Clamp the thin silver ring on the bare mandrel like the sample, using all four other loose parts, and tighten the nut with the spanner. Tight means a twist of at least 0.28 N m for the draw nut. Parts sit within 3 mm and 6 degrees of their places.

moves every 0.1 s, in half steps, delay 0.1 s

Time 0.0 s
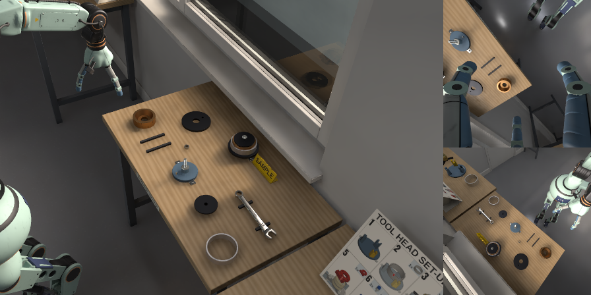C545 R412738562500600500418500557142t500418647i571541647m429541647e353655502

hold
B502498500
B506494500
B512487500
B518481500
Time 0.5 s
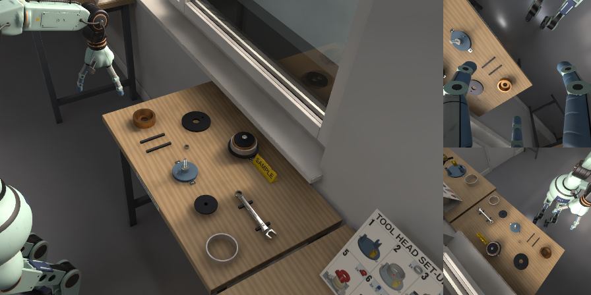C545 R415738562501600500418500557142t500418647i571541647m429541647e357655502

B523476500
B527472500
B530468501
B532466501
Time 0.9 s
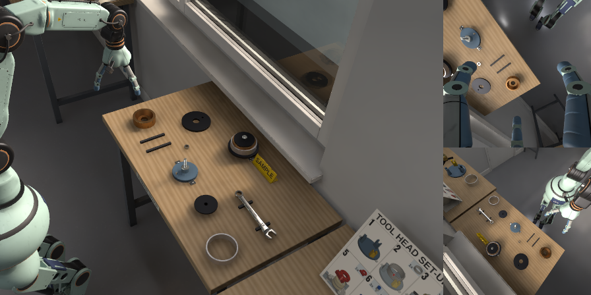C545 R432738565501600500418500557142t500418647i571541647m429541647e373655505

B533465500
B533466500
B531467500
B528470500
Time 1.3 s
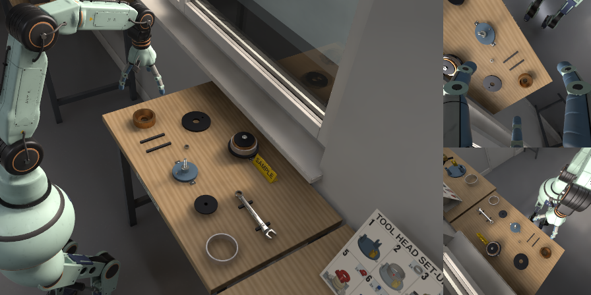C545 R453738568500600500418500557142t500418647i571541647m429541647e393655508

B524475500
B519480501
B514485501
B509491500
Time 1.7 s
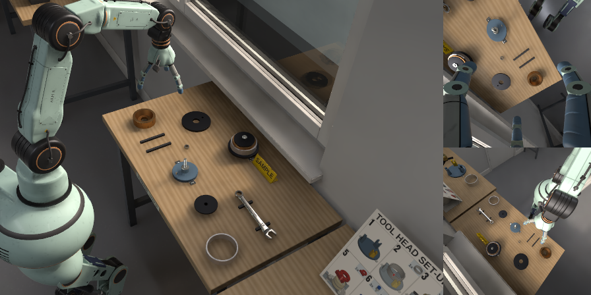C545 R466738570500600500418500557142t500418647i571541647m429541647e406655510

hold
hold
hold
hold
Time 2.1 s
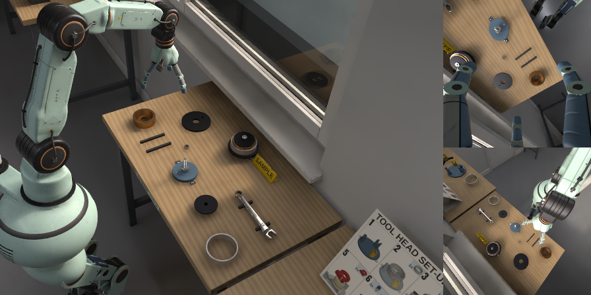C545 R466738571500600500418500557142t500418647i571541647m429541647e407655510

hold
hold
hold
R503508505
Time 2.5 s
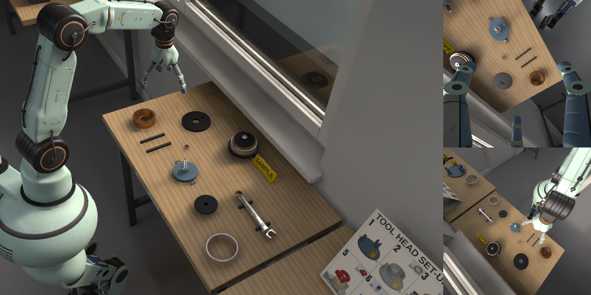C545 R466738571500600500418500557142t500418647i571541647m429541647e407655510

R510520514
R520538528
R526554541
R532568549
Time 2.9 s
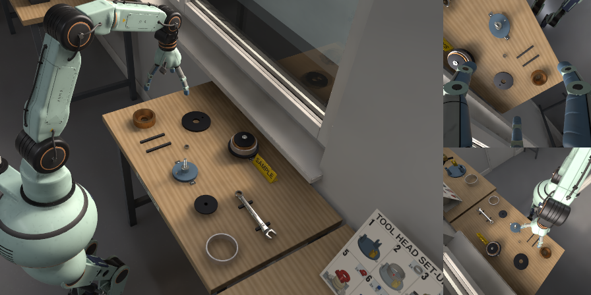C545 R470746576500600500418500557142t500418647i571541647m429541647e413658516

R535576554
R537576554
R538576555
R538578555
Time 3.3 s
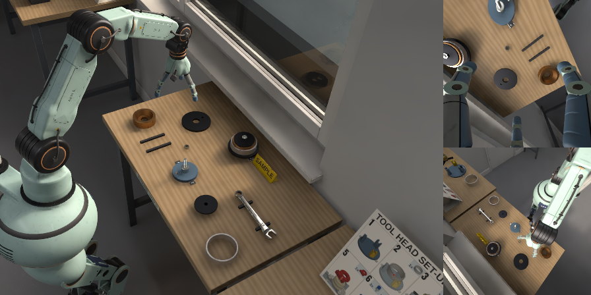C545 R478762588500600500418500557142t500418647i571541647m429541647e423670529

R537578554
R536578556
R538580557
R537578554
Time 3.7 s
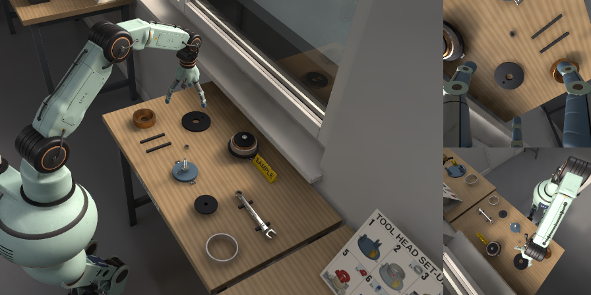C545 R486779600500600500418500557142t500418647i571541647m429541647e433685540

R535580552
R530582544
R525582534
R516580520
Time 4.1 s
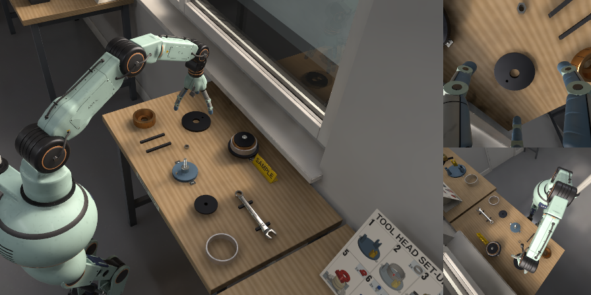C545 R493797610500600500418500557142t500418647i571541647m429541647e439704549

R509574511
R503552505
R500534500
R500516500
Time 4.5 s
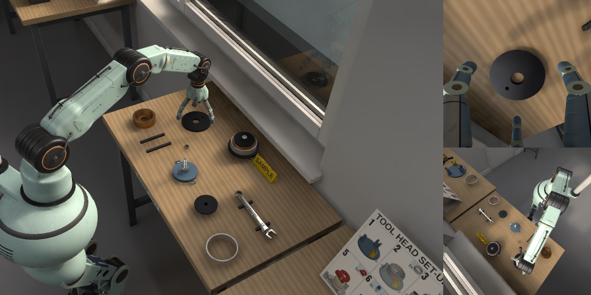C545 R494809611500600500418500557142t500418647i571541647m429541647e441712551

hold
hold
hold
R500512500t500503501i497498501m503498501
R499526502t500510503i487493504m513493504
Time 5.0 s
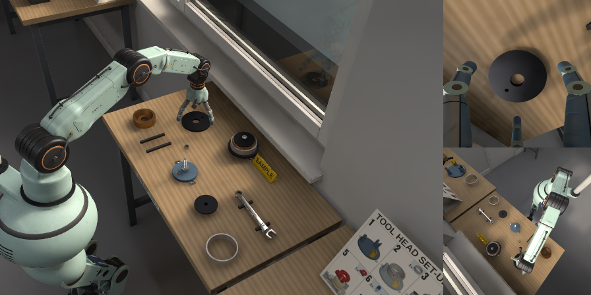C545 R494810611500600500418500557142t500418647i571541647m429541647e441713551

R499534502t500504501i495497502m505497502
R501536503t500510502i487493503m513493503
R499532502t500499499i501500499m499500499
R499524502t500505501i493496501m507496501
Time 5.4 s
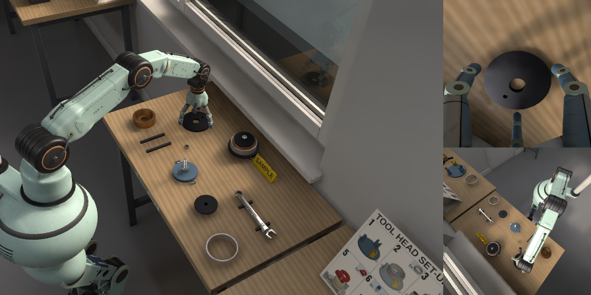C545 R494817612500600500418500557125t500428649i561535650m439535650e442718552

R500514500t500493497i509505496m491506496
R501512498i509506496m490506496
Rt500503498i502501497m498501497
Ri497498499
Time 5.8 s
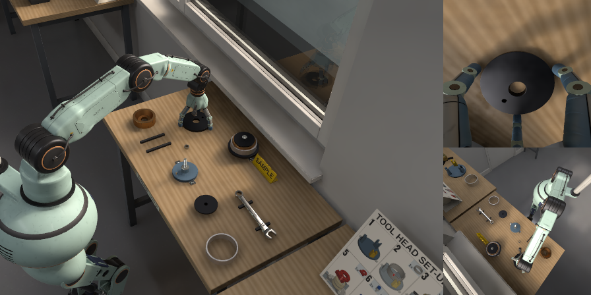C545 R494819612500600501418500557140t500423647i568539646m432539647e442719553

Rt500509500i494497500m505497500
Ri493496501m506496501
Rt500504501i493496501m507496501
Ri493496501
Ri493496501m507496501
Rt500503500i493496501m506496501
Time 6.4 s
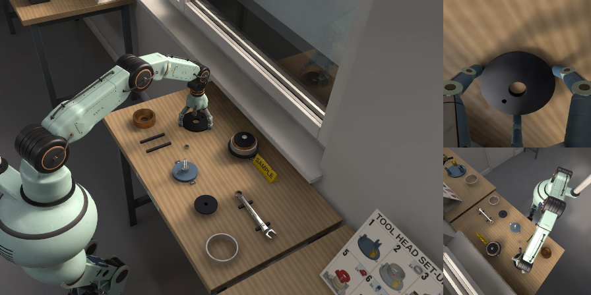C545 R494819612500600501418500557125t500429646i561535645m439535646e442719553

Rt500500501i497498501m506496501
Rt500499500m502499501
Rt500507501i487493502m512493502
Rt500516502i476487502m523487502
Rt500524502i467481500m532482500
hold
R501504498t500521501i468482500
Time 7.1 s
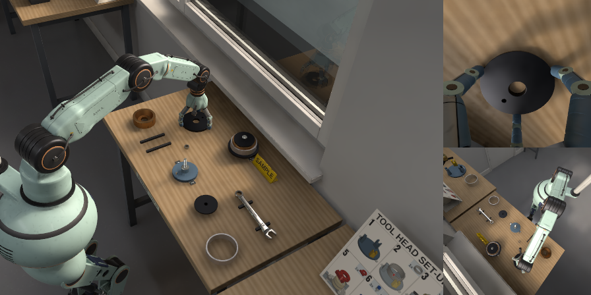C545 R494819612501600501418500557120t500432647i560534646m441533646e442719553

R501498498
R500488500
R500472500
R500464500
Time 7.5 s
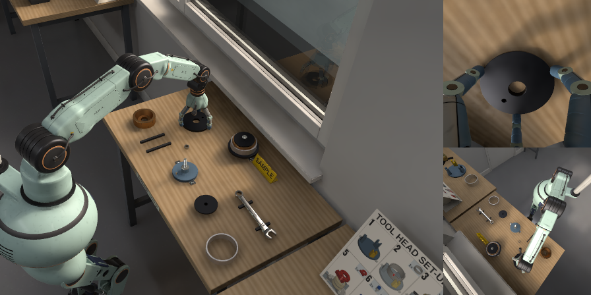C545 R494817612500600500418500557120t500432647i560533646m441533647e442717552

R500468500
R500474500
R500482500
hold
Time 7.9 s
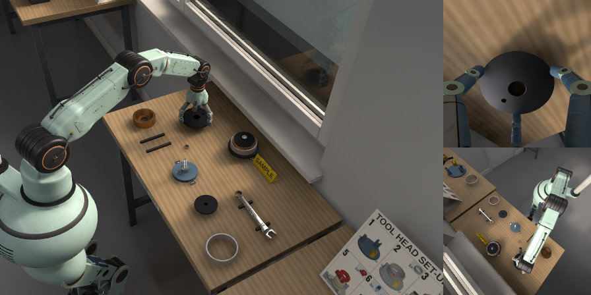C545 R494813612500600500418500557120t500432647i560533646m441533646e442715552

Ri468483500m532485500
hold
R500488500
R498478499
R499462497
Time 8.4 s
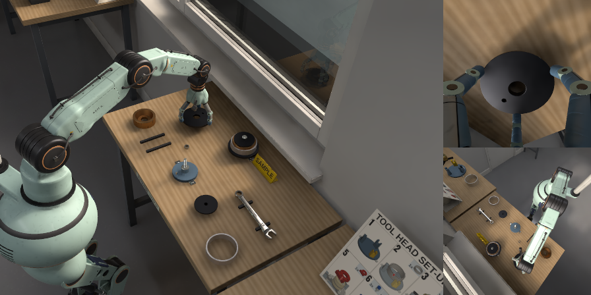C545 R494811612500600500418500557120t500432647i560533646m441533647e441714551

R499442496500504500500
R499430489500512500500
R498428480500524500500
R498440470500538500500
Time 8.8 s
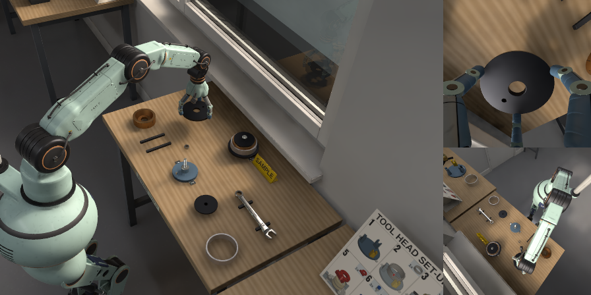C545 R494798610501600501424500565089t500443648i545525648m457526648e440704548

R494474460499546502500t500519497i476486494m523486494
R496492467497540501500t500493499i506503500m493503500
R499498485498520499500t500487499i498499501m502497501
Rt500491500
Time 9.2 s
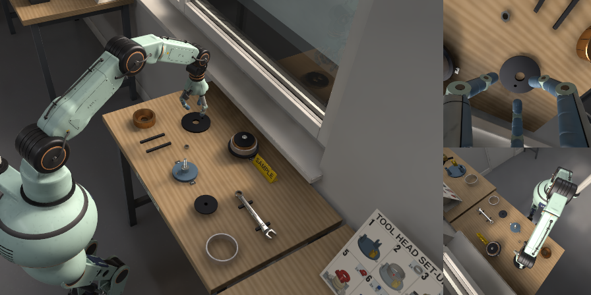C545 R493794603501600500443500582067t500447647i531518646m469518647e438697545

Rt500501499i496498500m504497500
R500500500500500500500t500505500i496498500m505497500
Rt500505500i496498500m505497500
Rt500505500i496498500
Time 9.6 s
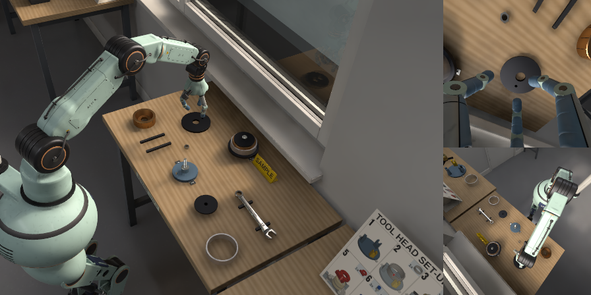C545 R493794603501600500444500583056t500449647i525515647m476514647e438697545

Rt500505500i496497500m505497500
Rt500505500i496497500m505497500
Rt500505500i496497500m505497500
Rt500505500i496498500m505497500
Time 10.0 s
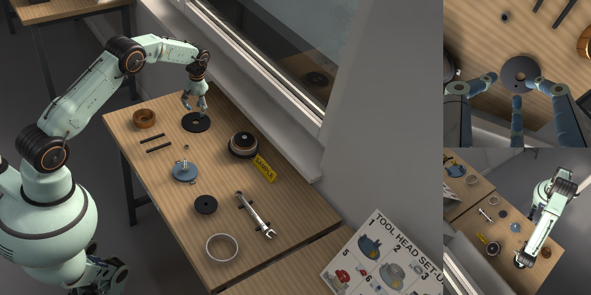C545 R493794603501600500443500582044t500455647i521512647m482510647e438697545

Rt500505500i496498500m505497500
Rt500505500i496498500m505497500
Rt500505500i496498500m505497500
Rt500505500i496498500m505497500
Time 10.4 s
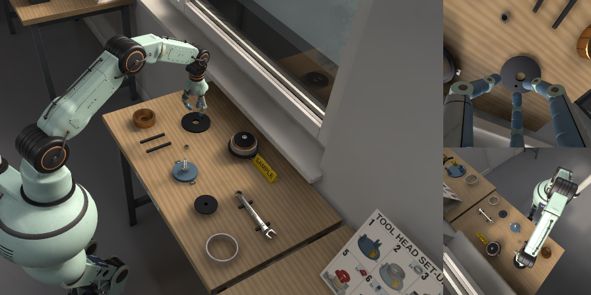C545 R493794603501600500443500582032t500462647i516509647m487507647e438697545

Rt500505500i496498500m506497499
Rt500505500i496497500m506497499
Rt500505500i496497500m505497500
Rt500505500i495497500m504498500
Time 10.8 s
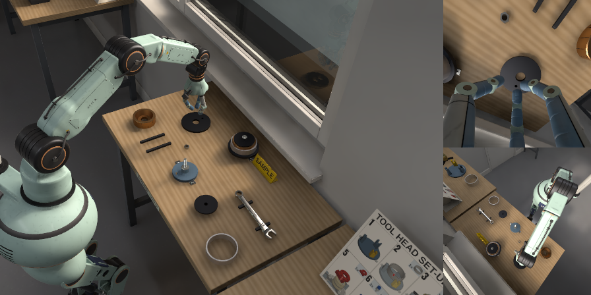C545 R493794603501600500443500582019t500468647i512506647m494504647e438697545

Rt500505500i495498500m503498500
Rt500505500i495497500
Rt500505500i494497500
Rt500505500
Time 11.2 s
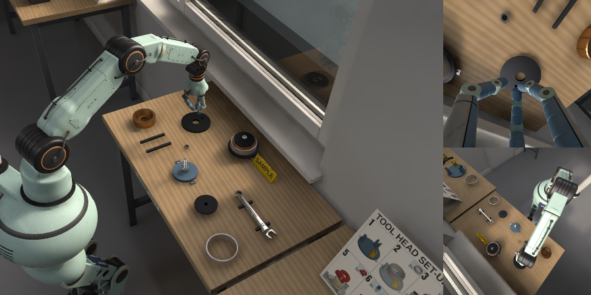C545 R493794603501600500443500582011t500474647i508504648m495502648e438697545

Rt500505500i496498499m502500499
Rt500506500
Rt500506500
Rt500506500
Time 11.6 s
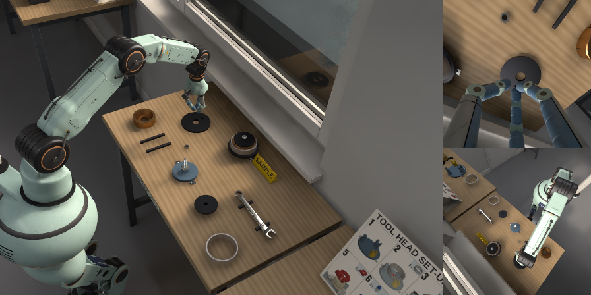C545 R493794603501600500443500582006t500481647i507503648m494502648e438697545

Rt500506500
R501502503t500497500i511507498m489508499
R501508511t500483500i521513498m482512499
R499520521t500476500i526515499m472518499
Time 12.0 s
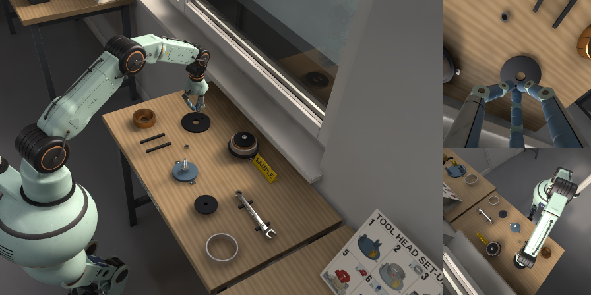C545 R493794604501600500443500582020t500479647i515508647m486507647e439698545

R501540530t500466500i533519500m466521500
R502558530t500462500i535520500m464521500
R502568518t500461499i536521499m464521499
R500564506t500475500i527516499m474515499
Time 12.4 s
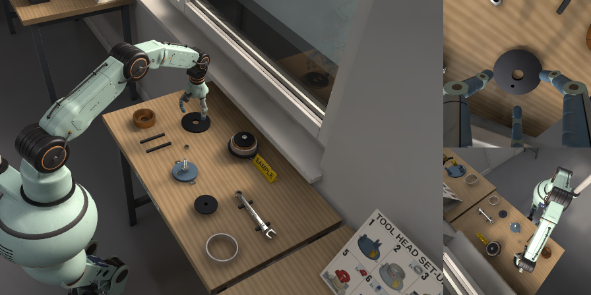C545 R494806610501600500443500582115t500433648i556532648m444533648e441709550

R500544500t500486499m485508499
R500526500
R500510500t500497499
hold
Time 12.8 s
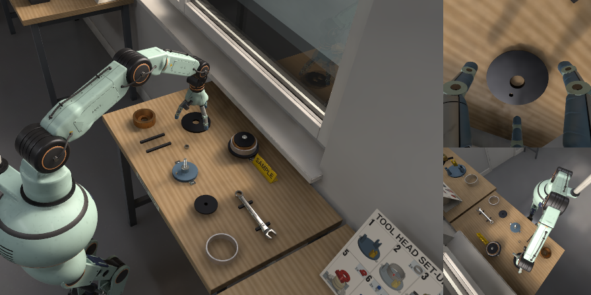C545 R494812610501600500443500582142t500419647i572541647m429541647e441712551

R500500500
hold
R500504500t500503501i497499501m502499501
R500510500t500508502i490494503m509495503
R500518500t500503501i497498501m502499501
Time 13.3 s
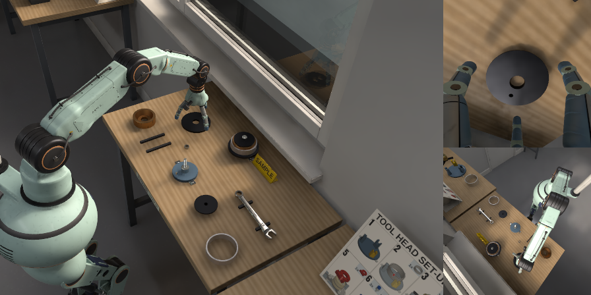C545 R494813610501600500443500582142t500420647i570541647m430540647e441713551

R500524500t500507502i491494503m510495503
R500526500t500499499i501501499m499501499
R499522502t500505501i493496502m507496502
R501516503t500495498i506503497m494503497
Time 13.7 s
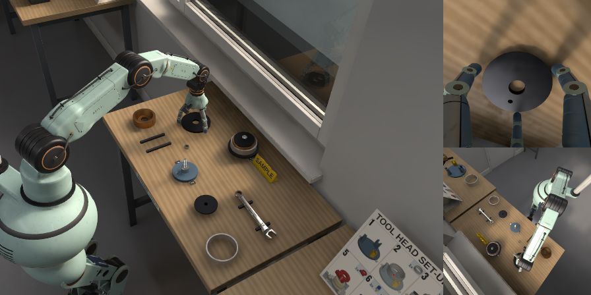C545 R494818610501600500443500582132t500425648i564537649m436537649e442716552

R500512500i505504497
Rt500503498i500501497m498501497
Ri498499499
Rt500507500i495498500m504498500
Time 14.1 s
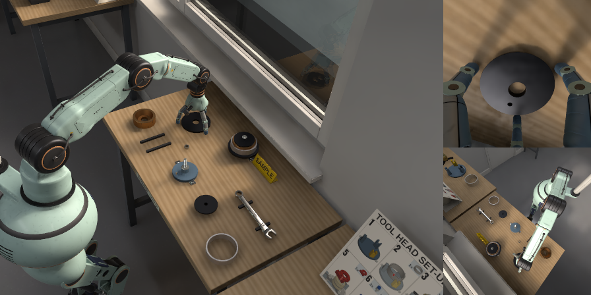C545 R494819610500600501443500582138t500424646i567539646m433539647e442717552

Rt500506501i493496501m505497501
Rm506497501
Ri493496501
Ri493496501m505497500
Ri493496501m505497500
Ri493496501m505497500
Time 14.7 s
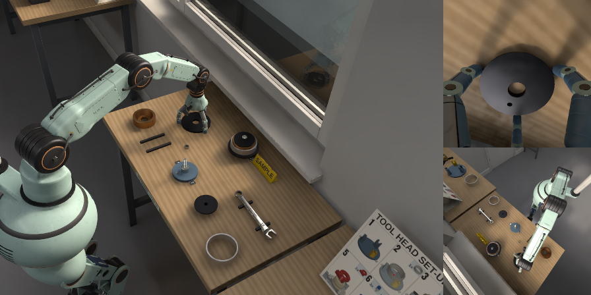C545 R494819610501600500443500582127t500428646i562535645m439535646e442717552

Rt500499500i493496501m506497500
Ri492496501m502499501
hold
Rt500499500i492496501
Rt500504501i493496502m506497502
Rt500513502i483490502m518490502
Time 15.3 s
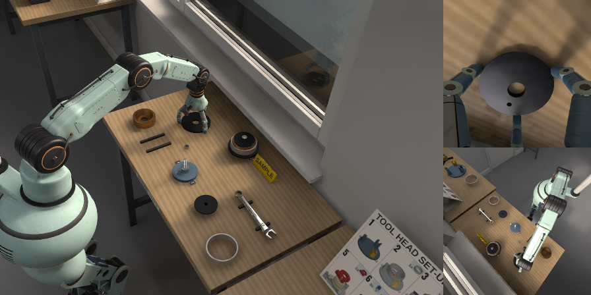C545 R493819610501600501443500582126t500427646i560534645m439535646e442717552

Rt500521502i472484501m528484501
R503504499t500524501i467482499m532482499
R503500499t500522501
R501490498i468482499
R500474500
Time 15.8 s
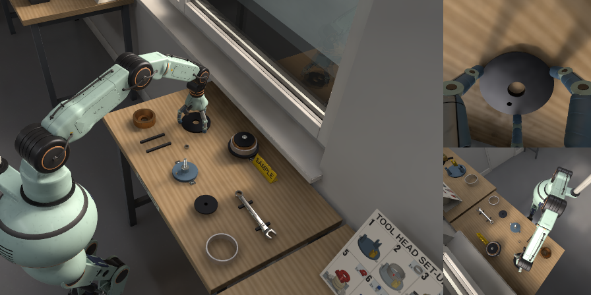C545 R494819610501600500443500582120t500431647i558534646m441534646e442716552

R502464501m532482499
R502466501
R500472500
R500480500
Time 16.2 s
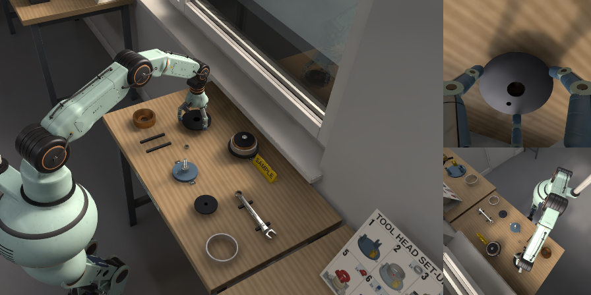C545 R494814610501600500443500582120t500431647i558533646m440534646e441713551

hold
hold
hold
R498484499
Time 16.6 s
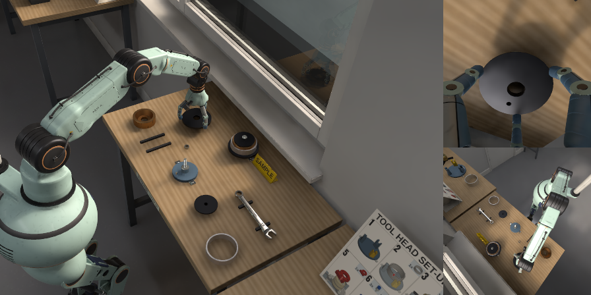C545 R494813610501600500443500582120t500431647i558533646m440534646e441712551

R498472499
R499452497500502500500
R500434494500506500500
R499428485500518500500
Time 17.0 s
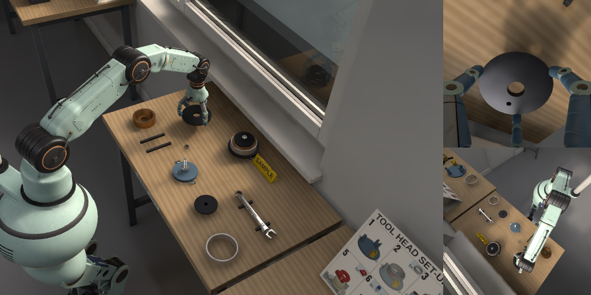C545 R494804610501600500445500584120t500431647i558533646m441534646e440707549

R498432476500532500500
R497450465500542500500
R496468461500550500500
R497484459498552499500
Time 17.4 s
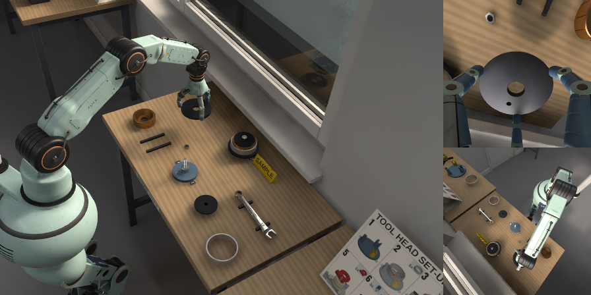C545 R493794603501600501472500596120t500431647i558533646m441534646e438696545

R497490459498552499500
R496494461500552500500i469484499m532483499
R494494460500552500500
R497492459500550500500
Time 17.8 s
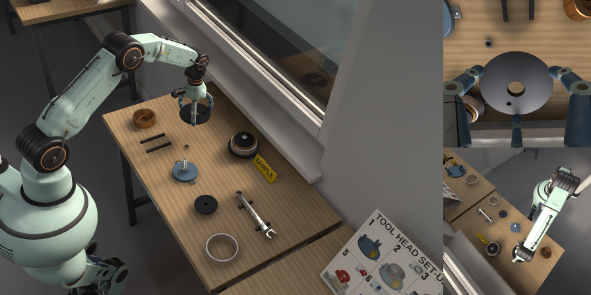C545 R492794594501600500513500599120t500431647i558533646m440534646e437690540

R497494459499550502500
R497494459499552502500
R494494460498552499500
R494492460498550499500
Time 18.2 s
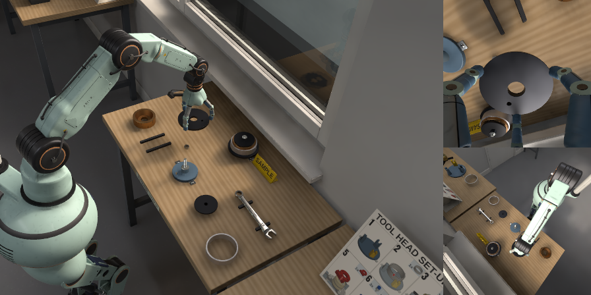C545 R492794585501600499550500587120t500431647i558533646m440534646e437685536

R497494459500550500500
R498494457500552500500
R497494459500552500500
R496492461500552500500
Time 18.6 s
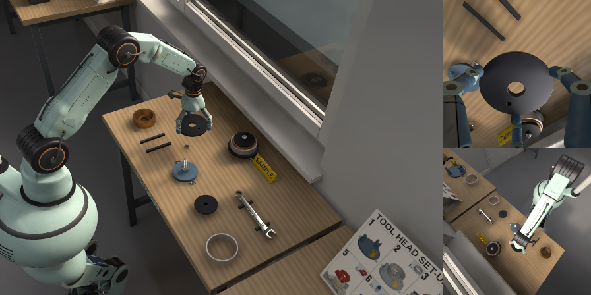C545 R491794576501600500579500561120t500431647i558533646m440534646e436681532

R494494460500552500500
R496494461498550499500
R497494459497552501500m533484499
R497494459500552500500
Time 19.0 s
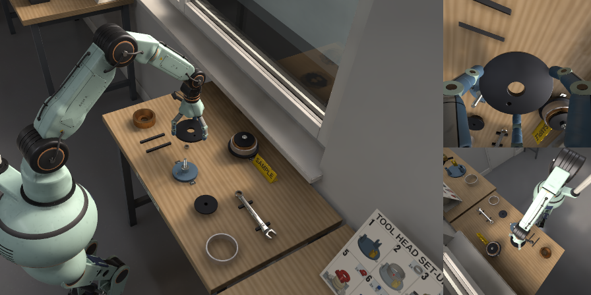C545 R490794568500600499597500525120t500431647i558533646m441534646e435677528

R497494459500550500500
R495494458498550499500
R495492458498552499500
R497494459500552500500
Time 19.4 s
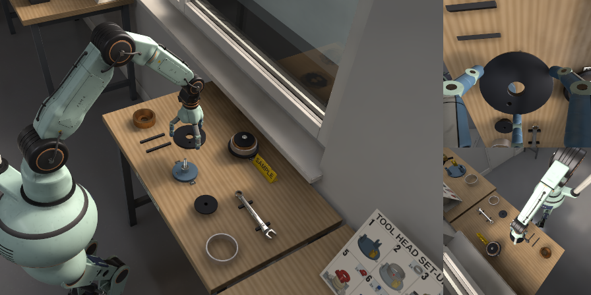C545 R489794559500600499599500486120t500431647i558533646m441534646e435674524

R497494459500552500500
R496494461500552500500
R495494458500552500500
R495494458499550502500
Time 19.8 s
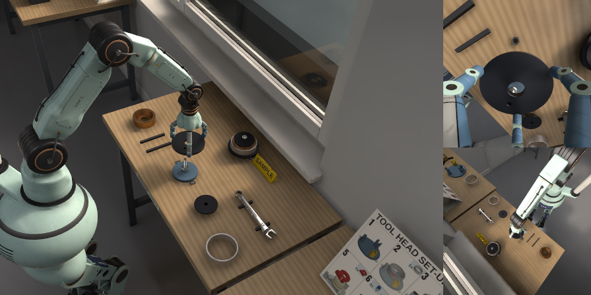C545 R488794550500600499586500449120t500431647i558533646m441534646e434671519

R496492461498550499500
R496494461498550499500
R497494459500552500500
R498496463500548500500
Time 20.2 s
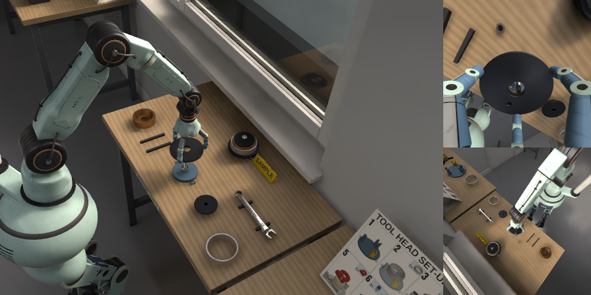C545 R488794541499600500560500420120t500431647i558533646m441534646e434669516

R498500470500538500500
R498508482500524500500
R496512492
R499506497498502499500
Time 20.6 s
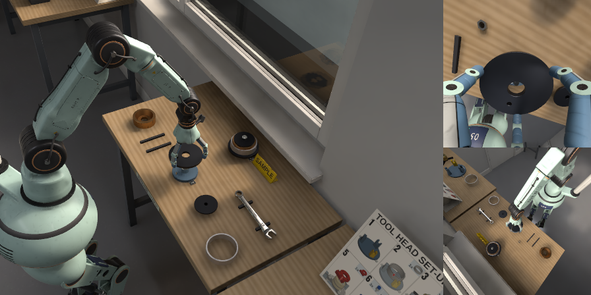C545 R487796537499600500543500410120t500431647i558533646m441534646e435669514

hold
hold
hold
R498502499
R496514499
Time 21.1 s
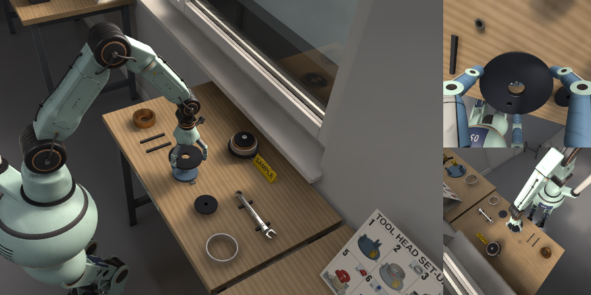C545 R487797537499600499543500410120t500431647i558533646m441534646e435669515

R496530499
R498542499502500501500
R500540500
R500530500
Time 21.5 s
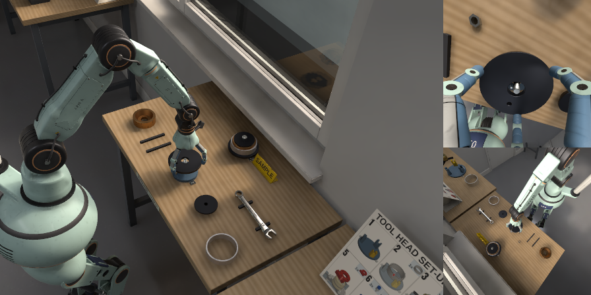C545 R487805537499600500543500410120t500431647i558533646m441534646e440674517

R498522499
R498518499
R500516500i469485499m533482499
R500516500
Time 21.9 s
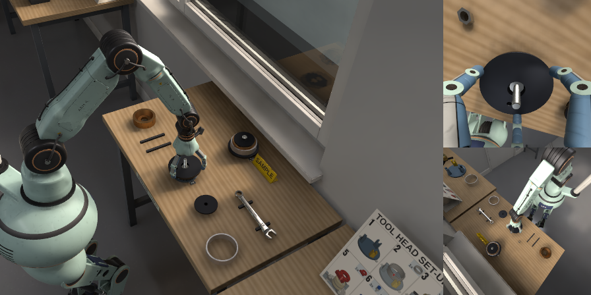C545 R487811537499600500543500410120t500431647i558533646m441534646e442677518

R500514500
R498512499
hold
hold
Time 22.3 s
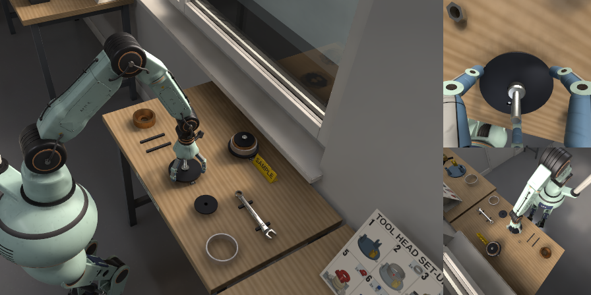C545 R487815537499600500543500410120t500431647i558533646m441534646e444679519

R500504500t500516501i476488500m525487501
R500502500t500505501i492496501m508496501
Rt500499500i501501500m499501500
Rt500497500i503502500m497502500
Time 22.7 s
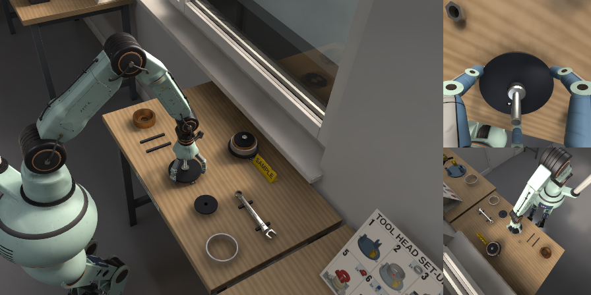C545 R487815537500600500543500410123t500430647i559534646m439535646e444679519

Rt500495500i504502500m496502500
Rt500491499i509505500m493504500
Rt500495500i507504501m495503501
Ri504502501
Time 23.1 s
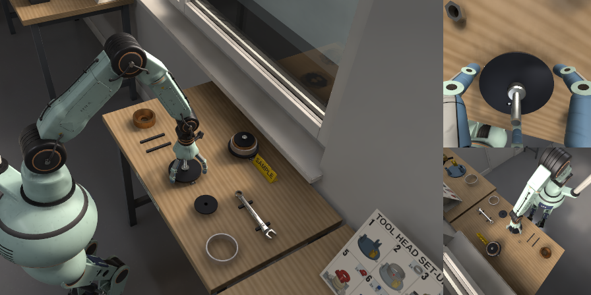C545 R487815537499600500543500410141t500421646i568539646m432539646e444680519

Rm501500500
Ri499499500
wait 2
R500488500
R500472500
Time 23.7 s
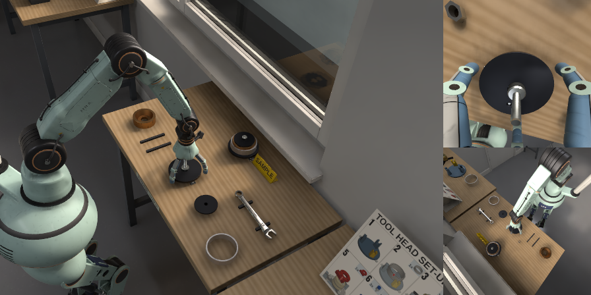C545 R487815537499600500543500410139t500422647i567539647m433539646e444679519

R500448500
R497430501
R492426510
R484436522t500505500i495498500m505497500
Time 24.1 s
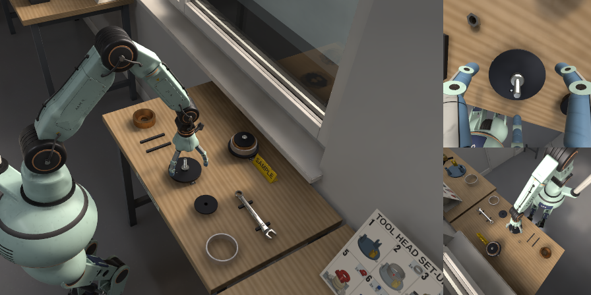C545 R486801537499600500543500410139t500422647i567539647m433539646e436671516

R470462547t500511500
R454486569i496498500m505497500
R445498581t500501499i496497500m504497500
R442502584t500499500i496497500m503498500
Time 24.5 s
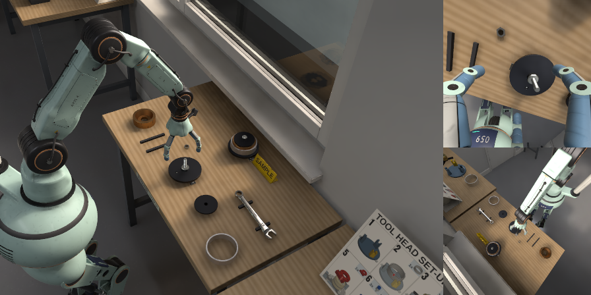C545 R477796551499600500543500410123t500432647i561536647m439535646e429668520

R440504585
R440504585t500501500i499500500
R442502586t500504501i493496501m508495501
R442502586t500502500i499500500m501500500
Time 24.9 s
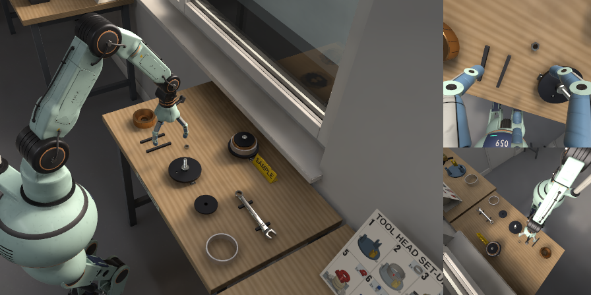C545 R465796569499600499543500410118t500432647i557533647m443533647e424670528

R441504588t500505500i493496501m506496501
R442504586t500500499i503502499m497502499
R442504586500500500500m497502500
R442502586
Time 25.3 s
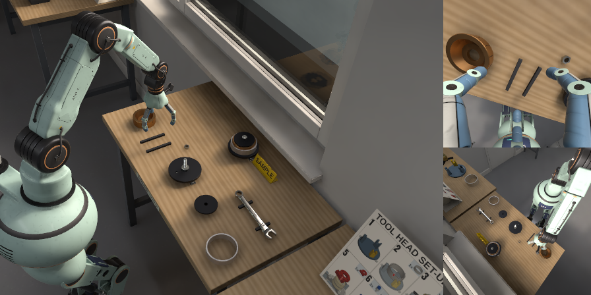C545 R452797588499600499543500410115t500434647i556533647m443533647e419673537

R442504584i502501500m498501500
R446508579
R456524563
R468538544
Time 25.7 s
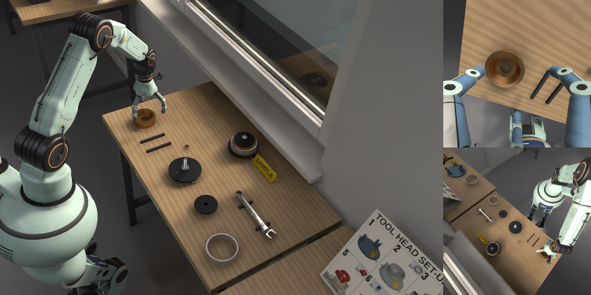C545 R440800605499600499543499410119t500433646i559534647m442534647e414680546

R484540522
R496530507
R499516502
hold
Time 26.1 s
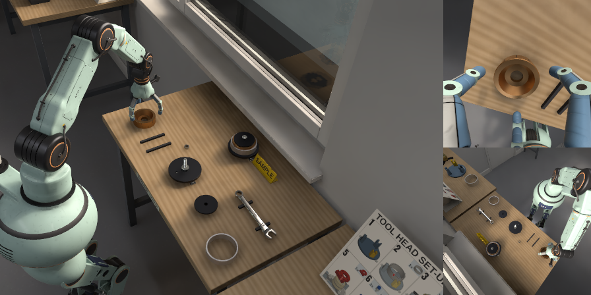C545 R438806608499600499543500410119t500433646i559534647m442534647e415684551

hold
hold
R501508498t500504500i496497500m504498500
R500520500
R499532502t500504501i497498501
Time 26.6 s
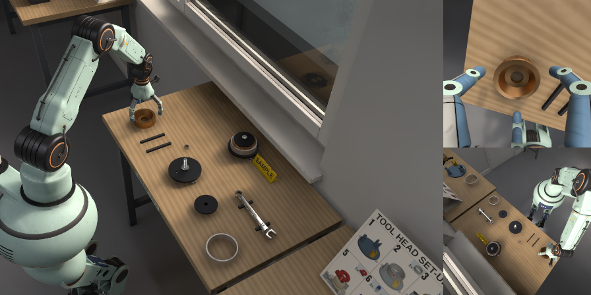C545 R438808608499600500543500410114t500435646i557532647m443533647e415685551

R499538502t500511501i487493501m512493501
R500534500t500501500i495497500m505497500
R502524501t500507500i487493500m513492500
R501512498t500495499i506504499m494503499
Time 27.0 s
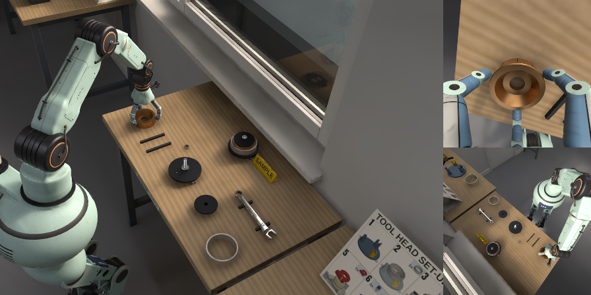C545 R438815609499600499543500410097t500441647i548528647m452528647e416689554

Ri508505499
Ri509505499m491505499
Rt500507500i497498500m503498500
Rt500509500i496497500m504498500
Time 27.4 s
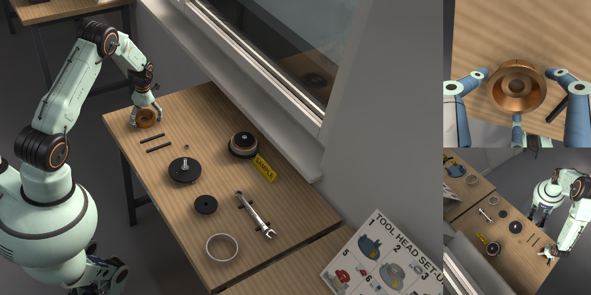C545 R438816608499600500543500410109t500438646i554531646m446531646e416690554

Ri496497500m505498500
Rt500498500i496498500m504498500
R500500500t500496500i495498500m504497500
Ri495498500m504497500
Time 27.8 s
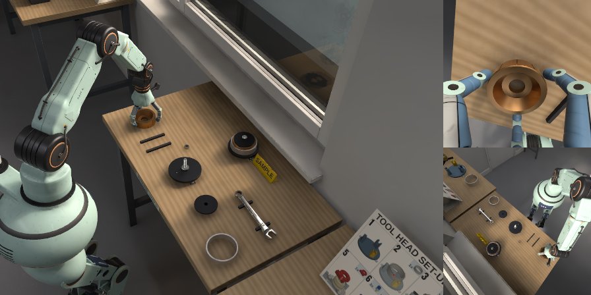C545 R438816608499600500543500410096t500443646i548528647m452528647e416690554

Ri496498500m504497500
Rt500504500m503499500
Rt500513500i486492499m514493499
Rt500522498i474485495m526486495
Rt500528496i465480490m535480490
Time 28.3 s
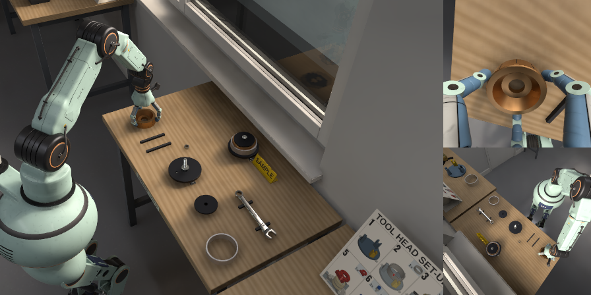C545 R438816608499600500543500410090t500445647i546526647m455526647e416690554

hold
Rt500526496
R502496501
R502488501
R500476500
R500464500
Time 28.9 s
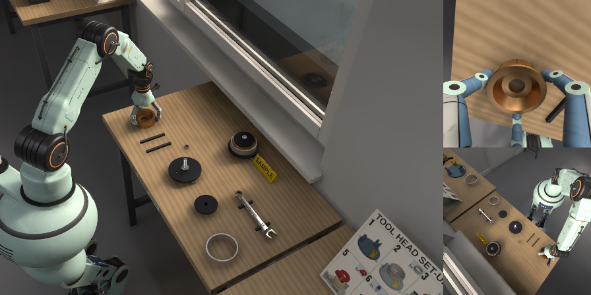C545 R438815608499600499543500410089t500446646i545526647m456525647e416689554

R500456500
R500450500
R500458500
R500474500
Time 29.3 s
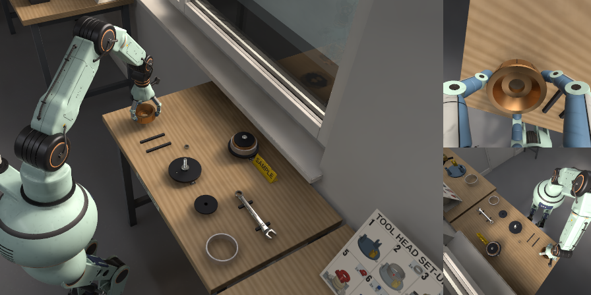C545 R438807608499600500543500410089t500446646i545526647m456525647e415684551

R500486500
hold
hold
R499480497
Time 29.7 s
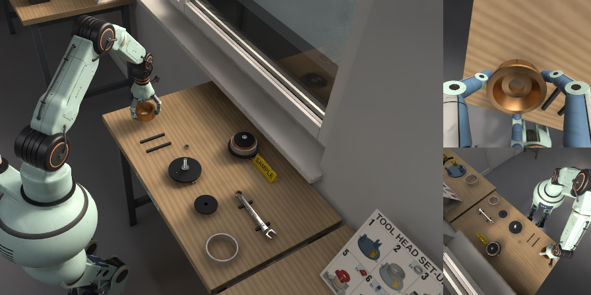C545 R438806609499600499543500410089t500446646i545526647m456525647e415684550

R501464498
R505440491
R513426479
R527428456
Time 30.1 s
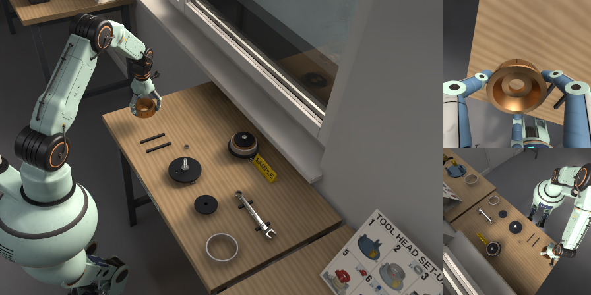C545 R440797607499600500543500410089t500446646i545526647m456525647e413678545

R543442436
R554462421
R556482415
R556492413m534482490
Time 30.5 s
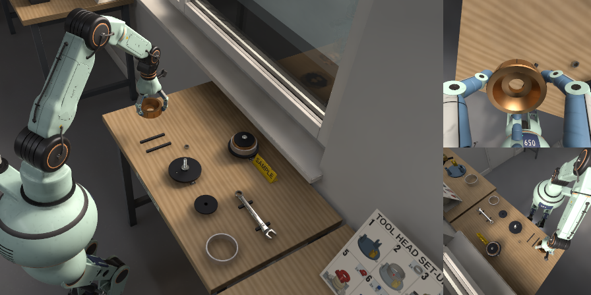C545 R450790591499600500543500410089t500446646i545526647m456525647e416670535

R558492414
R559492412
R558492414
R556490415
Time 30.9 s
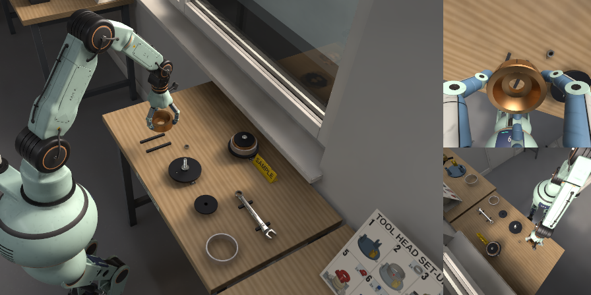C545 R463790572499600500543500410089t500446646i545526647m456526647e421667526

R556490413
R558492414
R556492415
R558492414
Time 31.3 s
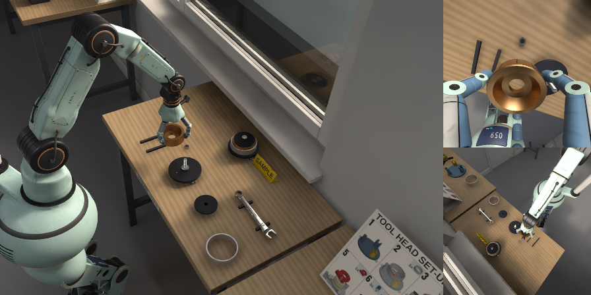C545 R475790553499600500543500410089t500446646i545526647m456526647e426665519

R556494415
R547508429
R534524450500500500500
R518540472
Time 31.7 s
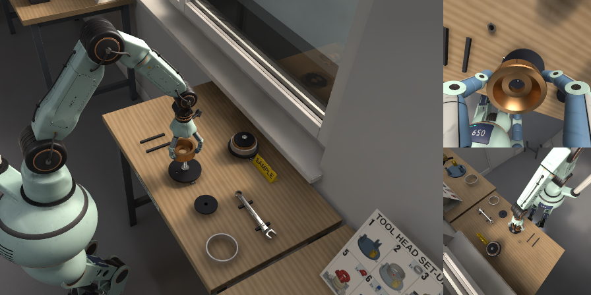C545 R486794538499600500543501410089t500446646i545526647m456526647e432667514

R506550489
R499542497
R497524501
R498506499
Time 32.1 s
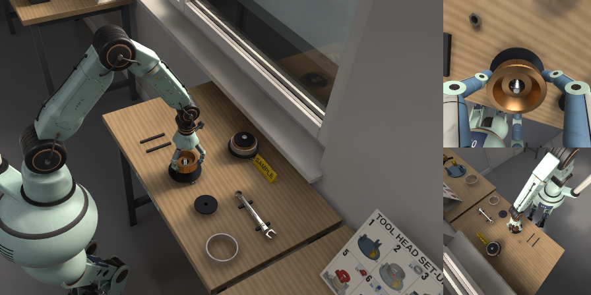C545 R487804536499600500543500410089t500446646i545526647m456526647e438673516

R498496499
hold
hold
R500498500
R500504500
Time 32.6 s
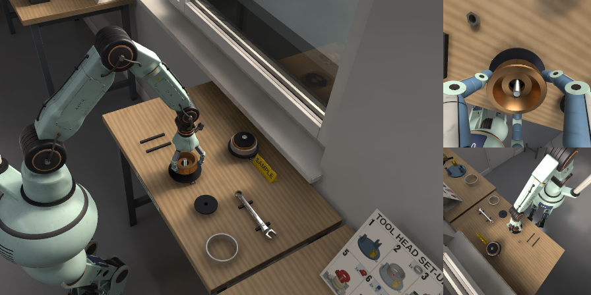C545 R487805536499600500543500410089t500446646i545526647m456526647e439673516

R500508500
R500510500
R500510500
R500506500
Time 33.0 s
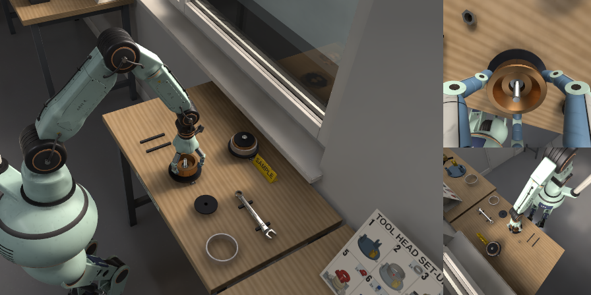C545 R487809536499600500543500410089t500446646i545526647m456526647e441676518

R498500499
R498494499
hold
hold
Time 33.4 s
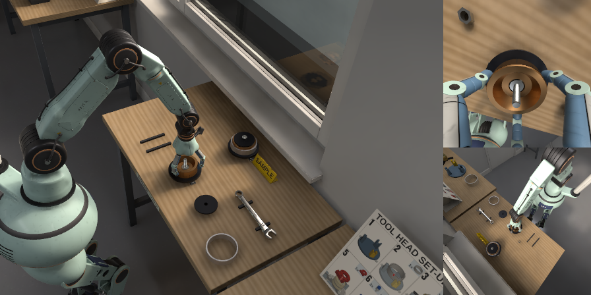C545 R487810536499600500543500410089t500446646i545526646m456526647e441676518

R498502499t500513499i482490497m517490497
Rt500500501i500500501m500500501
Rt500498500i502501500m498501500
Rt500496500i503502500m497502500
R500502500t500493500i506504500m492504500
Rt500494500i506504500m493504500
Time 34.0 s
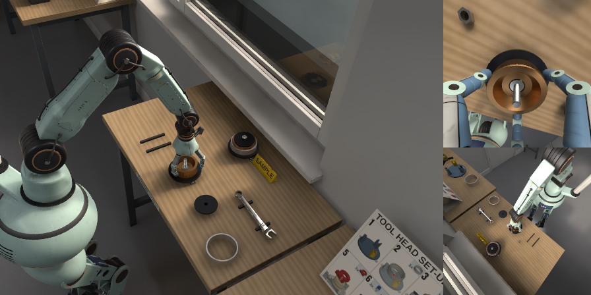C545 R487810536499600500543500410096t500442647i549528647m453527647e441676518

Rt500498500i504502500
Ri501500500
hold
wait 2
R500488500
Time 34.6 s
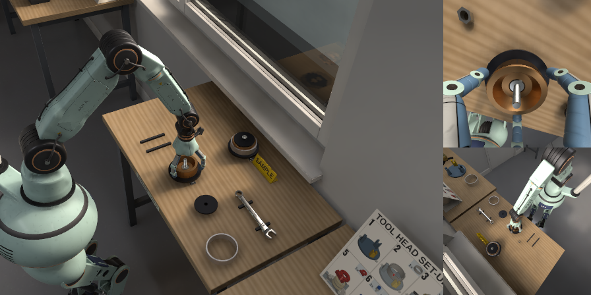C545 R487810536499600500543500410107t500439647i553531647m447531647e441676518

R500472500
R501450498
R503436491t500494500i505503500m495503500
R512446470t500489500i510506500m490505500
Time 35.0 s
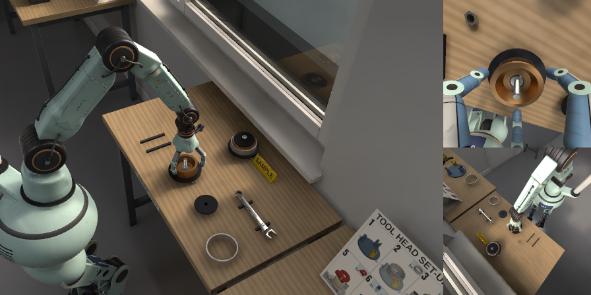C545 R487802536499600500543500410107t500438647i553531647m447531647e436671515

R524466447
R536484425
R541496410
R541504404
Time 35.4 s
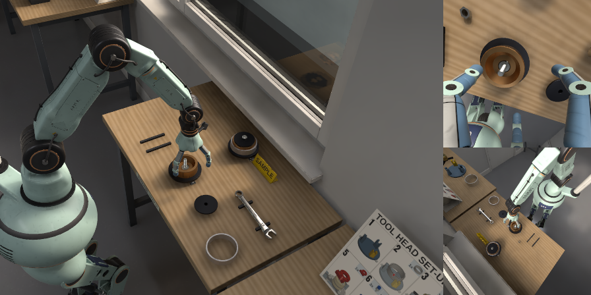C545 R493796523499600500543501410128t500428647i563536647m437536647e438669507

R543504405
R543502405
R543502405
R543502405
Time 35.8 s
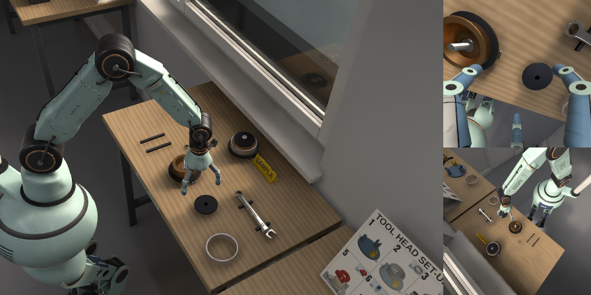C545 R502796502499600500543501410129t500428647i563536647m437536647e444671498

R541504404
R543504403
R542504406
R543502405
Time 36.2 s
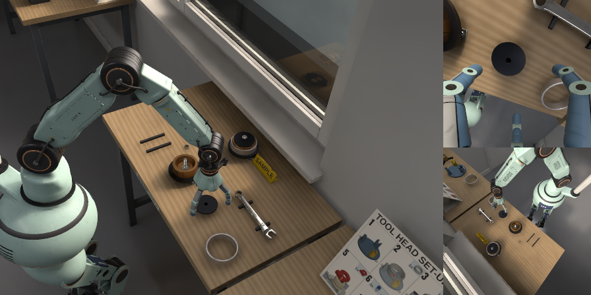C545 R511797481499600500543501410129t500428647i563536647m437536647e450675488

R542502406
R539506408
R538514412
R529534432
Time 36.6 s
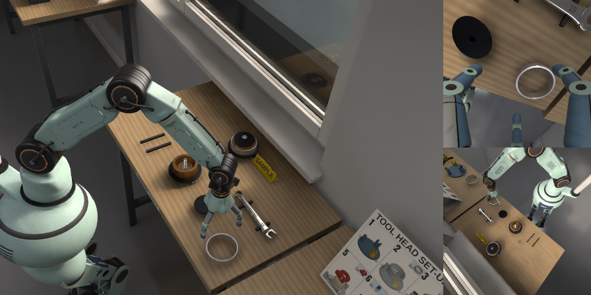C545 R519798460499600500543501410129t500428647i563536647m437536647e456682477

R521550456
R511546479
R503532492
R498516499
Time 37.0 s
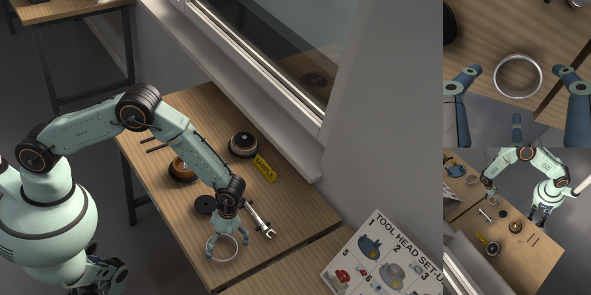C545 R523807451499600500543501410129t500428647i563536647m437536647e461689473

hold
hold
hold
R500508500t500504500i496498500m504499500
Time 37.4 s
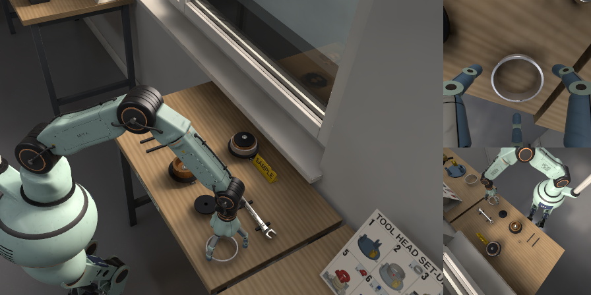C545 R523808451499600500543500410129t500428647i563536647m437536647e461689473

R501518498
R501528498i499499500m502499500
R500534500t500508501i492495502m508495502
R500530500t500501501i496498501m504498501
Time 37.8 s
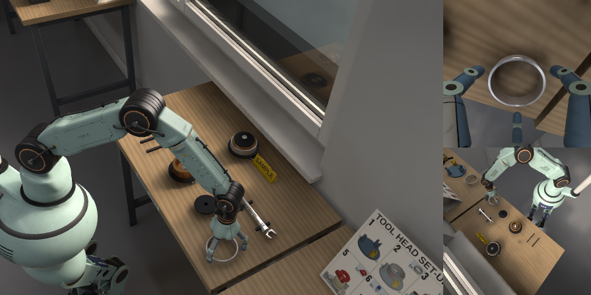C545 R523814451499600500543500410119t500433647i559534647m442534647e463693472

R500522500t500507501i488493501m512493501
R500512500t500497499i504502498m496502498
hold
Rt500495499m492504498
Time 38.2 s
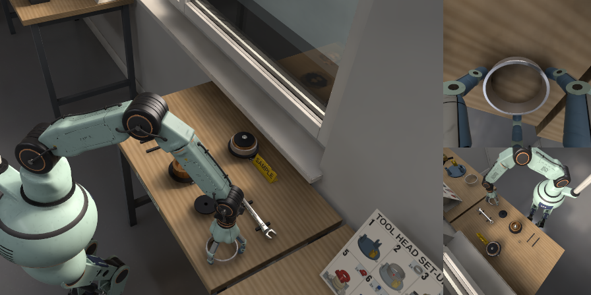C545 R523817451499600500543500410115t500434647i556532647m444532647e464695472

Rt500506500i497498500m503498500
Rt500508500
Rt500507500
Rt500498500i496498500m504498500
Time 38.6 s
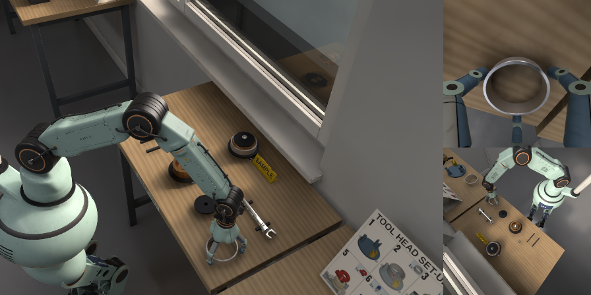C545 R523817451499600500543500410108t500439647i554531647m446531647e464695472

Rt500495500i496498500m504498500
Rt500496500m500501500
Rt500503500i495498500m505497500
Rt500512500i487493500m514492500
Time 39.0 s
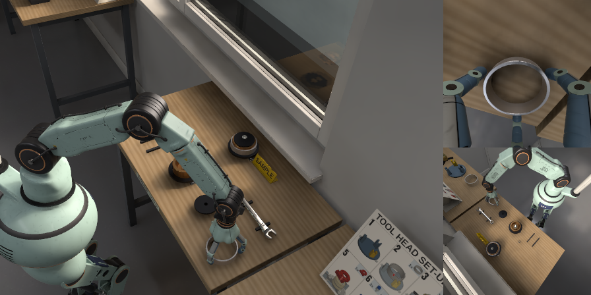C545 R523817451499600500543500410107t500436647i551530647m447530647e464695472

Rt500518500i479488499m522487499
Rt500518500i478488498m523487498
R500498500t500517500
R500492500
R500484500
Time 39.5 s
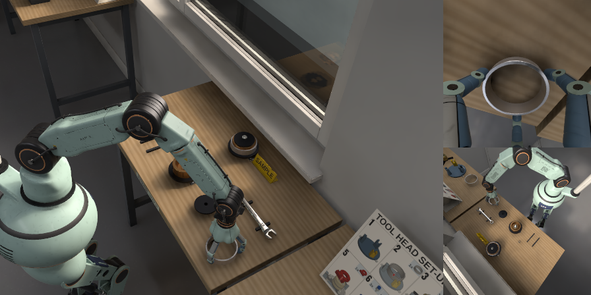C545 R523816451499600500543500410102t500439647i550529647m449529647e464694472

R500470500
R500462500
R500466500
R500478500
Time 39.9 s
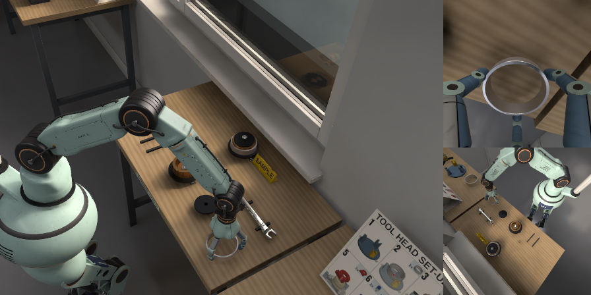C545 R523810451499600500543500410102t500439647i550529647m449529647e462690473

R500488500
hold
hold
hold
R500488500
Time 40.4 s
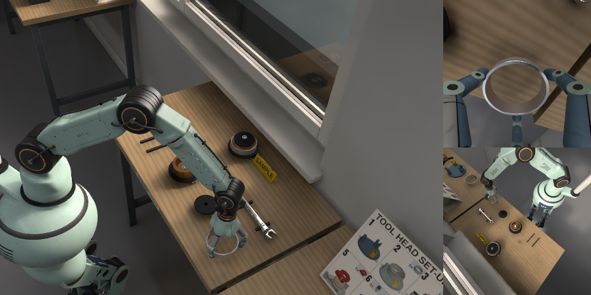C545 R523808451499600500543500410102t500439647i550529647m449529647e461689473

R499470502
R494446513
R489432528
R477440556
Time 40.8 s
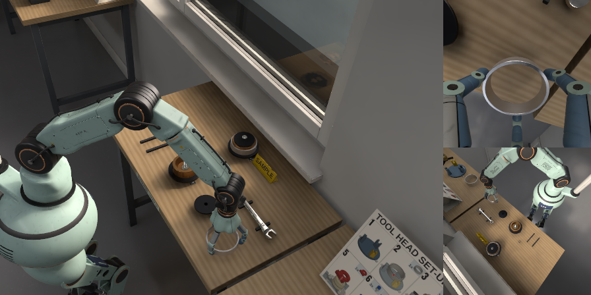C545 R522800453499600500543500410102t500439647i550529647m449529647e457683475

R464458581
R460480594
R459494598
R457500602
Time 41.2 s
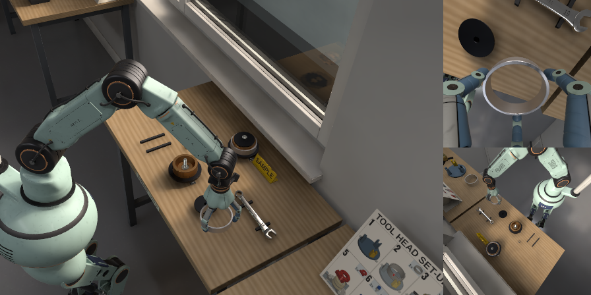C545 R515793471500600499543500410102t500439647i550529647m449529647e449674486

R456498599
R456498601
R457500597m523488498
R456500599
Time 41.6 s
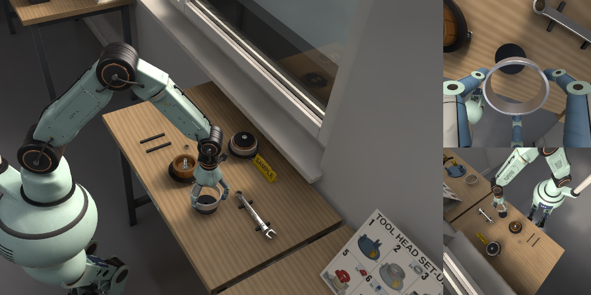C545 R506793493499600499543500410102t500439647i550529647m449529647e443670496

R458500600
R458498600
R458498600
R456500599
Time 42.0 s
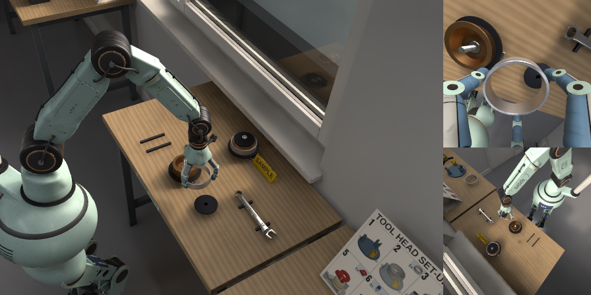C545 R496793515499600499543500410102t500439647i550529647m450529647e437667506

R458504594
R465518579
R477532556
R488536530
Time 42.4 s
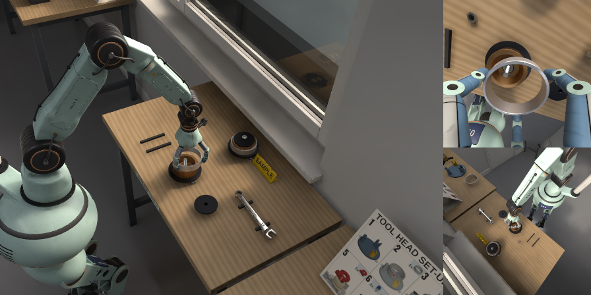C545 R488795534499600499543500410102t500439647i550529647m450529647e435669514

R496530511
R499516502
hold
hold
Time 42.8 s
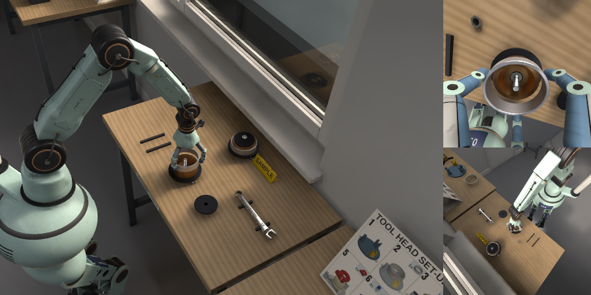C545 R487801536499600500543500410102t500439647i550529647m450529647e437671515

R500506500
R500514500
R500518500
R498520499
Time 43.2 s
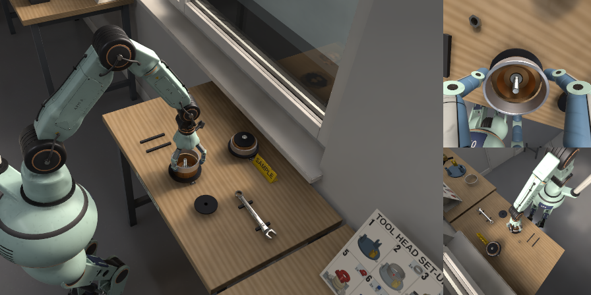C545 R487803536499600500543500410102t500439647i550529647m450529647e438672516

R498526499
R500532500
R500530500
R500524500
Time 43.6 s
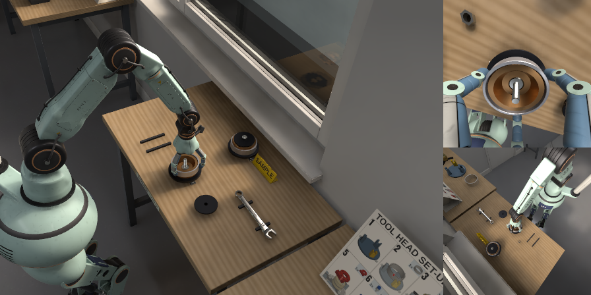C545 R487810536499600500543500410102t500439647i550529647m450529647e441676518

R500514500
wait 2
Rt500512500i483492499m517491499
Rt500504500i494497500m506497500
Rt500499500i501500500m499501500
Rt500497500i503501500m498501500
Rt500495500i504502500m496502500
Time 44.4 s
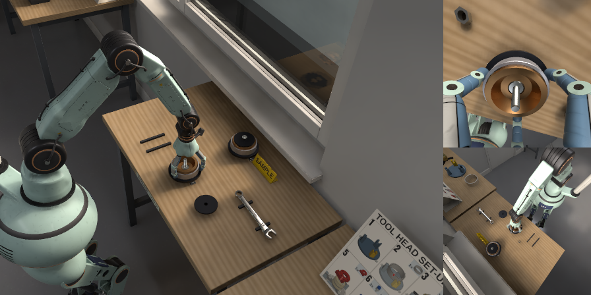C545 R487811536499600500543500410106t500437647i552530647m447531647e442677518

Rt500494500i507504500m494504500
Rt500497500i505503500m495503500
hold
hold
hold
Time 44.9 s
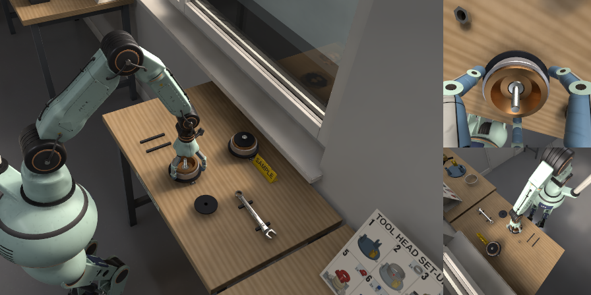C545 R487811536499600500543500410118t500433647i557533647m442534647e442677518

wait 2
R500488500
R500470500
R501446498
R503432491t500506500i496498500m504497500
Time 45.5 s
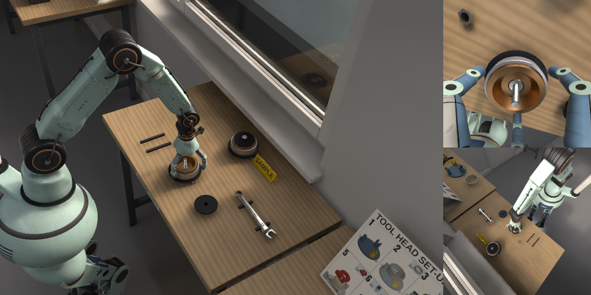C545 R487807536499600500543500410118t500433647i557533647m442534647e439673516

R514442471
R528462448i496498500m504497500
R541484427i497498500m503498500
R548500413t500507501i490494501m510494501
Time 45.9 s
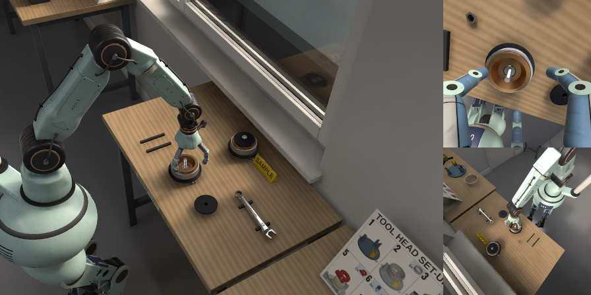C545 R491796528499600500543501410108t500438647i554531647m446531647e437669509

R551506405t500499500i497498500m504498500
R551508403t500499500i502501500m498501500
R550510407t500497499
R546518414
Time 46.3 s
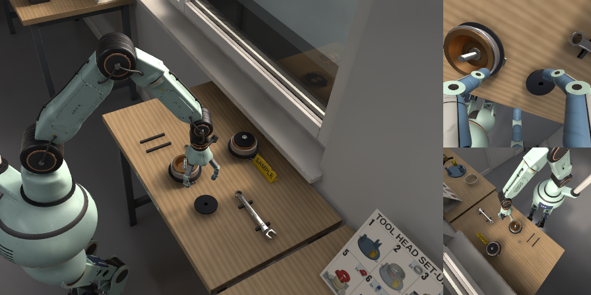C545 R502797508499600500543501410102t500439647i551529647m449529647e445672501

R534536437
R518554466
R507552485
R503536497
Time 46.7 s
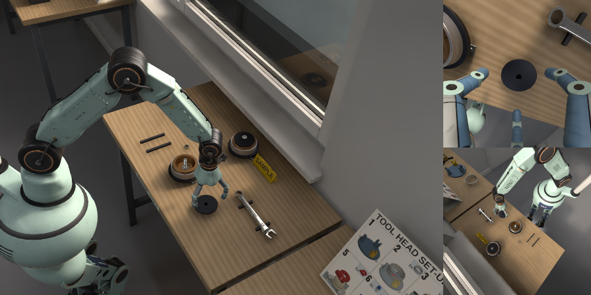C545 R508806496498600500543501410106t500439646i552530647m447530647e452679497

R500518500
hold
hold
R499512502t500504500i497499500m503498500
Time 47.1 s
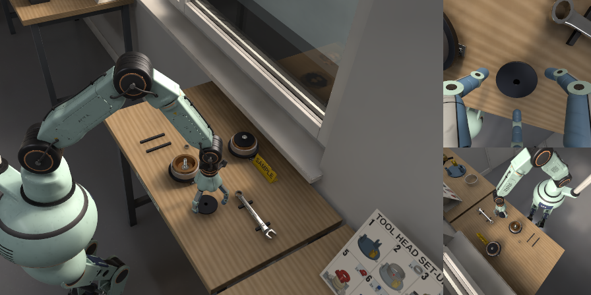C545 R508809496499600500543500410106t500439646i552530647m447530647e453680497

R497526501t500508500i495497500m506497500
R497532501t500503500i497499500m503499500
R499528502t500506500i494497500m506497500
R500516500t500497500i500500499m500500499
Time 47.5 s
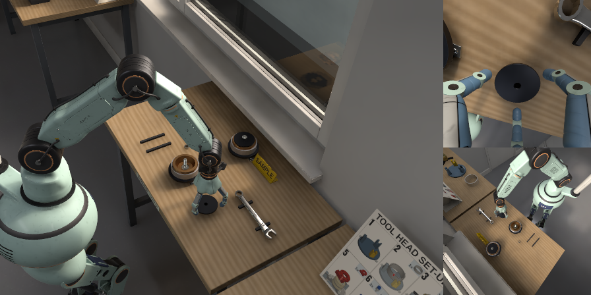C545 R508815496499600500543500410096t500444646i549528647m451528647e456684497

Rt500503501i493496500m507496500
R500500500t500497500i503501500m497501500
Rt500504500i496497500m504497500
Ri496498500m504498500
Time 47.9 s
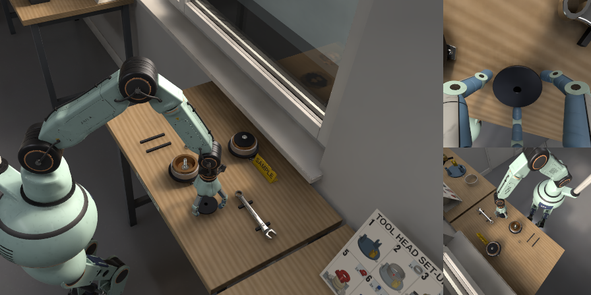C545 R508816496499600500543500410091t500445647i546526647m454526647e457684497

Rt500504500i496498500m504498500
Rt500505500i496498500m504498500
Ri500500499m501500500
Rt500505500i501500500m500501500
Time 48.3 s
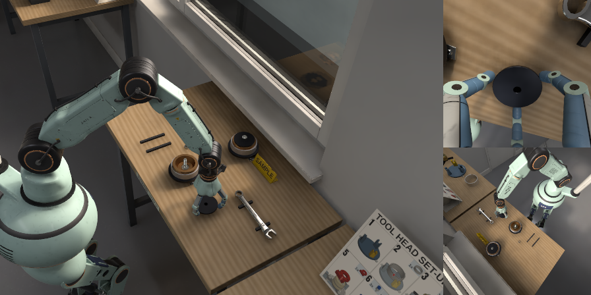C545 R508816496499600500543500410083t500451647i544525646m457525647e457684497

Rt500503500i495497500m505497500
Rt500509499i486492498m514492498
Rt500515497i478487495m522487495
Rt500517496i477487494m523487494
R500498500t500517497i477488495
R500492500m522487495
R500486500
R500476500
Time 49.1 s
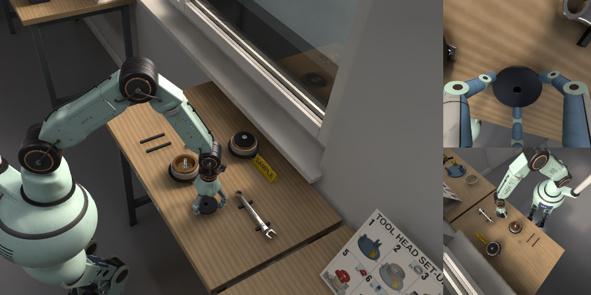C545 R508816496499600500543500410079t500452646i541524646m459524646e456684497

R500468500
R500466500
R500474500
hold
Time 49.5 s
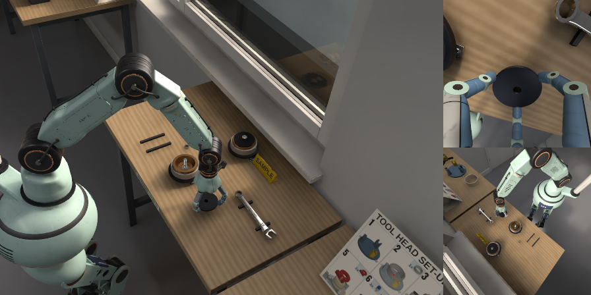C545 R508810496499600500543500410079t500452646i541524646m459524647e453680497

R500494500
hold
hold
R500486500
R500470500
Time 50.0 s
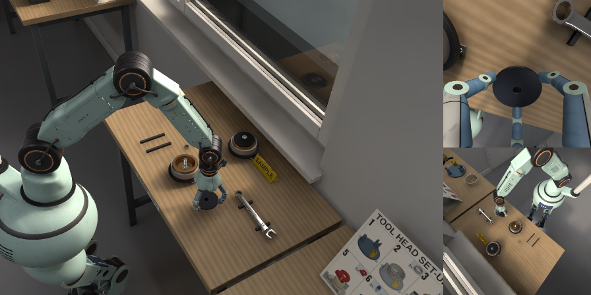C545 R508809496499600500543500410079t500452646i541524646m459524647e453680497

R500448500
R496430505
R487426521
R478436541
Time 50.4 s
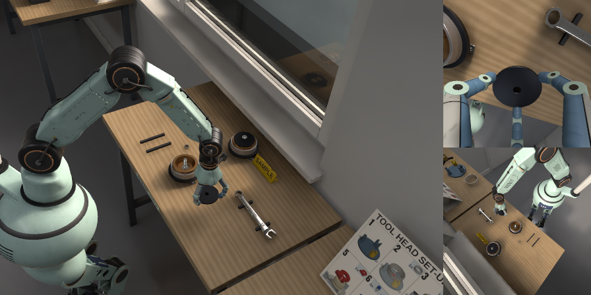C545 R508798497499600500543500410079t500452646i541524646m459524647e446672497

R466458564
R456482580
R452494587
R451496589
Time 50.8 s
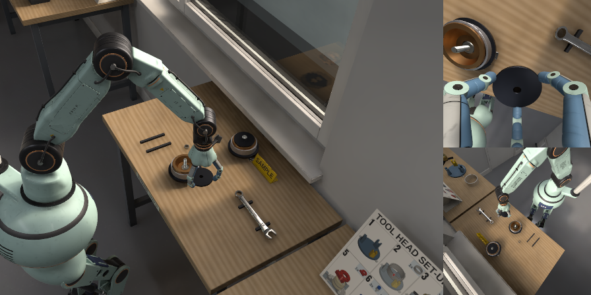C545 R500791512499600499543500410079t500452646i541524646m459524647e438668504

R454496588
R454496586
R459500571
R469504555
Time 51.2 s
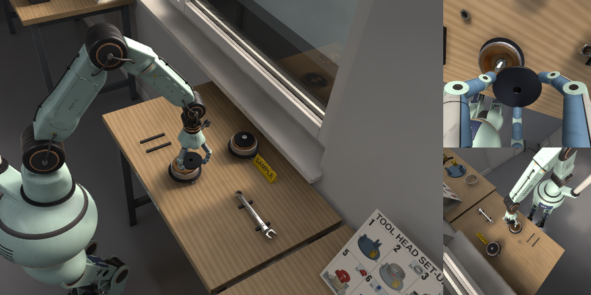C545 R490791531499600499543500410079t500452646i541524646m459524647e433667511

R483510532
R493514515
R499510504
hold
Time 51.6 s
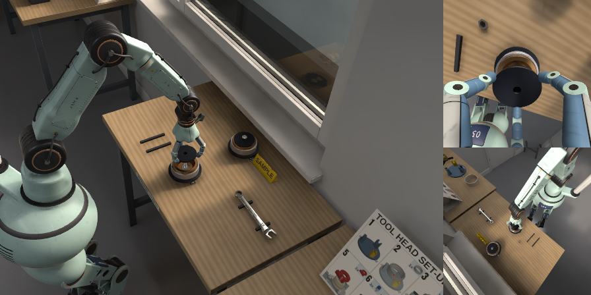C545 R487794537499600500543500410079t500452646i541524646m459524647e433668514

hold
hold
R500502500
R500508500
R500514500
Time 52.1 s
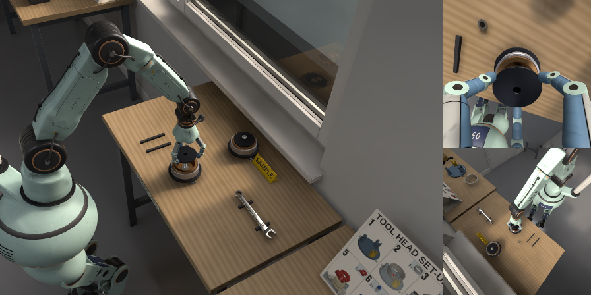C545 R487796537499600500543500410079t500452646i541524646m459524647e434669514

R500516500
R498522499
R498528499
R500526500
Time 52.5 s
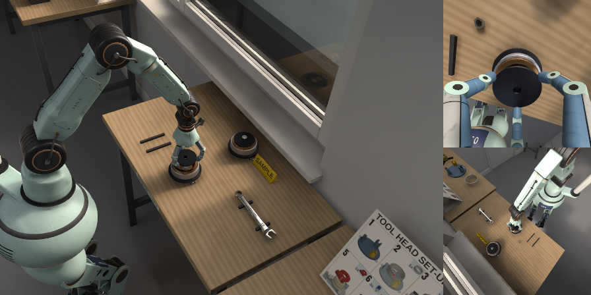C545 R487801537499600500543500410079t500452646i541524646m459524647e437672516

R500518500
R500508500
hold
hold
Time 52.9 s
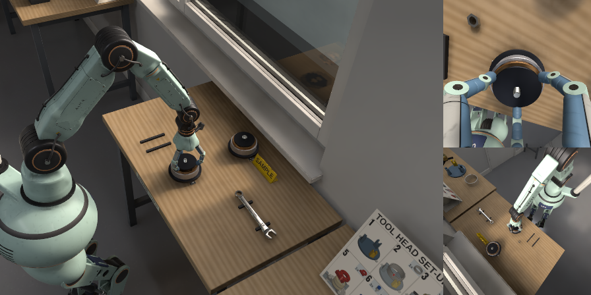C545 R487804537499600500543500410079t500452646i541524646m459524647e439673517

R498502499t500513498i483491497m517490496
Rt500504500i494497500m506497500
Rt500499500i501500500m499501500
Rt500497500i503502500m497502500
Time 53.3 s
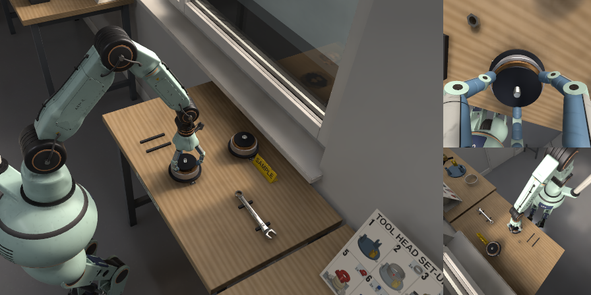C545 R487805537500600500543500410081t500451647i541524646m458525647e438673517

Rt500495500i505503500m496502500
Rt500493500i507504500m494503500
Rt500495500i506504500m496502500
Rt500498500i503502500
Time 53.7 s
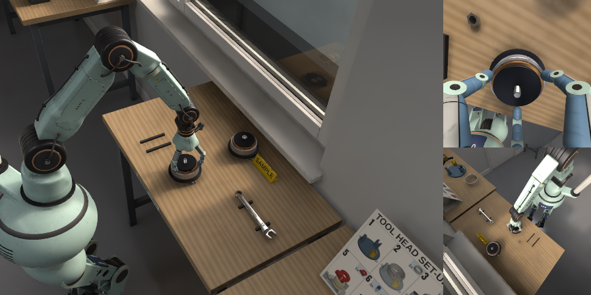C545 R487805537499600500543500410095t500444647i548528646m452527647e439673517

Ri500500501
Ri499499500
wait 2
R500488500
R502474501500498500500
R501460504500488500500
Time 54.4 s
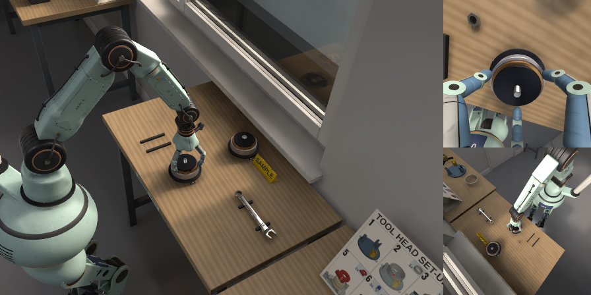C545 R487803537499600500543500410095t500444647i548528646m452528647e437672516

R500456513500472500500t500505500i495497500m505497500
R500470525500448500500t500511500i489494500m510494500
R499490534500428500500t500511500i489494500m510494500
R500500538500418500500t500511500i490494500m510494500
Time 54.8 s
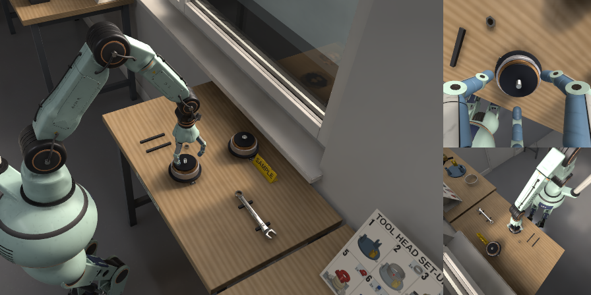C545 R487796541499600500567500426080t500452647i541524646m458524647e434670516

R499502540500414500500t500512500i490494500m510494500
R497502539500414500500t500512500i490494500m511494500
R498504537500414500500t500512500i490494500m511494500
R499504540500416500500t500503499i497498499m504498499
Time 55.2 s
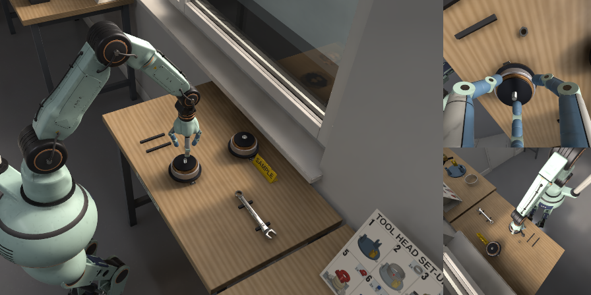C545 R486796549500600499598500481051t500467647i529517647m470517647e434672520

R499502540502416501500t500508498i490494497m510494497
R499502540501414503500t500502499i498499499m503498499
R500504538500414500500t500508498i492495498m509495497
R500504538500414500500t500500501i501501502m499501501
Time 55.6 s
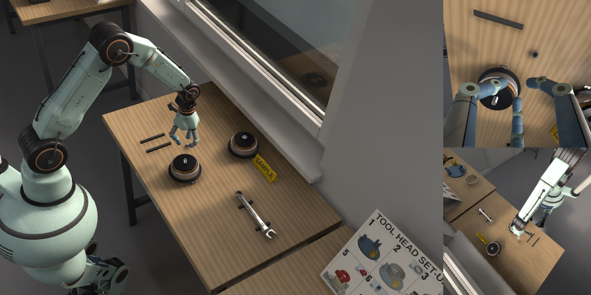C545 R486797558500600499590501544036t500473645i522513645m478512645e434674524

R500502538500416500500t500503500i496498499m505497499
R497502539500416500500t500497502i503502502m497502502
R497504539502416501500t500498501i502501501
R499514534502426501500t500498501
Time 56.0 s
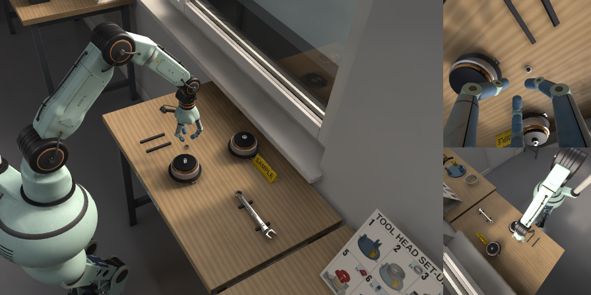C545 R486797566501600499545501589033t500474646i521512646m480512646e435677528

R500528525500440500500
R501550517500462500500
R499564508500482500500m499500500
R499556502
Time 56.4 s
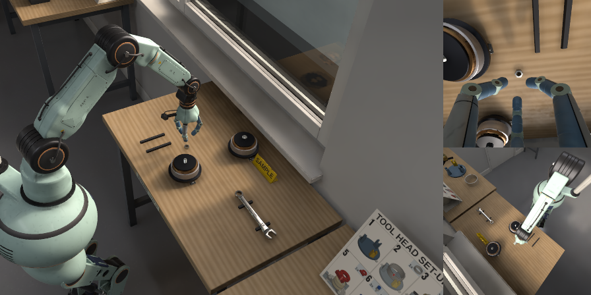C545 R486806571501600499508501600036t500473647i522513646m478513646e438684533

R500536500
R500516500
hold
hold
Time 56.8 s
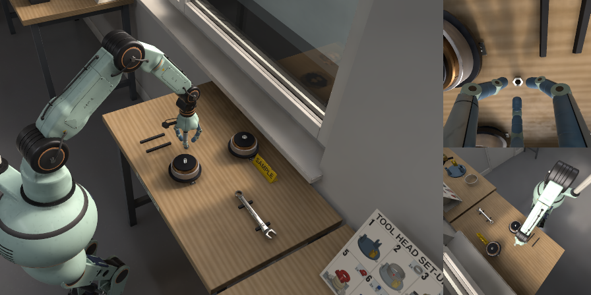C545 R486812571501600499507501600037t500473647i522513646m477513646e440686534

R500500500
R500502500t500504500i497498500m503498500
R500508500t500504499i496498499m504498499
R499514502t500503500i498499500m503499500
R499522502t500503499i497498499m504498499
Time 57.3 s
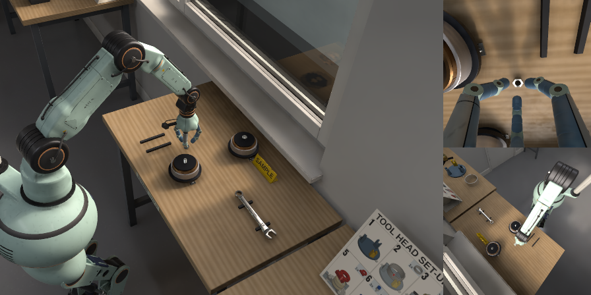C545 R486814571501600499507501600030t500477646i520511646m480511646e440687535

R499524502t500499500i501500500m499500500
R500522500t500500501i500500501m499500501
R502518501t500499501
hold
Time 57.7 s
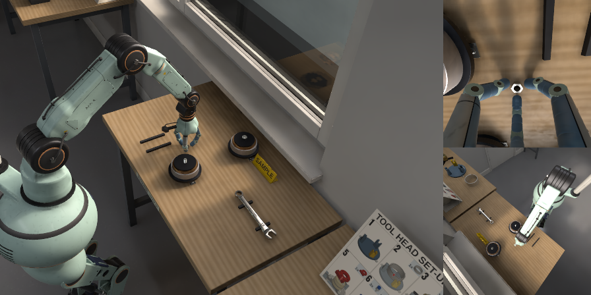C545 R486818572501600499507501600029t500477647i520511646m480511647e441690536

hold
R500506500t500506500i496498500m505498500
hold
Rt500506500i495498500m505498500
Rt500506500i496498500m505497500
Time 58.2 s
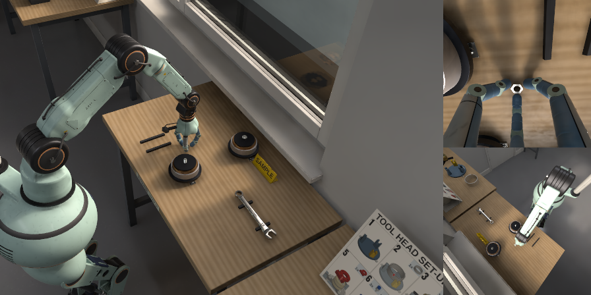C545 R486818572501600499507500600022t500481647i517509647m484510647e441690536

Rt500506500i496498500m504497500
Rt500506499i496497500m505497500
Rt500503498i497498498m503498498
Rt500506496i493496495m507496495
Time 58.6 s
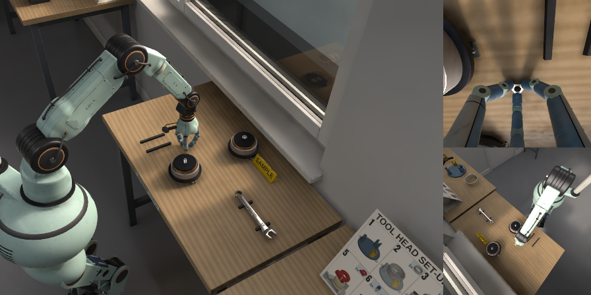C545 R486818572501600499507501600016t500484648i515508647m487508647e441690536

Rt500510495i489494494m511494493
hold
R500502500
R500496500
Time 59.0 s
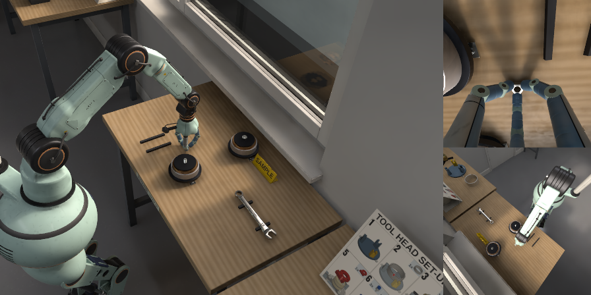C545 R486819572501600499507501600014t500485646i514508646m487508646e441690536

R500486500
R500474500
R500472500
R500478500
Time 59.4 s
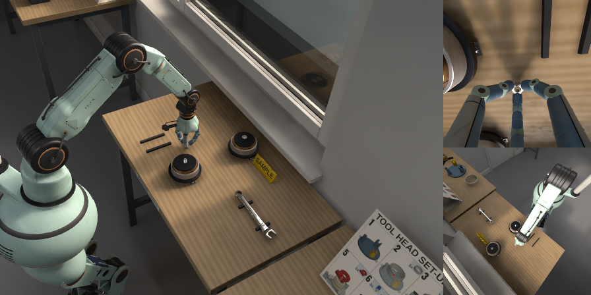C545 R486814572501600500507500600014t500485647i514508646m488508646e440688535

R500488500
hold
hold
hold
R500486500
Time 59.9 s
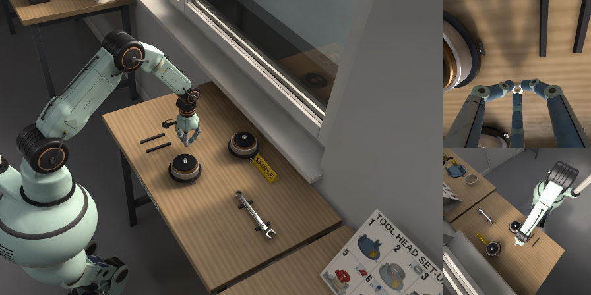C545 R486813572501600499507501600014t500485647i514508646m488508646e440687535

R500468500
R499442497500498500500
R499426496500492500500
R501428485500476500500i489494494
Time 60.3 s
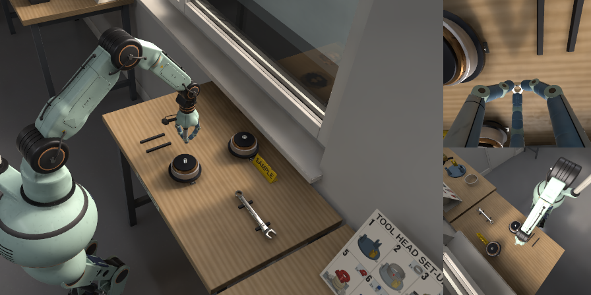C545 R486803571501600500506500600014t500485647i514508646m488508646e436680531

R501446471499456502500
R502472456499436502500
R501490448500422500500
R501498446500418500500
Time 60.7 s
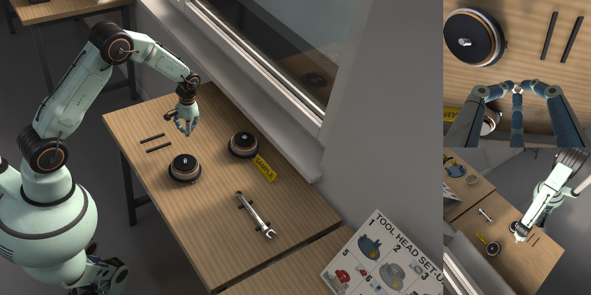C545 R486794564501600500468500595014t500485647i514508646m487508646e433673525

R502500444500416500500
R502500444500414500500
R502500444500414500500
R501500441497414501500
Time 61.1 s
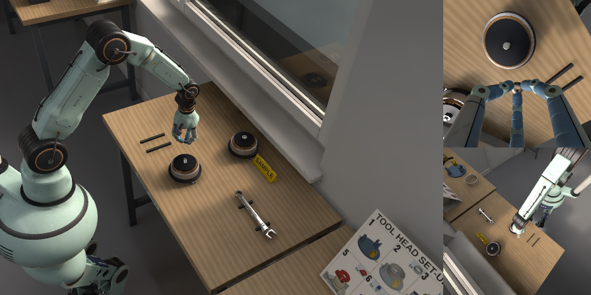C545 R487794552501600501418500557014t500485647i514508646m487508646e433670519

R502500444498418499500
R502500450500424500500
R500500456500432500500
R500506468500452500500
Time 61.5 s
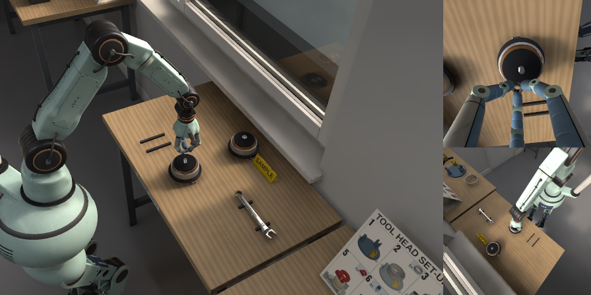C545 R487794540500600501400500502014t500485647i514508646m487508646e433668514

R501510485498474499500
R500508494
R499502497500498500500
hold
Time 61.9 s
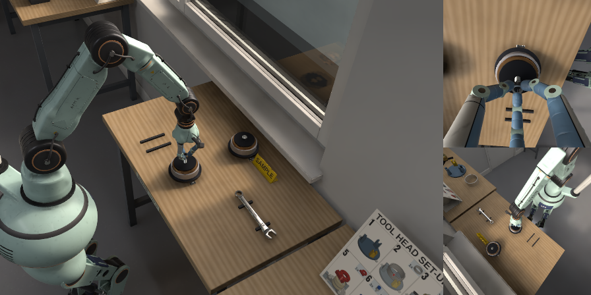C545 R487795537500600501401500484014t500485647i514508646m487508646e433668514

R500500500
R501502503
R501510503
R500516500
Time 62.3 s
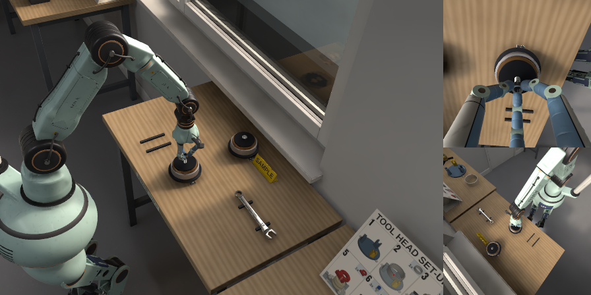C545 R487795537500600501401500484014t500485647i514508646m487508646e434668514

R500516500
R500514500
R500514500
R500512500
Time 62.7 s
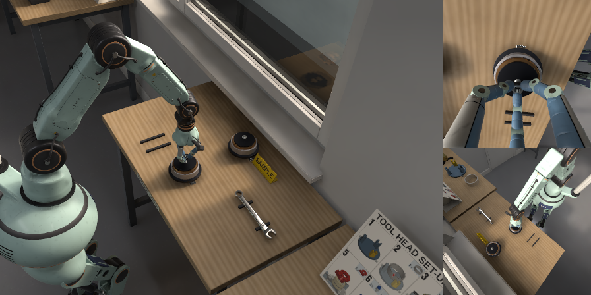C545 R487799537500600501401500484014t500485647i514508646m487508646e436670515

hold
R500502500
hold
hold
R500502500
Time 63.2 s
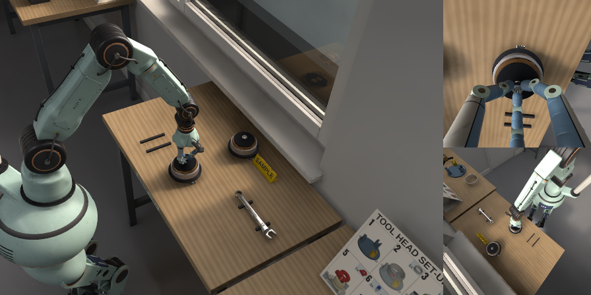C545 R487800537500600501401500484014t500485647i514508646m487508646e436670515

R500504500
R500506500
R500506500500504500500
R500504500500528500500
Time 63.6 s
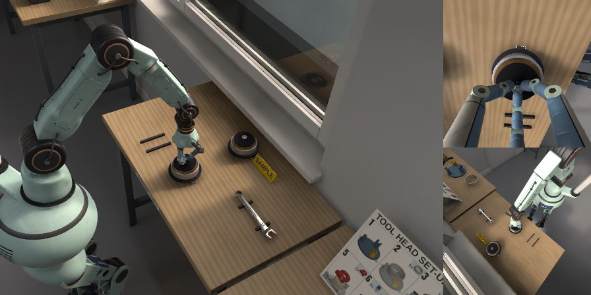C545 R487801537500600501401500485014t500486646i514508646m488508646e436671515

R500502500500556500500
R500502500500582500500
R500504500500600500500
R499502502500608500500
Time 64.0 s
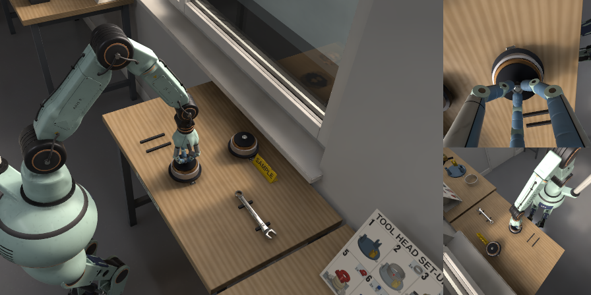C545 R487801537501600501408501540014t500486647i514508646m488508646e436671515

R499502502500612500500
R499502502500612500500
R499502502499610502500
R499502502499610502500
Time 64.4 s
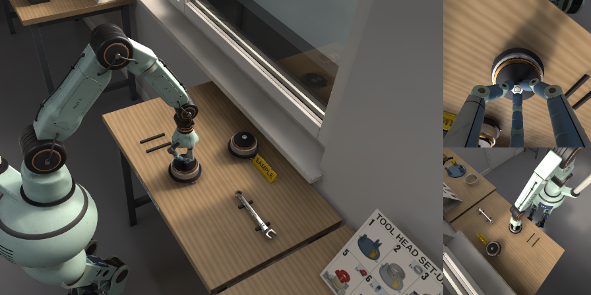C545 R487801537501600500467500595014t500485647i514507646m488508646e436671516

R499502502500610500500
R499502502500612500500i488496495m509494496
R499502502500612500500
R501502503500610500500
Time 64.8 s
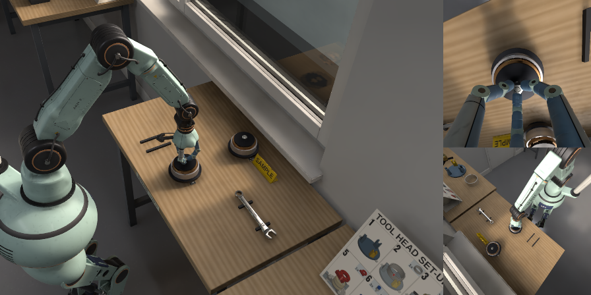C545 R487801537501600499548500588014t500485647i513508646m487507646e436671516

R501502503500610500500
R501502503500610500500
R501502503500610500500
R501502503500610500500i490495495m511495495
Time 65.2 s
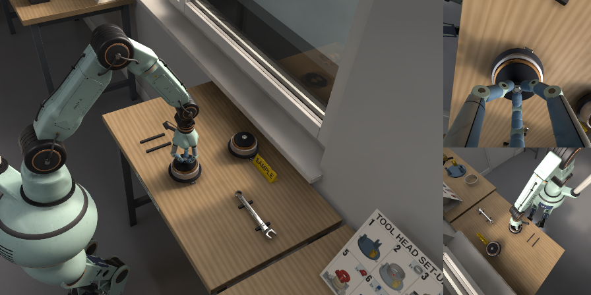C545 R487801537500600499597500525014t500485647i512508646m487507647e437671516

R502502501500610500500
R502502501498610499500
R501502503498612499500
R501502503501612498500
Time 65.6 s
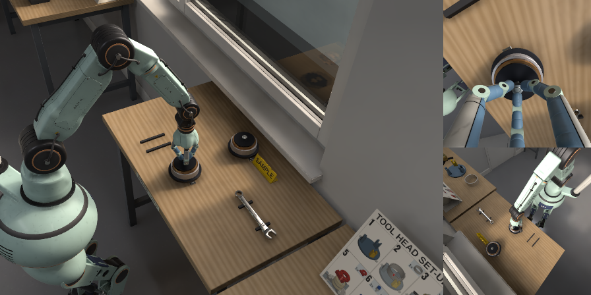C545 R487801537499600499584500447014t500485647i513508646m487508647e437672516

R502502501501612498500
R502502501500608500500
R502502501500608500500
R502502501500610500500
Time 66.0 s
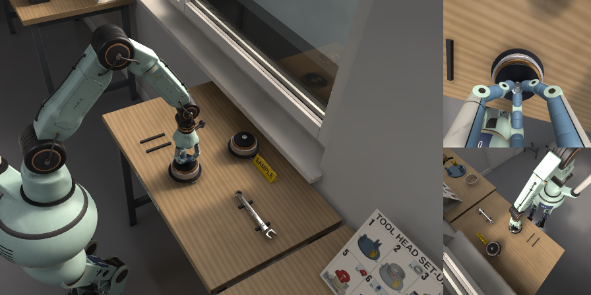C545 R487801537499600500517500402014t500486647i513508646m487508647e437671516

R502502501500610500500
R502502501498608499500i490493494m511494494
R500500500498608499500
R500500500500592500500
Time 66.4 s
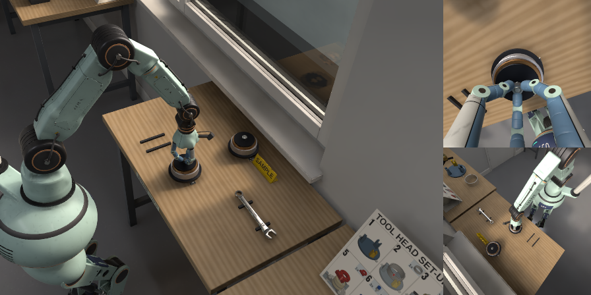C545 R487801537499600500440500420014t500486647i514508646m487508647e437671516

R500502500500572500500t500506497i492495496m508495496
R500500500500542500500t500502499i497499499m503498499
Rt500499500i500501500m499500500
R502500501500500500500t500497500i502502500m497501500
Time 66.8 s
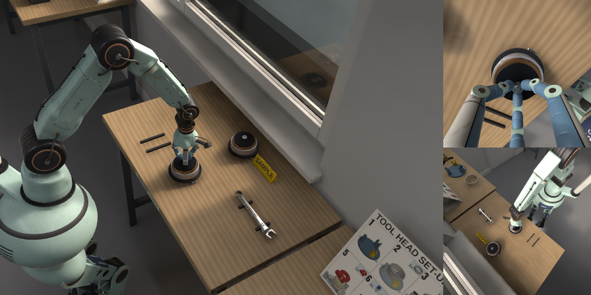C545 R487801537499600501417500445016t500485647i515508647m487509647e437671515

R500500500500492500500t500495500i504503500m495502500
R500500500500468500500t500494500i505503500m494502500
R500500500500440500500i503502500m496502500
R500502500500416500500i501500500m498501500
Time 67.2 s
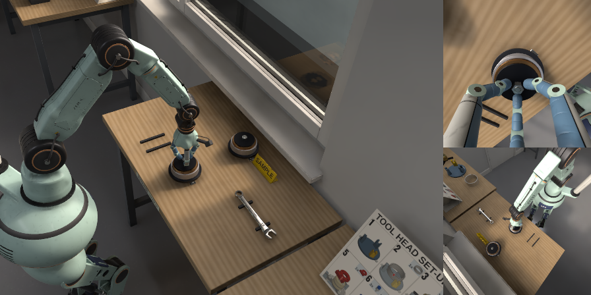C545 R487801537499600501432500427028t500479647i519511647m481511647e437671516

R500500500500396500500
R500500500500388500500
R500500500502388501500
R500500500502388501500
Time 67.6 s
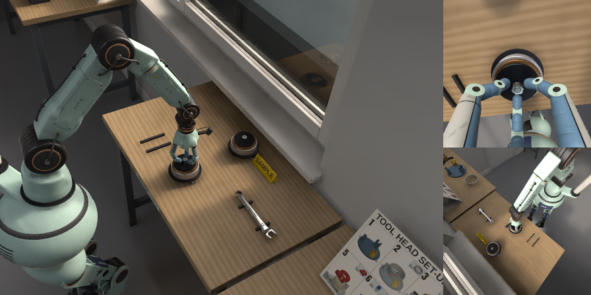C545 R487801537499600500507500400028t500478647i519511646m481511647e437671516

R500500500500388500500
R500500500500388500500
R500500500500386500500
R500500500500386500500
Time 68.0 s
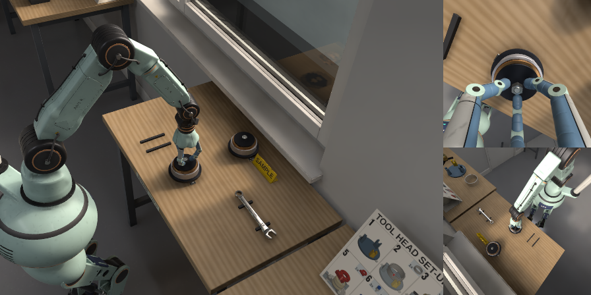C545 R487801537499600499579500439028t500478647i519511646m481511647e437671516

R500500500502386501500
R500500500502388501500
R500500500500386500500
R500500500500388500500
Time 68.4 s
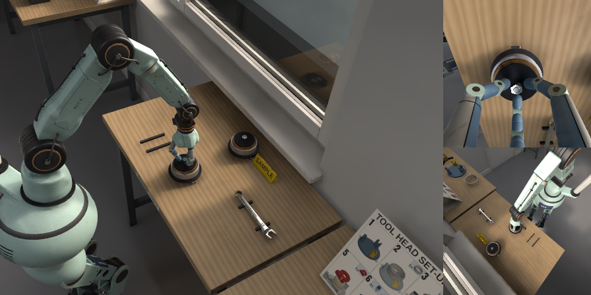C545 R487801537500600499598500520028t500478647i519511646m481511647e437671516

R500500500500386500500
R500500500500388500500
R500500500500386500500
R500500500500388500500
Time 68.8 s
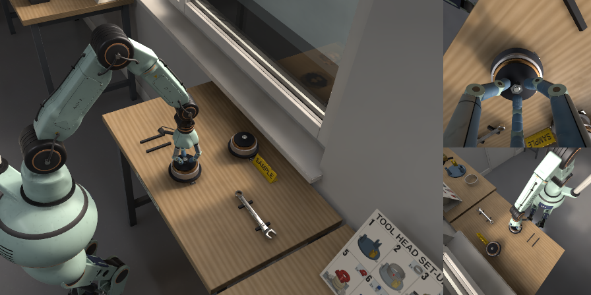C545 R487801537501600500550500587028t500478647i519511646m481511647e436671516

R500500500500386500500
R500500500500388500500
R500500500500386500500
R500500500500388500500
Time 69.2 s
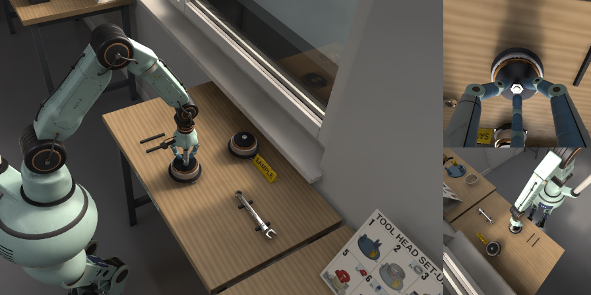C545 R487801537501600500466500594028t500478647i519511646m481511647e436671516

R500500500500392500500t500506500i496498500m504497500
R500500500500406500500
R500500500500424500500t500506500i496498500m505497500
R500500500500458500500t500506500i496498500m505497500
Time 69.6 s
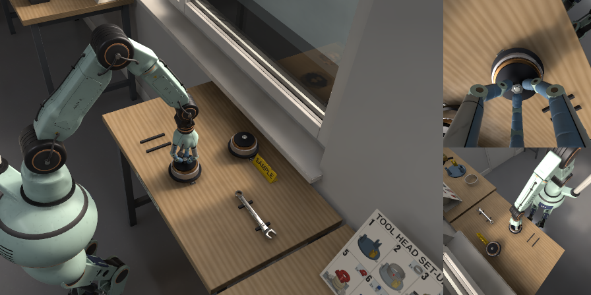C545 R487801537501600501413500550019t500483647i516509647m485509647e436671516

Rt500501500i496497500m505497500
R500500500500498500500i500499500m505497500
Rt500505497i496497497m504498497
Rt500509496i492495495m508496495
R500500500500506500500i491495495
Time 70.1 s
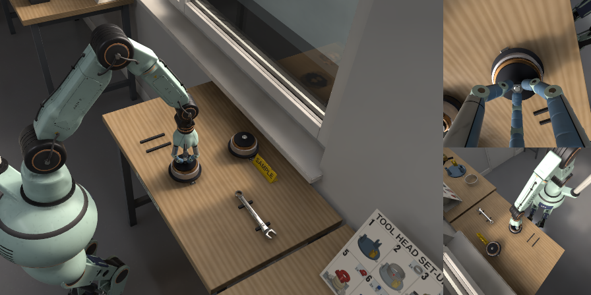C545 R487801537501600501410500544016t500484647i515509647m487507647e437671516

R500500500500530500500i492495496
R500500500500558500500m507495496
R500500500500586500500
R500500500500606500500t500508497i491495496m508494496
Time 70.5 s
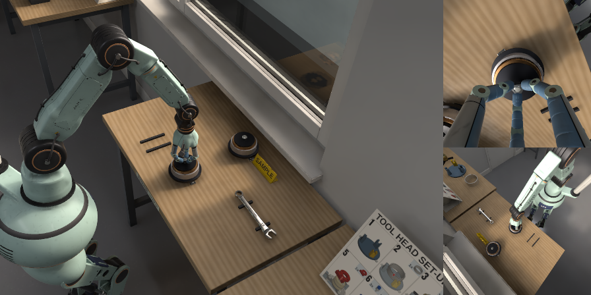C545 R487801537501600501428500569015t500485647i515508646m488508647e437671516

R499500502498612499500t500509496i490495495m509494495
R499500502498614499500t500510496i489494495m510493494
R499500502500614500500i489494494
R499500502500614500500
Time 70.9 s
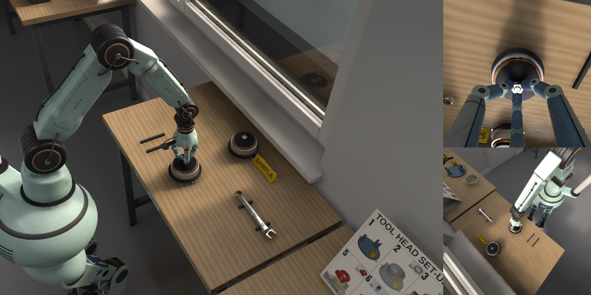C545 R487801537501600499504501600014t500485647i514508646m488507647e436671516

R499500502500614500500t500511495
R499500502500612500500
R499500502500612500500
R499500502501614498500
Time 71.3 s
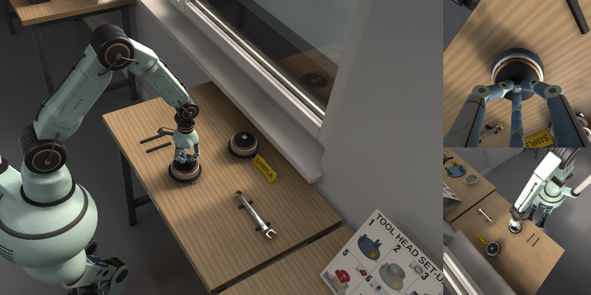C545 R487802537500600499578501562014t500485647i513508646m487506647e437671516

R501500503501612498500
R501500503500612500500
R501500503500614500500i491494495m512494493
R501500503500614500500
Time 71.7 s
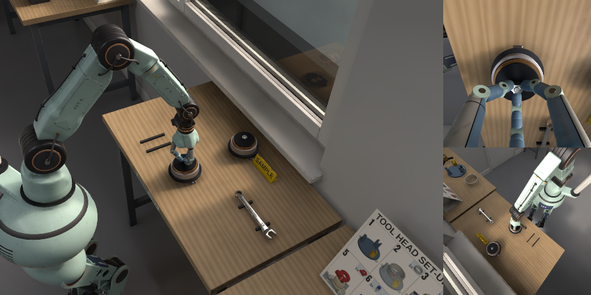C545 R487802537499600499598500482014t500485647i513508646m487507647e437672516

R501500503501612498500
R501500503501614498500
R501498503500614500500
R504498501500614500500
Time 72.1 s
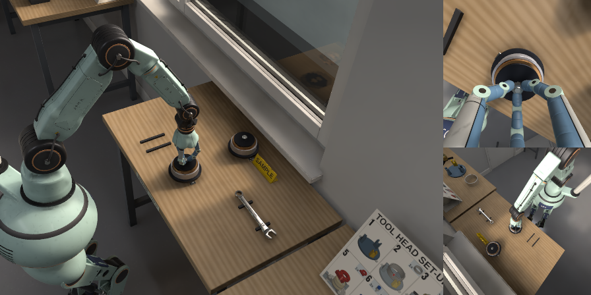C545 R486802537499600500551500414014t500486647i514509646m487508647e437672516

R504500501498614499500
R502500501498612499500
R502500501501614498500
R502498501501612498500
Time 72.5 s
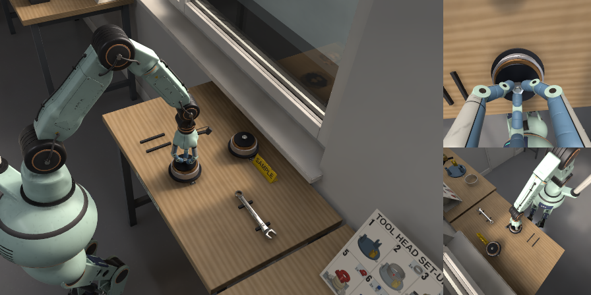C545 R487802537499600500469500405014t500486647i514509646m487508646e437672516

R503498499500596500500
R502500501500576500500t500507497i493494496m509494495
R500498500498542499500t500502499i497498499m503498499
Rt500499500i501500500m499500500
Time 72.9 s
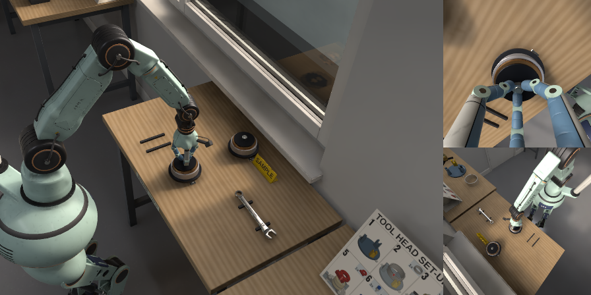C545 R487802537500600501418501443014t500486647i514509646m487508647e437671516

R500500500500500500500t500497500i502502500m497501500
R500500500500492500500t500495500i504503500m496502500
R501500498500468500500t500493500i505503500m495503500
R500500500500440500500t500495500i503501500m496502500
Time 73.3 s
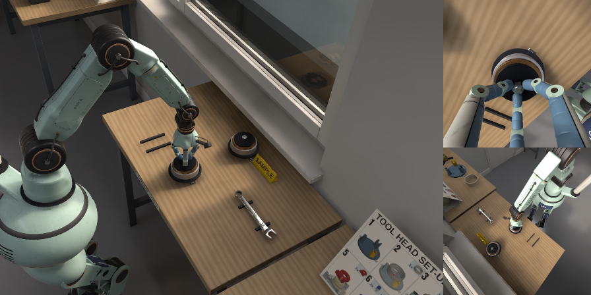C545 R487802537500600501420500440023t500481647i517511647m484510647e437671516

R500500500500416500500i501499500
R500500500499396502500
R500500500499388502500
R500500500502388501500
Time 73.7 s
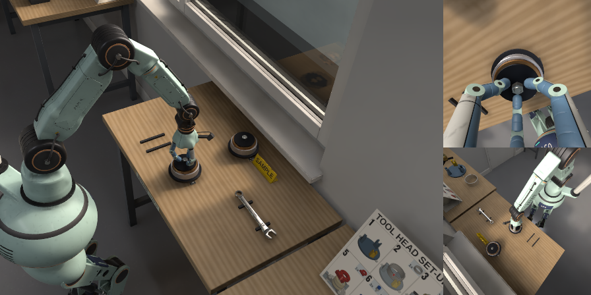C545 R487802537499600500475500403028t500478647i519511647m481511647e437672516

R500500500502388501500
R500500500500386500500
R500500500500388500500
R500500500500386500500
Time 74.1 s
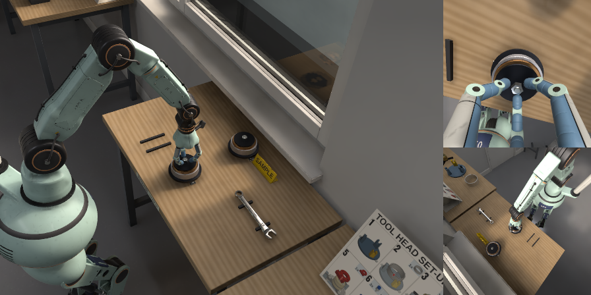C545 R487802537499600499556500417028t500478647i519511647m481511647e437672516

R500500500502386501500
R500500500502386501500
R500500500500386500500
R500500500500388500500
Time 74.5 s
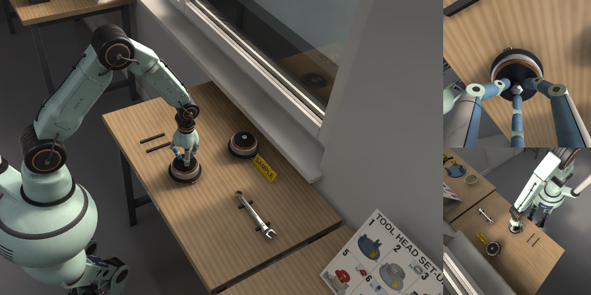C545 R487802537500600499599500488028t500478647i519511647m481511647e437671516

R500500500500388500500
R500500500500386500500
R500500500500386500500
R500500500500386500500
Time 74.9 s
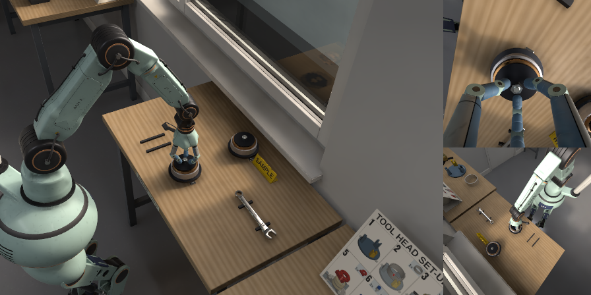C545 R487802537501600499574500567028t500478647i519511647m481511647e437671516

R500500500500388500500
R500500500500386500500
R500500500500388500500
R500500500500388500500
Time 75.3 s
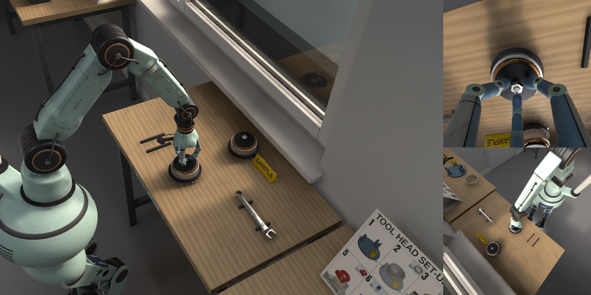C545 R487802537501600500498500600028t500478647i519511647m481511647e436671516

R500500500500388500500
R500500500500390500500t500506500i496498500m505497500
R500500500500404500500
R500500500500428500500t500506500i495498500m505497500
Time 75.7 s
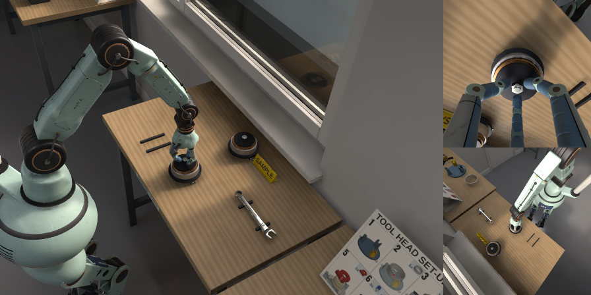C545 R487802537501600501425500566024t500481647i518510647m483510647e437671516

R500500500500458500500t500506500i495498500m505497500
R500500500500484500500t500501500i495497500m505497500
Rt500500499i500499499m503498499
Rt500506497i495496497m505497497
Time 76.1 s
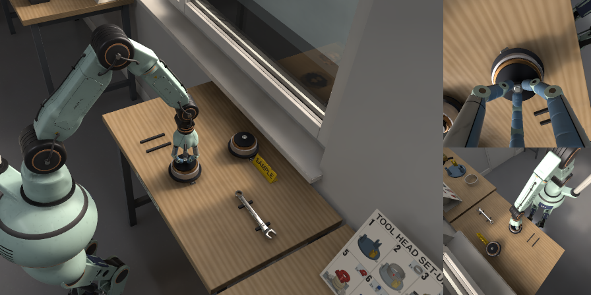C545 R487802537501600501410500544016t500484648i515509648m487508648e437671516

R500500500500506500500t500510496i491494495m509495495
R500500500500530500500
R500500500500560500500t500508497
R500500500500586500500
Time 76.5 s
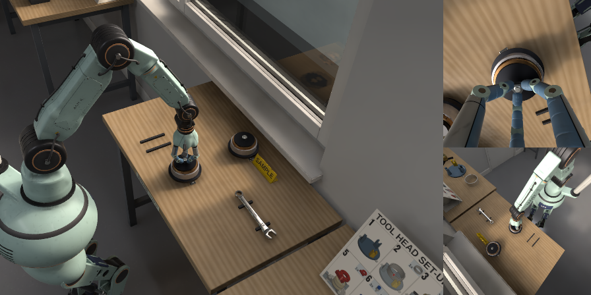C545 R487802537501600501418500558015t500485647i515508647m488508647e437671516

R500500500500604500500i490495495m508494495
R499500502500612500500t500509496i489494495m509494495
R499500502498612499500t500510495i488494494m510493494
R499500502500612500500
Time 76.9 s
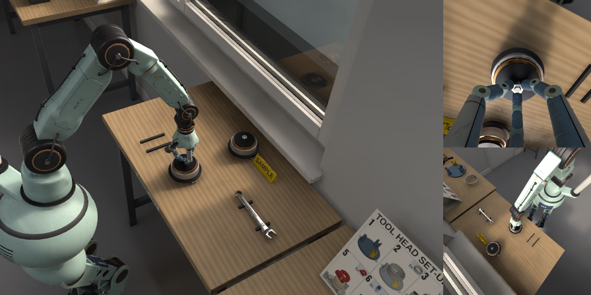C545 R487802537501600500483500599014t500485647i514508647m488507647e437671516

R499500502500612500500m511494494
R499498502500614500500i489494494
R499500502500612500500
R499500502500612500500
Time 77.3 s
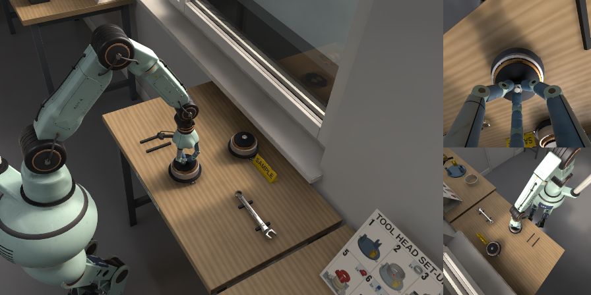C545 R487802537501600499563500578014t500485647i514508647m487507647e437671516

R499498502500616500500
R501498503500614500500
R501500503500612500500
R501500503501614498500
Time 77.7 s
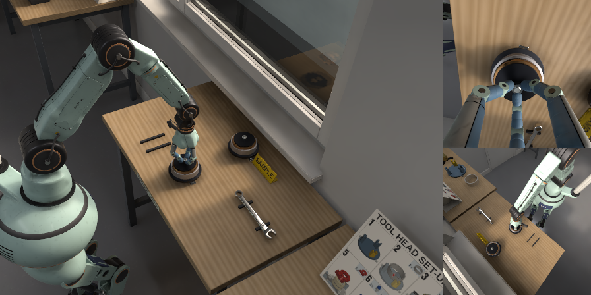C545 R487802537499600499600501503014t500485647i513508646m487507647e437672516

R501498503501614498500
R501498503500614500500i490493494m512494493
R501500503500612500500
R501498503500612500500
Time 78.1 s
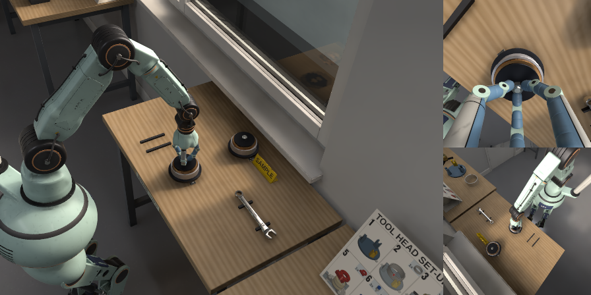C545 R487802537499600499568500427014t500485647i513509646m487507647e437672516

R502498501500612500500
R504498501498614499500
R502498501498612499500
R502498501499614497500
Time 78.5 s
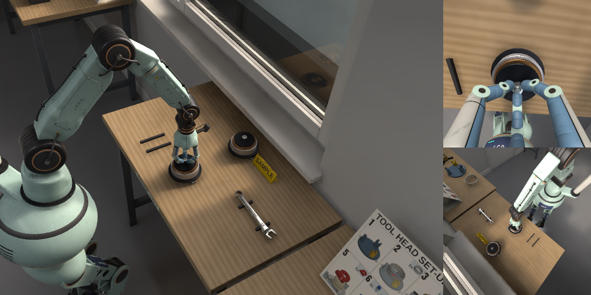C545 R487802537498600500489500401014t500486647i514509646m487508647e437672516

R502498501501610498500
R502498501500594500500
R502498501500576500500t500507497i492494496m509494495
R502498501500542500500t500502499i497498499m503498499
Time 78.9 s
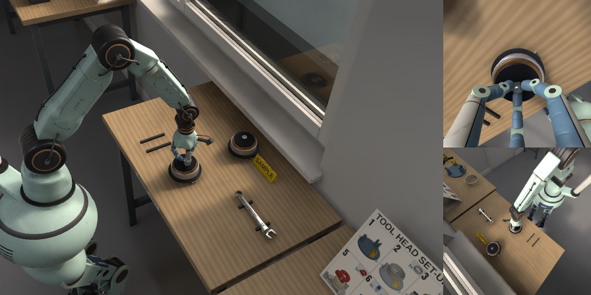C545 R487802537499600501424500435014t500486647i514509647m488508647e437672516

Rt500499500i501500500m499500500
Rt500497500i502501500m497501500
R500500500498494499500t500495500i504502500m496502500
R500500500500470500500t500494500i505503499m495502499
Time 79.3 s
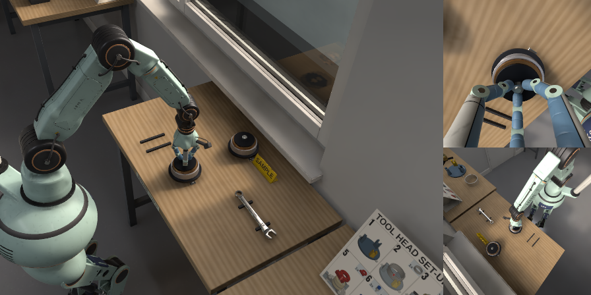C545 R487802537500600501417500444019t500484647i516510647m485509647e437672516

R498500499500440500500i503501500
R499500497500414500500i501500500
R500500500500396500500m499500500
R500500500500390500500
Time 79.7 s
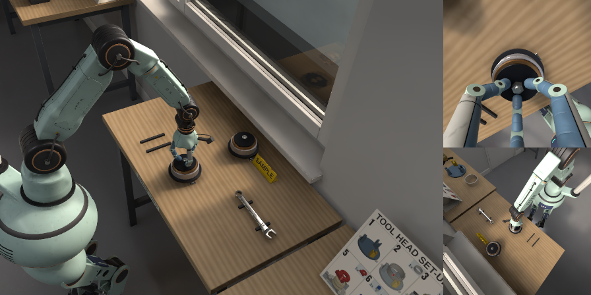C545 R487802537499600500455500411028t500478647i519512647m481511646e437672516

R500500500500388500500
R500500500502386501500
R500500500502386501500
R500500500500388500500
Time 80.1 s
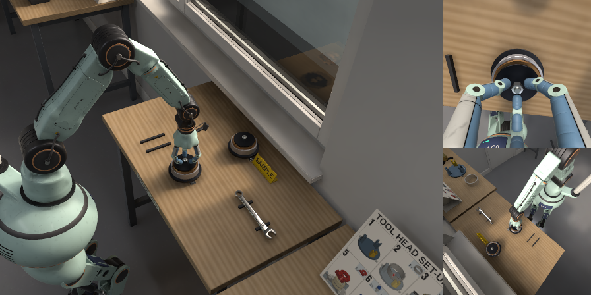C545 R487802537499600500538500407028t500478647i519511647m481511646e437672516

R500500500500388500500
R500500500500388500500
R500500500500388500500
R500500500500388500500
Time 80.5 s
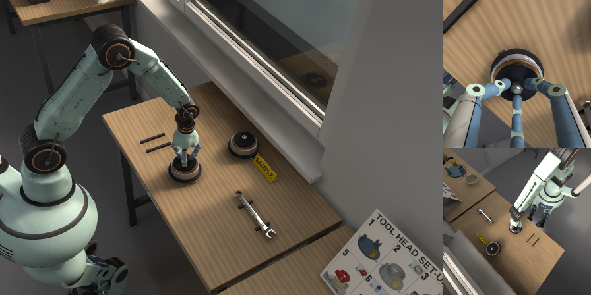C545 R487802537500600499594500467028t500478647i519511647m481511646e437672516

R500500500499386502500
R500500500499388502500
R499500502500388500500
R500500500502388501500
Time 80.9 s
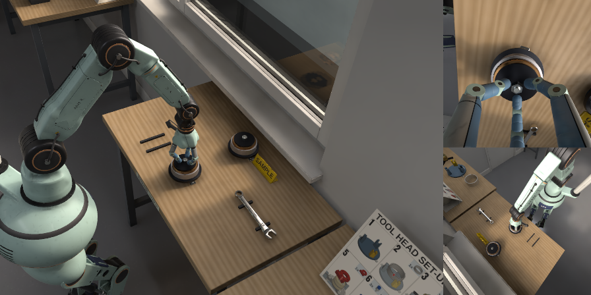C545 R487802537500600499587500550028t500478647i519511647m481511646e437671516

R500500500500388500500
R500500500500386500500
R500500500500386500500
R500500500500386500500
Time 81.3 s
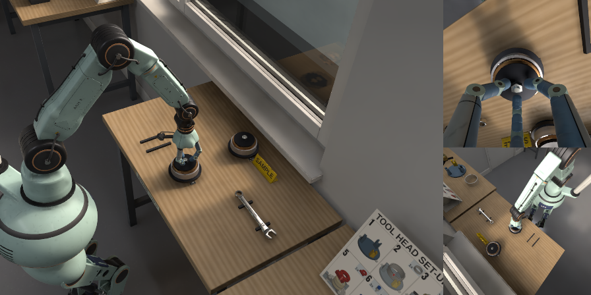C545 R487802537501600500520500598028t500478647i519511647m481511646e437671516

R500500500500388500500
R500500500500386500500
R500500500500388500500t500505500i496497500m504498500
R500500500500404500500
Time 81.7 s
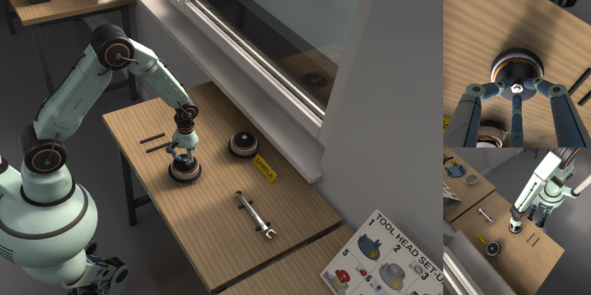C545 R487802537501600500439500579028t500479647i519511647m481511646e437671516

R500500500500428500500t500506500i495497500m504498500
R500500500500458500500t500506500i495497500m504498500
R500500500500486500500t500501500i499500500m504498500
Rm504497500
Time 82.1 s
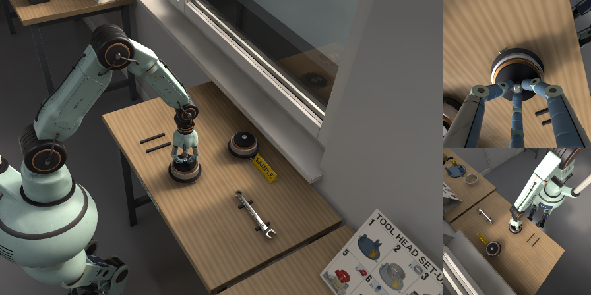C545 R487802537501600501411500545017t500484648i515509648m486508647e437671516

Rt500503498i497498498m501499499
R500500500500506500500t500508497i492495496m505497497
R500500500500530500500t500510496i489493495m507496496
R500500500500558500500
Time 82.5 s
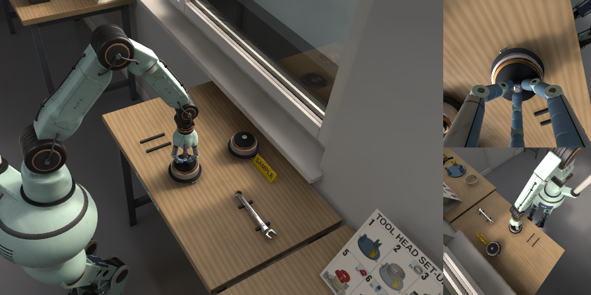C545 R487802537501600501413500549015t500485647i515508647m487508646e437671516

R500500500500586500500t500508497
R499500502500604500500m508495496
R499500502500612500500t500509496i489493494m509494495
R500500500500614500500t500511495i488493494m510494495
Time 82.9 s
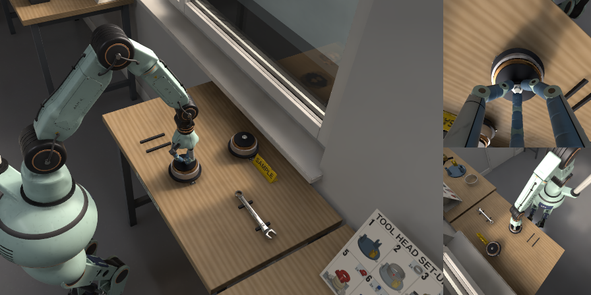C545 R487802537501600500461500592015t500485647i514508647m487507646e437671516

R500500500500614500500
R499500502500616500500m510494494
R499500502500614500500
R499500502500612500500
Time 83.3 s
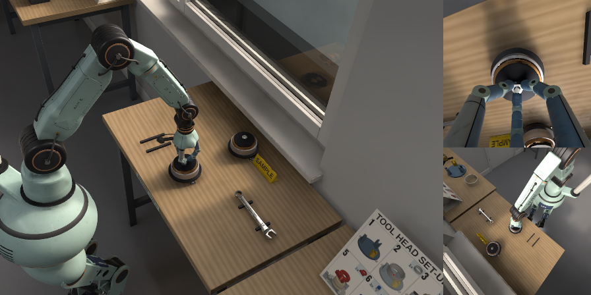C545 R487802537501600499545500589014t500485647i513508647m487507646e437671516

R501500503500616500500
R501500503500616500500
R501500503500614500500
R501500503500614500500
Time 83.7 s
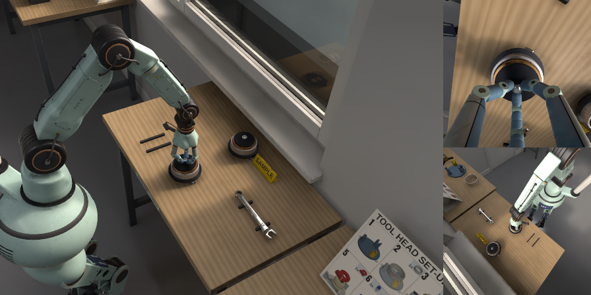C545 R487802537500600499597500524014t500485647i513508647m487507646e437672516

R501500503500612500500
R501500503500612500500
R502500501501612498500i491492494m512495494
R502500501499612497500
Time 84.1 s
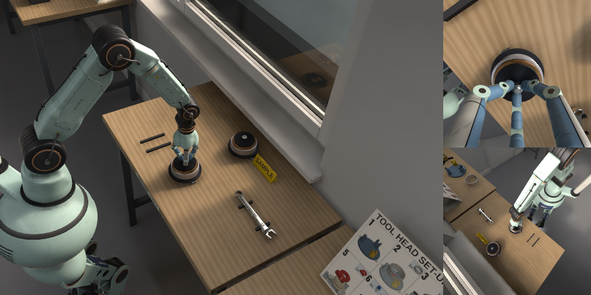C545 R487802537499600499582501443014t500485647i512509647m486507646e437672516

R502498501498616499500
R502500501500614500500
R502500501500614500500
R502498501500612500500
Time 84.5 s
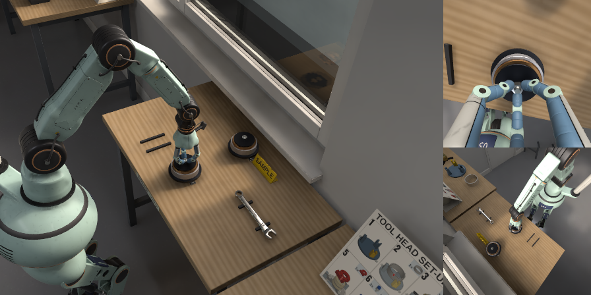C545 R487802537499600500511500401014t500486647i513508647m487508646e437672516

R502500501500614500500
R502500501498610499500
R500500500498594499500
R500500500501574498500t500507497i492493496m508494496
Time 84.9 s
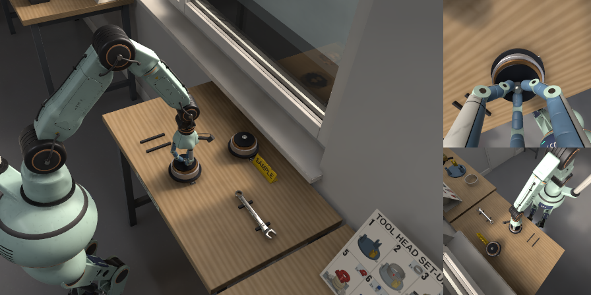C545 R487802537499600501434500425014t500486647i514509647m487509646e437672516

R500498500500542500500t500502499i497498499m503498499
Rt500499500i500501500m499500500
Rt500497500i502502500m497502500
R500500500500494500500t500495499i504502499m495502499
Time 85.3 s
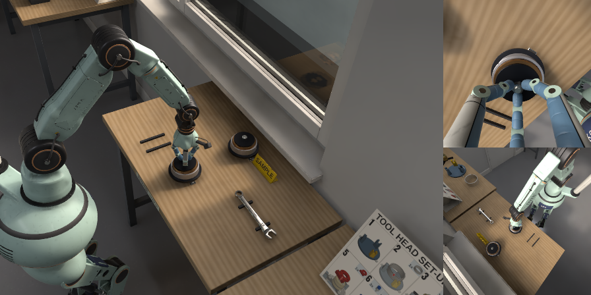C545 R487802537499600501417500444017t500485647i515510648m486509647e437672516

R500500500500472500500t500493500i505502499m494503500
R500500500500444500500t500495500i503501499m497501500
R500500500500418500500t500498500i501500500
R500500500500402500500
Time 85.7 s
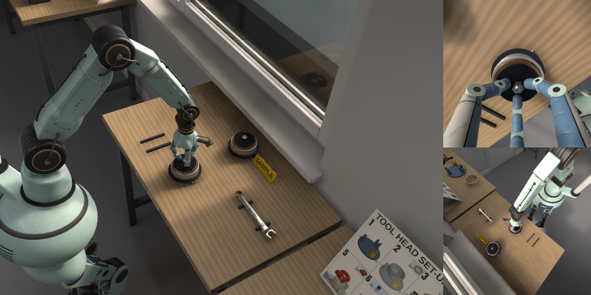C545 R487802537499600501437500422028t500478647i519511646m481511646e437672516

R500500500500394500500
R500500500502390501500
R500500500502390501500
R500500500500394500500
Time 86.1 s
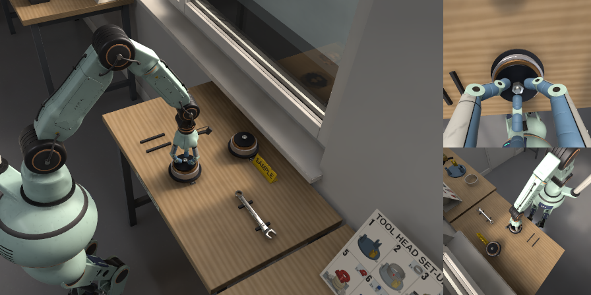C545 R487802537499600500512500401028t500478647i519511647m481511646e437672516

R500500500500392500500
R500500500500392500500
R500500500502392501500
R500500500502392501500
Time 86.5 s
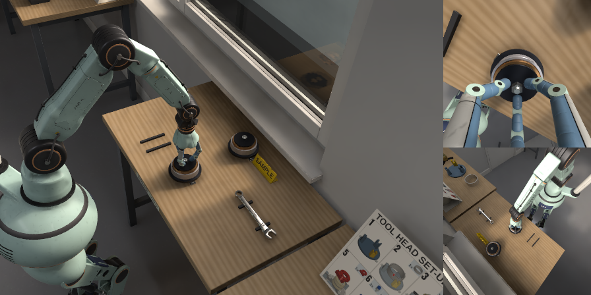C545 R487802537500600499580500441028t500478647i519511647m481511646e437672516

R500500500500392500500
R500500500500392500500
R500500500500392500500
R500500500500392500500
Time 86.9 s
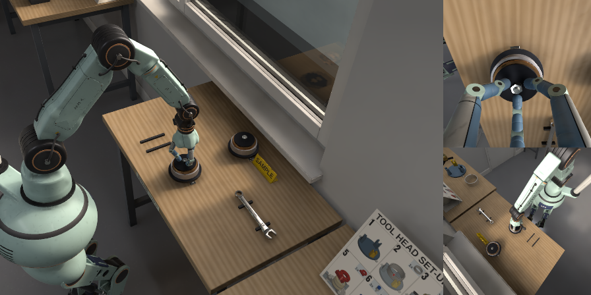C545 R487802537500600499598500518028t500478647i519511647m481511646e437672516

R500500500500394500500
R500500500500392500500
R500500500500392500500
R500500500500396500500t500505500i496497500m504497500
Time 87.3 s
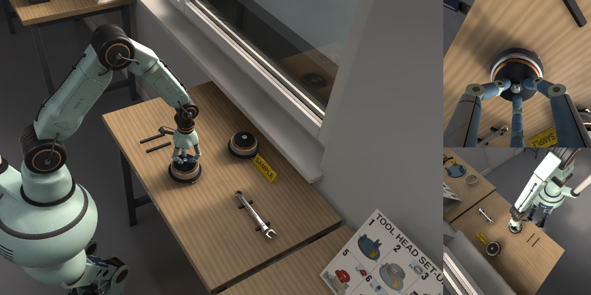C545 R487802537501600500554500584028t500478647i519511647m481511646e437671516

R500500500500410500500
R500500500500428500500t500505500i495497500
R500500500500460500500t500500499i495498500m504498500
R500500500500488500500t500499500i495498500m504498500
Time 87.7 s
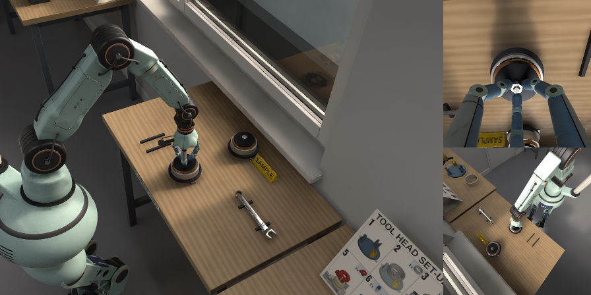C545 R487802537501600500496500600019t500482647i515508647m485508646e437671516

Ri500500499m504498500
Rt500502499i497498498m502499499
R500500500500504500500t500505498i493496496m505497497
R500500500500530500500t500505498i492495497m506497497
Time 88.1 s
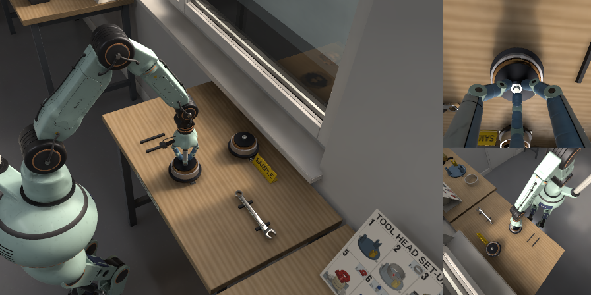C545 R487802537501600500495500600017t500482646i514508647m487507647e437671516

R500500500500560500500t500505498i491495496m507496496
R500500500500588500500t500505498
R500500500500606500500t500506498i490495496m508496496
R500500500499614502500t500507497i489495495m509495495
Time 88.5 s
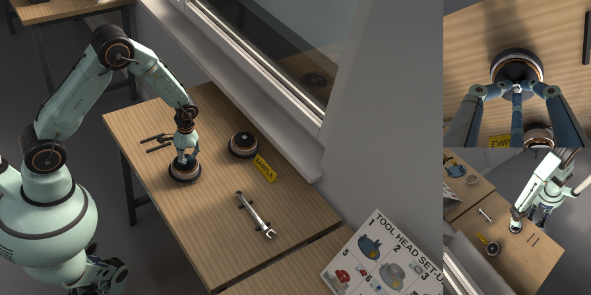C545 R487802537501600500544500590015t500483646i513507647m487507646e437671516

R500500500499616502500i489494494m510495495
R500500500498616499500t500508496i489494493m510494494
R498500499498616499500
R498500499500614500500i489494494
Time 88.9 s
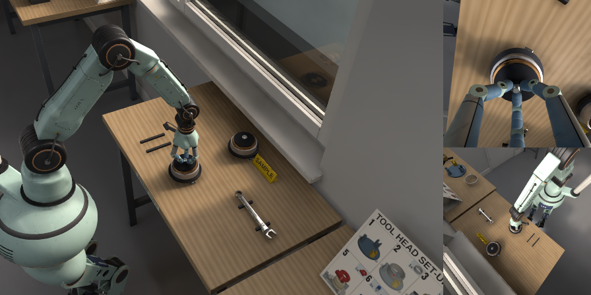C545 R487802537500600499597500525014t500483646i512507646m487507646e437672516

R500500500500614500500
R499498502500614500500
R499498502501616498500
R499500502501616498500
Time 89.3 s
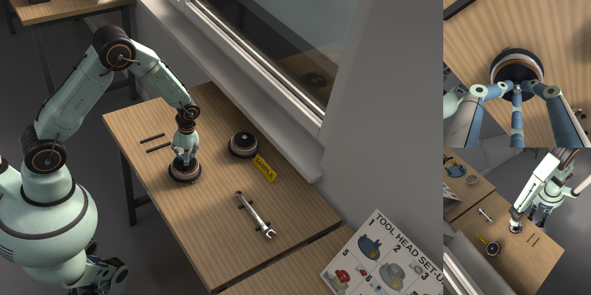C545 R487802537499600499582500443014t500484645i512508646m487507646e437672516

R499500502500614500500
R499498502500616500500
R499498502500616500500
R499500502500616500500t500506498i489492494m512494494
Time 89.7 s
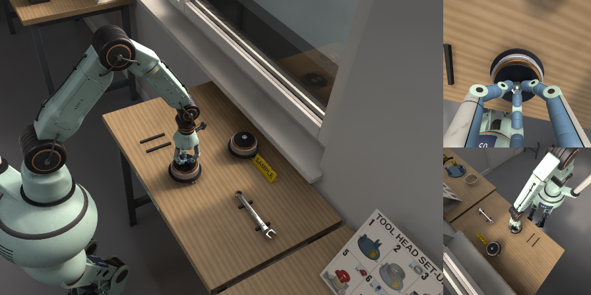C545 R487802537499600500510500400014t500485645i512508647m487508646e437672516

R501500503498612499500
R501500503498596499500
R501500503500574500500
R501500503500542500500
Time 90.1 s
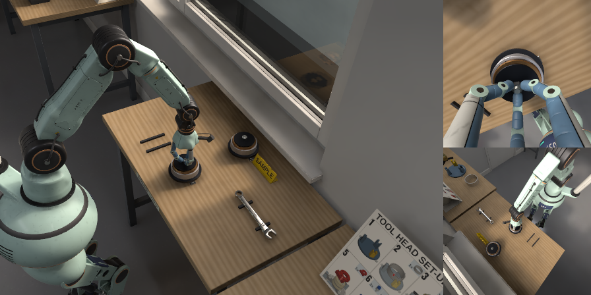C545 R487802537499600500438500422015t500485646i514508647m488509646e437672516

R502500501500516500500i486494492m509491494
hold
hold
Rt500504498i489496495m507494496
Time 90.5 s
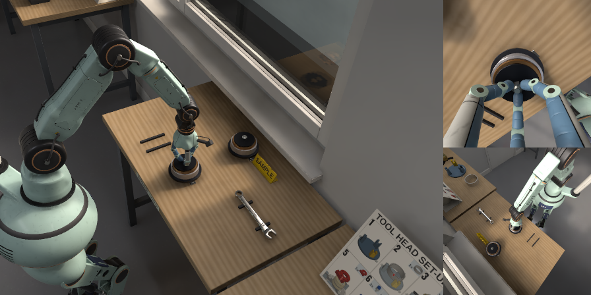C545 R487802537499600501428500431014t500485646i514508647m488509646e437672516

Rt500501500i497498499m503498499
Rt500499500i501500500m499501500
Rt500497500i503501500m498502500
Rt500495500i504502500m496502500
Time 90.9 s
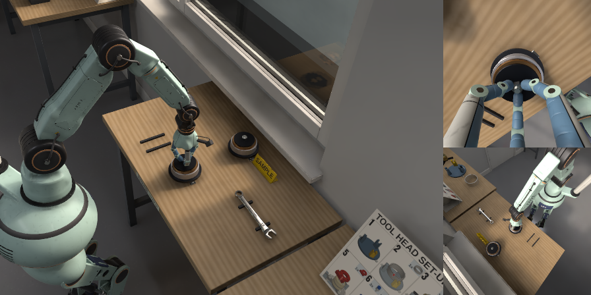C545 R487802537499600501428500431017t500484646i515509647m487510647e437672516

Rt500494500i506503499m493502499
Rm494501500
Ri502502499
Ri501501500
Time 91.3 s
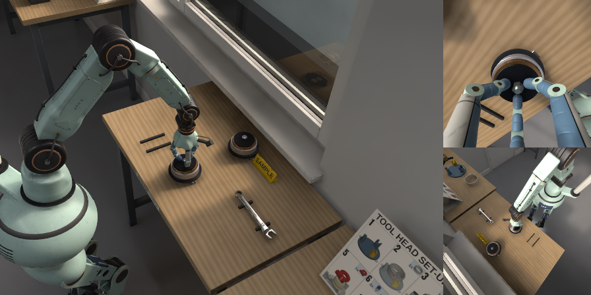C545 R487802537499600501428500430030t500477646i520511646m481512646e437672516

hold
hold
R500488500
R503476499500496500500t500493500i506503500m494503500
R513466492501484498500t500487500i510506500m489506500
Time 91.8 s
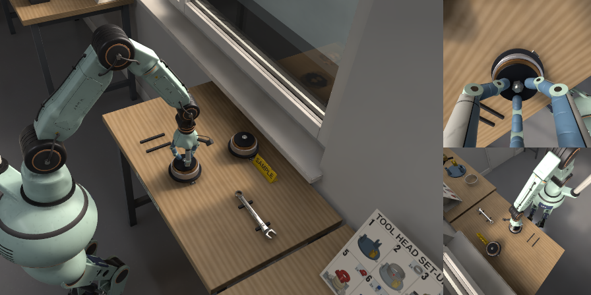C545 R487800537499600501429500430033t500475646i522513646m479512647e436671515

R525464483500470500500t500489501
R544478470500448500500
R557494462500432500500
R563502456500424500500
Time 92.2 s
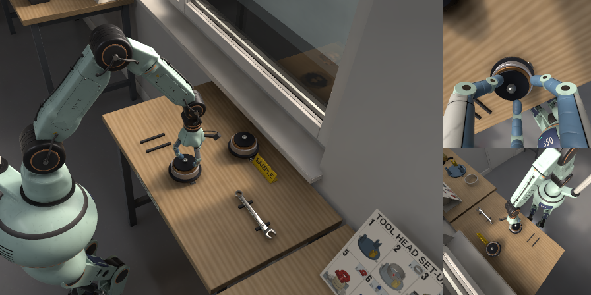C545 R496795531499600501458500409054t500465647i530518646m469518647e438671511

R566504455500420500500
R566504455500418500500
R567502453500418500500
R568502453500418500500
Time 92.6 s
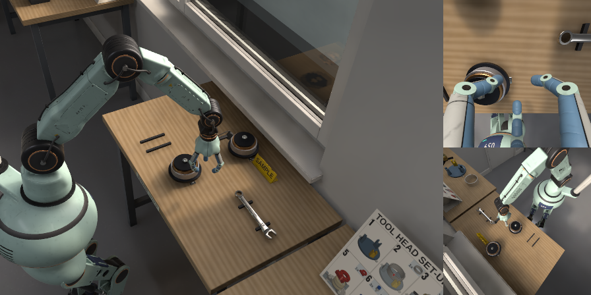C545 R510795521498600500518500402055t500465647i530518646m469518647e447676507

R568504453501418498500
R566504455501420498500
R563502456500420500500
R566502455500420500500
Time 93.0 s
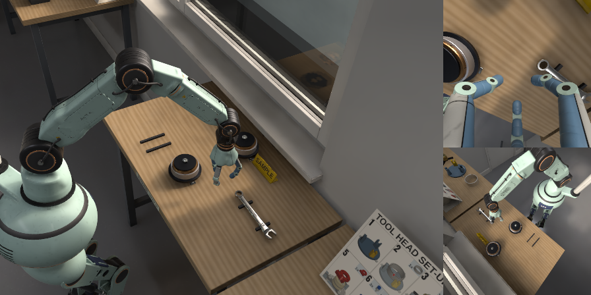C545 R525796511499600500572501430055t500465647i530518646m469518647e455684502

R566502455501420498500
R566504455501420498500
R566504455501420498500
R566502455500420500500
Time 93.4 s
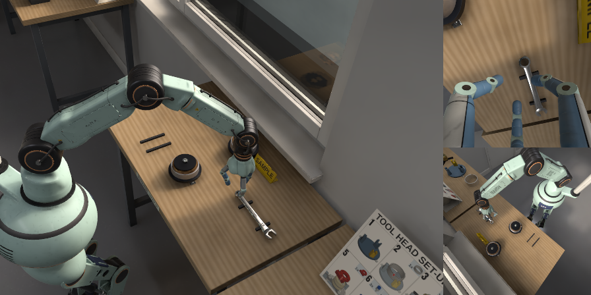C545 R539797500499600499599501483055t500465647i530518646m469518647e463693497

R566504455500420500500
R563510456501422498500
R556520460501430498500
R541538472501448498500
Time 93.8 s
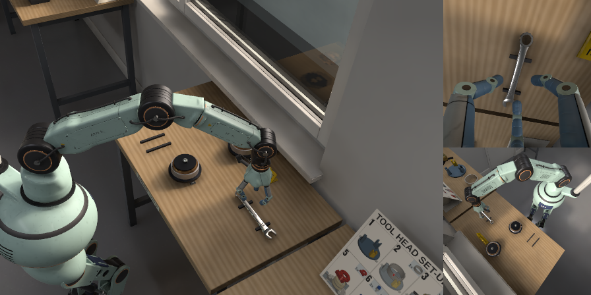C545 R552799491500600499592501539055t500465647i530518646m469518647e471707491

R525554483499468497500
R511550491499486497500
R503534497500496500500
R500514500
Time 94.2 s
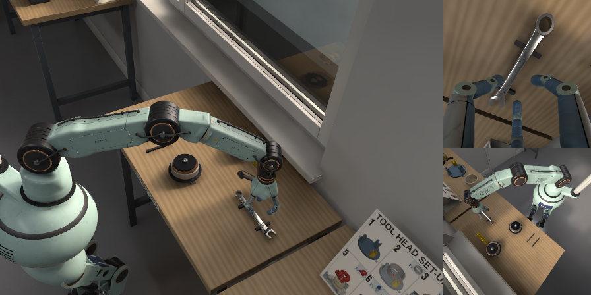C545 R556808488500600499585500553055t500465647i530518646m469518647e474717489

hold
hold
hold
R502508501
R502518501
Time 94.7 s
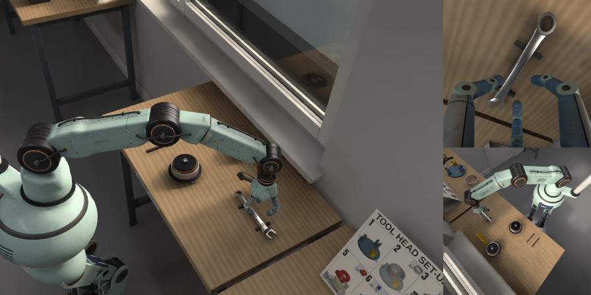C545 R556809488500600499585500553055t500465647i530518646m469518647e474717489

R499526502
R499530502t500501500m501500500
R499530502500502500500t500505499i495497499m505497499
R500526500t500501500i500499500m501500500
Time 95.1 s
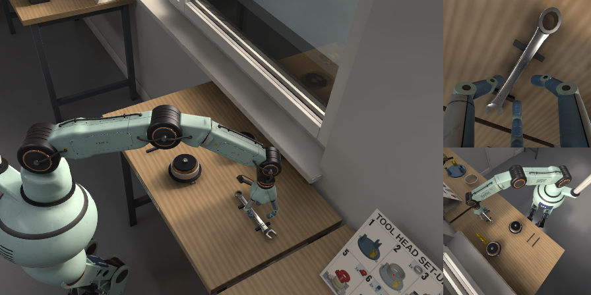C545 R556815489500600499585500553054t500465647i530518646m469518646e475721489

R500520500t500504499i496497499m504497499
R500518500t500499500i501500500m499500500
hold
Ri502502501
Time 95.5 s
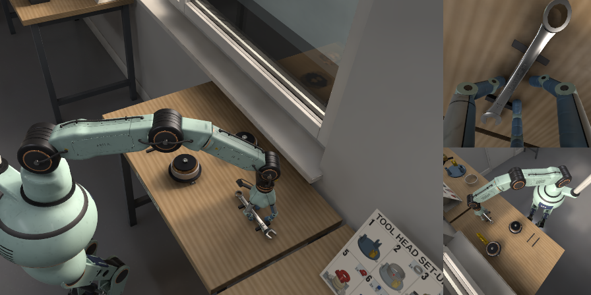C545 R556819489500600499585500552047t500468646i528515645m472515646e476723489

Rm498502501
Rt500498501i502502502
hold
R500498500t500498501i503503502m497502502
R500494500t500504500i497499501m503499501
R500494500t500506500i496498500m504497500
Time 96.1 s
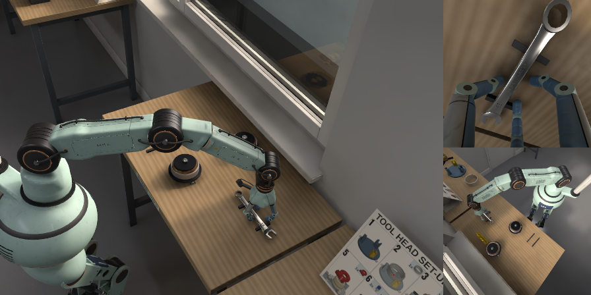C545 R556818489500600499585500552051t500467647i529517647m471517647e475722489

Rt500506499i494497499m506497499
Rt500501500i495497500m506497500
Rt500499500i495497500m505497500
Ri496497500m505497500
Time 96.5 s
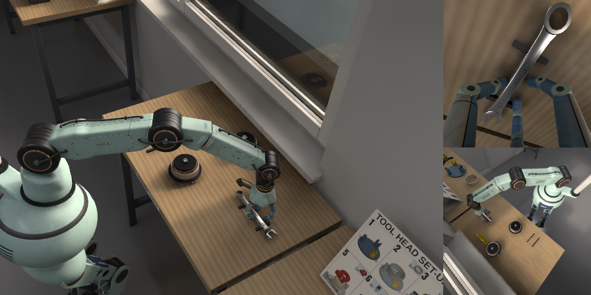C545 R556817489500600499585500552038t500471647i522513647m478513647e475722489

Ri495497500m505497500
Ri495497500m505497500
Ri495497500m505497500
Ri495497500m505497500
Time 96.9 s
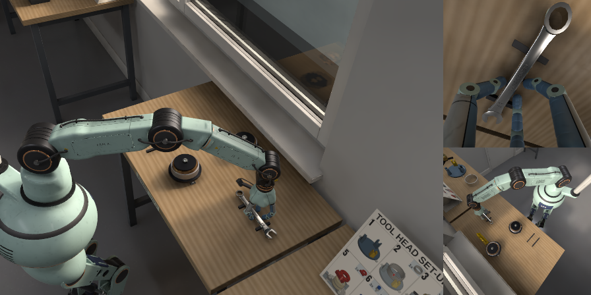C545 R556817489500600499585500552029t500470647i516509647m483510647e475722489

Ri495497500m505497500
Ri495497500m505497500
Ri495497500m505497500
Ri495497500m505497500
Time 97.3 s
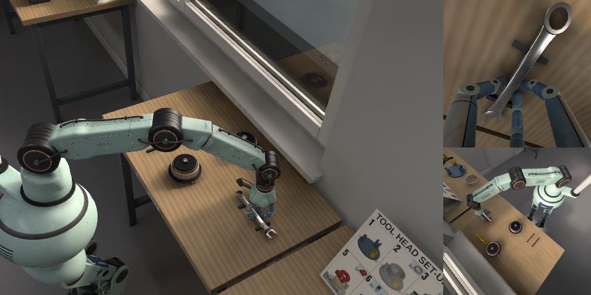C545 R556817489500600499585500552021t500470647i511506647m489506647e475722489

Ri494497499m506497499
Ri494497499m506496499
Rt500506498i493496496m507496496
Rt500516494i484490488m516490488
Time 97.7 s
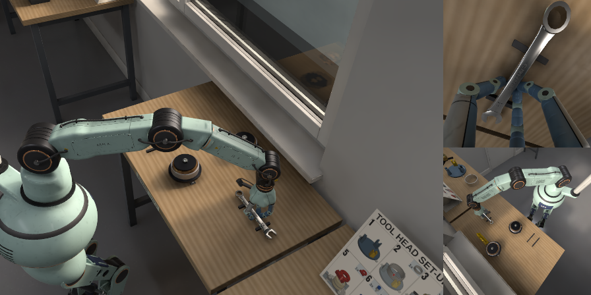C545 R556817489500600499585500552014t500470647i507504647m493504647e475722489

Rt500524490i475485478m525485478
Rt500524489i473485477m526485477
Rt500524489
hold
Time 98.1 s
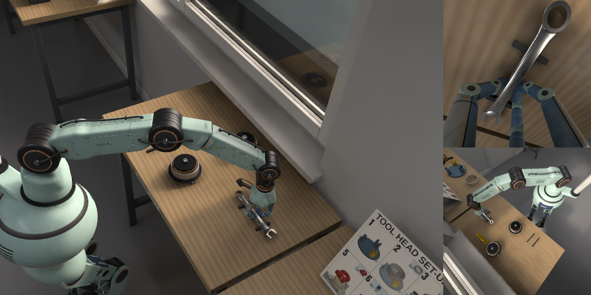C545 R556818489500600499585500552010t500473646i505503645m495503645e475722489

Ri474485478m526485478
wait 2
R500486500
R500468500
R500442500
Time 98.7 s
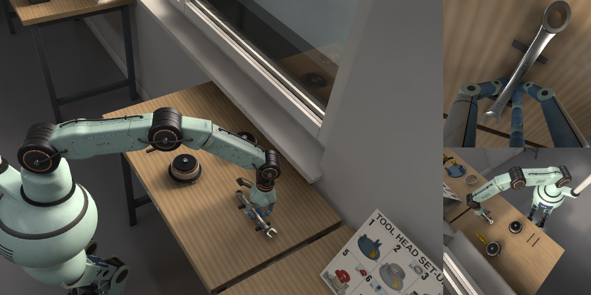C545 R556815489500600499585500552010t500473646i505503645m495503645e475720489

R495420503500498500500
R478412509500492500500
R458420518500486500500
R434448528500476500500
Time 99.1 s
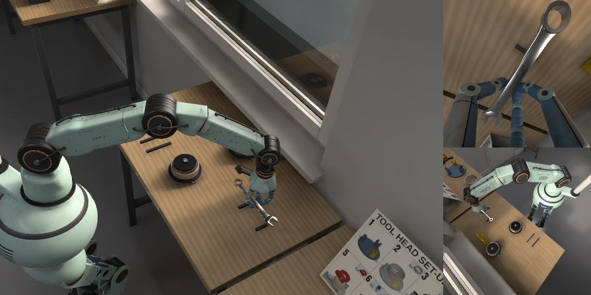C545 R551797491501600499582499557010t500473646i505503645m495503645e469704491

R411474540499468502500
R401492545499466502500
R399496544499466502500
R397498543499464502500
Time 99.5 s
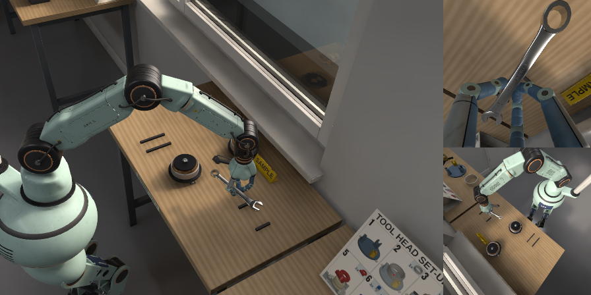C545 R531794500501600499566500575010t500473646i505503645m495503645e457685497

R401498543499464502500
R401498545499464502500
R399498544501464503500
R399498542501466503500
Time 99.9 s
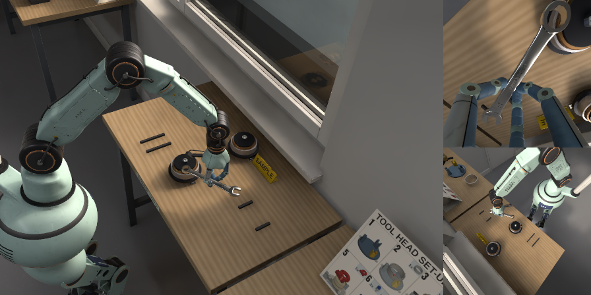C545 R509794510502600499543500590010t500473646i505503645m495503645e445673502

R401498543499466502500
R401500545499464502500
R399500544499464502500
R399498542501466503500
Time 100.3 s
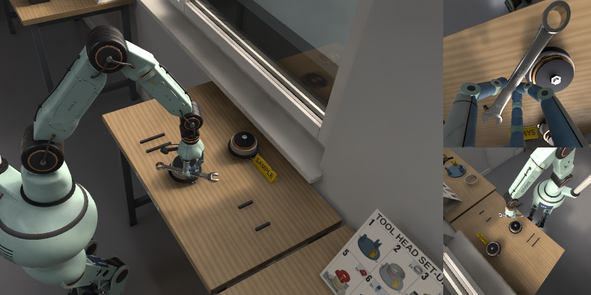C545 R487795519502600499518500598010t500473646i505503645m495503645e433665507

R399498544501466503500
R401498543499466502500
R408500541499466502500
R425512534501472503500
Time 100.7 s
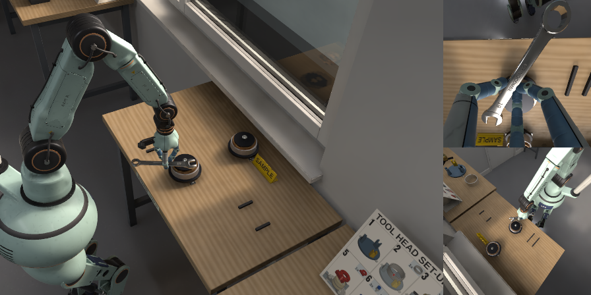C545 R466794529501600499492501600010t500473646i505503645m495503645e421659510

R446524524501482503500
R473528512499490502500
R492526504499496504500
R500516500
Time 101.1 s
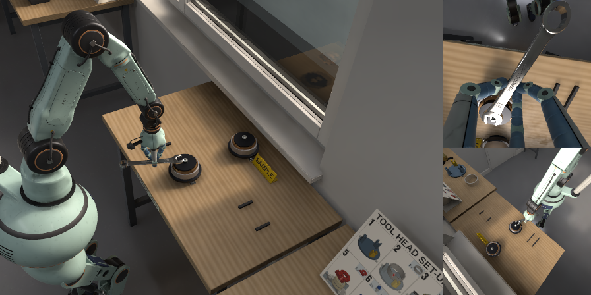C545 R458800532500600499482501598010t500473646i505503645m495503645e422661513

hold
R500500500
hold
hold
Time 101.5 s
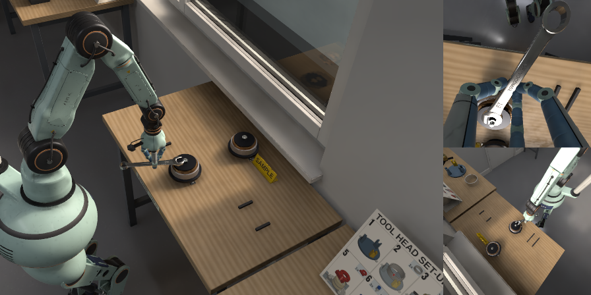C545 R458801532499600499482501598010t500473646i505503645m495503645e423662514

R507498504504502501500
R513498506508502503500
R516500508506502502500
R518502508
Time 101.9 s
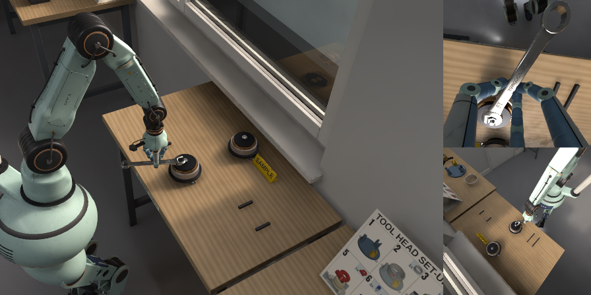C545 R461801533498600503484497599010t500473646i505503645m495503645e424662513

R516504508502500501500
R513506506
R507504504
R503502505
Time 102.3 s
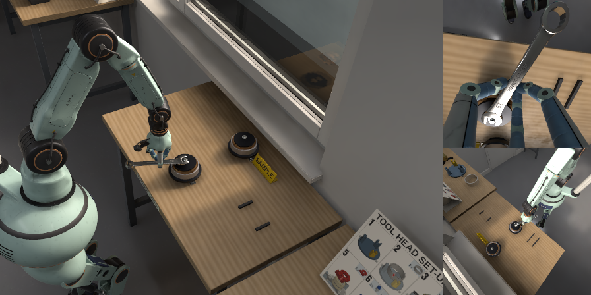C545 R463802535498600503484496599010t500473646i505503645m495503645e426664514

R500500506498500499500
R498500506
R499502502496500499500
R500504500495500496500
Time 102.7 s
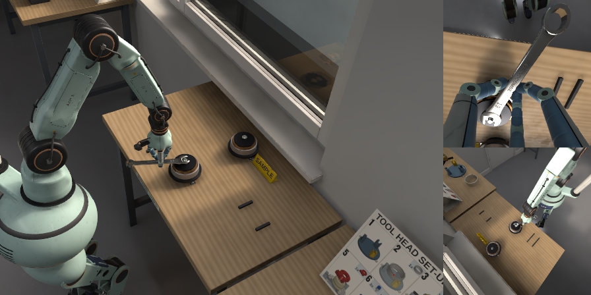C545 R463803536498600502484498599010t500473646i505503645m495503645e426664515

R500504500493500496500
R501504498492500497500
R500504500494500498500
R500504500496500499500
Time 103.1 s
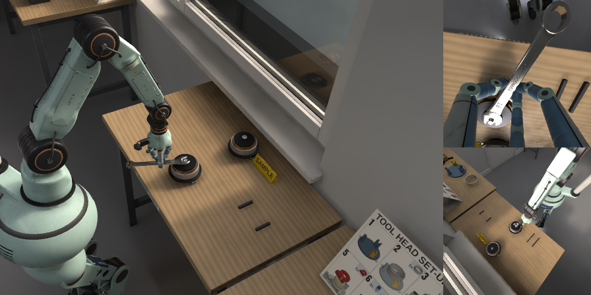C545 R463804535501600497484503599010t500473646i505503645m495503645e426665517

hold
R500500500502500501500
hold
hold
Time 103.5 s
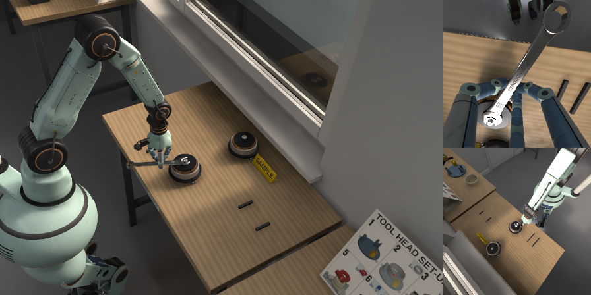C545 R463804535500600497484503599010t500473646i505503645m495503645e427665517

hold
R500498506500508500500
R499498515500518500500
R499500521500526500500
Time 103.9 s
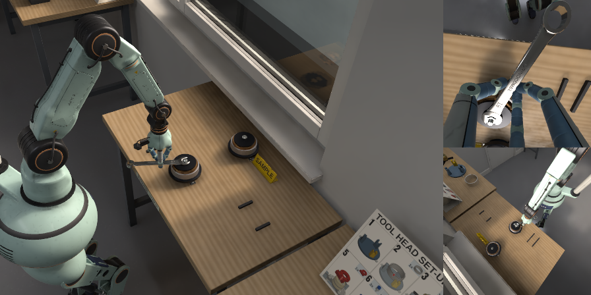C545 R463804537500600497490503599010t500473646i505503645m495503645e427665518

R502500526500532500500
R503498528500534500500
R505498529500534500500
R508500528502534501500
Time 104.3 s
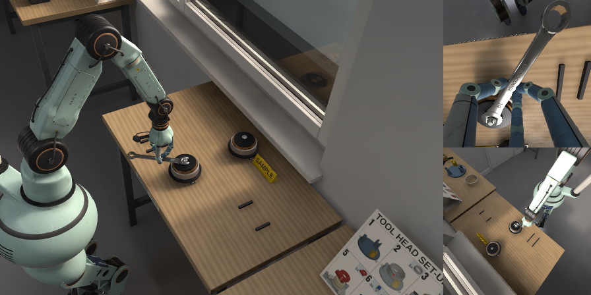C545 R464804543500600497515503599010t500473646i505503645m495503645e427667520

R508500528502534501500
R510498527500532500500
R513498525500532500500
R514500526501534498500
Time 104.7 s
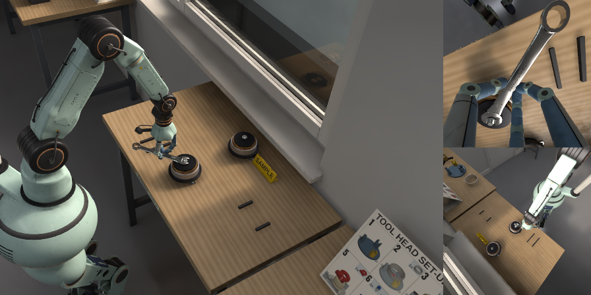C545 R466804548499600498539503592010t500472646i505502645m495502645e428669522

R516500527501534498500
R518498527500534500500
R519498525500534500500
R521498524501534498500
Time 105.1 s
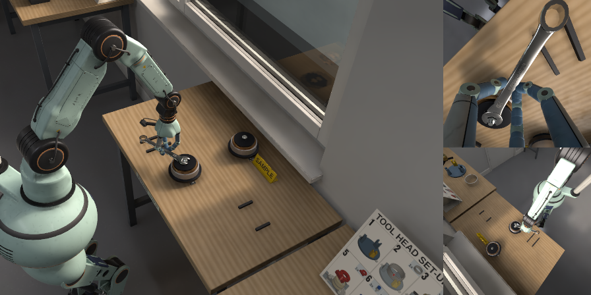C545 R470804553498600498561503579010t500472646i505502645m495502645e430671524

R524498523501534498500
R524498523503534499500
R527500522503534499500
R529500520501534498500
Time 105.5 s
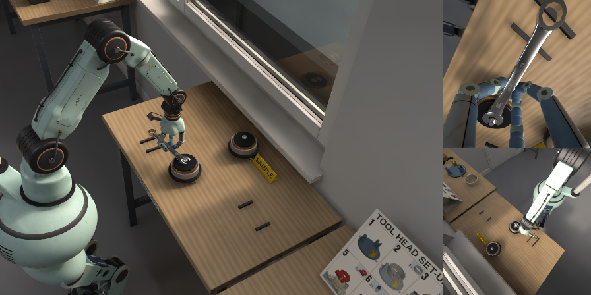C545 R474804556498600498580503560010t500471646i505501645m495501645e432673526

R530498518501534498500
R527498515501528498500
R521498513503520499500
R516498510503510499500
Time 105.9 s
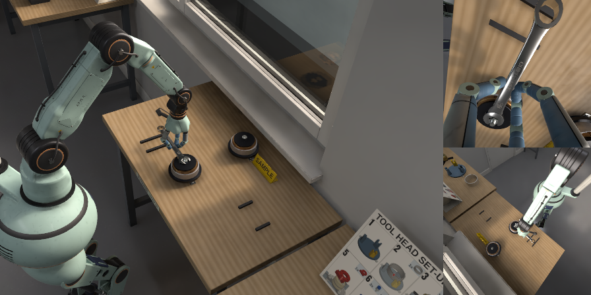C545 R478804558497600499590503543011t500470647i505500645m495500645e434676527

R512498508
hold
hold
R497496501501488498500
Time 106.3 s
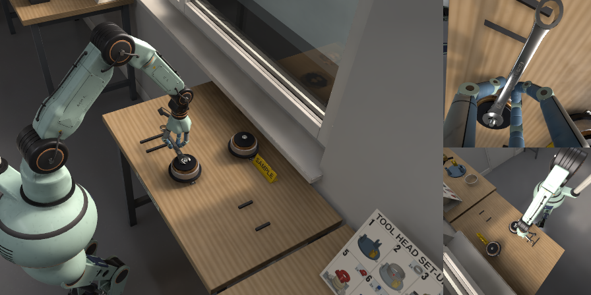C545 R479804559497600499591503542011t500470647i505500645m495500645e435676527

R488496498501476498500
R488498498500482500500
R491500503
R489500509500498500500
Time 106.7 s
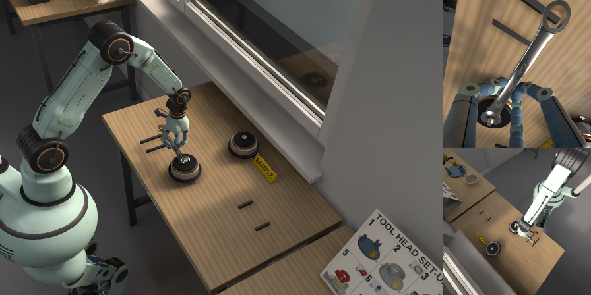C545 R476804559498600499586503552010t500471646i505501645m495501645e433675527

R482496515
R482482517
R485468514
R500456500
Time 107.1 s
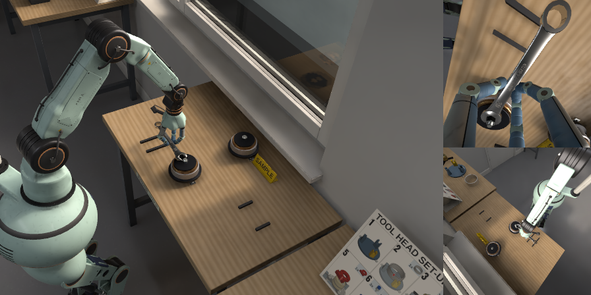C545 R473801562498600499585502552010t500472646i505501645m495502645e430672527

R518452483
R545466460
R566488442500500500500
R580500432
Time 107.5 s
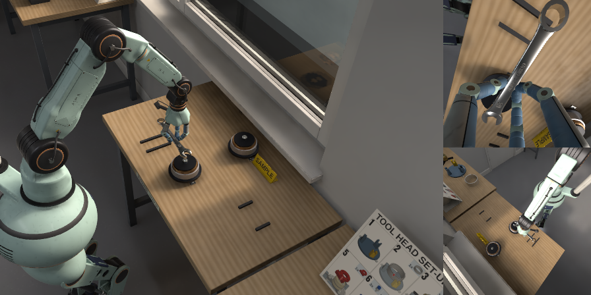C545 R481794554498600499585502552010t500472646i505502645m495502645e431670521

R584504427
R584504425
R586502426
R584502427499500497500
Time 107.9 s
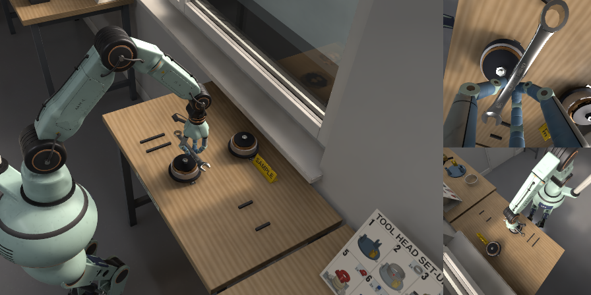C545 R500795538498600499585502552010t500472646i505502645m495502645e441674515

R584502427
R584502427
R584502427501500498500
R586502426
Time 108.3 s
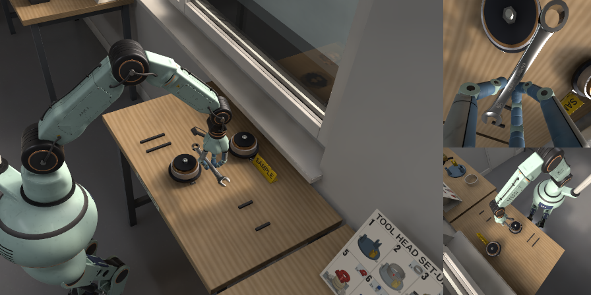C545 R518795522498600499585502552010t500472646i505502645m495502645e451681508

R584502425
R584502427499500497500
R584502427
R586502426
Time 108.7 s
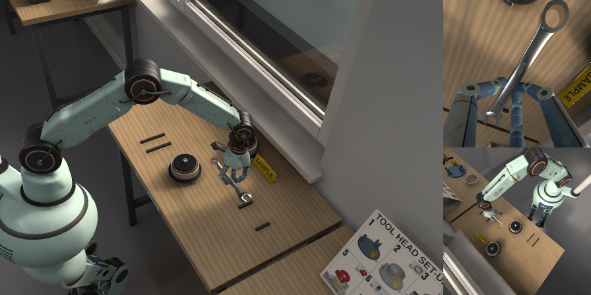C545 R537796505499600499585501552010t500472646i505502645m495502645e461691499

R583506429
R575518434
R563534443
R541560465
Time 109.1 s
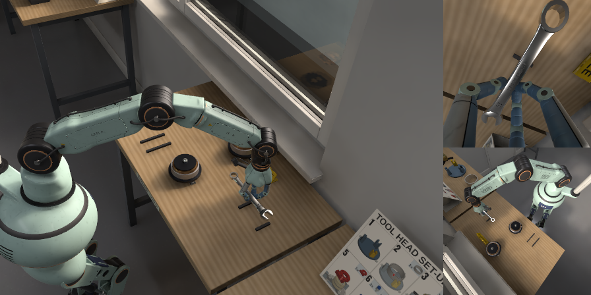C545 R553800491499600499585501553010t500472646i505502645m495502645e471709491

R520578485
R505572497
R500552500
R497536501
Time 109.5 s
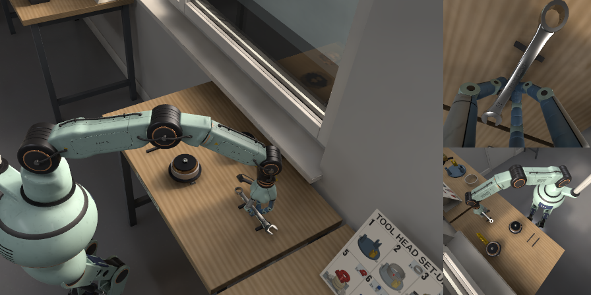C545 R555814489499600499585501552010t500472646i505502645m495502645e475720489

R499522502501500498500
R500510500
hold
hold
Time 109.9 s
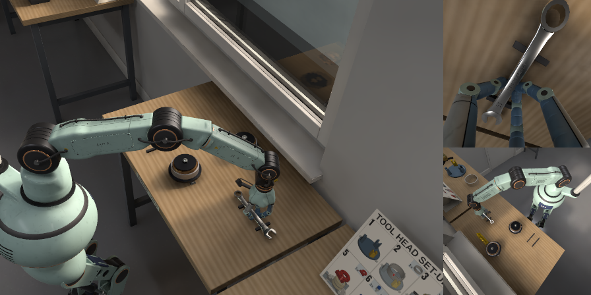C545 R555818489500600499585500552010t500472646i505502645m495502645e475721489

hold
Rt500519493i480489485m520489485
Rt500507498i493496496m507496496
Rt500499500i501500500m499500500
Rt500497500i502501500m498501500
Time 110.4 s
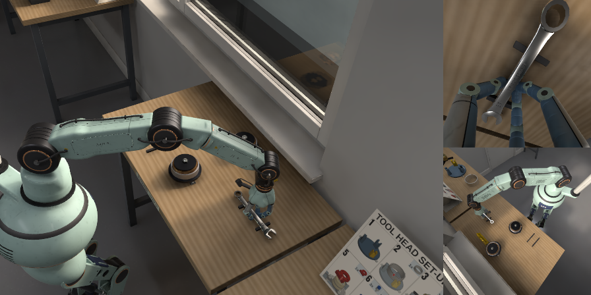C545 R555818489500600499585500552013t500470647i506503646m494503646e475721489

Rt500495499i504502499m496502499
Rt500485500i521512500m479512500
Rt500488500i521513501m479513501
Rt500496500
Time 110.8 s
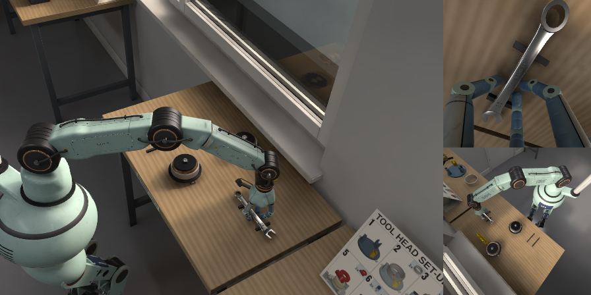C545 R555818489500600499585500552045t500458647i521511646m479512646e475721489

Rt500505500
Rt500508500i503502500m497502500
Rt500507500
hold
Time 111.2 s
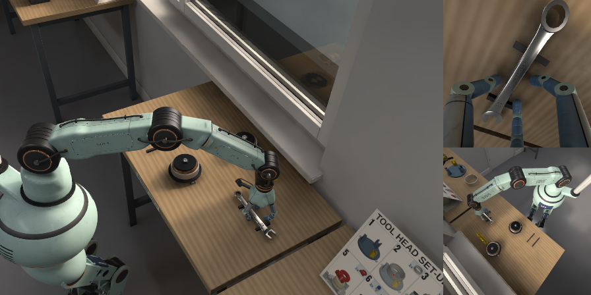C545 R555818489500600499585500552052t500464647i529516647m471516647e475721489

hold
hold
R500490500
R500476500
R500454500
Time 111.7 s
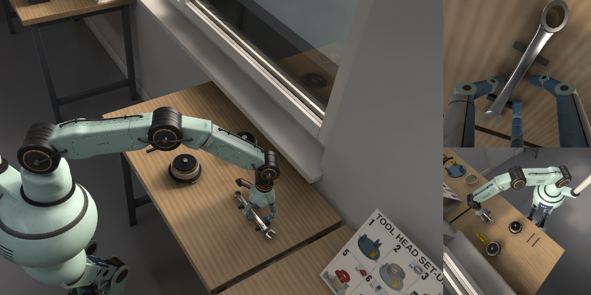C545 R555816489500600499585500552051t500466647i529516647m471517647e475720489

R498436499t500494500i505503500m495503500
R490428499t500487500i511507500m489507500
R479426499t500489500m490506500
R469428498
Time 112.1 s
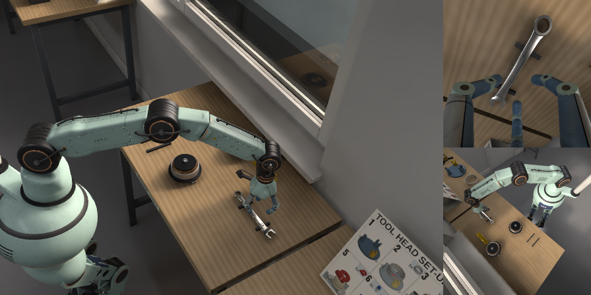C545 R554802489500600499585500553067t500457647i536521647m464521647e471708490

R465434497
R471452499
R481470500
R492486499
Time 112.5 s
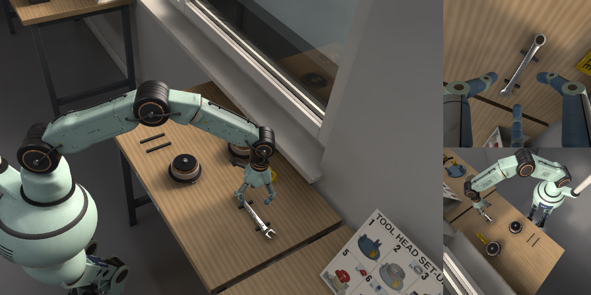C545 R547790488501600499585500553076t500454647i540523647m460523647e465696490

R498496499
hold
hold
hold
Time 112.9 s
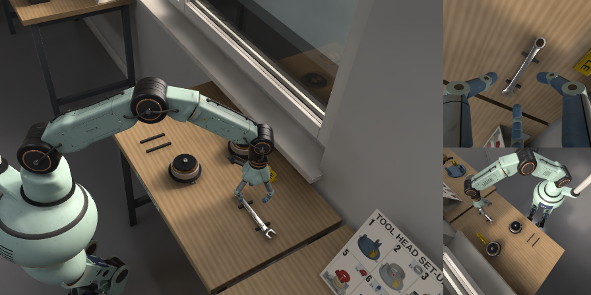C545 R547789488500600499585500552076t500454647i540523647m460523647e465696490

hold
hold
hold
hold
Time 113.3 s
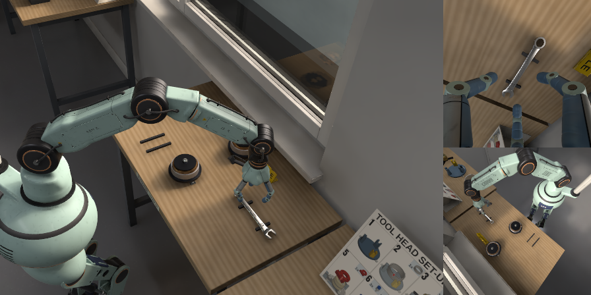C545 R547789488500600499585500552076t500454647i540523647m460523647e465696490

hold
hold
hold
hold
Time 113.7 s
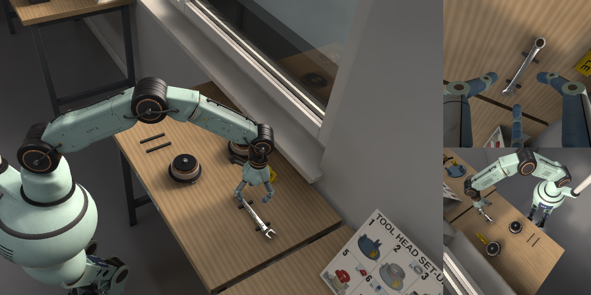C545 R547789488500600499585500552076t500454647i540523647m460523647e465696490

done
